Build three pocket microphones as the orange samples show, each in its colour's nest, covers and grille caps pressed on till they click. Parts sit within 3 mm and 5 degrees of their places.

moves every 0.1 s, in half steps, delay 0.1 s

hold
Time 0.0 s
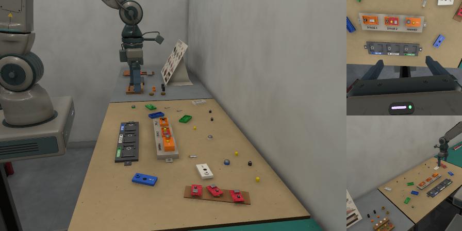C522 R467557462501600500525500403110e397446451

B504500500
B511500500
B516500500
B512500500
hold
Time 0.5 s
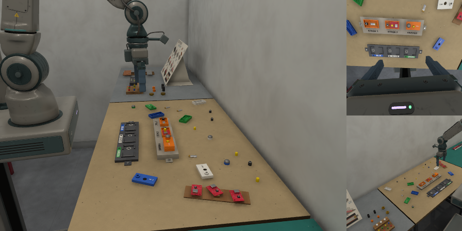C522 R472558463500600500525500403110e400446452

hold
hold
hold
hold
hold
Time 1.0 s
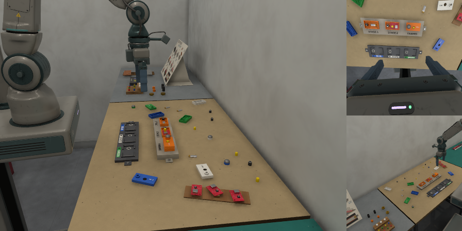C522 R472557463500600500525500403110e401446453

R502512523500498500460
R505526552500496500460
R507542580500494500460
R510550597500492500473
R509554606500490500500
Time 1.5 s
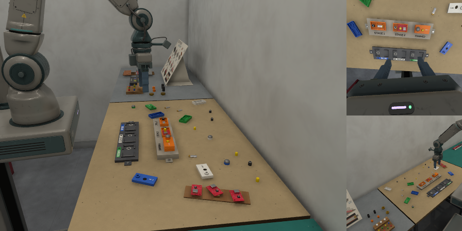C522 R473564476500600500529500404053e407448456

R509556607500488500500
R508556609500486500500
R509556610502486501500
R510556608503486499500
R509556607501486498500
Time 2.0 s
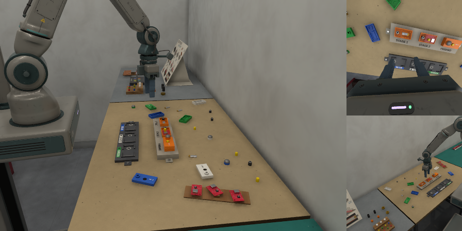C522 R475580506500600499540500408050e424456470

R507554606500488500500
R509556606502488501500
R509568598503488499500
R509578585501490498500
R505576556501494498500
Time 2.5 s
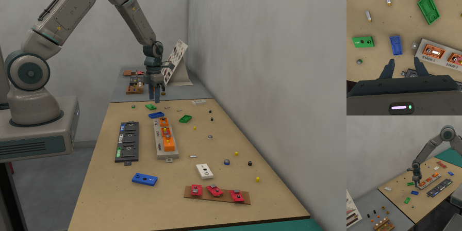C522 R478597534500600500550500414050e436470489

R503568526500496500500
R501546507
R501526503
R500510500
hold
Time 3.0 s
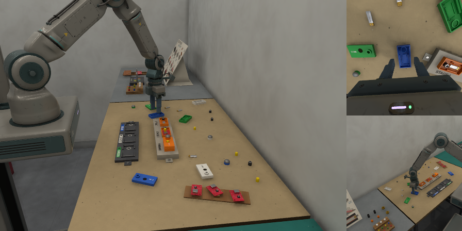C522 R478610540500600499553499415050e442482499

hold
hold
R503516499
R504530500
R502530501
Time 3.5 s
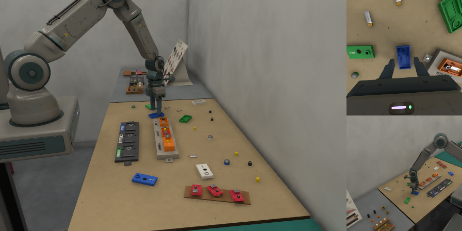C522 R478612540500600499553499415050e442483500

R500518500
R500510500
R500506500502500501480
hold
hold
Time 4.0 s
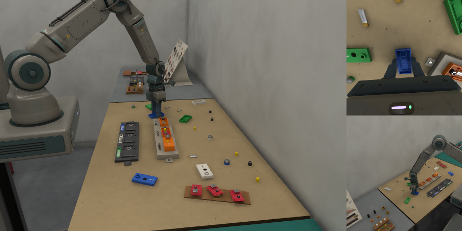C522 R479616540500600500553500415035e444487501

R500500500
R500498500500500500493
R500488500501500498504
R497476496500496500500
R486468479500484500500
R471466456500470500500
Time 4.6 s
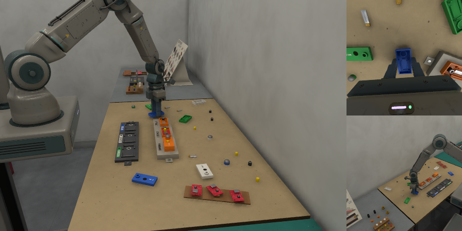C522 R478614540500600500554500416035e444485500

R456468435500450500500
R448474425500430500500
R447480424500422500500
R446484426500420500500
R445486423500422500500
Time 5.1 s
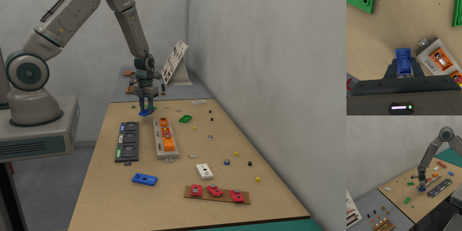C522 R467606523500600501588500453035e440472486

R446488421500426500500
R452498431497442501500
R464512448497462501500
R480520472500482500500
R494518490500496500500
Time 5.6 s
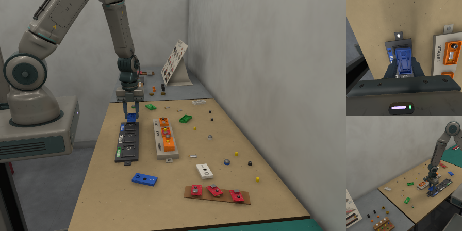C522 R454605505500600500599500510035e437465476

hold
hold
R500500500
hold
R499504502
R498516504
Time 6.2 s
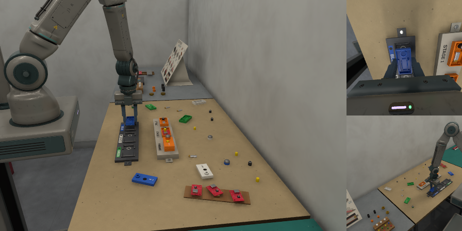C522 R453608503500600500599500512035e438466478

R498528504499500502500
R501526503
R502518501
R500510500
R500508500500500500511
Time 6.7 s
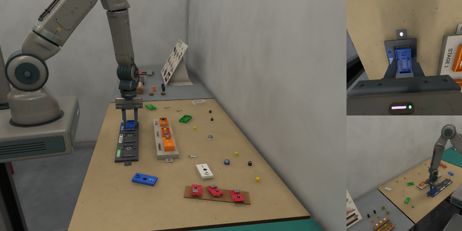C522 R453613504500600500599501512035e440470482

R500504500
hold
hold
R500498500
R500488500
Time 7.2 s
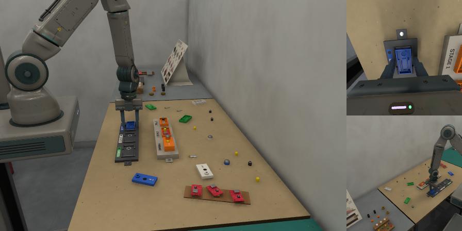C522 R453614504500600500599501512046e441471483

R504476504501498498500
R524468523502490496500
R549470549503478495500
R575480574502462492500
R589492590504450488504
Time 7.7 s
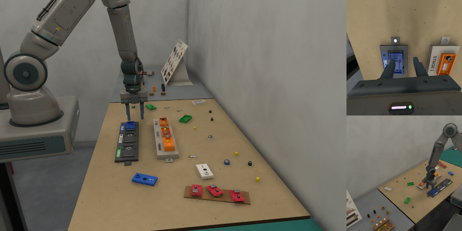C522 R460608511503600501597497524046e440468479

R595498595504440484500
R595498595503432481500
R592496593502430479500
R591498591500430478500
R587498589497428476500
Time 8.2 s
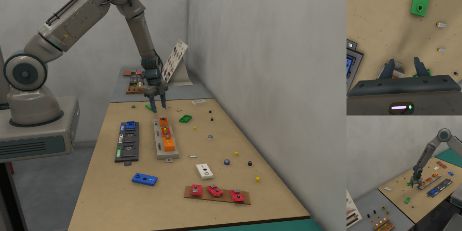C522 R485606537516598508565483574050e450479482

R586498586495430475500
R588496587494430472500
R589496590492430471500
R592498593489432472500
R594498597488436471500
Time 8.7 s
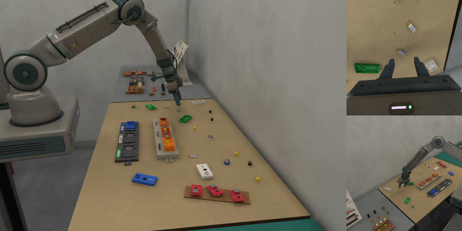C522 R510605561531594516502482598050e459495488

R595498600488442471500
R592500598488448474500
R578512580490460479500
R558524558494474486500
R530524533497488492500
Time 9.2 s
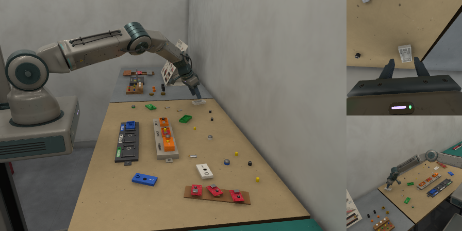C522 R533606584541589522456498590050e463522501

R509520513500496496500
R501510503
hold
hold
hold
R499512497
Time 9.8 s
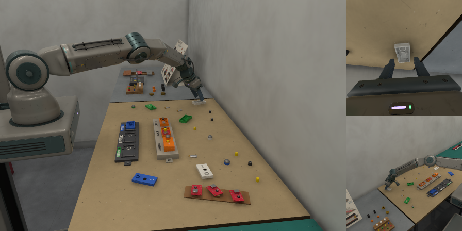C522 R535610587543588523453500588050e461531506

R497526496
R497528496
R498518499
R500510500
R500506500500500500480
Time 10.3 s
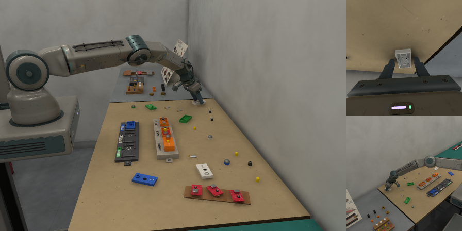C522 R535615586543588523453500588050e461534506

hold
hold
hold
R500498500
R500488500500500500493
R499474497500502500504
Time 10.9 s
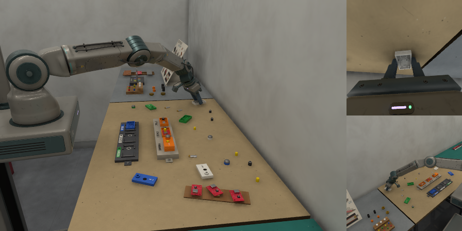C522 R535615586543588523453500588035e461534506

R493452487500508500500
R482436473500516500500
R461440444500526500500e499390466
R443460418497534501500
R432478399497542501500
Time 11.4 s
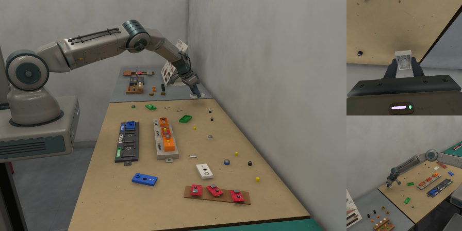C522 R531603580545587518463500593035e461517501

R427488392499548502500
R423494390499554502500
R423494390497558501500
R423494392497560501500
R423494392497562501500
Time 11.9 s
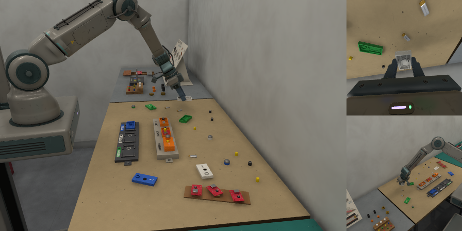C522 R511599552549587497508499600035e451490496

R422494389497564501500
R420494392499564502500
R419494394499564502500e478464478
R420494392499562502500
R420494392499560502500
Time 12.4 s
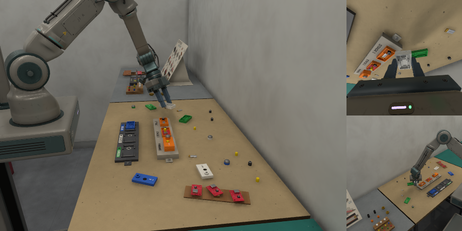C522 R490597522539587471562499579035e441476492

R416494395497560501500
R417494398497556501500
R419496399499552502500
R419506399499546502500
R424520406499542502500
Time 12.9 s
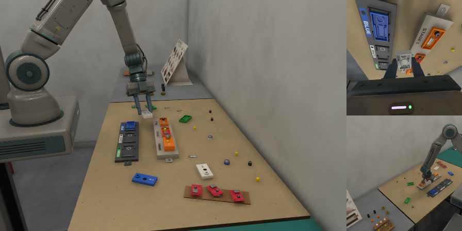C522 R468596494519587455593499537035e435467485

R447540433499532502500
R470556462499520502500
R488548485499510502500
R495528497
R498512499
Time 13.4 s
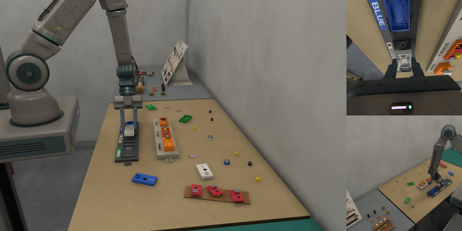C522 R456606478506587452599500512035e438470486

hold
hold
hold
R501508503494500499500
R501518503488498496500
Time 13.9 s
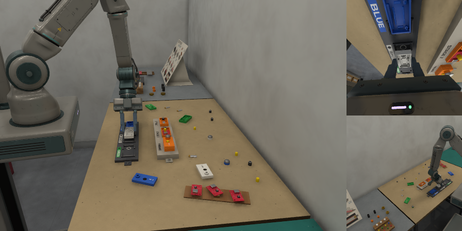C522 R456608478506587451599500512035e439472487

R501520503490498497500
R500514500
R499510497
R500508500502500501511
R500504500
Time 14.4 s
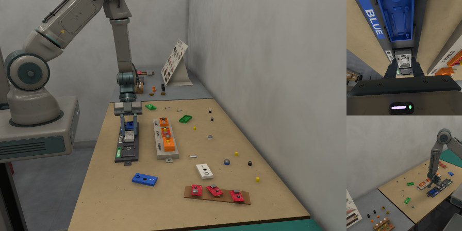C522 R456612478507584447599499513035e441477493

hold
hold
R500498500
R500488500
R502472501
R511452510503504499500
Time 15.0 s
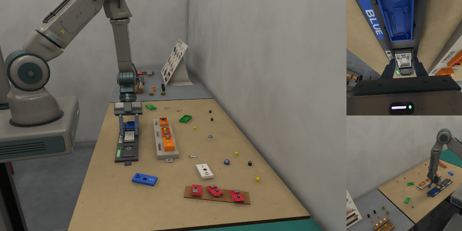C522 R456611478507585447599500513046e441476492

R527438522508510497500
R555448546514516494500
R582466568518522491504
R595486582522526491500
R599498584526528493500
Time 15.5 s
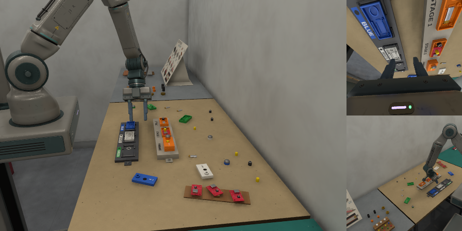C522 R467599488505589455600495501050e438469483

R599502584530530493500
R601502584532530494500
R600500586531528496500
R600502586530528497500
R598514585530526497500
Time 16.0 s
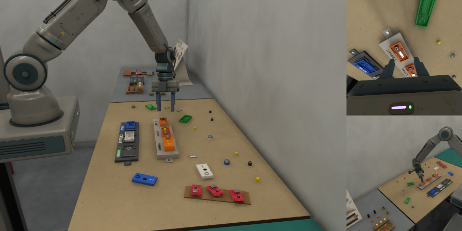C522 R494598510501598479596493472050e450477480

R591528577526522497500
R564548555519514498500
R534562531512508499500
R512550513507504499500
R503530504
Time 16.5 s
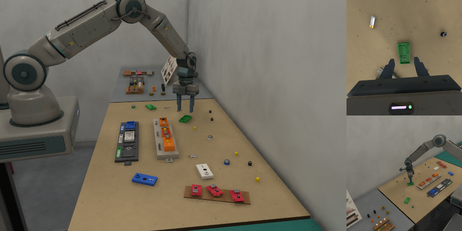C522 R514607527500600499590500456050e462495482

R500512500
hold
hold
hold
R499512497e507510495
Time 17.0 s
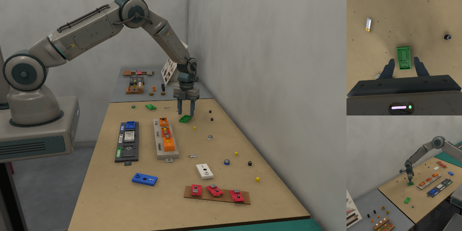C522 R514611528500600500589500455050e463497482

R499526497500502500500
R498526499
R498518499
R498510499
R500506500500500500480
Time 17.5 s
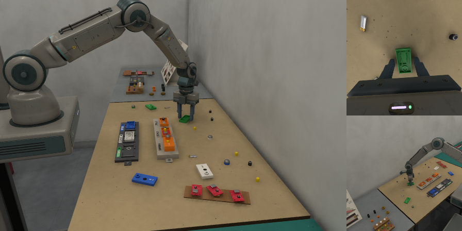C522 R514616527500600500589500454050e464500482

hold
hold
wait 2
R500490500500500500493
R498474499500502500504
R496444494500514500500
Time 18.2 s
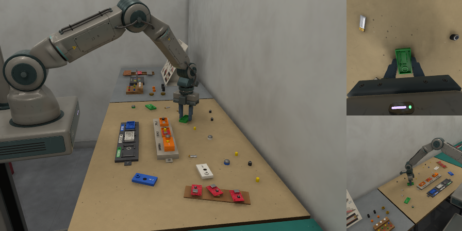C522 R514616528500600500589500454035e464500482

R488422483500530500500
R466424452499552502500
R445438423499572502500
R433462406499582502500
R431486402499588502500
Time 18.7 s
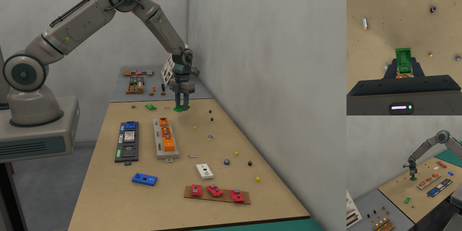C522 R507599518500600500566500425035e455482477

R433498406499590502500
R436498409497590501500
R438496410497590501500
R437498412500590500500
R437498412500590500500
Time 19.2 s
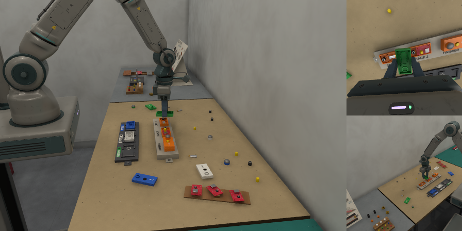C522 R489597493500600500488500401035e441467471

R436498409499590502500
R434498409499590502500
R431498402497588501500
R428508399497584501500
R430522404500576500500
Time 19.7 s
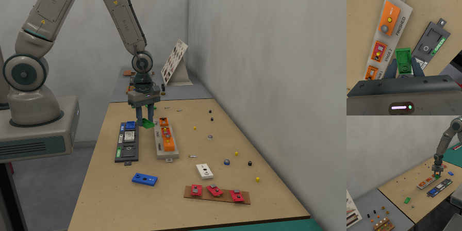C522 R471596468500600500417500444035e431459465

R450544430500558500500
R472560459499536502500
R488550483499518502500
R497528496
hold
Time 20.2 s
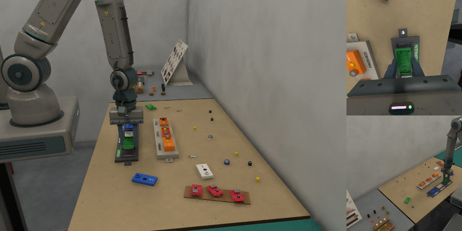C522 R459607452500600500401500488035e440463456

hold
hold
R500500500
R500502500
R498514499499500497500
R496524498
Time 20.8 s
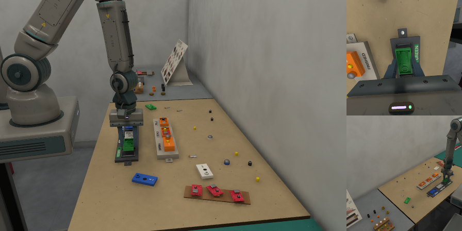C522 R459609452500600500401500488035e441464455

R496522498
R498516499
R500510500
R500506500500500500511
R500504500
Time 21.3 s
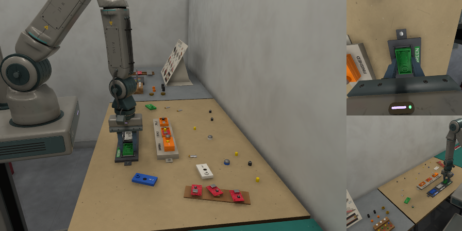C522 R459614451501600500401501488035e446468453

hold
hold
R500498500
R500486500
R503472499500498500500
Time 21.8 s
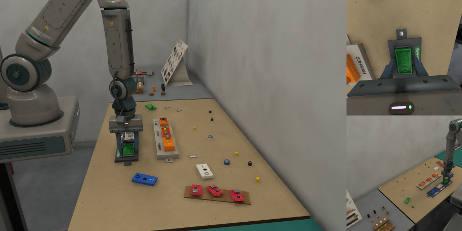C522 R459614451501600500401501488046e447468452

R523456498499486497500
R550444494499470493500
R585450491496452489500
R606464489493436487476
R615474491491428487500
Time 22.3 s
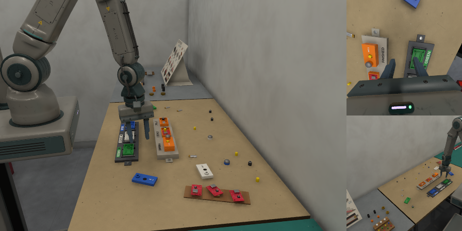C522 R472602450507600499408506461043e437461456

R611478489491428487500
R606478489489428486500
R608484490486428484500
R608506490483430485500
R604532490482434487500
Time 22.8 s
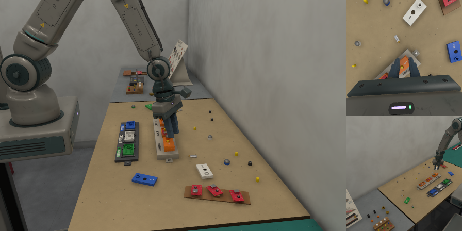C522 R503596447522598497455507411022e441464452

R571558493488450489500
R532568498490466493500
R507552499
R502530501499496497500
R500512500
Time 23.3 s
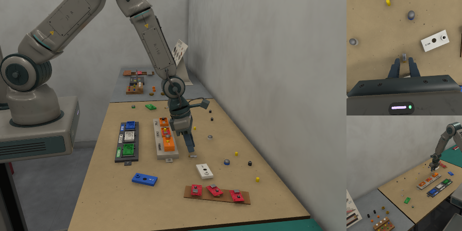C522 R515610446529596496488500401022e455476450

hold
hold
R497512501
R496522500
R497524501
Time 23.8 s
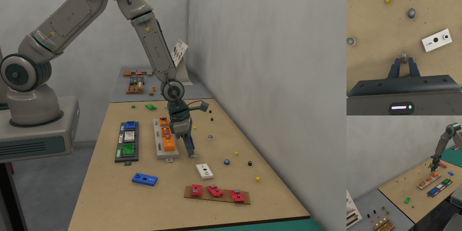C522 R515613446529596497488500401022e457478450

R498518499
R500510500
R500506500500500500487
hold
hold
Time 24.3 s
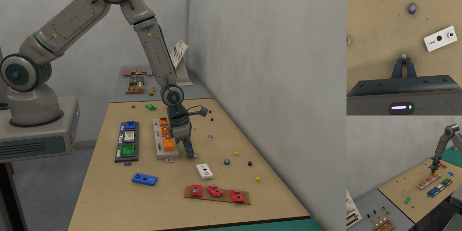C522 R515616446529596497488500401010e459481450

R500500500500500500497
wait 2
R500498500
R500488500
R498474499500498500500
R496452500497486501500
R488434501494470499500
R465428503491452500500
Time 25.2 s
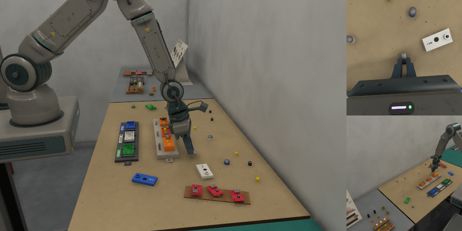C522 R515610446529596497492499400010e455477449

R444434505490438502500
R430454505489432504500
R426476505489430504500
R426490505488430505500
R426494505489432508500
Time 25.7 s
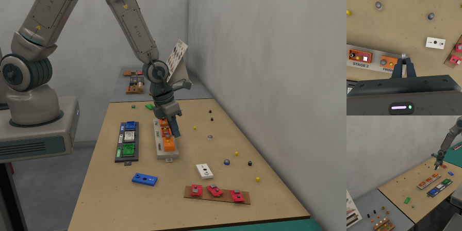C522 R500596447528596504547490412010e440464438

R424494504488432510500
R422494503488432510500e469488460
R419494504487432512500e470490462
R418498503487432513500e473492473
R414510502487434516500e484496487
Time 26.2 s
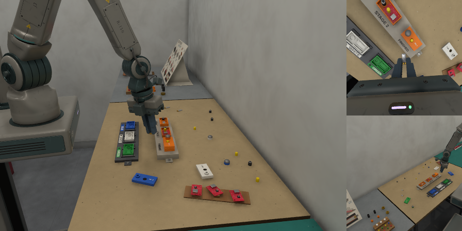C522 R478594448515599507591489460010e430459428

R412524501487438516500e503502499
R435542501491450513500e532514512
R462554501493466510500e554526521
R484544501497482505500e548526520
R496526500e529516514
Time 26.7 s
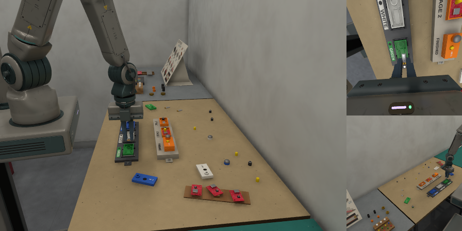C522 R460603448501600500599499510010e435462429

R500510500e512506508
Re503502504
R500500500
hold
R500502500
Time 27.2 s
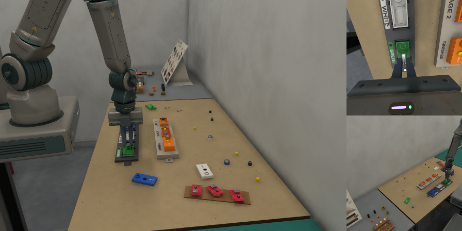C522 R459606449500600501599500513010e438464431

R501512498497500501500
R499524497496502503500
R500524500
R500516500
R498510499
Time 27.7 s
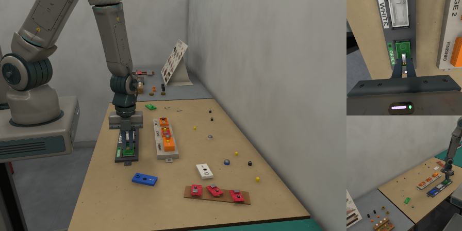C522 R459610448499600499599501512010e443466435

R500506500500500500507
hold
hold
hold
hold
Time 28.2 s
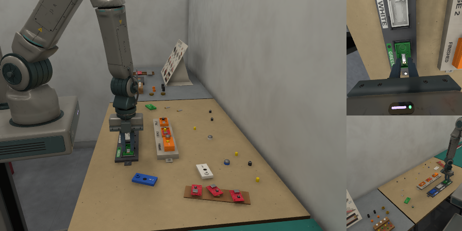C522 R459612448499600499599501512017e444467436

R500492500
R502478501
R505454512501504498500
R512438530502510496500
R528448565502516496500
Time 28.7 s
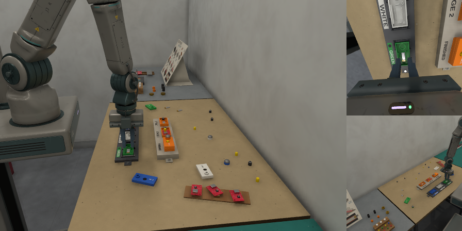C522 R460606449500600499599501510017e439464432

R544468599503522495505
R551486616505528494500
R551494617507532495500
R551498617508534493500
R552500618510534494500e530520564
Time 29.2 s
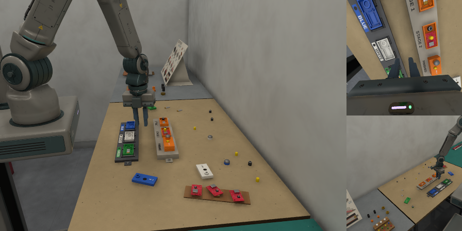C522 R471598475505600502599496488022e439462443

R551500620510536494500e528524564
R551500617510538494500
R551500617513538493500
R552500618513538493500
R552500618512536495500
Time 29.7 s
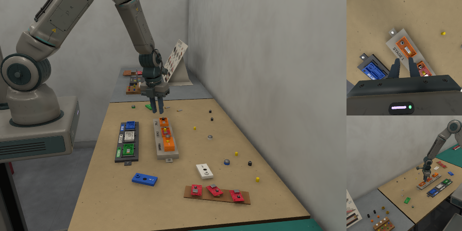C522 R485598507512599509589493454022e446468462

R552500618512534495500
R551498617512532495500
R551500616513530496500
R552512614513528497500
R547528607510524498500
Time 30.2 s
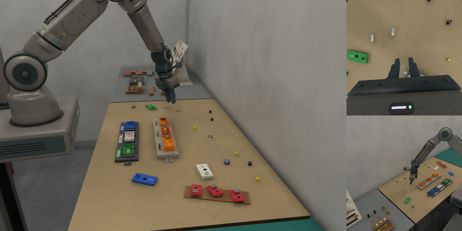C522 R499598539520597514569496428022e449478482

R532548574506518496500
R519558539505512498500
R509546513
R504526500
R498510499501500498500
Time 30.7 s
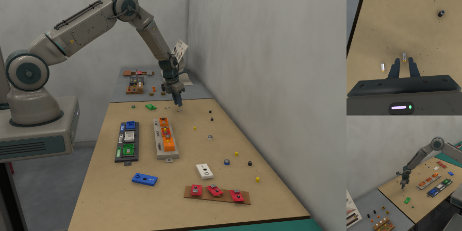C522 R506609557523596517558500418022e453493496

hold
hold
hold
hold
R501514498
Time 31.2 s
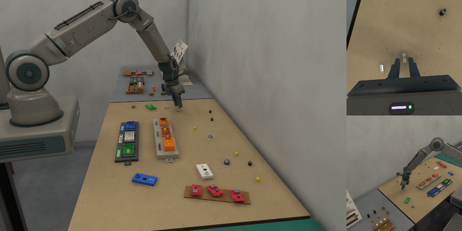C522 R506611557524596517558500418022e453494497

R501524498
R500524500
R500518500e509514500
R500512500
R503506499500500500487
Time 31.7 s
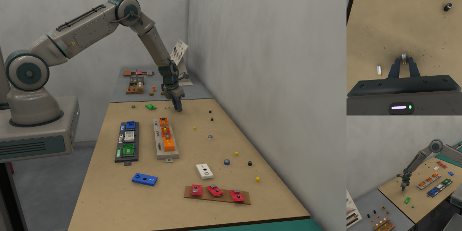C522 R506616557524596517558500418022e454497498

hold
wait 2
R500498500500500500497
R500488500
R496476496500498500500
R476466477498490499500
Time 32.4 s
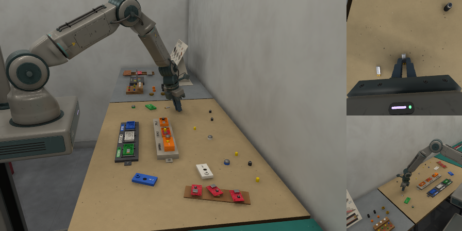C522 R507615557524596517558500419010e455497497

R453464452494480499500
R428468426491464500500
R412478408486450502500
R407482400483442503500
R403484400481436506500
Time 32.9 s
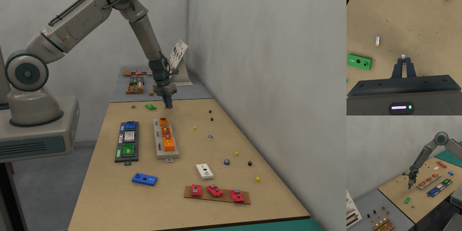C522 R492607542520597516577495436010e449481488

R403484400480434508500
R404484398479434510500
R404486398480440512500
R406488401483448512500
R422500416488460510500
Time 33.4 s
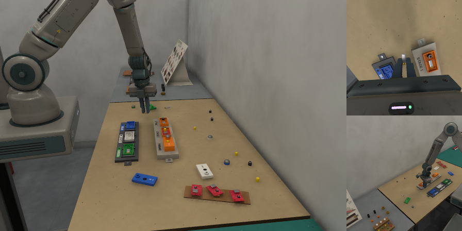C522 R466603515506600506599494491010e444469470

R440514436492474507500
R468520466494488504500e507506499
R489518490496496503500e513512506
R499512497e510508507
Re503504504
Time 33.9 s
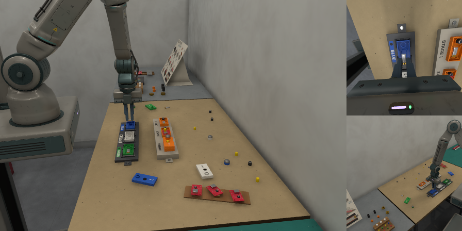C522 R453606501501600500599500513010e443467466

R500500500
hold
R500502500
R500514500498502499500
R501524503497502501500
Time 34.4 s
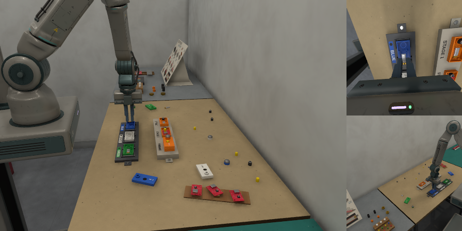C522 R453607501500600500599500512010e443467467

R501522503
R500516500
R498510499
R500506500500500500507
R500504500
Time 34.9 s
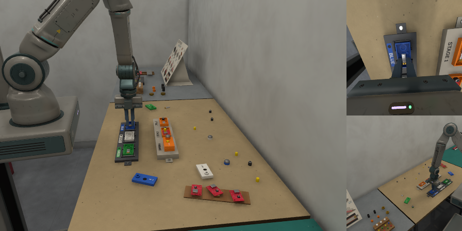C522 R453611501500600499599500512010e445470471

hold
R500500500
R500498500
R500490500
R503482504500502500500
R517474529502510496500
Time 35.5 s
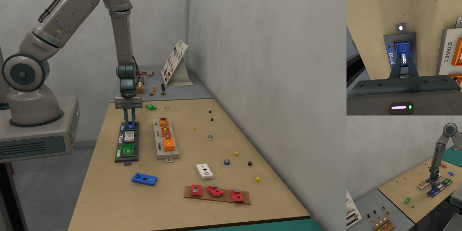C522 R453611501500600499599500511017e445470471

R535474560503522495500
R550482592506536492500
R560492611510550489505
R565498620513562488500
R567500621517568488500
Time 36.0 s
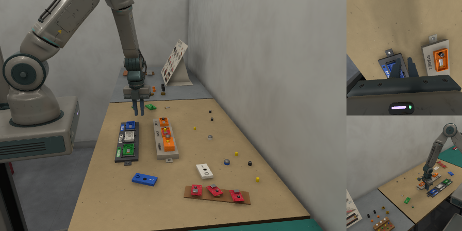C522 R463606519506600502599495485022e444471477

R568500619519568489500
R568500619521566490500e494536571
R568500619521562490500e494542569
R566502614520556492500
R554512597516540495500
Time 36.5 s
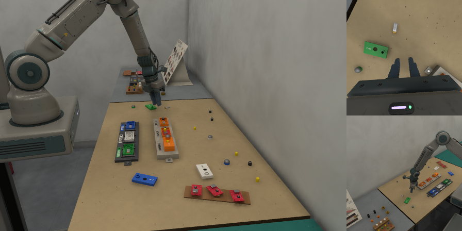C522 R481606552519597512571494429022e443481496

R540524572513524497500
R524526537508512497500
R509520509
R501510498
hold
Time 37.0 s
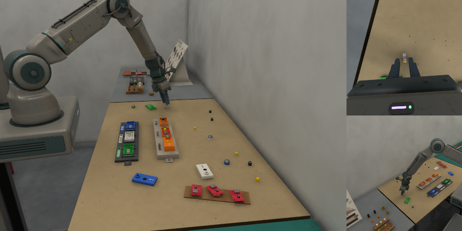C522 R490610568525596516554500416022e443491506

hold
hold
R500510500
R500522500
R500524500
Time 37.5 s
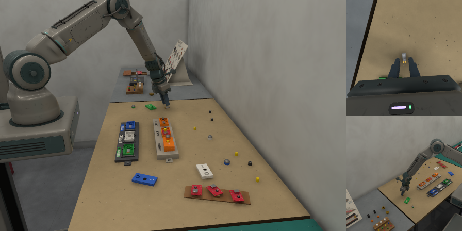C522 R490612568525596516554500416022e443492507

R500518500
R500512500
R500506500500500500487
hold
hold
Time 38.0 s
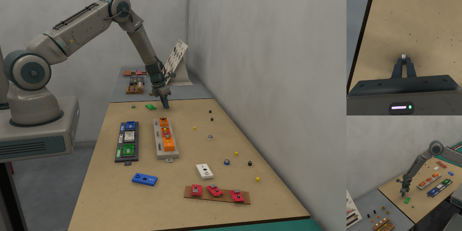C522 R490616568525596516554500416010e444495509

hold
R500498500500500500497
R500488500
R498476495
R490468470498494499500
R479466440496486500500
R469472410493476501500
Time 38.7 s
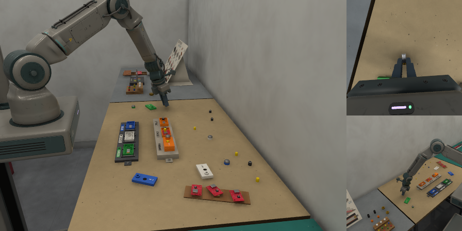C522 R489612566525596516555500417010e443490506

R461482391491466500500
R457488382488460501500
R456488379487456503500
R456488379487452504500
R456488379487448504500
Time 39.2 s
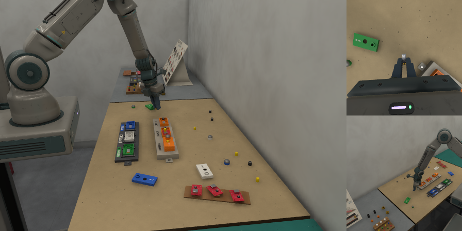C522 R479607537519597515579493439010e442475489

R454488378486448506500
R454490378485450508500
R456490379485452508500
R456488379487454509500e500480402
R456488379488460510500e492482404
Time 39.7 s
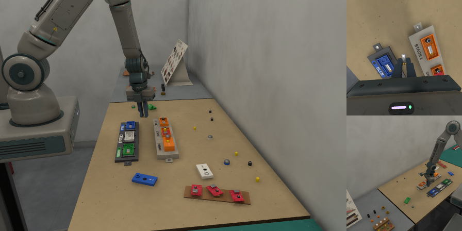C522 R467603504509599508598493482010e442466466

R459494381488466510500e485484419
R465506404490474506500e490492448
R474516431494484504500e502500474
R487520464496492503500e510506498
R496520487
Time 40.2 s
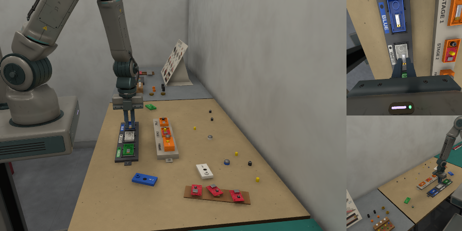C522 R457603476501600501599499511010e440463448

hold
hold
R500500500
hold
hold
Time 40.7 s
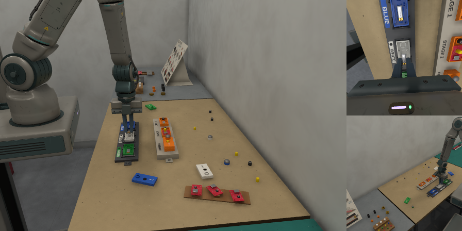C522 R456606474500600500599500512010e442464449

R500512500
R500524500497498501500
R501524503
R499518502
R498510499
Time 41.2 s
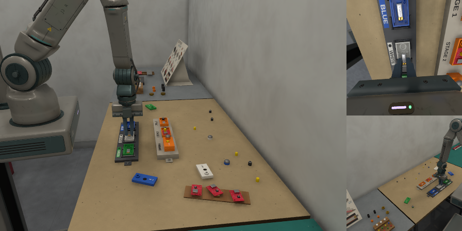C522 R456610475500600499599500513010e445467454

R500506500500500500507
hold
hold
R500492500
R502478501
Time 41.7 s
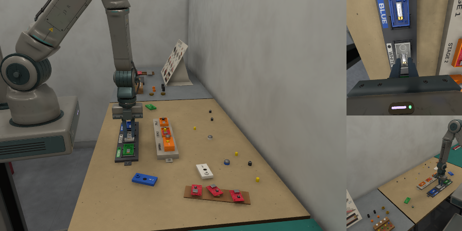C522 R456612475500600499599500513017e446468456

R511456505
R529440514
R559448534
R588468551502500501505
R605488562
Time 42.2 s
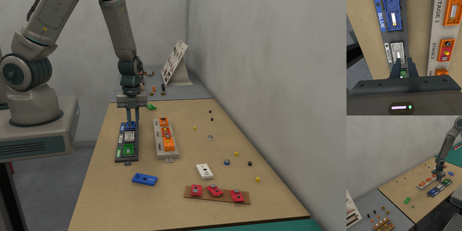C522 R463600478500600498599500513017e441464445

R607500563
R607504563
R608504561
R608502561501500498500e554562521
R607502563e552566526
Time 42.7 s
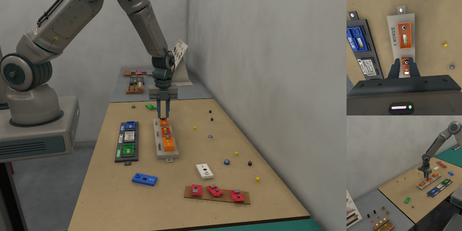C522 R492599495499600499599501513022e456477447

R607504563e549570536
R609504564
R610502562
R608504561501500498500
R603508558
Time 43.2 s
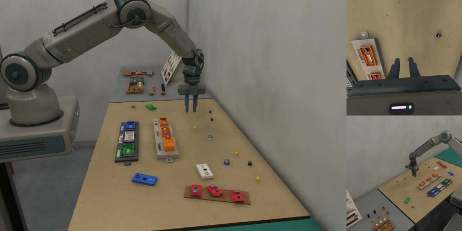C522 R521600512499600499599501513022e469497457

R597512556502502496500
R579526544
R554542531501500498500
R529542517
R513530506
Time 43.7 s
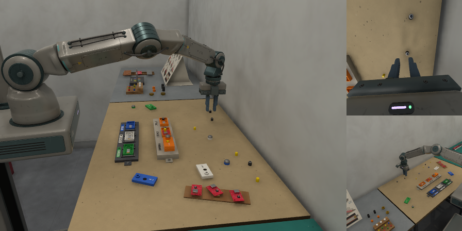C522 R543605525499600500599501512022e474524476

R504512500
R501504498
hold
hold
R498512499
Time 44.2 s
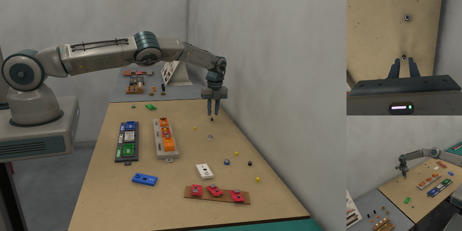C522 R545610526500600500599500512022e475528478

R497524501
R497526501
R500518500
R500512500
R500506500500500500487
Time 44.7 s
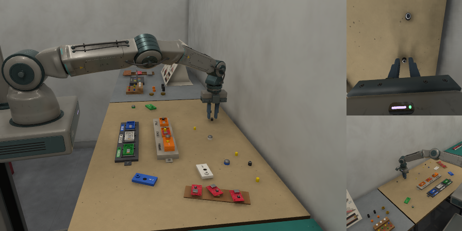C522 R544614526500600500599500512022e475531478

R500502500
hold
R500500500500500500497
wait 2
R500498500
R500488500
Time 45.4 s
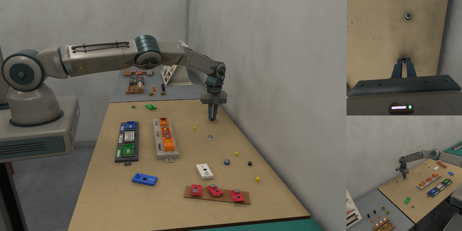C522 R544615526500600500599500512010e475532479

R498474499
R484450496
R465432494e496416460
R437438488e490398444
R408460483
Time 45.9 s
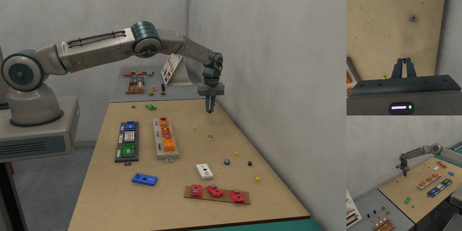C522 R539604525500600500599500512010e474520474

R386474481
R375482477500500500500
R369488476
R366490477
R366490477e452426480
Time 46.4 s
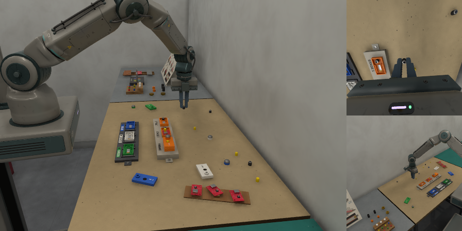C522 R507598519501600500599499512010e466491461

R369490476499500502500
R369490476
R368490478
R368496478
R370508477
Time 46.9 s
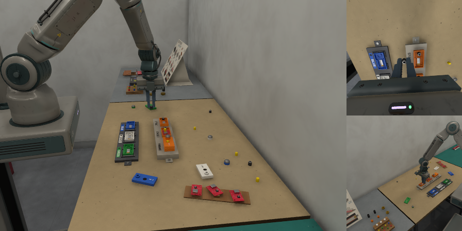C522 R472595513501600500599499512010e450472459

R397530482
R437552488e502510541
R470554496
R489536499
R498516499
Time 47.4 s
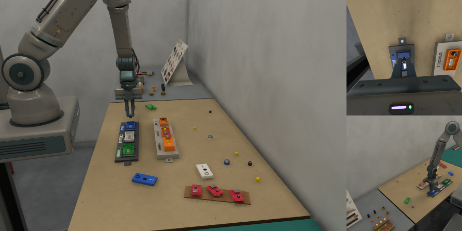C522 R452605510500600500599500512010e444468468

R501506498
hold
hold
R500500500
R500510500
R499520502
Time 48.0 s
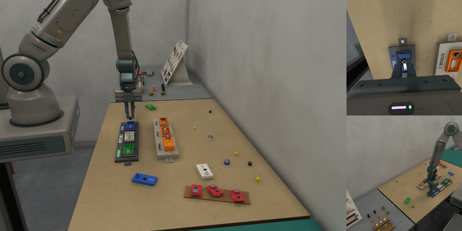C522 R452607510500600500599500512010e445469470

R499522502
R500516500498500499500
R500510500
R502506501
R500504500
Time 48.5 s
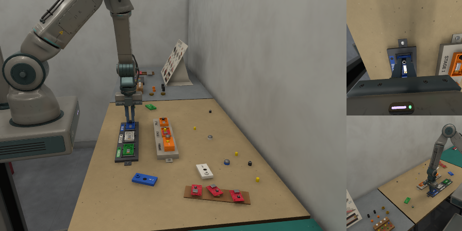C522 R452611510501600500599500512010e446472475

hold
hold
hold
R500500500500500500509
hold
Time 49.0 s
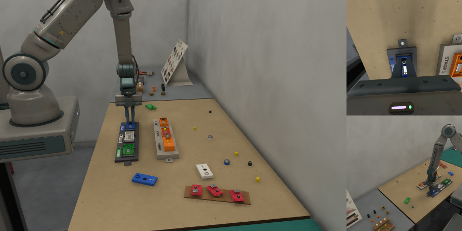C522 R452612510501600500599499512015e447472475

R500498500
R500490500
R504478497500502500500
R513454491500508500500
R530436480500516500500
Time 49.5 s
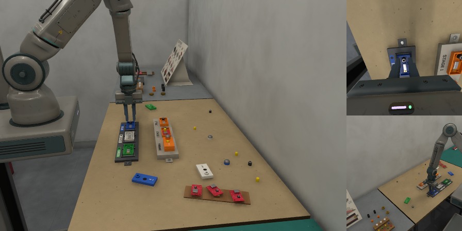C522 R453608510501600499599499511019e446471473

R562446457501524498500
R591466436501532498503
R605486425501542498500
R609494425500546496500
R609498425500550496500
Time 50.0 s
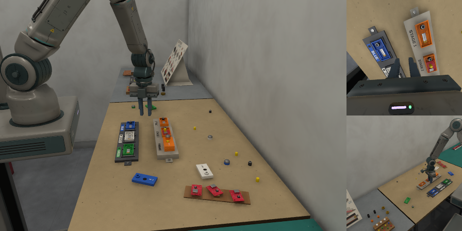C522 R474598495502600500598498481022e444466455

R609500425502552496500e526522453
R608500423502556496500e527526455
R608500424500558496500e524526465
R608498427501558494500
R608498427503558495500
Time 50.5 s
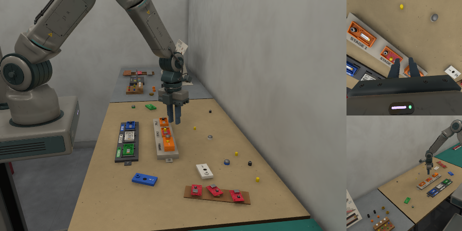C522 R503598474505600499576495435022e451472443

R610498423504558496500
R609500425504556496500
R609500425503556495500
R608498424503554495500
R609498425504550496500
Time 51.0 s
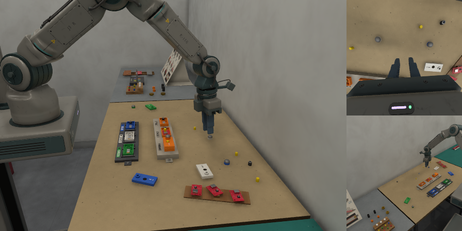C522 R533597453509600499531496405022e460483437

R609500425504546496500
R607512426503542495500
R600524431503536495500
R572546451502526496500
R540560473501518498500
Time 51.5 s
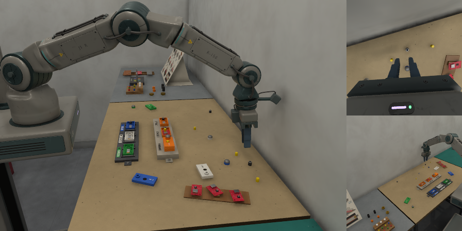C522 R561600434511599498492499400022e472506433

R517550493501508498500
R505528498
R500510500
hold
hold
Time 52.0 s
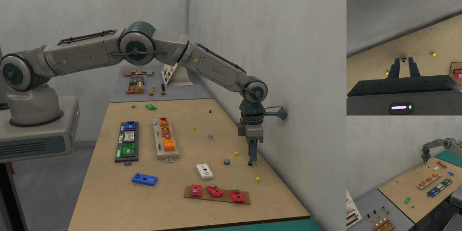C522 R564610432512599498487500401022e476518433

hold
R500512500
R500524500
R499526502
R500516500
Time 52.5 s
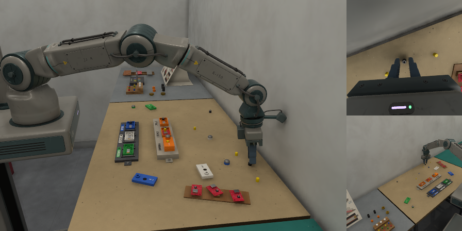C522 R564613432512599498487500401022e476520433

R498510499
R500506500500502500486
R500504500
hold
hold
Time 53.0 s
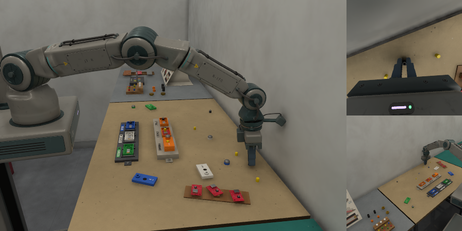C522 R564615432512599498486500401010e476521434

R500498500
R500488500500500500497
R497474501
R486450506500504500500e486450493
R469434513500512500500
R436440530500522500500
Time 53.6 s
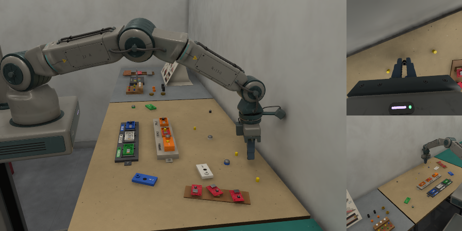C522 R562607433512599498483500401010e475516433

R402458547500528500500
R384474556499534502500
R381486554499538502500
R381494554499540502500
R381492554499544502500
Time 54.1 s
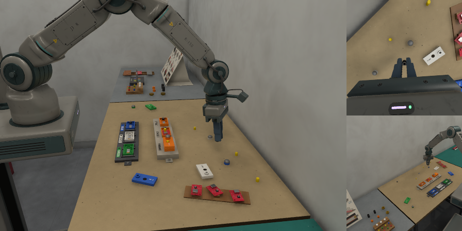C522 R535599446511599494455500411010e462486441

R381492554499546502500
R380492556500546500500
R379492553502546501500
R381492554501546503500
R381492554499546502500e442460553
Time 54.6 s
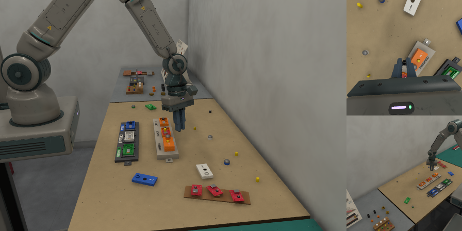C522 R502597460508599491422501438010e447469458

R383492555499544502500
R381490554499542502500
R381494554499540502500
R383504555499536502500
R392518551500530500500
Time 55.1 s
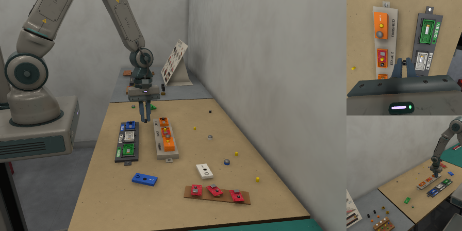C522 R470595476504599488404500473010e430459472

R423540533500522500500
R457556519500516500500
R485548508
R496528503
R498510499
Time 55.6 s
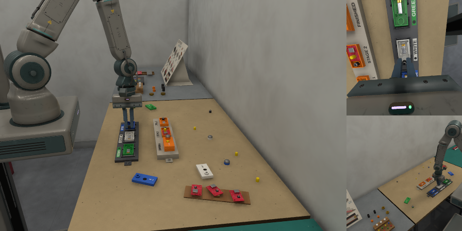C522 R455606482502599487401501488010e428463485

hold
hold
R502510501
R502520501501500503500
R502522501
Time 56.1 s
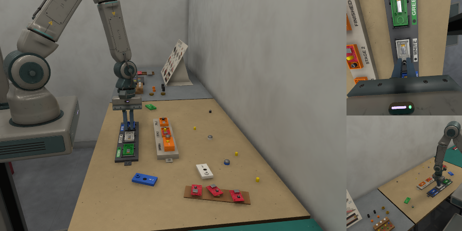C522 R455608482502599488401500488010e430464486

R501516498
R498510499
R500506500
hold
R500502500
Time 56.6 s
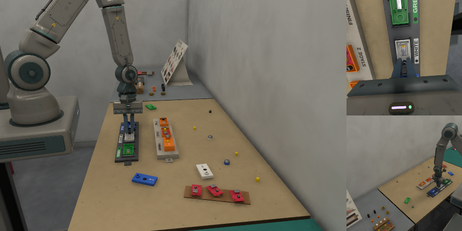C522 R455611482501599488401499488010e433467487

hold
hold
R500500500500500500509
hold
hold
hold
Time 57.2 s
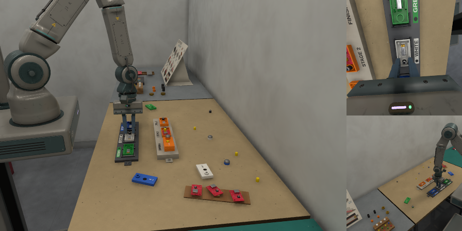C522 R455611482501599488401500488019e434467487

R500498500
R500490500
R502478501
R511456505501492498500
R525440517501480498500
R554450540501466498500
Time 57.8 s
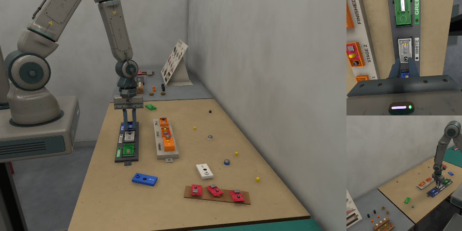C522 R457604483502599489401500483019e430464485

R581468561501456498503
R598488572501446498500e532520498
R600498573502440496500e547530501
R600502573503434495500e552534504
R601504575501430494500e554538500
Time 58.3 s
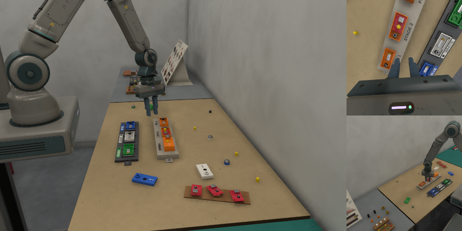C522 R480598501509599492420503440022e432465482

R601504575501428494500e557544498
R599502575501426494500e559546494
R599502575501426494500
R598504576501426494500
R598504576499428493500
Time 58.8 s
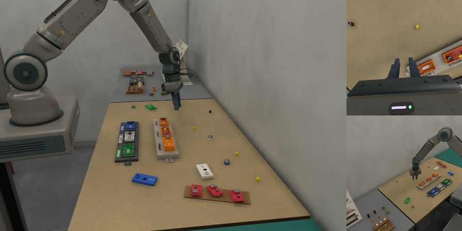C522 R507599521517599501477505403022e448477482

R598502576500430491500
R598502576500432491500
R599504575499438493500
R594508572499446493500
R587514568499454493500
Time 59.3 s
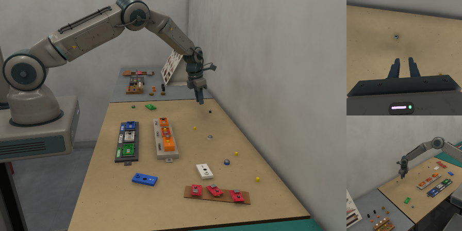C522 R534600541519598511538503408022e464499482

R567526554498464495500
R545542539500476496500
R524542523502486496500
R509530509
R501514503
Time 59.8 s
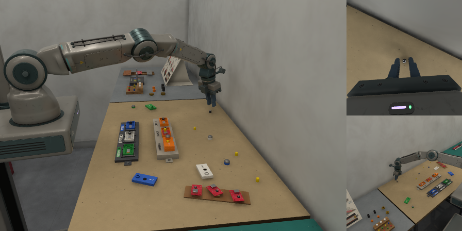C522 R548608552519597515560500420022e469527491

hold
hold
hold
R498512499
R498524499
R498526499
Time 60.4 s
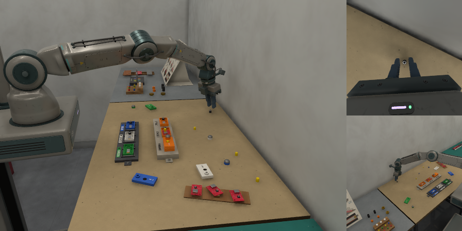C522 R547610552520597515560500420022e469529491

R500518500
R500510500
R500506500500500500486
hold
hold
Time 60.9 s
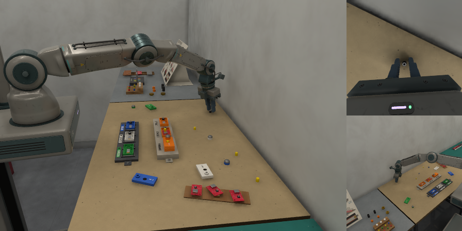C522 R547615552520597515560500420011e469532492

hold
R500498500500500500497
R500488500
R498474499
R489452490500496500500
R478436478500492500500
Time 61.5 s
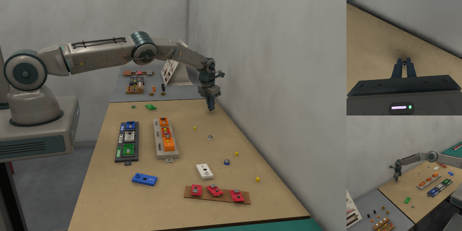C522 R547611552520597515560500420010e469530492

R460442455500488500500e502396438
R440460436499484502500
R427474423499480502500
R417484416500476500500
R412492408500472500500
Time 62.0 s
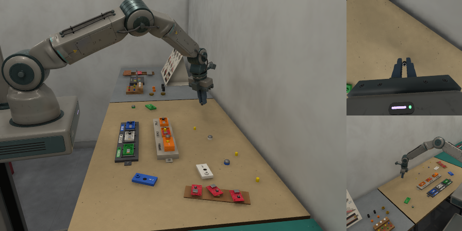C522 R533599537517597517571500430010e468502475

R412494408500470500500
R412492408499468502500
R412492408499466502500
R412494408499466502500e469456410
R412494408500466500500
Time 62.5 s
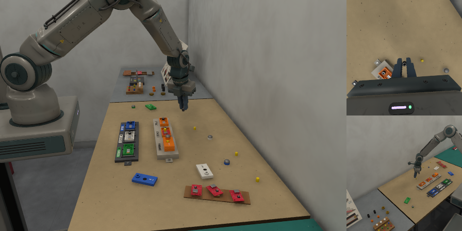C522 R509597512512597521588499453010e460482453

R412492408500464500500
R412492408499464502500
R414494409499468502500
R414494408501468503500
R412492408502470501500
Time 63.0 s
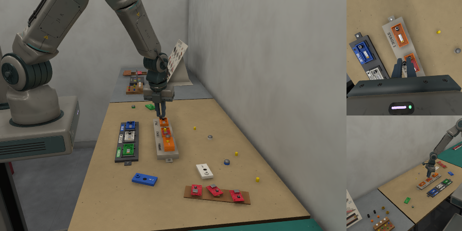C522 R485595487505597523599499483010e448472431

R413492407500472500500
R414502409500474500500
R416514413499476502500e446498430
R434534431499482502500
R463554459500488500500
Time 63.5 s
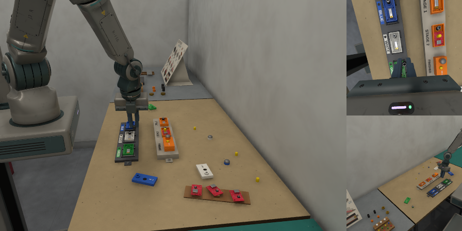C522 R461597462499597524600499507010e432467410

R484552483500492500500
R496534496
R499516497
hold
hold
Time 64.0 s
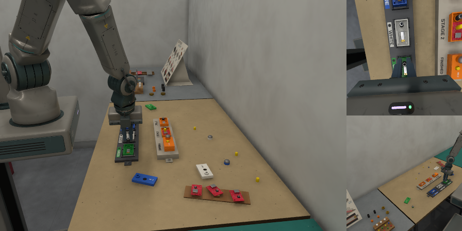C522 R458606459498597524599499512010e437471410

R500500500
hold
hold
R500506500499500502500
R500516500
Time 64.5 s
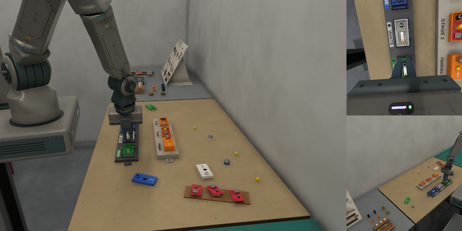C522 R458606459498597524599499512010e437471410

R500522500
R500520500
R500512500
R500508500
hold
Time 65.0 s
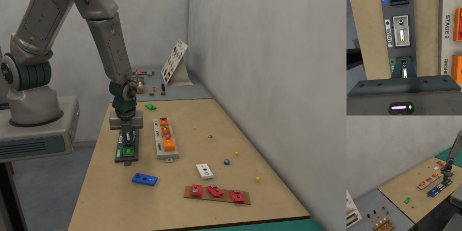C522 R458611459497597524599500512010e442474413

hold
hold
R500500500500500500509
hold
hold
hold
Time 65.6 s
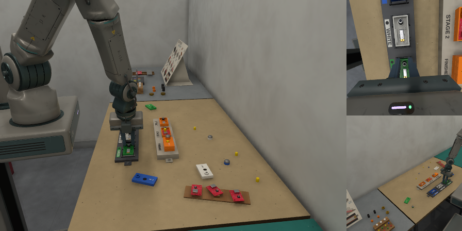C522 R458611459497597524599500512019e443474413

R498498499
R498490499
R504480496
R523472476498502499500
R545472451496504500500
R566480428493508501500
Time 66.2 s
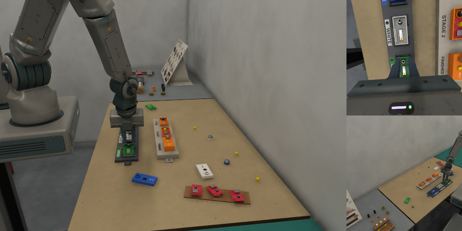C522 R460607457497597523599500512019e438473408

R580490413493510501507
R585496406491512500500
R586496405489512499500
R586496405487512500500e505526476
R586496405487514500500e512528481
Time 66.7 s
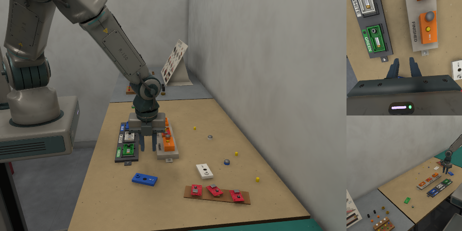C522 R481604433499599516600501502026e433479395

R586496405487514498500e516528486
R585496406487512498500e522530488
R585498406487512498500e526536488
R582502409490510497500
R566512426492506498500
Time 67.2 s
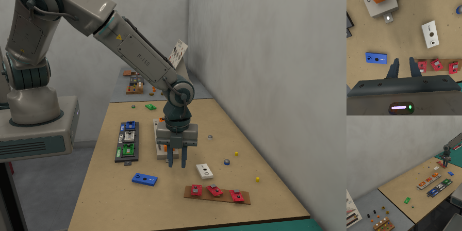C522 R504603407500600505599500490026e438488390

R547522447495504497500
R526522475496502498500
R508518493
hold
R499504502
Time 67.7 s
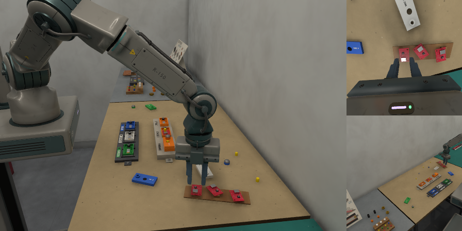C522 R514607395501600501599499486026e443497389

hold
hold
R497512501
R497524501499500502500
R498524499
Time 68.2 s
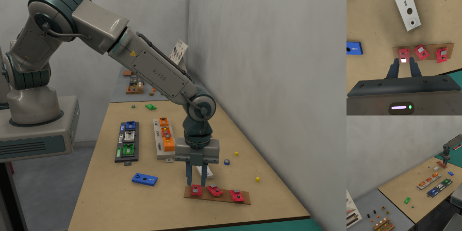C522 R514609395501600500599499487026e444497389

R500518500
R498510499
R500506500500500500483
hold
hold
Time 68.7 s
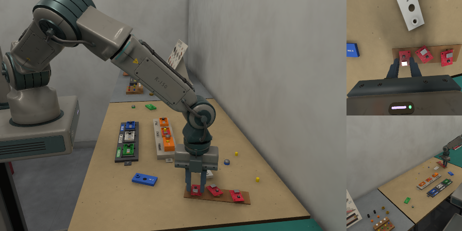C522 R514613395500600500599500487021e446500389

R500500500500500500495
R500498500
R500488500
R496476504
R474468525500498500500
R449466548500494500500
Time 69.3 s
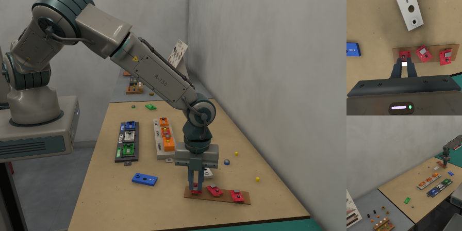C522 R514611396500600500599500487013e445498389

R425472570500492500500e465436520
R408482586500488500500e466436528
R401488594500486500500e472436537
R400488595499486502500
R401490594501484503500
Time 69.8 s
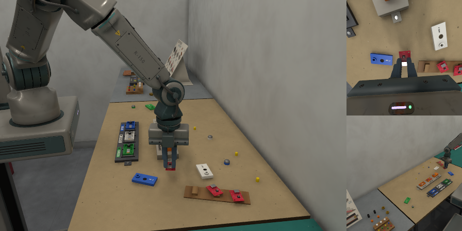C522 R493605415501600500600499495013e437481396

R400490593501484503500
R401490594502486501500
R405492591500488500500e493458568
R419504576499490502500
R438518556501492503500
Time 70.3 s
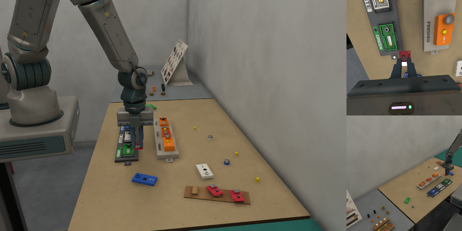C522 R467602440501600500600499509013e433466414

R467522530
R490518511
R500512500
hold
hold
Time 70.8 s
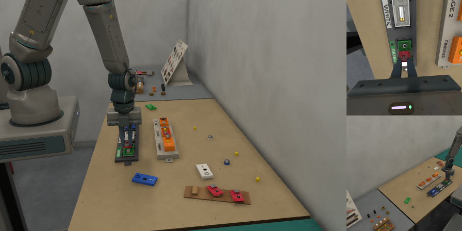C522 R458606448500600500599500512013e438466422

hold
R500512500
R500524500498500499500
R500524500
R500516500
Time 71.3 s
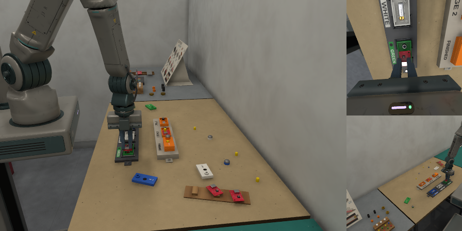C522 R458610448500600500599500512013e441468424

R501510498
R500506500
R500504500
hold
hold
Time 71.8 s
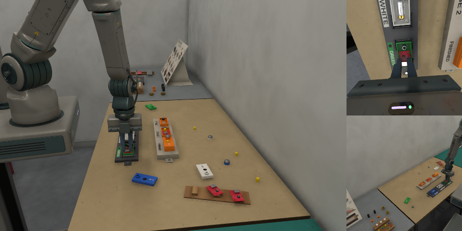C522 R458612448500600499599500512013e443469425

R500500500500500500510
R500500500500500500508
hold
hold
R500494500
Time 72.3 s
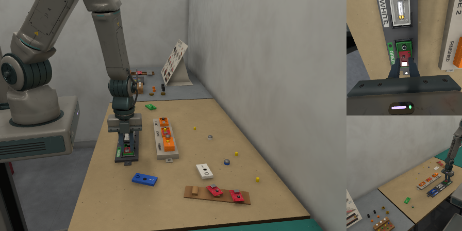C522 R458612448500600500599500512021e443469425

R500486500
R514478489
R540472473
R570474455
R593484439500502500500
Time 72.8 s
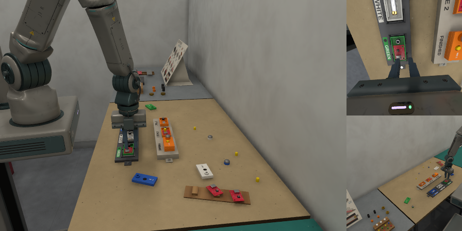C522 R464607444500600499599500512021e439468420

R607492431500502500505
R608496427
R608496427500502500500e513554439
R608496427
R610496428
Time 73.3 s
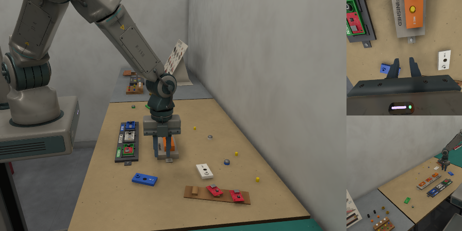C522 R493604425499600500599501510026e439479402

R609496430499502497500
R609496430
R610496428
R610498428498502499500
R610498428
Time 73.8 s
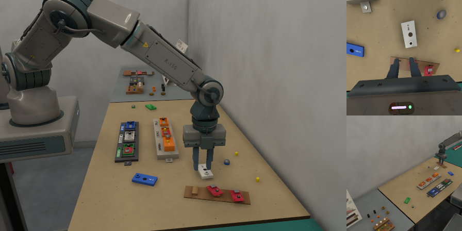C522 R522603405500600500600500509026e448495394

R599506436
R579518450
R550524467
R522520487
R505514498
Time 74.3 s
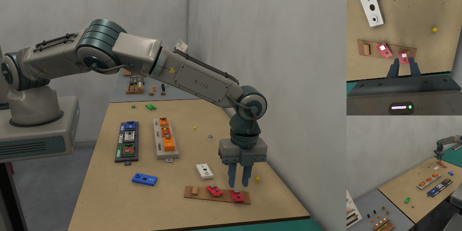C522 R542607391499600499600501508026e460516397

hold
hold
hold
hold
R499512502502500501500e501516494
R496524503503500504500
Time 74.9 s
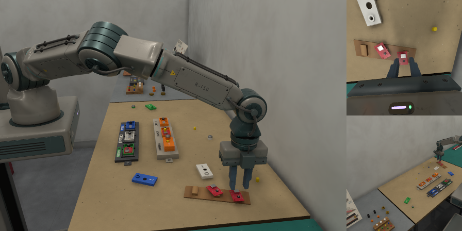C522 R543608391500600499600500508026e461517398

R497526501
R500518500
R499510502
R499506502500500500483
hold
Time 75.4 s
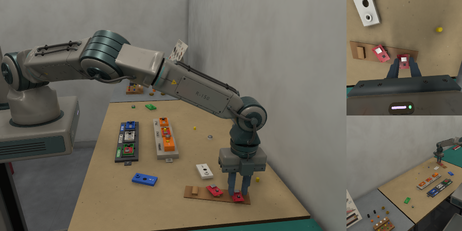C522 R542613392498600500600502508026e462522397

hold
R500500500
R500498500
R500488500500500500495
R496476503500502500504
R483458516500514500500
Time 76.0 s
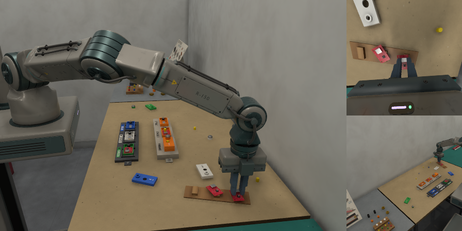C522 R542613392498600500600502508013e462521397

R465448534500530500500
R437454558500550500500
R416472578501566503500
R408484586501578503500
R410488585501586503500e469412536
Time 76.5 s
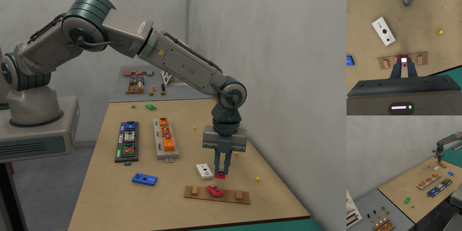C522 R530602404499600500596501473014e454501398

R415490580501588503500e473422545
R419490576501588503500e479428554
R423490573499588502500e480432562
R426490570499588502500e481438569
R427492569501586503500
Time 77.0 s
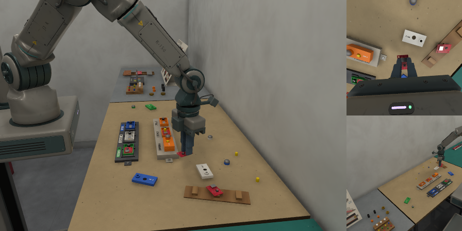C522 R507599425499600501546501411013e446478411

R427492569501586503500
R427492569499588502500
R426490570499588502500
R424490571499588502500
R421490572499588502500
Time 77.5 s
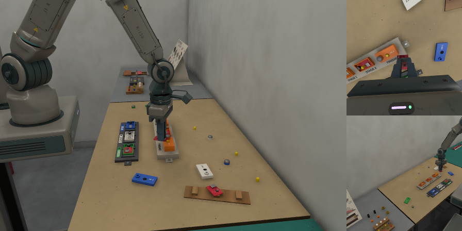C522 R487597444500600501467501406013e440465433

R418490578499588502500
R415492580499586502500
R411500583497580501500
R415514580499572502500
R437538558499556502500
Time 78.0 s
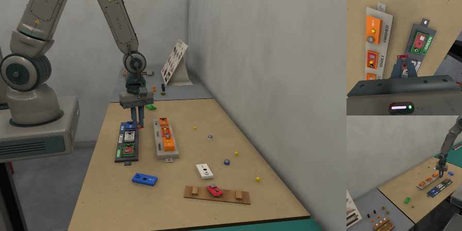C522 R465595465501600500409501459013e430456456

R465556529499536502500
R487548512500518500500
R497528505
hold
R500502500
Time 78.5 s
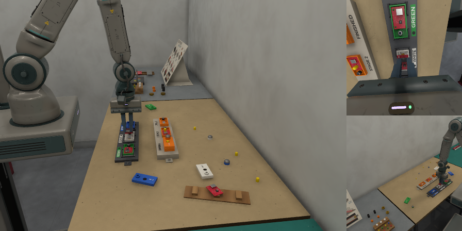C522 R455606474500600500401500488013e435461468

hold
hold
R501512498498500499500
R501524498
R500524500499500497500
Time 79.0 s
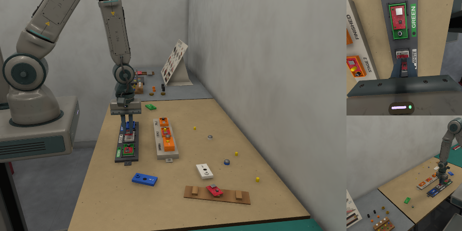C522 R455608474501600499401501488013e436462469

R500516500
R500510500
R500508500
hold
R500500500
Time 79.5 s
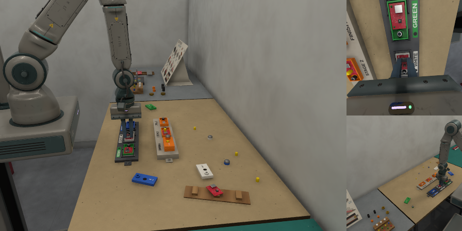C522 R455612474502600499401502488013e440466471

hold
hold
R500500500500502500510
R500500500500502500508
R500498500
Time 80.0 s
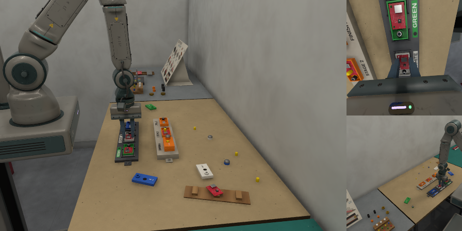C522 R455611474502600499401502489023e440466471

R500490500
R502480496500498500500
R515462483
R534450463500496500500e469468446
R559460440499494502500e490480428
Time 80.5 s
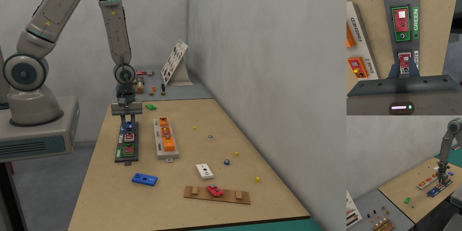C522 R458605472502600499401502488021e437462468

R579476419499492502505e512498423
R588488410500488500500e522510426
R587492407500488500500
R587492407499488502500
R589492408499486502500
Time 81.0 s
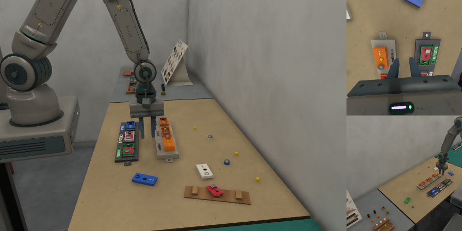C522 R479600449501600499402501478026e439462448

R588492410500486500500
R588492410500486500500
R589492408500486500500
R589492408500486500500
R588492410498488499500e531546444
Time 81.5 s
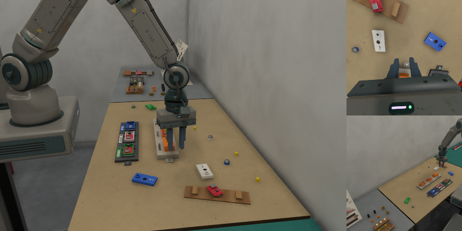C522 R503597424500600499406499465026e447470432

R588494410498488499500
R586506409500488500500
R581520415500490500500
R557542439498494499500
R531556469498496499500
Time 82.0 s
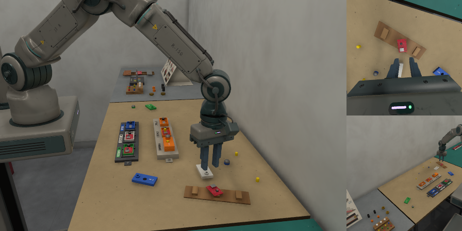C522 R526599400499600498410498456026e456486418

R512546490
R504528497
hold
hold
R501500503
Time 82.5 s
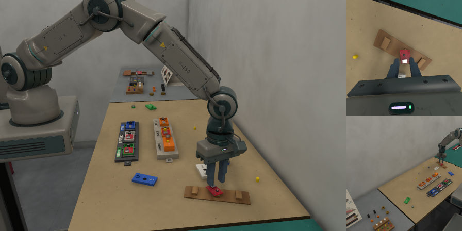C522 R528608397499600498411498455026e461495415

hold
hold
hold
R497512501499500497500
R496524500500500496500
R496524500500500496500
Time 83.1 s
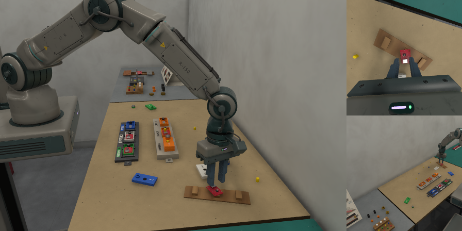C522 R528609397500600497411499455026e461496416

R498518499
R500510500
R502506501500500500483
hold
hold
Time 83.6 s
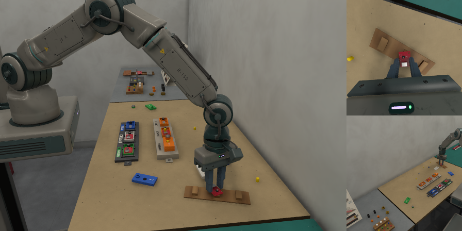C522 R528614397502600497411500455017e462497415

hold
R500498500
R500488500500500500495
R499474502500498500504
R492452512500488500500
R480438526500476500500
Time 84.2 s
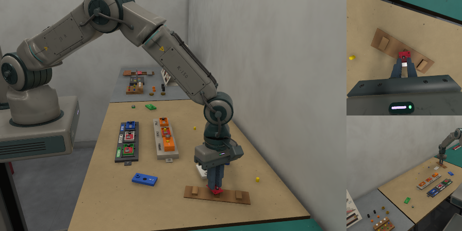C522 R528611397502600497411500454013e461495415

R459444555500460500500
R438462583500446500500e455432518
R428482598500436500500e458440521
R425492601500428500500e464450522
R426496602499422502500e470458523
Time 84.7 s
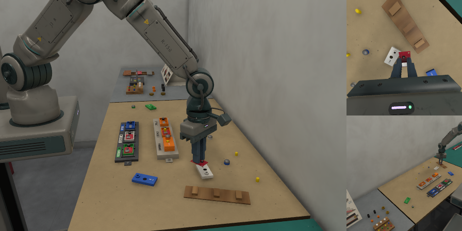C522 R515599414503600498437501422013e451479420

R427498600499418502500
R429498596499416502500
R431498593499416502500
R433498594499416502500
R434498592500416500500
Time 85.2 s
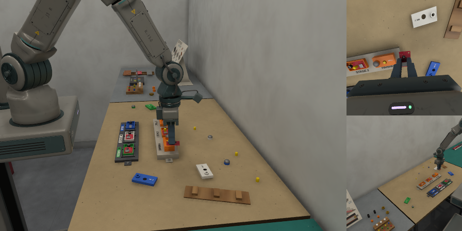C522 R496599441503600499509499400013e444469427

R432496591499418502500
R431496593499418502500e492488525
R430498595499416502500
R427498595499418502500
R425498599499422502500
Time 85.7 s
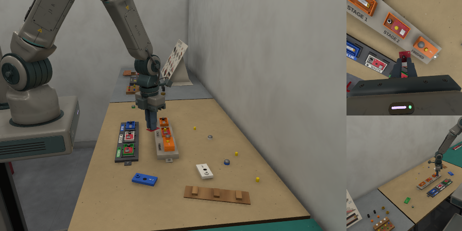C522 R477598467503600500578498437013e441465436

R426498602499426502500
R427502600499432502500
R430510595499442502500e519512556
R445528573501458503500e528524555
R463542546501472503500e531530554
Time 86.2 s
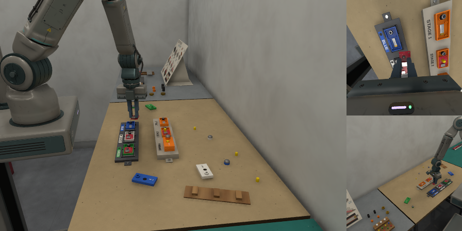C522 R457598494501600500600499499013e443464451

R482536522
R495522506500496500500
R501510498
hold
hold
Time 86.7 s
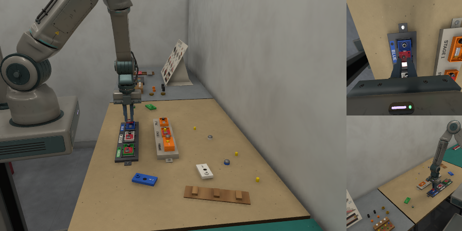C522 R452606500500600500599500513013e448470460

R500500500
R500502500
R500512500502502501500
R499522502506502501500
R499522502
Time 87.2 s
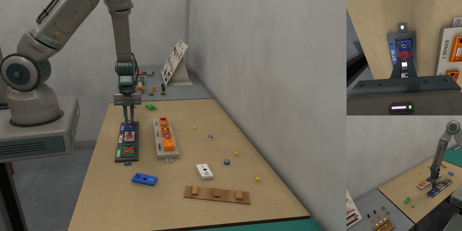C522 R453608500500600501599500512013e448470460

R500518500
R500512500
R500506500
hold
hold
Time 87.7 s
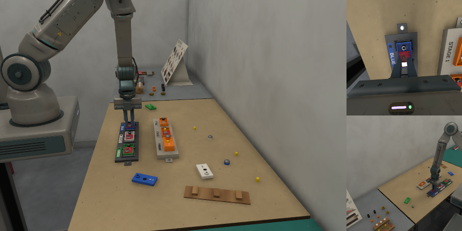C522 R452612501500600503599500512013e450472463

R500500500500500500510
R500500500500500500508
hold
R500490500
R503478499
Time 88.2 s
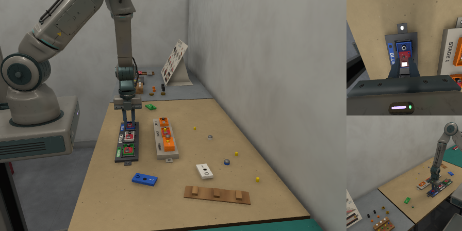C522 R452611501500600503599500512021e450472463

R512456499
R530440499
R564448501
R599464503
R617482503497500501500e541540454
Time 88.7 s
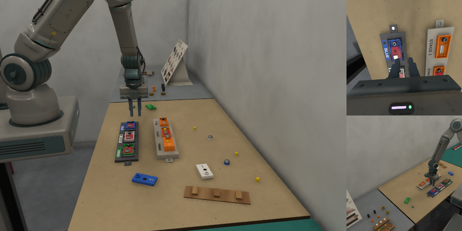C522 R462599501500600503599500512021e447468452

R622494503
R622500503
R622500503
R623500501
R621502500499500497500
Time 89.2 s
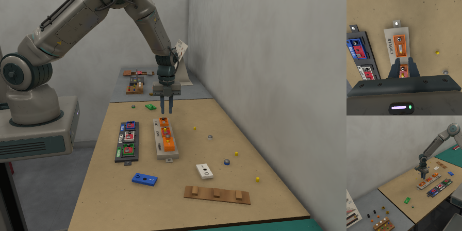C522 R496598501499600501599501512021e459481444

R617514503
R608530503e545576514
R575548502498500499500e538572513
R540556500
R514544503
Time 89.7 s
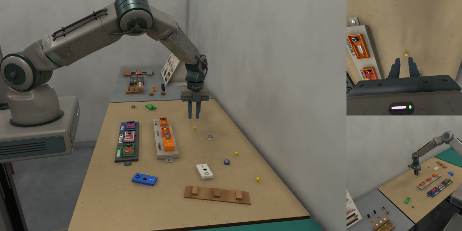C522 R522605501499600500599501512021e470499446

R504528502
R500512500
hold
hold
hold
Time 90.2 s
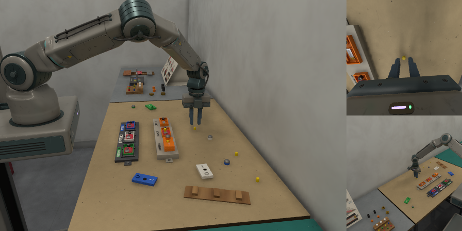C522 R523611501500600500599500512021e473504448

R498512499
R498524499
R499526502
R500518500
R500510500
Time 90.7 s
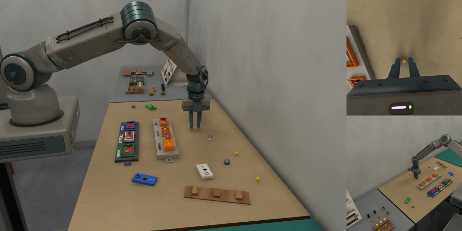C522 R522615502500600500599500512021e473506448

R500506500500498500487
hold
hold
R501500498500500500497
R501498498
R498488499
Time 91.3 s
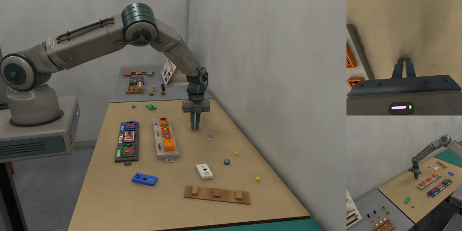C522 R523616501500600500599500513009e474507448

R497474501
R494450499
R485430499
R452426503
R418434503e458422481
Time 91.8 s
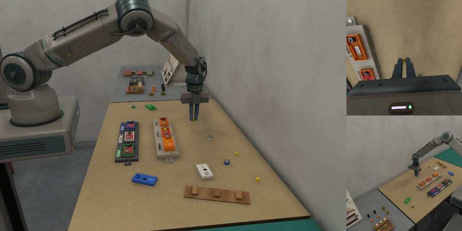C522 R520604502500600500599500513009e471500447

R394460502e454426484
R380484502e455434495
R376496502e457440505
R376498502e456444511
R377500503e455450518
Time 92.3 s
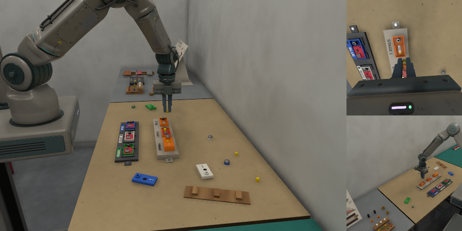C522 R490596502501600500599499513009e459480445

R377500505e456452525
R377502505e457456532
R383510501e462466539
R411528500e483486543
R444542501e502506546
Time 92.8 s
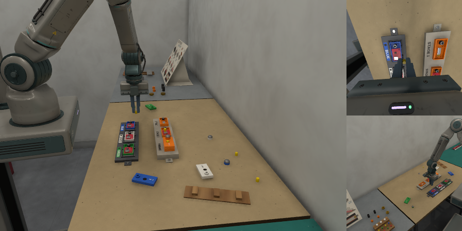C522 R457598503501600500599499513009e447468453

R473538500e512514535
R491524500e511512519
R500510500e508508506
Re502504501
hold
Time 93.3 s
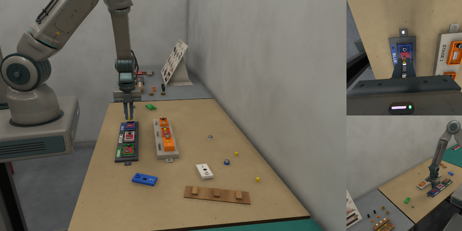C522 R452605504500600500599500513009e448470461

hold
R500512500
R501524503
R501524503
R500516500
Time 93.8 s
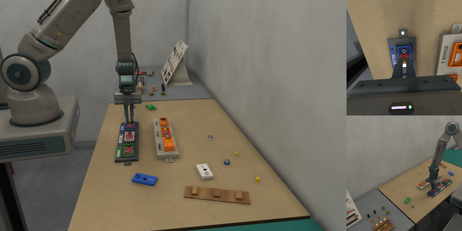C522 R452608504500600500599500513009e449471462

R498510499
R498506499
R500504500
hold
hold
R500500500498500499509
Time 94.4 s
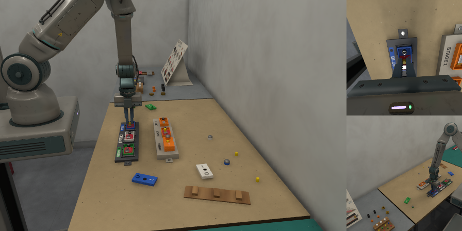C522 R452610504500600500599500513009e450473465

hold
hold
hold
R500498500
R500490500
R501478498
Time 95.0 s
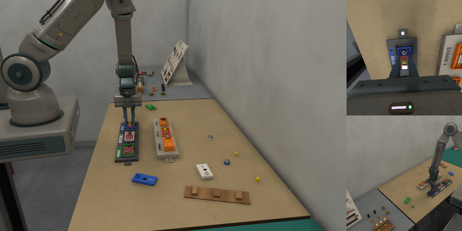C522 R452610504500600499599500513018e450473465

R513456493
R530440484e481474432
R562450466e494488419
R592470450502500501503e510506418
R608490442e523522424
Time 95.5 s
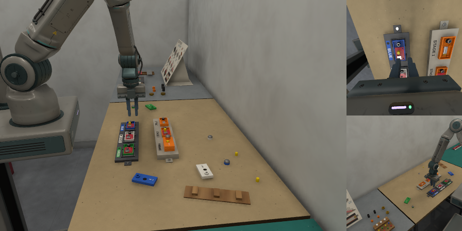C522 R459599500501600499599499513018e447468452

R610502441e527532433
R610506441e528538440
R610504441e528540445
R611504440
R610506441
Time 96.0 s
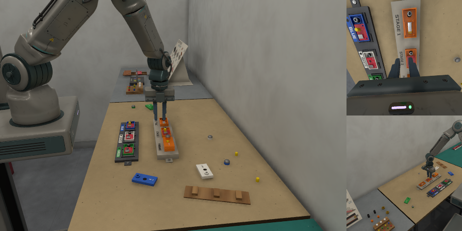C522 R489598484500600500599500513021e454477434

R610506441501502498500
R610504441
R610504441
R610506441
R610506441e533568483
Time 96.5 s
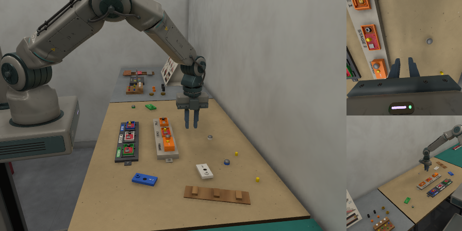C522 R519600468500600500599500512021e462490424

R612506442
R612510442
R606518446
R580532457
R551544474
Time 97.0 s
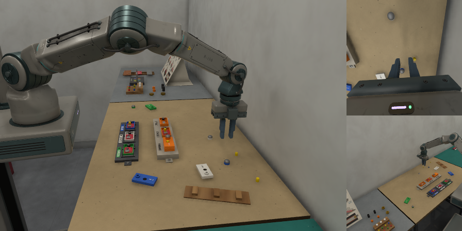C522 R548602451499600500599501512021e472512424

R525538490
R507524499
R499510502
hold
hold
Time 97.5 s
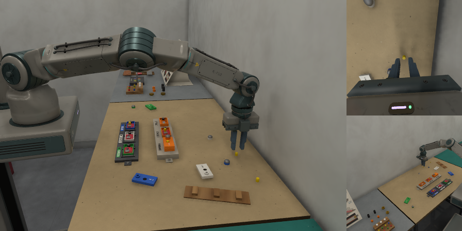C522 R555610448500600500599500512021e475522427

hold
R499512502
R499524502
R502526501
R502518501
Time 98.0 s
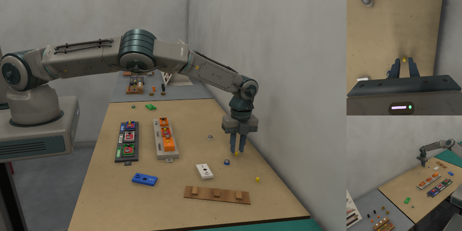C522 R555614448500600500599500512021e475523427

R500512500
R498506499500500500487
hold
hold
hold
R500498500500500500497
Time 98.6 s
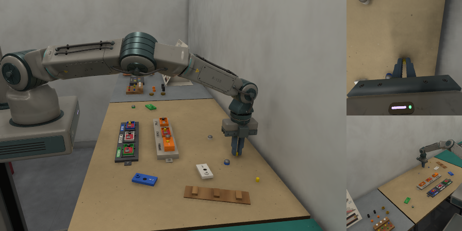C522 R555616448500600500599500512009e476525427

R500488500500500500504
R497474501
R488452501
R472438502e480442474
R436440502e463416457
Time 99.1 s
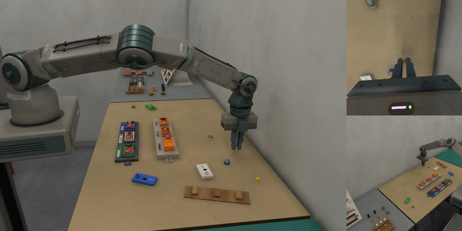C522 R553609448500600500599500512009e475520426

R402452502e447400449
R385468502e440400454
R377482503e440412463
R377488503e442420473
R377488505e441424484
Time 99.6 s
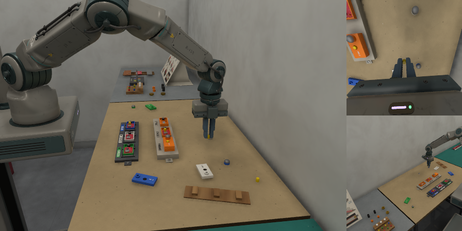C522 R526599449501600500599499512009e461496415

R377488505e440428490
R377488505e439432496
R377488503e438436502
R377488503499500502500e437438509
R377486503e437440513
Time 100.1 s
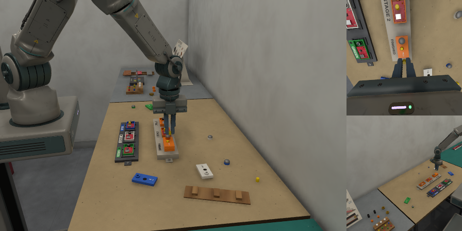C522 R493596450501600500599499512009e444476413

R377490503e438444520
R379502504e448452528
R388518504e468466533
R422540503e505492530
R461554503e540516527
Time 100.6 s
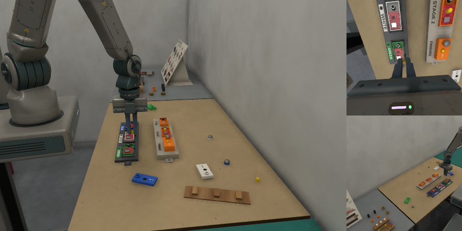C522 R461597451501600500599499512009e430462420

R487544500e541520521
R496526500e527512514
R498510499e513506506
Re504502502
hold
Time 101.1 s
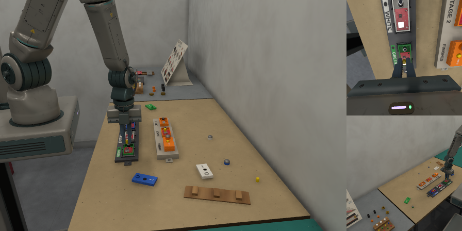C522 R458605451500600500599500512009e437465425

hold
R500512500
R500524500
R502524501
R500518500
R498512499
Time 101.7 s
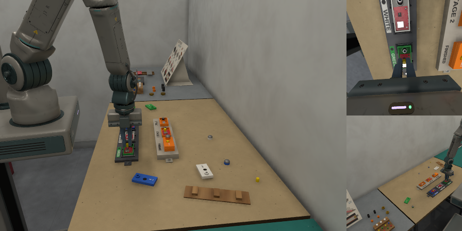C522 R458609451500600500599500512009e441467427

R500506500
hold
hold
R500500500500500500510
R500500500500500500509
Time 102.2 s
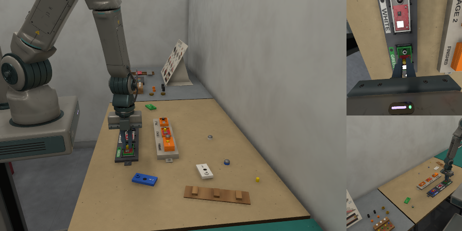C522 R458611451500600500599500512009e443468428

hold
R500500500
R500498500
R500490500
R505482498500502500500
R529476488501510498500
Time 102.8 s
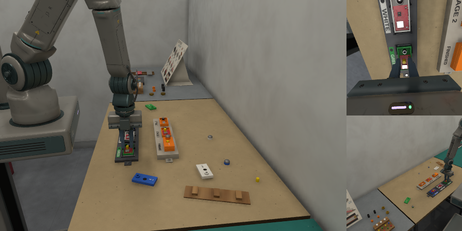C522 R458610451500600500599500512018e442468427

R559474476501520498500
R591482465501532498500
R610494459499544497503
R619500455500556496500e524536465
R621500456501562494500
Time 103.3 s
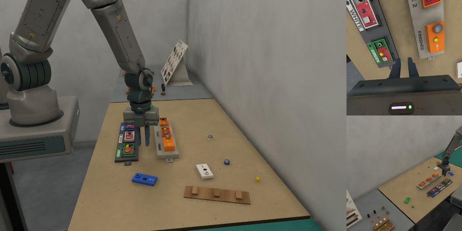C522 R476605444502600500599498488019e440470418

R620500453501566494500
R619500455503570495500
R620500453504572493500
R620500453504574493500
R619502455504574493500
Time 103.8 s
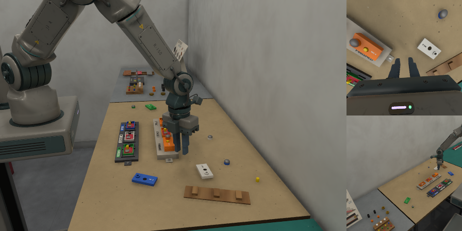C522 R509605431506600500573495432021e449481413

R621502456504570493500e546558503
R620500453505566494500
R620500453505564494500
R620502453505558494500
R616506456504550496500
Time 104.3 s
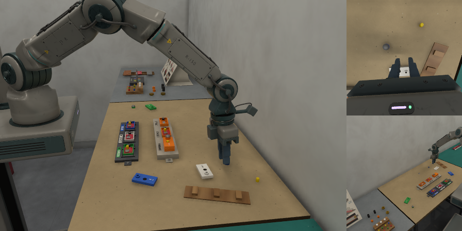C522 R541605418511599499516497401021e462498414

R596516461503536495500
R571526475502522496500
R538524488499510497500
R512520495
R501508498
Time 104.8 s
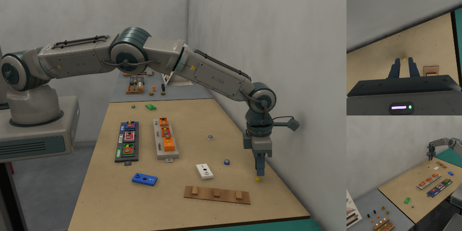C522 R563609410513599498486500401021e473522420

hold
R500502500500500500500
hold
R500502500
R500512500
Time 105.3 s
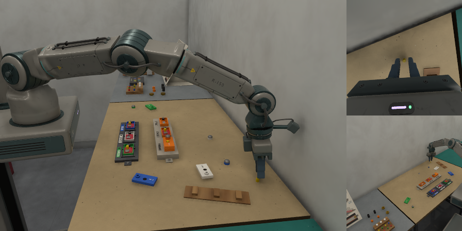C522 R563611410514599498486500401021e473523420

R499522502
R499524502
R500518500
R500510500
R500506500500500500487
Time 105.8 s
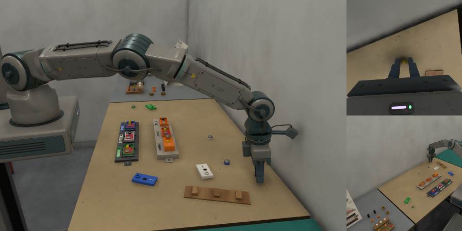C522 R563615410514599498486500401021e474526420

hold
hold
R500500500500500500497
R500498500
R500488500
R496474503
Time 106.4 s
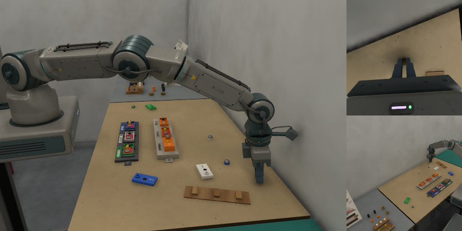C522 R564616410514599498486500401009e474526420

R478456513500506500500
R455444527500514500500
R426452545500520500500e462382501
R402470560500526500500e455380513
R390480568500532500500
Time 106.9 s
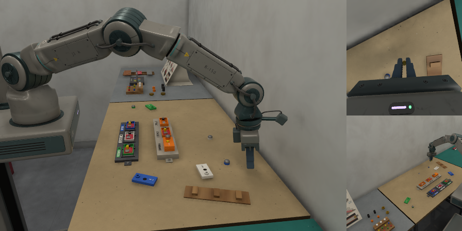C522 R554605416514599496477500403009e468506420

R384484569501536503500
R383486571501540503500
R383486571501544503500
R383486571499546502500
R384486569499546502500
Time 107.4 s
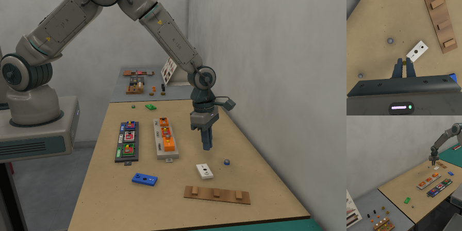C522 R524601434512599492445501417009e456479434

R384486569499546502500
R384486569501548503500
R384486569501546503500
R384486569499544502500
R384486569499542502500e439464559
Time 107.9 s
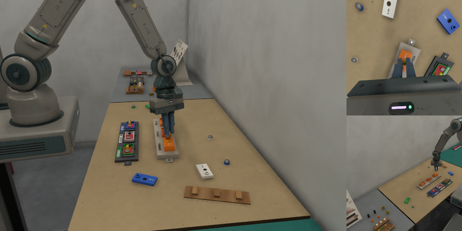C522 R492597453508599488414500448009e441464455

R384486569499540502500e437468549
R387494568500536500500
R392508569500530500500
R418534551499524502500
R453554528499516502500
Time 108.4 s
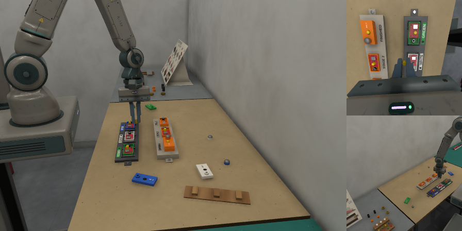C522 R462595472504599486402501481009e425456471

R481550511501508503500
R494530504
R500512500
hold
hold
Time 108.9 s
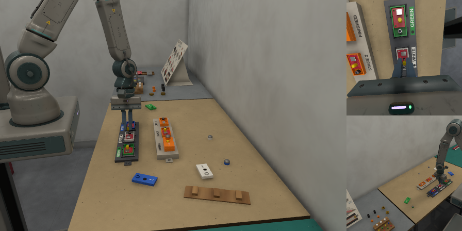C522 R455605476501599486401500488009e430462480

hold
R500514500
R500526500
R500526500
R500518500
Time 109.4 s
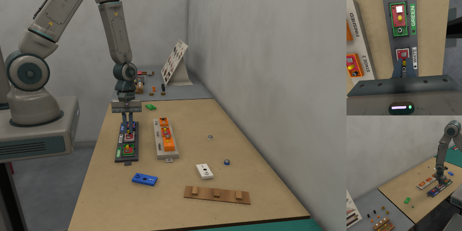C522 R455608476501599486401500488009e432464481

R500510500
R500506500
hold
hold
hold
R501500498500500500509
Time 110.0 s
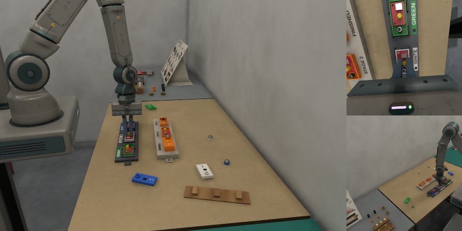C522 R455610476501599486401500488009e435467483

hold
hold
hold
R500494500
R500486500
R504478484500496500500
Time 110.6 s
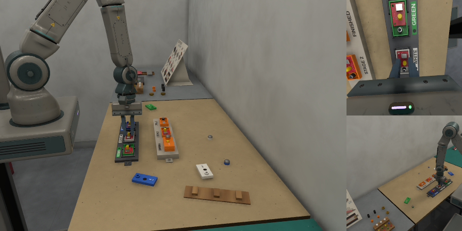C522 R455610476501599486401500488018e434466483

R513472457502486501500
R526476426503470504500
R535488399504452506500
R539496387505440507534
R541498384507432508500e525502374
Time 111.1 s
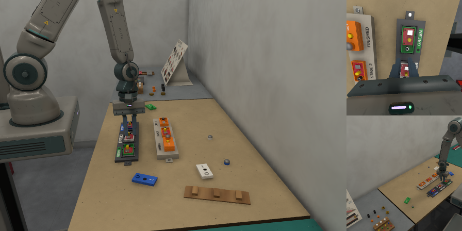C522 R460605461502599488406498467018e436462467

R541498384509428509500e517506374
R541500384510428507500e507512376
R541502384510430507500e497518373
R539502383511436505500e490526369
R535508395509448505500
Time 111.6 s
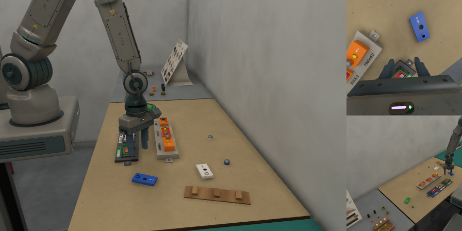C522 R471604430499600496446497416052e439464432

R526518417507464504500
R517524448504480502500
R506522479
R502514496
hold
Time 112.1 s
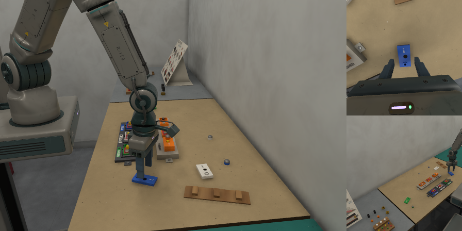C522 R477609411496600502472500404052e440472412

hold
hold
R498518499
R498536499498500499500
R498534499
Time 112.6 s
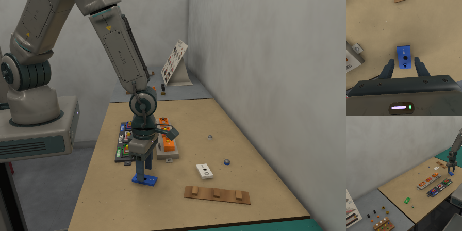C522 R477612411497600501472500404052e441473412

R500520500
R498510499
R500506500500500500460
R500502500500500500460
R500500500500500500465
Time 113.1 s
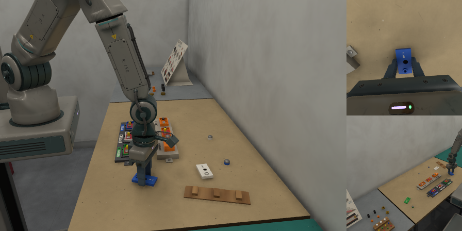C522 R477617411497600500472500404035e445477413

hold
R500498500
R500488500
R497478505
R492468529500506500500
R485462557500514500500
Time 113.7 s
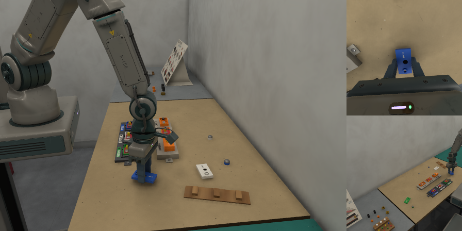C522 R477614412497600501472500404035e444475413

R476466591499526502500
R470474613499536502500
R468480621498542499500
R466480622498546499500
R466480622500550500500
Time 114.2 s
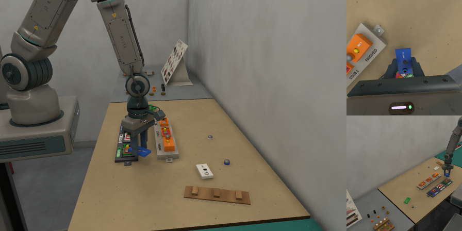C522 R470606439498600500444499417035e441465434

R468482621500552500500
R468482621498552499500e472482591
R468480621498552499500e464484589
R468480621500552500500
R467482622500548500500
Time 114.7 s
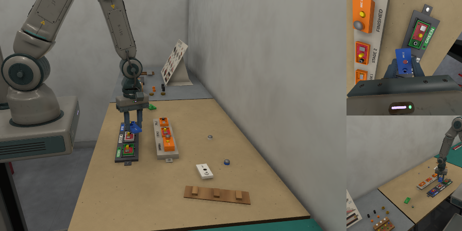C522 R461600473499600500412499453035e434459460

R467486622499542497500
R470492617499538497500
R476512591500528500500
R485534562500518500500
R492534529
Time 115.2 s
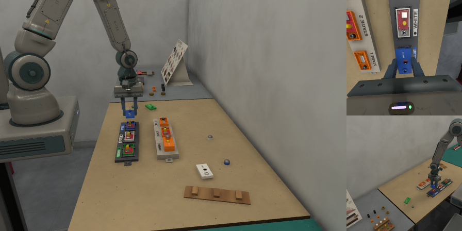C522 R453600502500600500401500486035e423460483

R498522508
R499510497
hold
R499500502500500500500
hold
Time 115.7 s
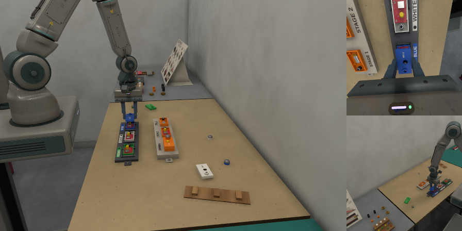C522 R453604504500600500401500488035e426463488

R500502500
R500514500
R500526500
R500528500
R500520500
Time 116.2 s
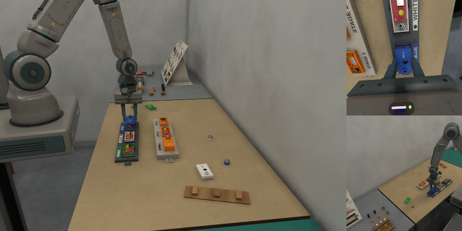C522 R453608504500600500401500488035e428465489

R498514499
R500510500
hold
hold
hold
hold
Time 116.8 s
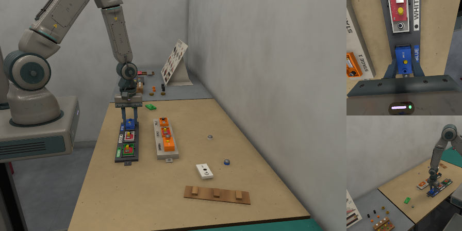C522 R453611504500600500401500488035e431468491

R500500500500500500511
hold
hold
hold
R501492498
R500482500
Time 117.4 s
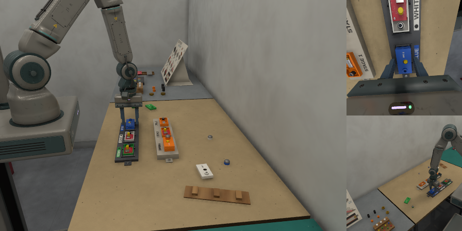C522 R453611504500600500401500488046e431468491

R500480500
hold
hold
hold
R500500500500500500475
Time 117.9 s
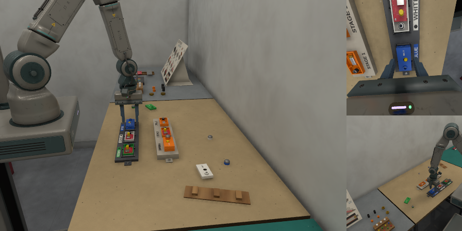C522 R453608504500600500401500488046e429466490

hold
hold
hold
R499502497
R499508497
R500514500
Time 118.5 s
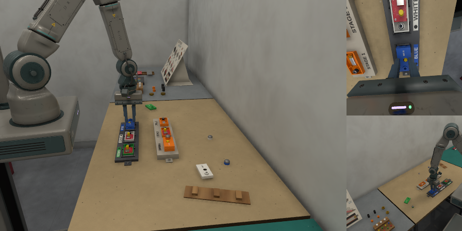C522 R453608504500600500401500488021e429466490

R502518501
R502522501
R502528501
R501530503
hold
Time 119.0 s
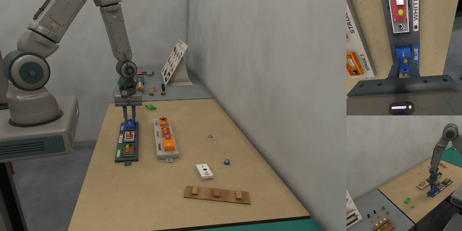C522 R453610504500600500401500488021e430467491

hold
R502514501
R502498501
R502486501
R502478505
R506474528500496500500
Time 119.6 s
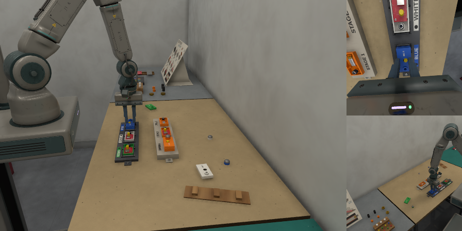C522 R453608504500600500401500488021e429466490

R515474559500492500500e483494512
R522484590500488500500
R528494608500484500531
R531500616498480499500
R530502618498478499500
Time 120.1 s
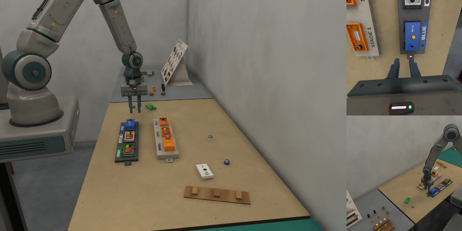C522 R457603522500600499402500479039e425467496

R528502617498476499500
R531504616499476497500
R531506616501480498500
R528508613500482500500
R523516592500486500500
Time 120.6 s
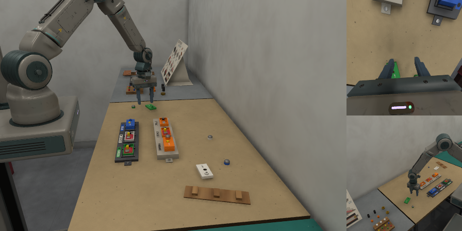C522 R466604554502600497409500459052e426480511

R519524565501492498500
R510524534
R504518511
R501510498
hold
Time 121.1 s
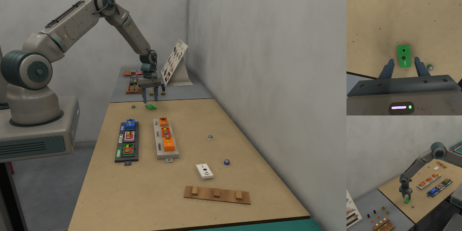C522 R469609569502600497412500453052e428492519

hold
hold
R500518500500498500500
R498534499
R499532497
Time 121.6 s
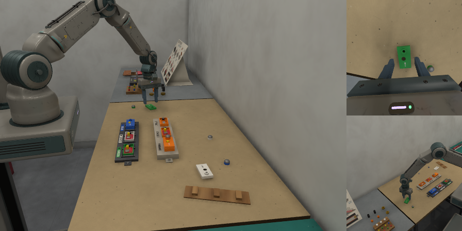C522 R469611569502600498412501453052e428492520

R501520498
R500510500
R500506500500500500460
R500504500500500500460
R501502498500500500465
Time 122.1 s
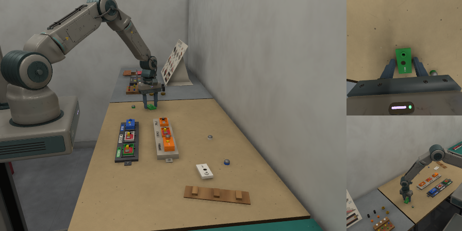C522 R469616569502600497412501452035e429496521

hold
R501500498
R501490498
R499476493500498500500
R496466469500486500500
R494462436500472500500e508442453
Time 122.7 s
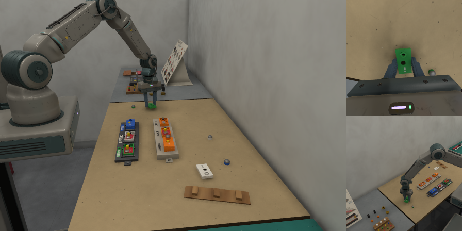C522 R469613567502600497413501450035e429494520

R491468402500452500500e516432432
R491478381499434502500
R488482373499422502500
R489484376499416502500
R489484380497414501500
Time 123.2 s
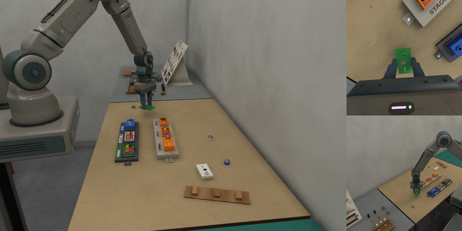C522 R467606539503600499453501412036e433477502

R490486387498412499500
R490486392499412502500
R491486394499412502500
R491486394497412501500
R491488394497412501500
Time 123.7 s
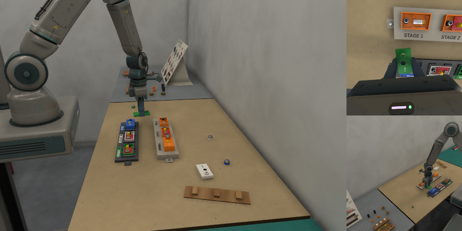C522 R464602508504600500534499406035e437466479

R490488392499412502500
R490486387499412502500
R490484383499412502500e491484388
R490486378496414503500e484488385
R491488372497420501500e475490389
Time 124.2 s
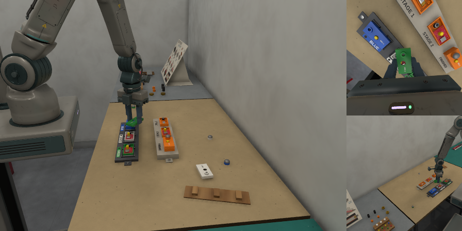C522 R461599478502600501592499461035e437460452

R489496376499430502500e471494398
R490516401499448502500
R494536432499464502500
R498534468497482501500
R500522491
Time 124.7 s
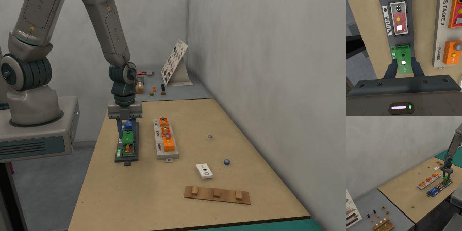C522 R459603452500600501599500511035e434461430

R500510500
hold
hold
hold
R500514500
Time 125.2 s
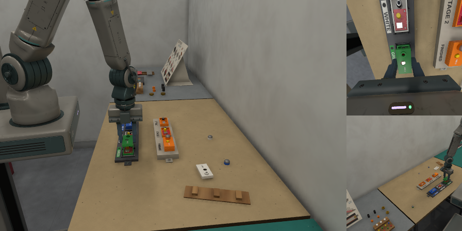C522 R459605451500600500599500512035e437463431

R500526500
R500526500
R500520500
R500514500501500498500
R500510500
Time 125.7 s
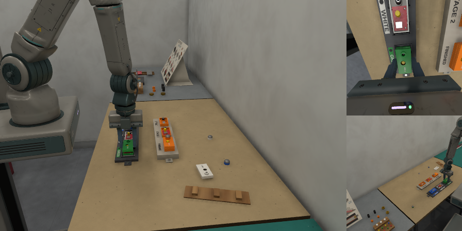C522 R459610451500600500599500512035e443466436

hold
hold
hold
R500500500500500500511
hold
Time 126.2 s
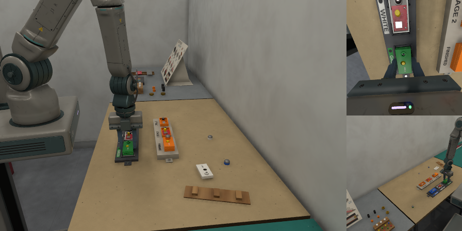C522 R459611451501600500599499512036e444466439

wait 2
R500498500
R500488500
R500478500
R500484500
hold
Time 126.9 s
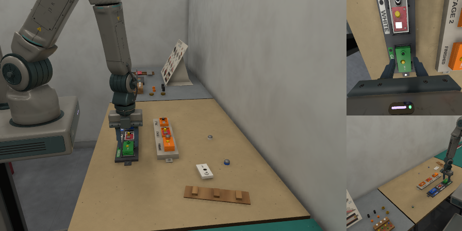C522 R459609451501600500599499512046e441465436

hold
R500500500499498502475
hold
hold
hold
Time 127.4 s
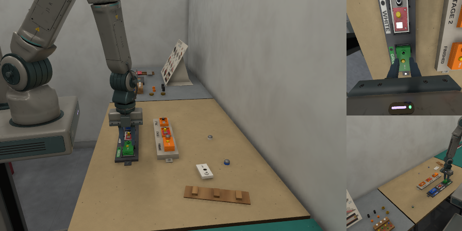C522 R459608451500600499599500513021e441465434

hold
R501506498
R500512500
R500516500
R498518499
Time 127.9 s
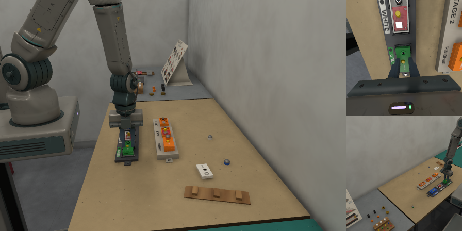C522 R459609451500600499599500513021e442466435

R500524500
R498528499
R498530499501502503500
R502502501500500500500
hold
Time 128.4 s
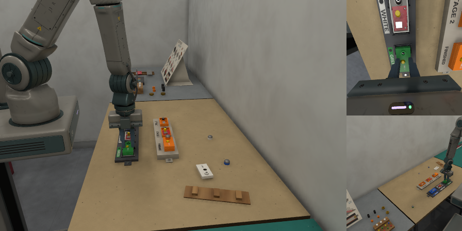C522 R459610451501600499599499512021e443466438

hold
R500502500
hold
hold
R500500500
R500498500
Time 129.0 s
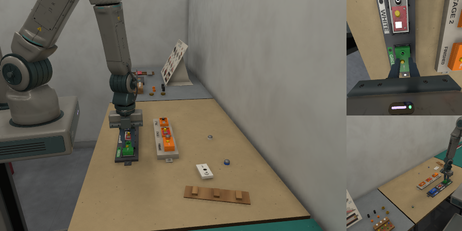C522 R459609451501600499599499513021e442465438

hold
R500496500
R500492500
R498486499
R506476496
R529462488
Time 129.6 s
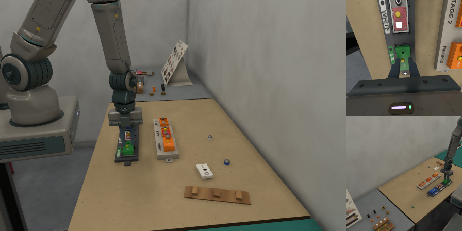C522 R459607451501600499599499513021e440464436

R558456473500498500500
R590470458
R613488449499496502531
R624500446497496501500
R624502446498496499500
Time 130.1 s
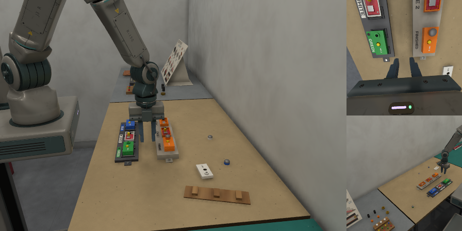C522 R481600441500600498599500515042e437467419

R622502445498496499500
R623504443498496499500
R622510445498496499500
R613518449498496499500
R586534463
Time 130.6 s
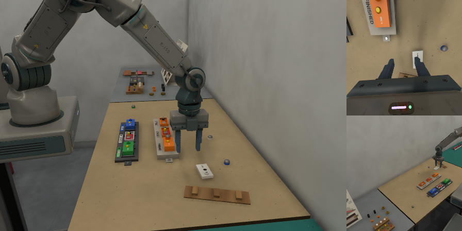C522 R514601426500600497598501519052e449483408

R555546476
R525538490e523538494
R507522499
R500508500
hold
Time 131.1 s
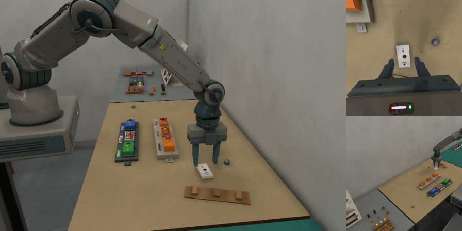C522 R524609422500600497598500519052e457496405

hold
hold
R498520499498498499500
R496540498
R498536499
R500520500
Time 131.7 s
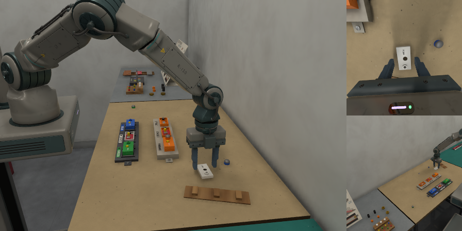C522 R523614422501600496598500520052e458498406

R499510502
R500508500498500499460
R500504500498500499460
R500500500500500500460
R500498500500500500490
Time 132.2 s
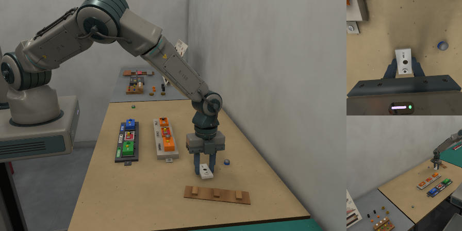C522 R523617422501600495598500520035e459500407

R500498500500500500490
R500488500500500500490
R497474501500504500500
R487452507500520500500
R477434520499538502500
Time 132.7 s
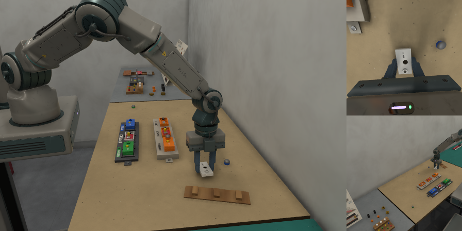C522 R523614422501600495598500519035e458498407

R454438537499560502500
R435454553499576502500
R429472556500584500500e474436552
R432484555498586499500e478448552
R436490551499586502500e481456555
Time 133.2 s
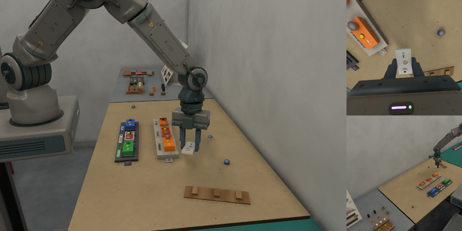C522 R510601432499600495592499462035e451480417

R439490550499586502500e482458558
R440490548500586500500e481462555
R441490546498586499500e477464554
R443490545498586499500
R445490546498586499500
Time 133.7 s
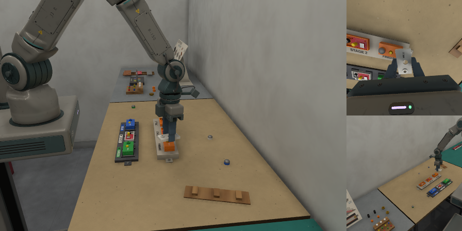C522 R493598446496600497536498407035e445469433

R443490545500584500500
R443490545500584500500
R443490547499586497500
R442490549499586497500
R438490552498584499500
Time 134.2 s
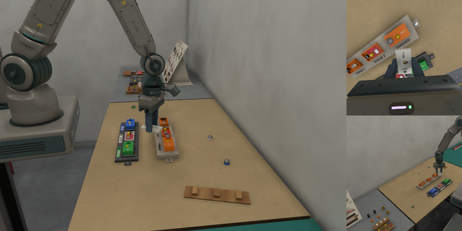C522 R478595459497600499457498410035e437461448

R435492553498584499500
R430500559499586497500
R427512560499582497500
R444536544499566497500
R469554527499546497500
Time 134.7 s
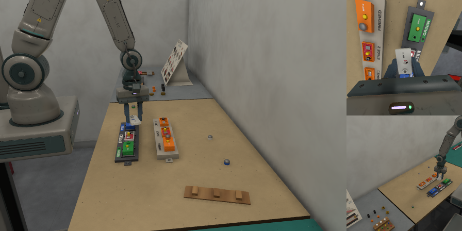C522 R460595474499600500406499467035e427456463

R487546512500524500500
R496528503500508500500
hold
R500502500
hold
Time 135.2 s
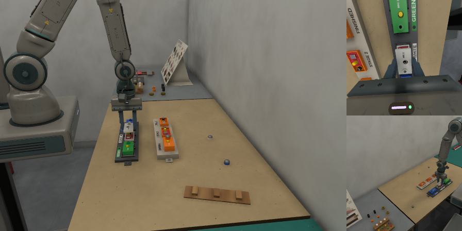C522 R456605478500600500401500488035e433461471

hold
R500516500
R500530500502500501500
R502530501
R500522500
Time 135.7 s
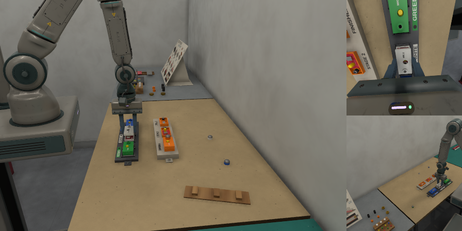C522 R456609478500600501401500488035e437463471

R500514500
R500510500
hold
hold
hold
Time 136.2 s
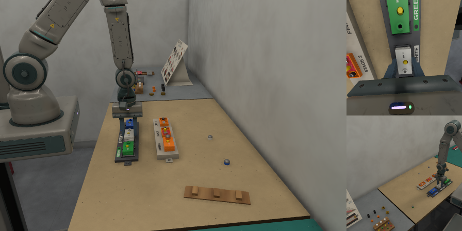C522 R456612478500600501401500488035e441466472

R500500500500500500511
hold
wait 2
R500498500
R500486500
R500476500
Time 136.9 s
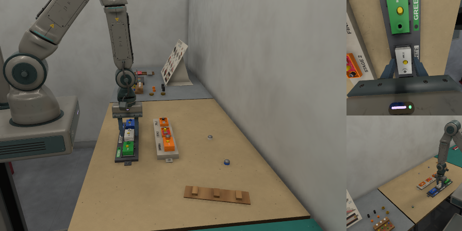C522 R456611478500600501401500488046e441466472

R498482499
hold
hold
R500500500498500499475
hold
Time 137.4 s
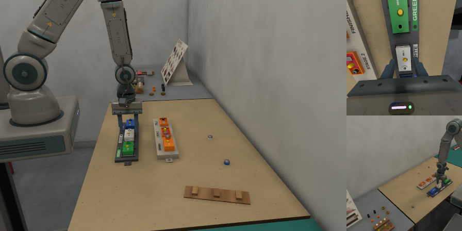C522 R456608478500600501401500488046e437463471

R500500500
hold
hold
R500506500
R500512500
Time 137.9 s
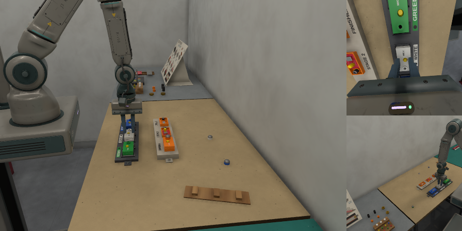C522 R456608478500600500401500488021e437463472

R500516500
R500518500
R500526500
R500532500
R500532500
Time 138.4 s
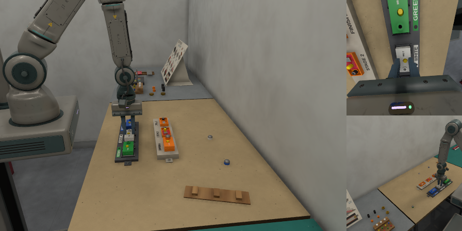C522 R456610478501600500401501488021e439465473

hold
hold
R500514500
R500498500
R500488500
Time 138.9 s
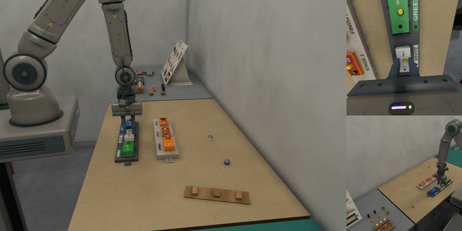C522 R456609478500600500401500488021e438465473

R503476499
R524460501
R553452502e477476475
R590464503e505496478
R617482503502500501511e535518488
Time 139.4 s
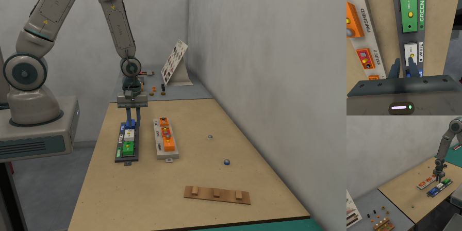C522 R464601478501600500401501488021e433460469

R630494505e551534497
R632498504500500500500e555540498
R631498503e557546498
R632498504
R632498504
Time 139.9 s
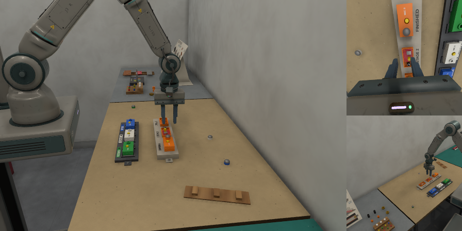C522 R499599479499600500401500488032e445469468

R631502503
R628512504
R621524505
R588544504
R548560502
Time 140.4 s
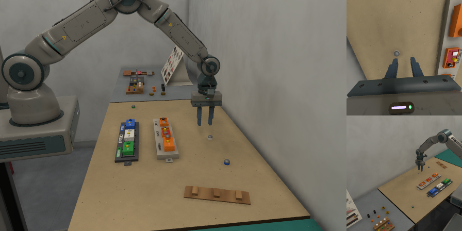C522 R532602480499600500401499488032e462488468

R520548501
R504528500
R500510500
hold
hold
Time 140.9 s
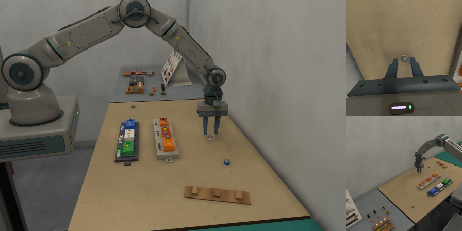C522 R536611480500600500401500488032e468498469

hold
R497512501
R499524502
R499526502
R500518500
R498510499
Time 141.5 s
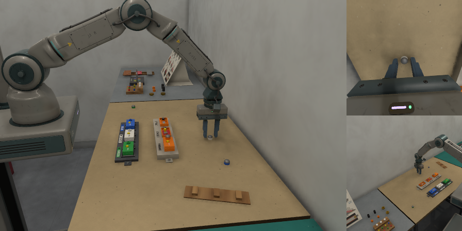C522 R536615480500600500401500488032e469500469

R500506500500500500468
hold
hold
hold
R500498500
R500488500
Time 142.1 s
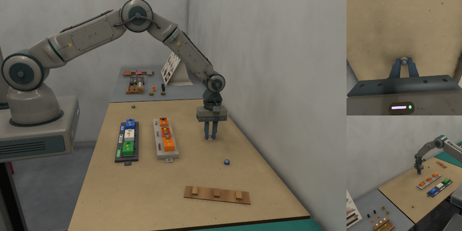C522 R536616480500600500401500488018e469501470

R498474499
R485450499
R464432500
R427438503e450416493
R392456506
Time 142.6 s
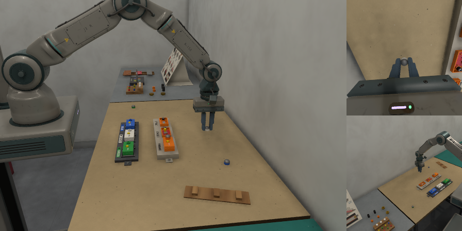C522 R531605480501600500401501488018e465492469

R372472505
R368480505
R368486505
R368488505
R368488505
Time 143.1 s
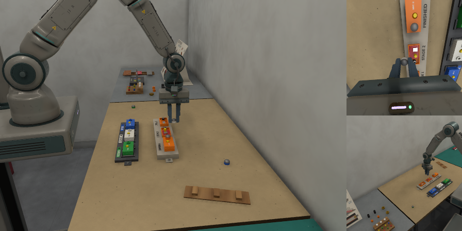C522 R496598482501600500401501488018e447470469

R368486505
R368490505
R372498505
R400518503
R434536502
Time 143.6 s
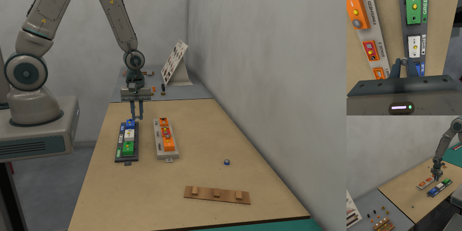C522 R461597483501600501401501488018e428458471

R468536502
R491524500
R500512500
hold
hold
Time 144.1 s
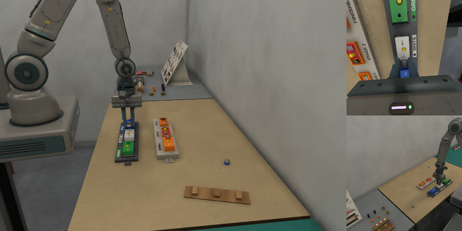C522 R455604483500600501401500488018e431460474

hold
R503510499
R503522499
R502522501
R500514500
R500510500
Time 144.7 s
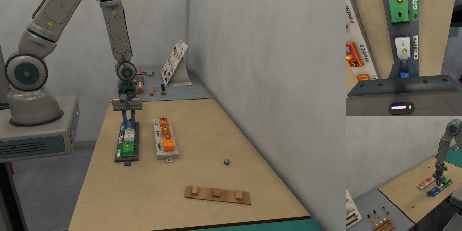C522 R455607483500600500401500488018e435463475

R500508500
R500506500
hold
hold
R499502502
R499496502
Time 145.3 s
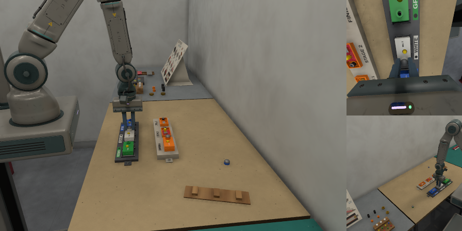C522 R455608483500600501401500488018e436464475

hold
hold
R500502500
R500506500
R500506500
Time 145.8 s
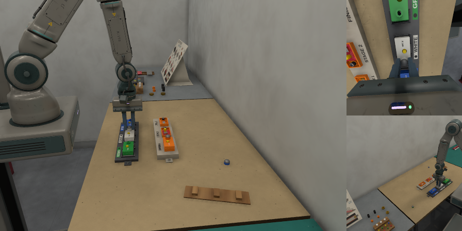C522 R455608484500600501401500488018e435463475

R500504500
R500502500
hold
hold
R500500500500500500512
hold
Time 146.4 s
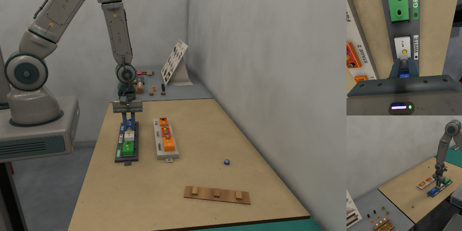C522 R455609484500600501401500488018e436464476

R500498500
R500484500
R501472498
R503478499
R507492499
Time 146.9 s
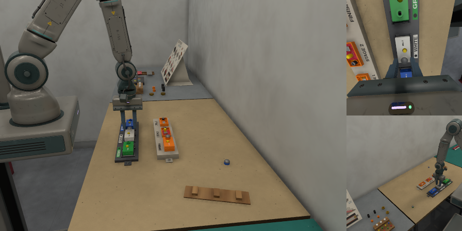C522 R455605484500600501401500488030e433462475

hold
hold
hold
R500500500500500500470
hold
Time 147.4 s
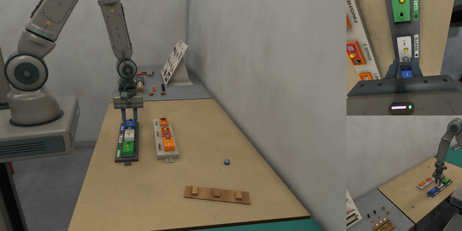C522 R456604484500600501401500488030e433461474

hold
hold
R500504500
R500508500
R500514500
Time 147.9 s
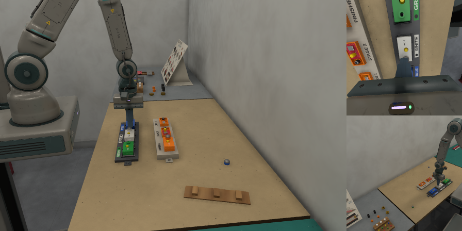C522 R456605484500600501401500488000e433462475

R500518500
R501524498
R501532498
R500534500
hold
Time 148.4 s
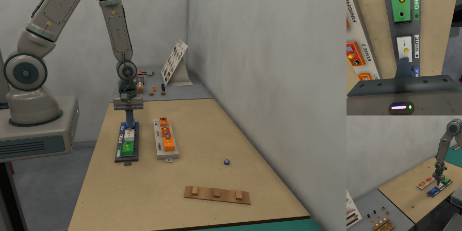C522 R456606484500600501401500488000e434462475

hold
R500516500
R500500500
R500490500
R500480504e484486496
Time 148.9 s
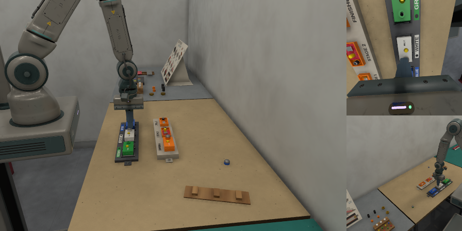C522 R456605484500600501401500488000e433462475

R495474531498498499500e473484509
R494476566498496499500e466490532
R490490600500494500500e469504556
R486502621500490500532e477514569
R485508627500488500500e481522573
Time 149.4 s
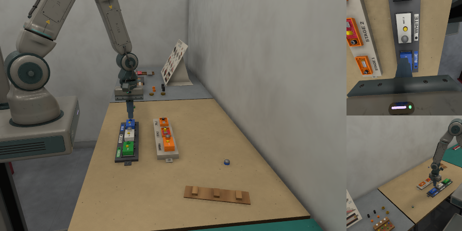C522 R455601500500600500401500485000e426460481

R484508629500488500500
R484510629502486501500
R484510629502486501500
R487510628500486500500
R487510628500486500500
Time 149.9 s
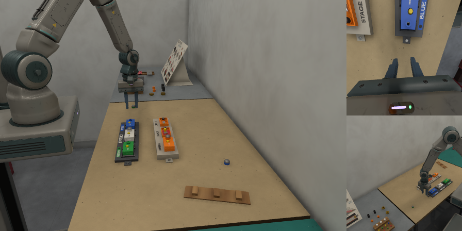C522 R450603535500600500404500472032e421468500

R485510627503488499500
R485512622503490499500
R489522602500492500500
R492530574
R496528538
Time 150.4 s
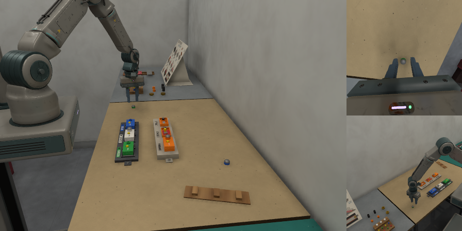C522 R447608567500600499407500463032e416481517

R499518511
R500508500
R501504498
hold
hold
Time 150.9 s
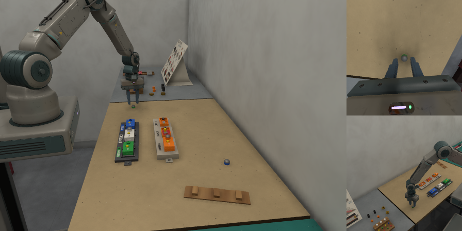C522 R446611570500600500407500463032e416485521

hold
hold
R500512500
R498522499
R498524499e513514505
R500518500e513510502
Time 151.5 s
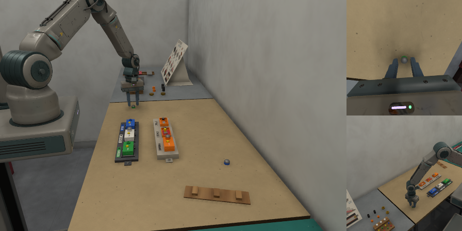C522 R446614570500600500407500463032e417487522

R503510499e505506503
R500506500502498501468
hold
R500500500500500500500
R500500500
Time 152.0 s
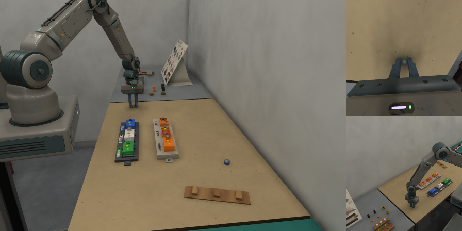C522 R446616570500600500407500462018e419489522

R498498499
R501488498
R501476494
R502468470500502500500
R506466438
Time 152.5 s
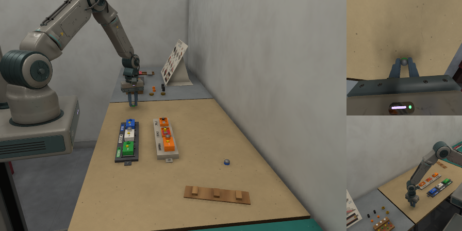C522 R446613569500600500407500463019e418487521

R510470404500504500500
R513478381500508500500
R513484372500508500500
R513486372497508501500
R513486372497510501500
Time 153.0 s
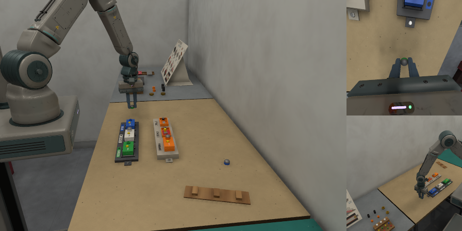C522 R449607540500600501405500468018e421473507

R512486374500510500500
R513486372500510500500
R515486373498510499500
R514488375497510501500
R512488374499510502500
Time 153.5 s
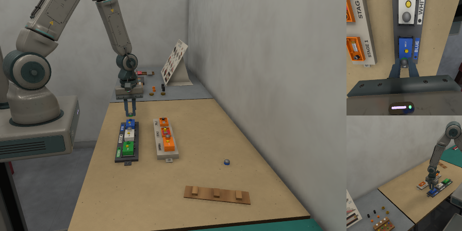C522 R453603505500600500403501477018e425463489

R513486372500510500500e517478412
R513486372500510500500e511480411
R514488375500508500500e507484414
R514490379498508499500e507488419
R511502398498506499500e515498436
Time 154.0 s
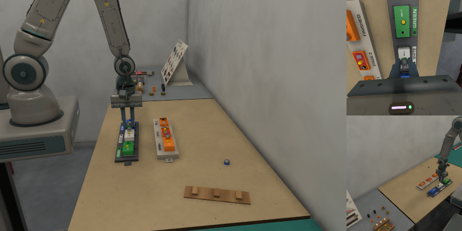C522 R457600471500600501401500486018e430458465

R507516423
R505522460
R502518487
R500510500
R499502502500502500500
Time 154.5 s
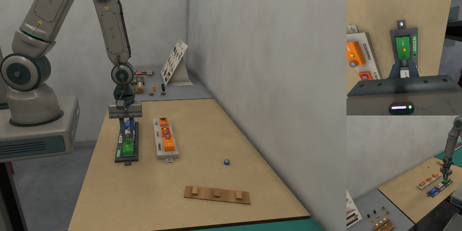C522 R458603457500600500401500487018e435459455

R500500500
hold
R502502501
R502512501
R500522500
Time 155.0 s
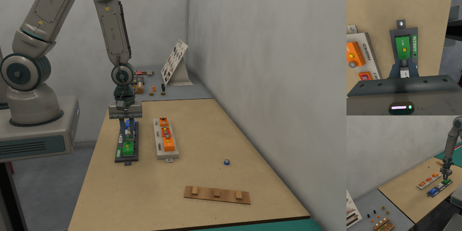C522 R458604457500600500401500488018e436460455

R500522500
R499516502
R499510502
R500508500
hold
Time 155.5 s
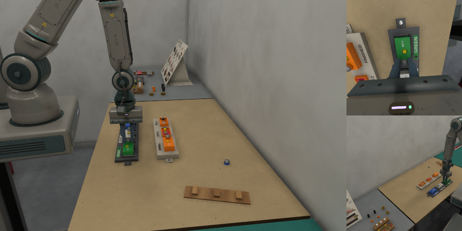C522 R458608457500600500401500488018e441463456

hold
hold
R500502500500500500512
hold
hold
hold
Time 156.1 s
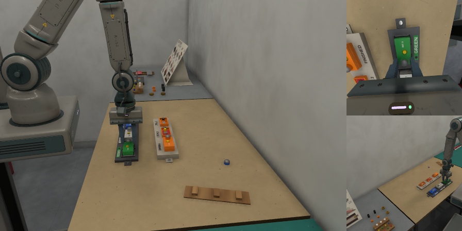C522 R458609457500600500401500488030e442464456

R500496500
R500482500
R500468500
R503476499
R506492501
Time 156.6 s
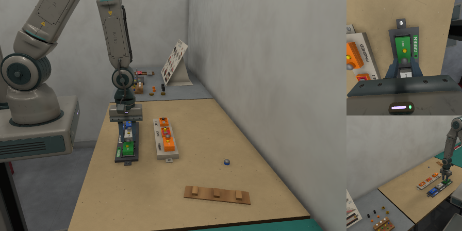C522 R458605457500600500401500488030e438461455

hold
hold
R500500500
R501500498500500500470
hold
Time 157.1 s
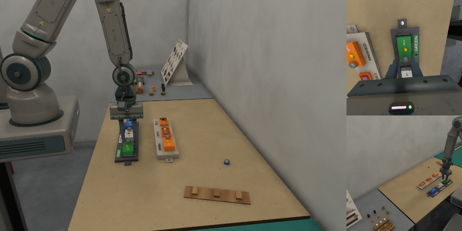C522 R459604457500600500401500488030e437460455

R500500500
hold
R500502500
R500508500
R500514500
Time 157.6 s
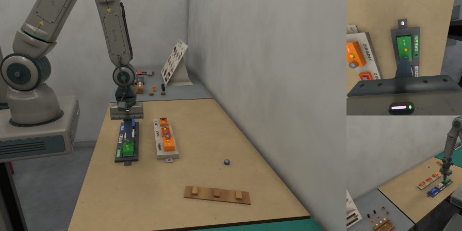C522 R459605457500600500401500488000e437461455

R502518501
R500524500
R500530500
R500532500
hold
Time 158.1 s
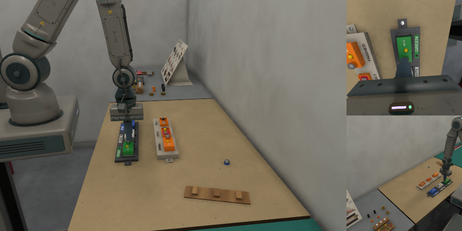C522 R459606457501600500401501488000e439462455

hold
R500516500
R500500500
R500488500
R504476500
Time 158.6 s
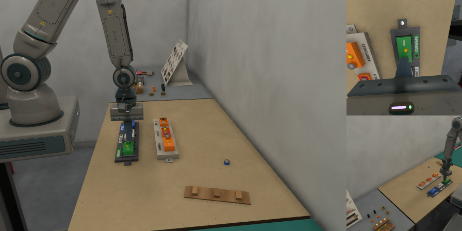C522 R459605457500600500401500488000e438461455

R521464495
R545458487
R578472479
R603490474500500500532
R616504469
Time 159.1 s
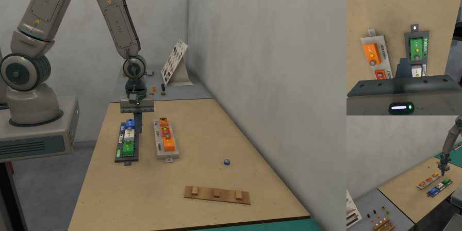C522 R472597454500600500401500488000e433458453

R616508469
R616508469e557544475
R616508469
R616510469
R615510471500498500500
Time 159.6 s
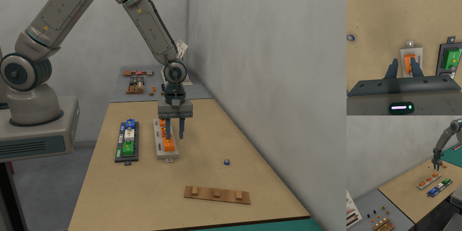C522 R503599445500600500401500488032e448469447

R615510471
R615510468501500498500
R615514468
R608522472
R582536479
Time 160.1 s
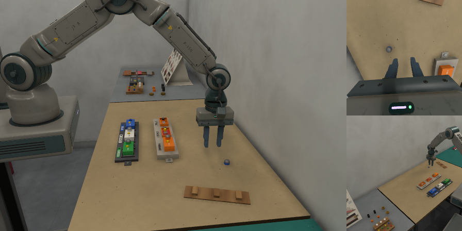C522 R534602437499600500401499488032e464487443

R551544488
R525536495
R507524499
hold
R499502502
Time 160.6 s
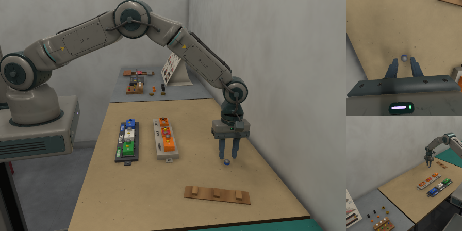C522 R544611434500600500401500488032e472503442

hold
hold
R500512500
R500524500
R500526500
R500518500
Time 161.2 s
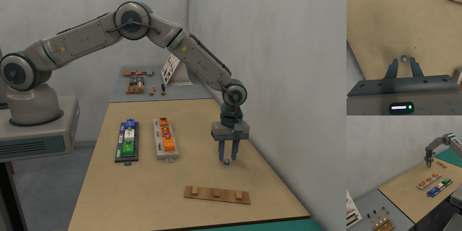C522 R544614435500600500401500488032e472504442

R500510500
R500506500500500500468
hold
hold
hold
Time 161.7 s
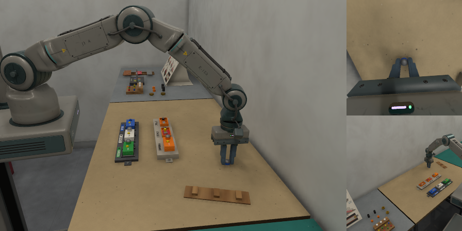C522 R544616435500600500401500488018e473506442

R500498500
R500488500
R497476501
R482458513
R462446530e470434510
R435452553
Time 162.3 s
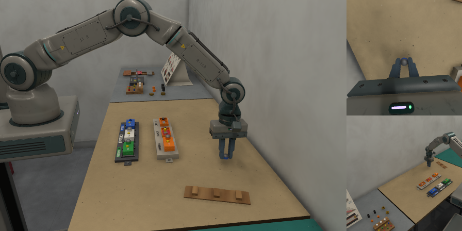C522 R542610437500600500401500488018e471501442

R414466569
R404476579
R401480580
R402482578
R402482578
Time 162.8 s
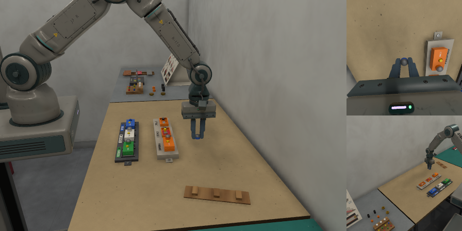C522 R518602456501600500401501488018e459480452

R401482580
R400484579
R400484577
R402482578
R404482579499500502500e443466538
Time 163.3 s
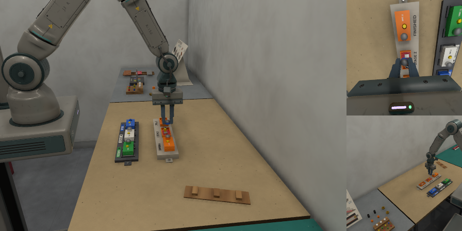C522 R491597478501600500401501488018e444467465

R402482578
R402482578
R402484578
R402496578
R409512573
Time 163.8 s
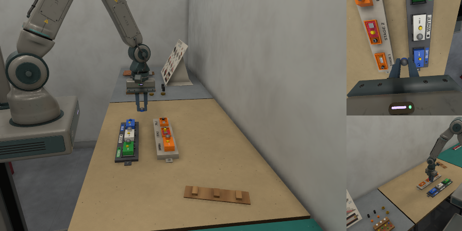C522 R464593500500600500401500488018e427459476

R435536553
R465552529
R487546512
R496528503
hold
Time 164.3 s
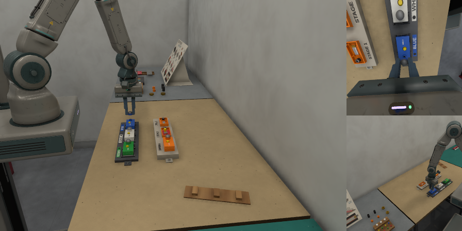C522 R452603510500600500401500488018e425462487

hold
hold
R501512498
R503524499
R502522501
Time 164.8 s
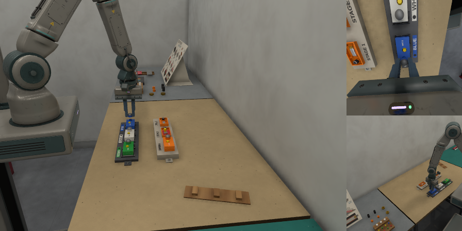C522 R452605510500600500401500488018e427464489

R500514500
R498510499
R500510500
hold
hold
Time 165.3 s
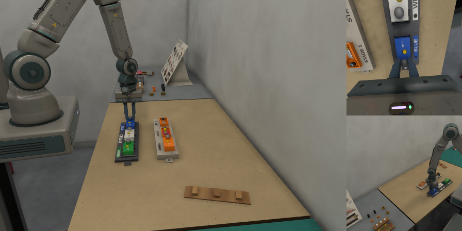C522 R452608510500600501401500488018e429466491

R500500500
R500488500
R500490500502500501500
R500498500
R500504500
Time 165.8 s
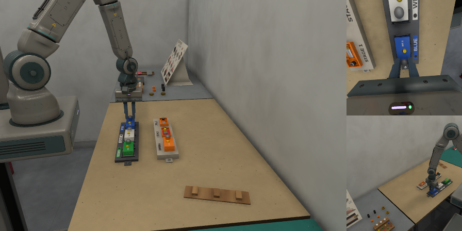C522 R452607510500600501401500488018e429466490

R500508500
R500508500
hold
hold
hold
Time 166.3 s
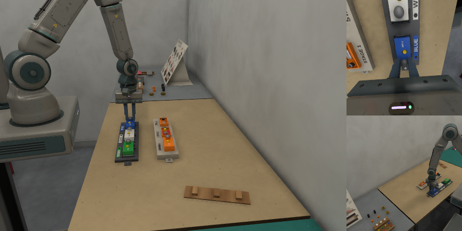C522 R452609510499600501401499488018e430467490

R500502500501500498512
hold
R500500500
hold
R500496500
R500482500
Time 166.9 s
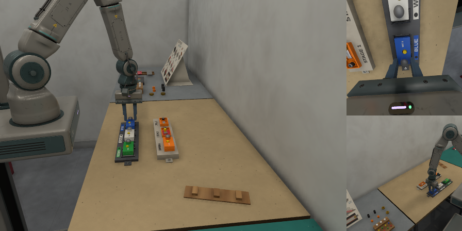C522 R452609510500600501401500488030e430467491

R501470498
R504478497497500501500
R507494499
hold
hold
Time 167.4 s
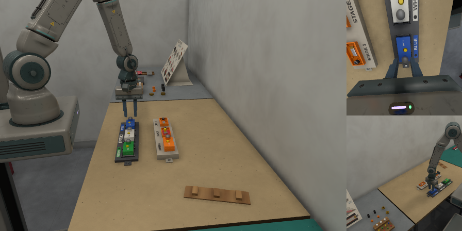C522 R453604510500600500401500488030e427464489

hold
R500500500500500500470
hold
hold
hold
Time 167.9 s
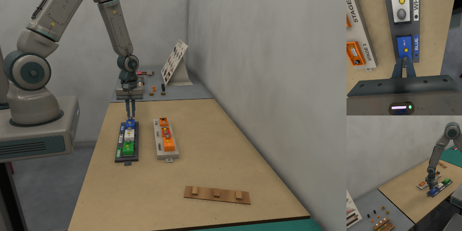C522 R453605510500600500401500488000e427464489

R500502500
R500508500
R500514500
R500518500
R500524500
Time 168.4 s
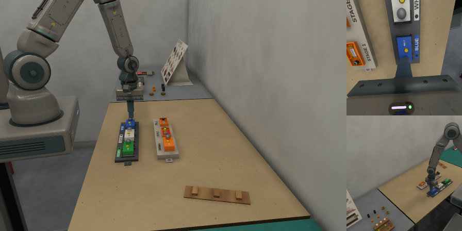C522 R453606510500600500401500488000e428465489

R500530500
R500534500
hold
hold
R500518500
R500506500e503502499
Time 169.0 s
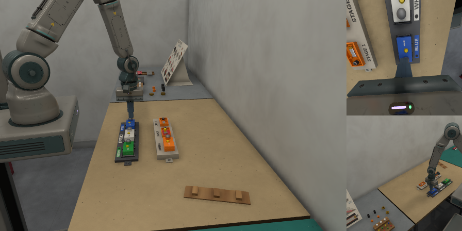C522 R453606510500600501401500488000e428465490

R500510500e508504502
R500520500e515512510
R500530500e519518516
R500538500e521524520
R501540498e521526520
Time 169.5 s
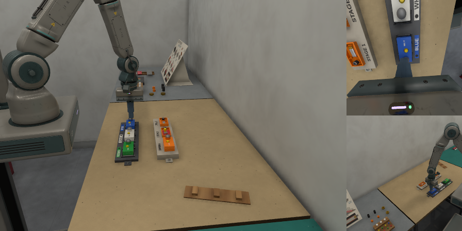C522 R453606510500600501401500488000e429465489

Re521526520
R504502502500500500510
R503502504500500500505
hold
hold
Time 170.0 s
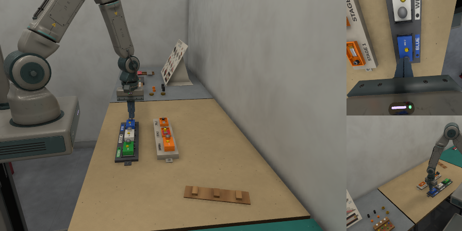C522 R453606510499600501401500488000e429465489

hold
R501502498
R499500497
R499492497
R499480497
R503460499
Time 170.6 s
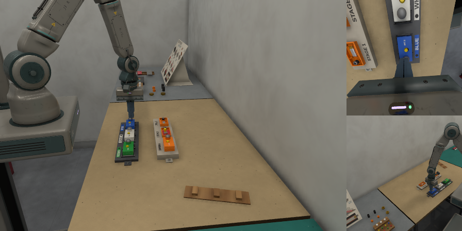C522 R453605510500600501401500488000e428465489

R506440501
R521422506
R539414511500500500540
R562426515497500501540
R576444518497500501540
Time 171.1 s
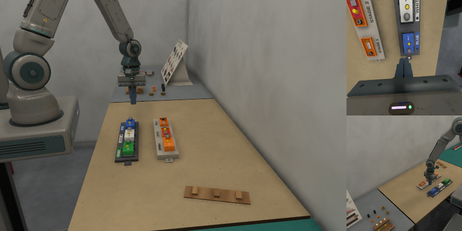C522 R458588511500600501401500488002e419456480

R569466519500500500540
R549480514500500500540
R526490506500500500538
hold
hold
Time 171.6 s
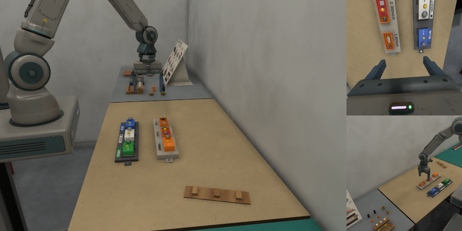C522 R473578515500600500401500488110e422457480

hold
hold
hold
hold
hold
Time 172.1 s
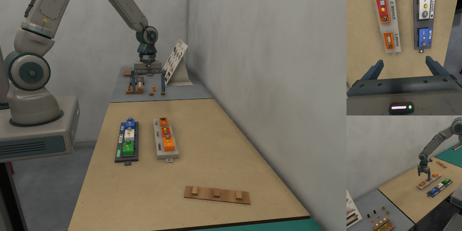C522 R473578515500600500401500488110e422457480

hold
hold
hold
hold
hold
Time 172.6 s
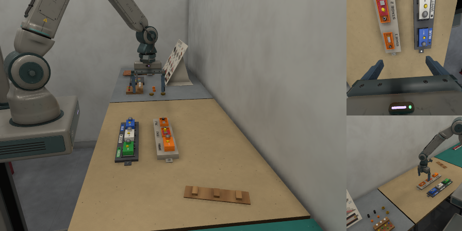C522 R473578515500600500401500488110e422457480

done
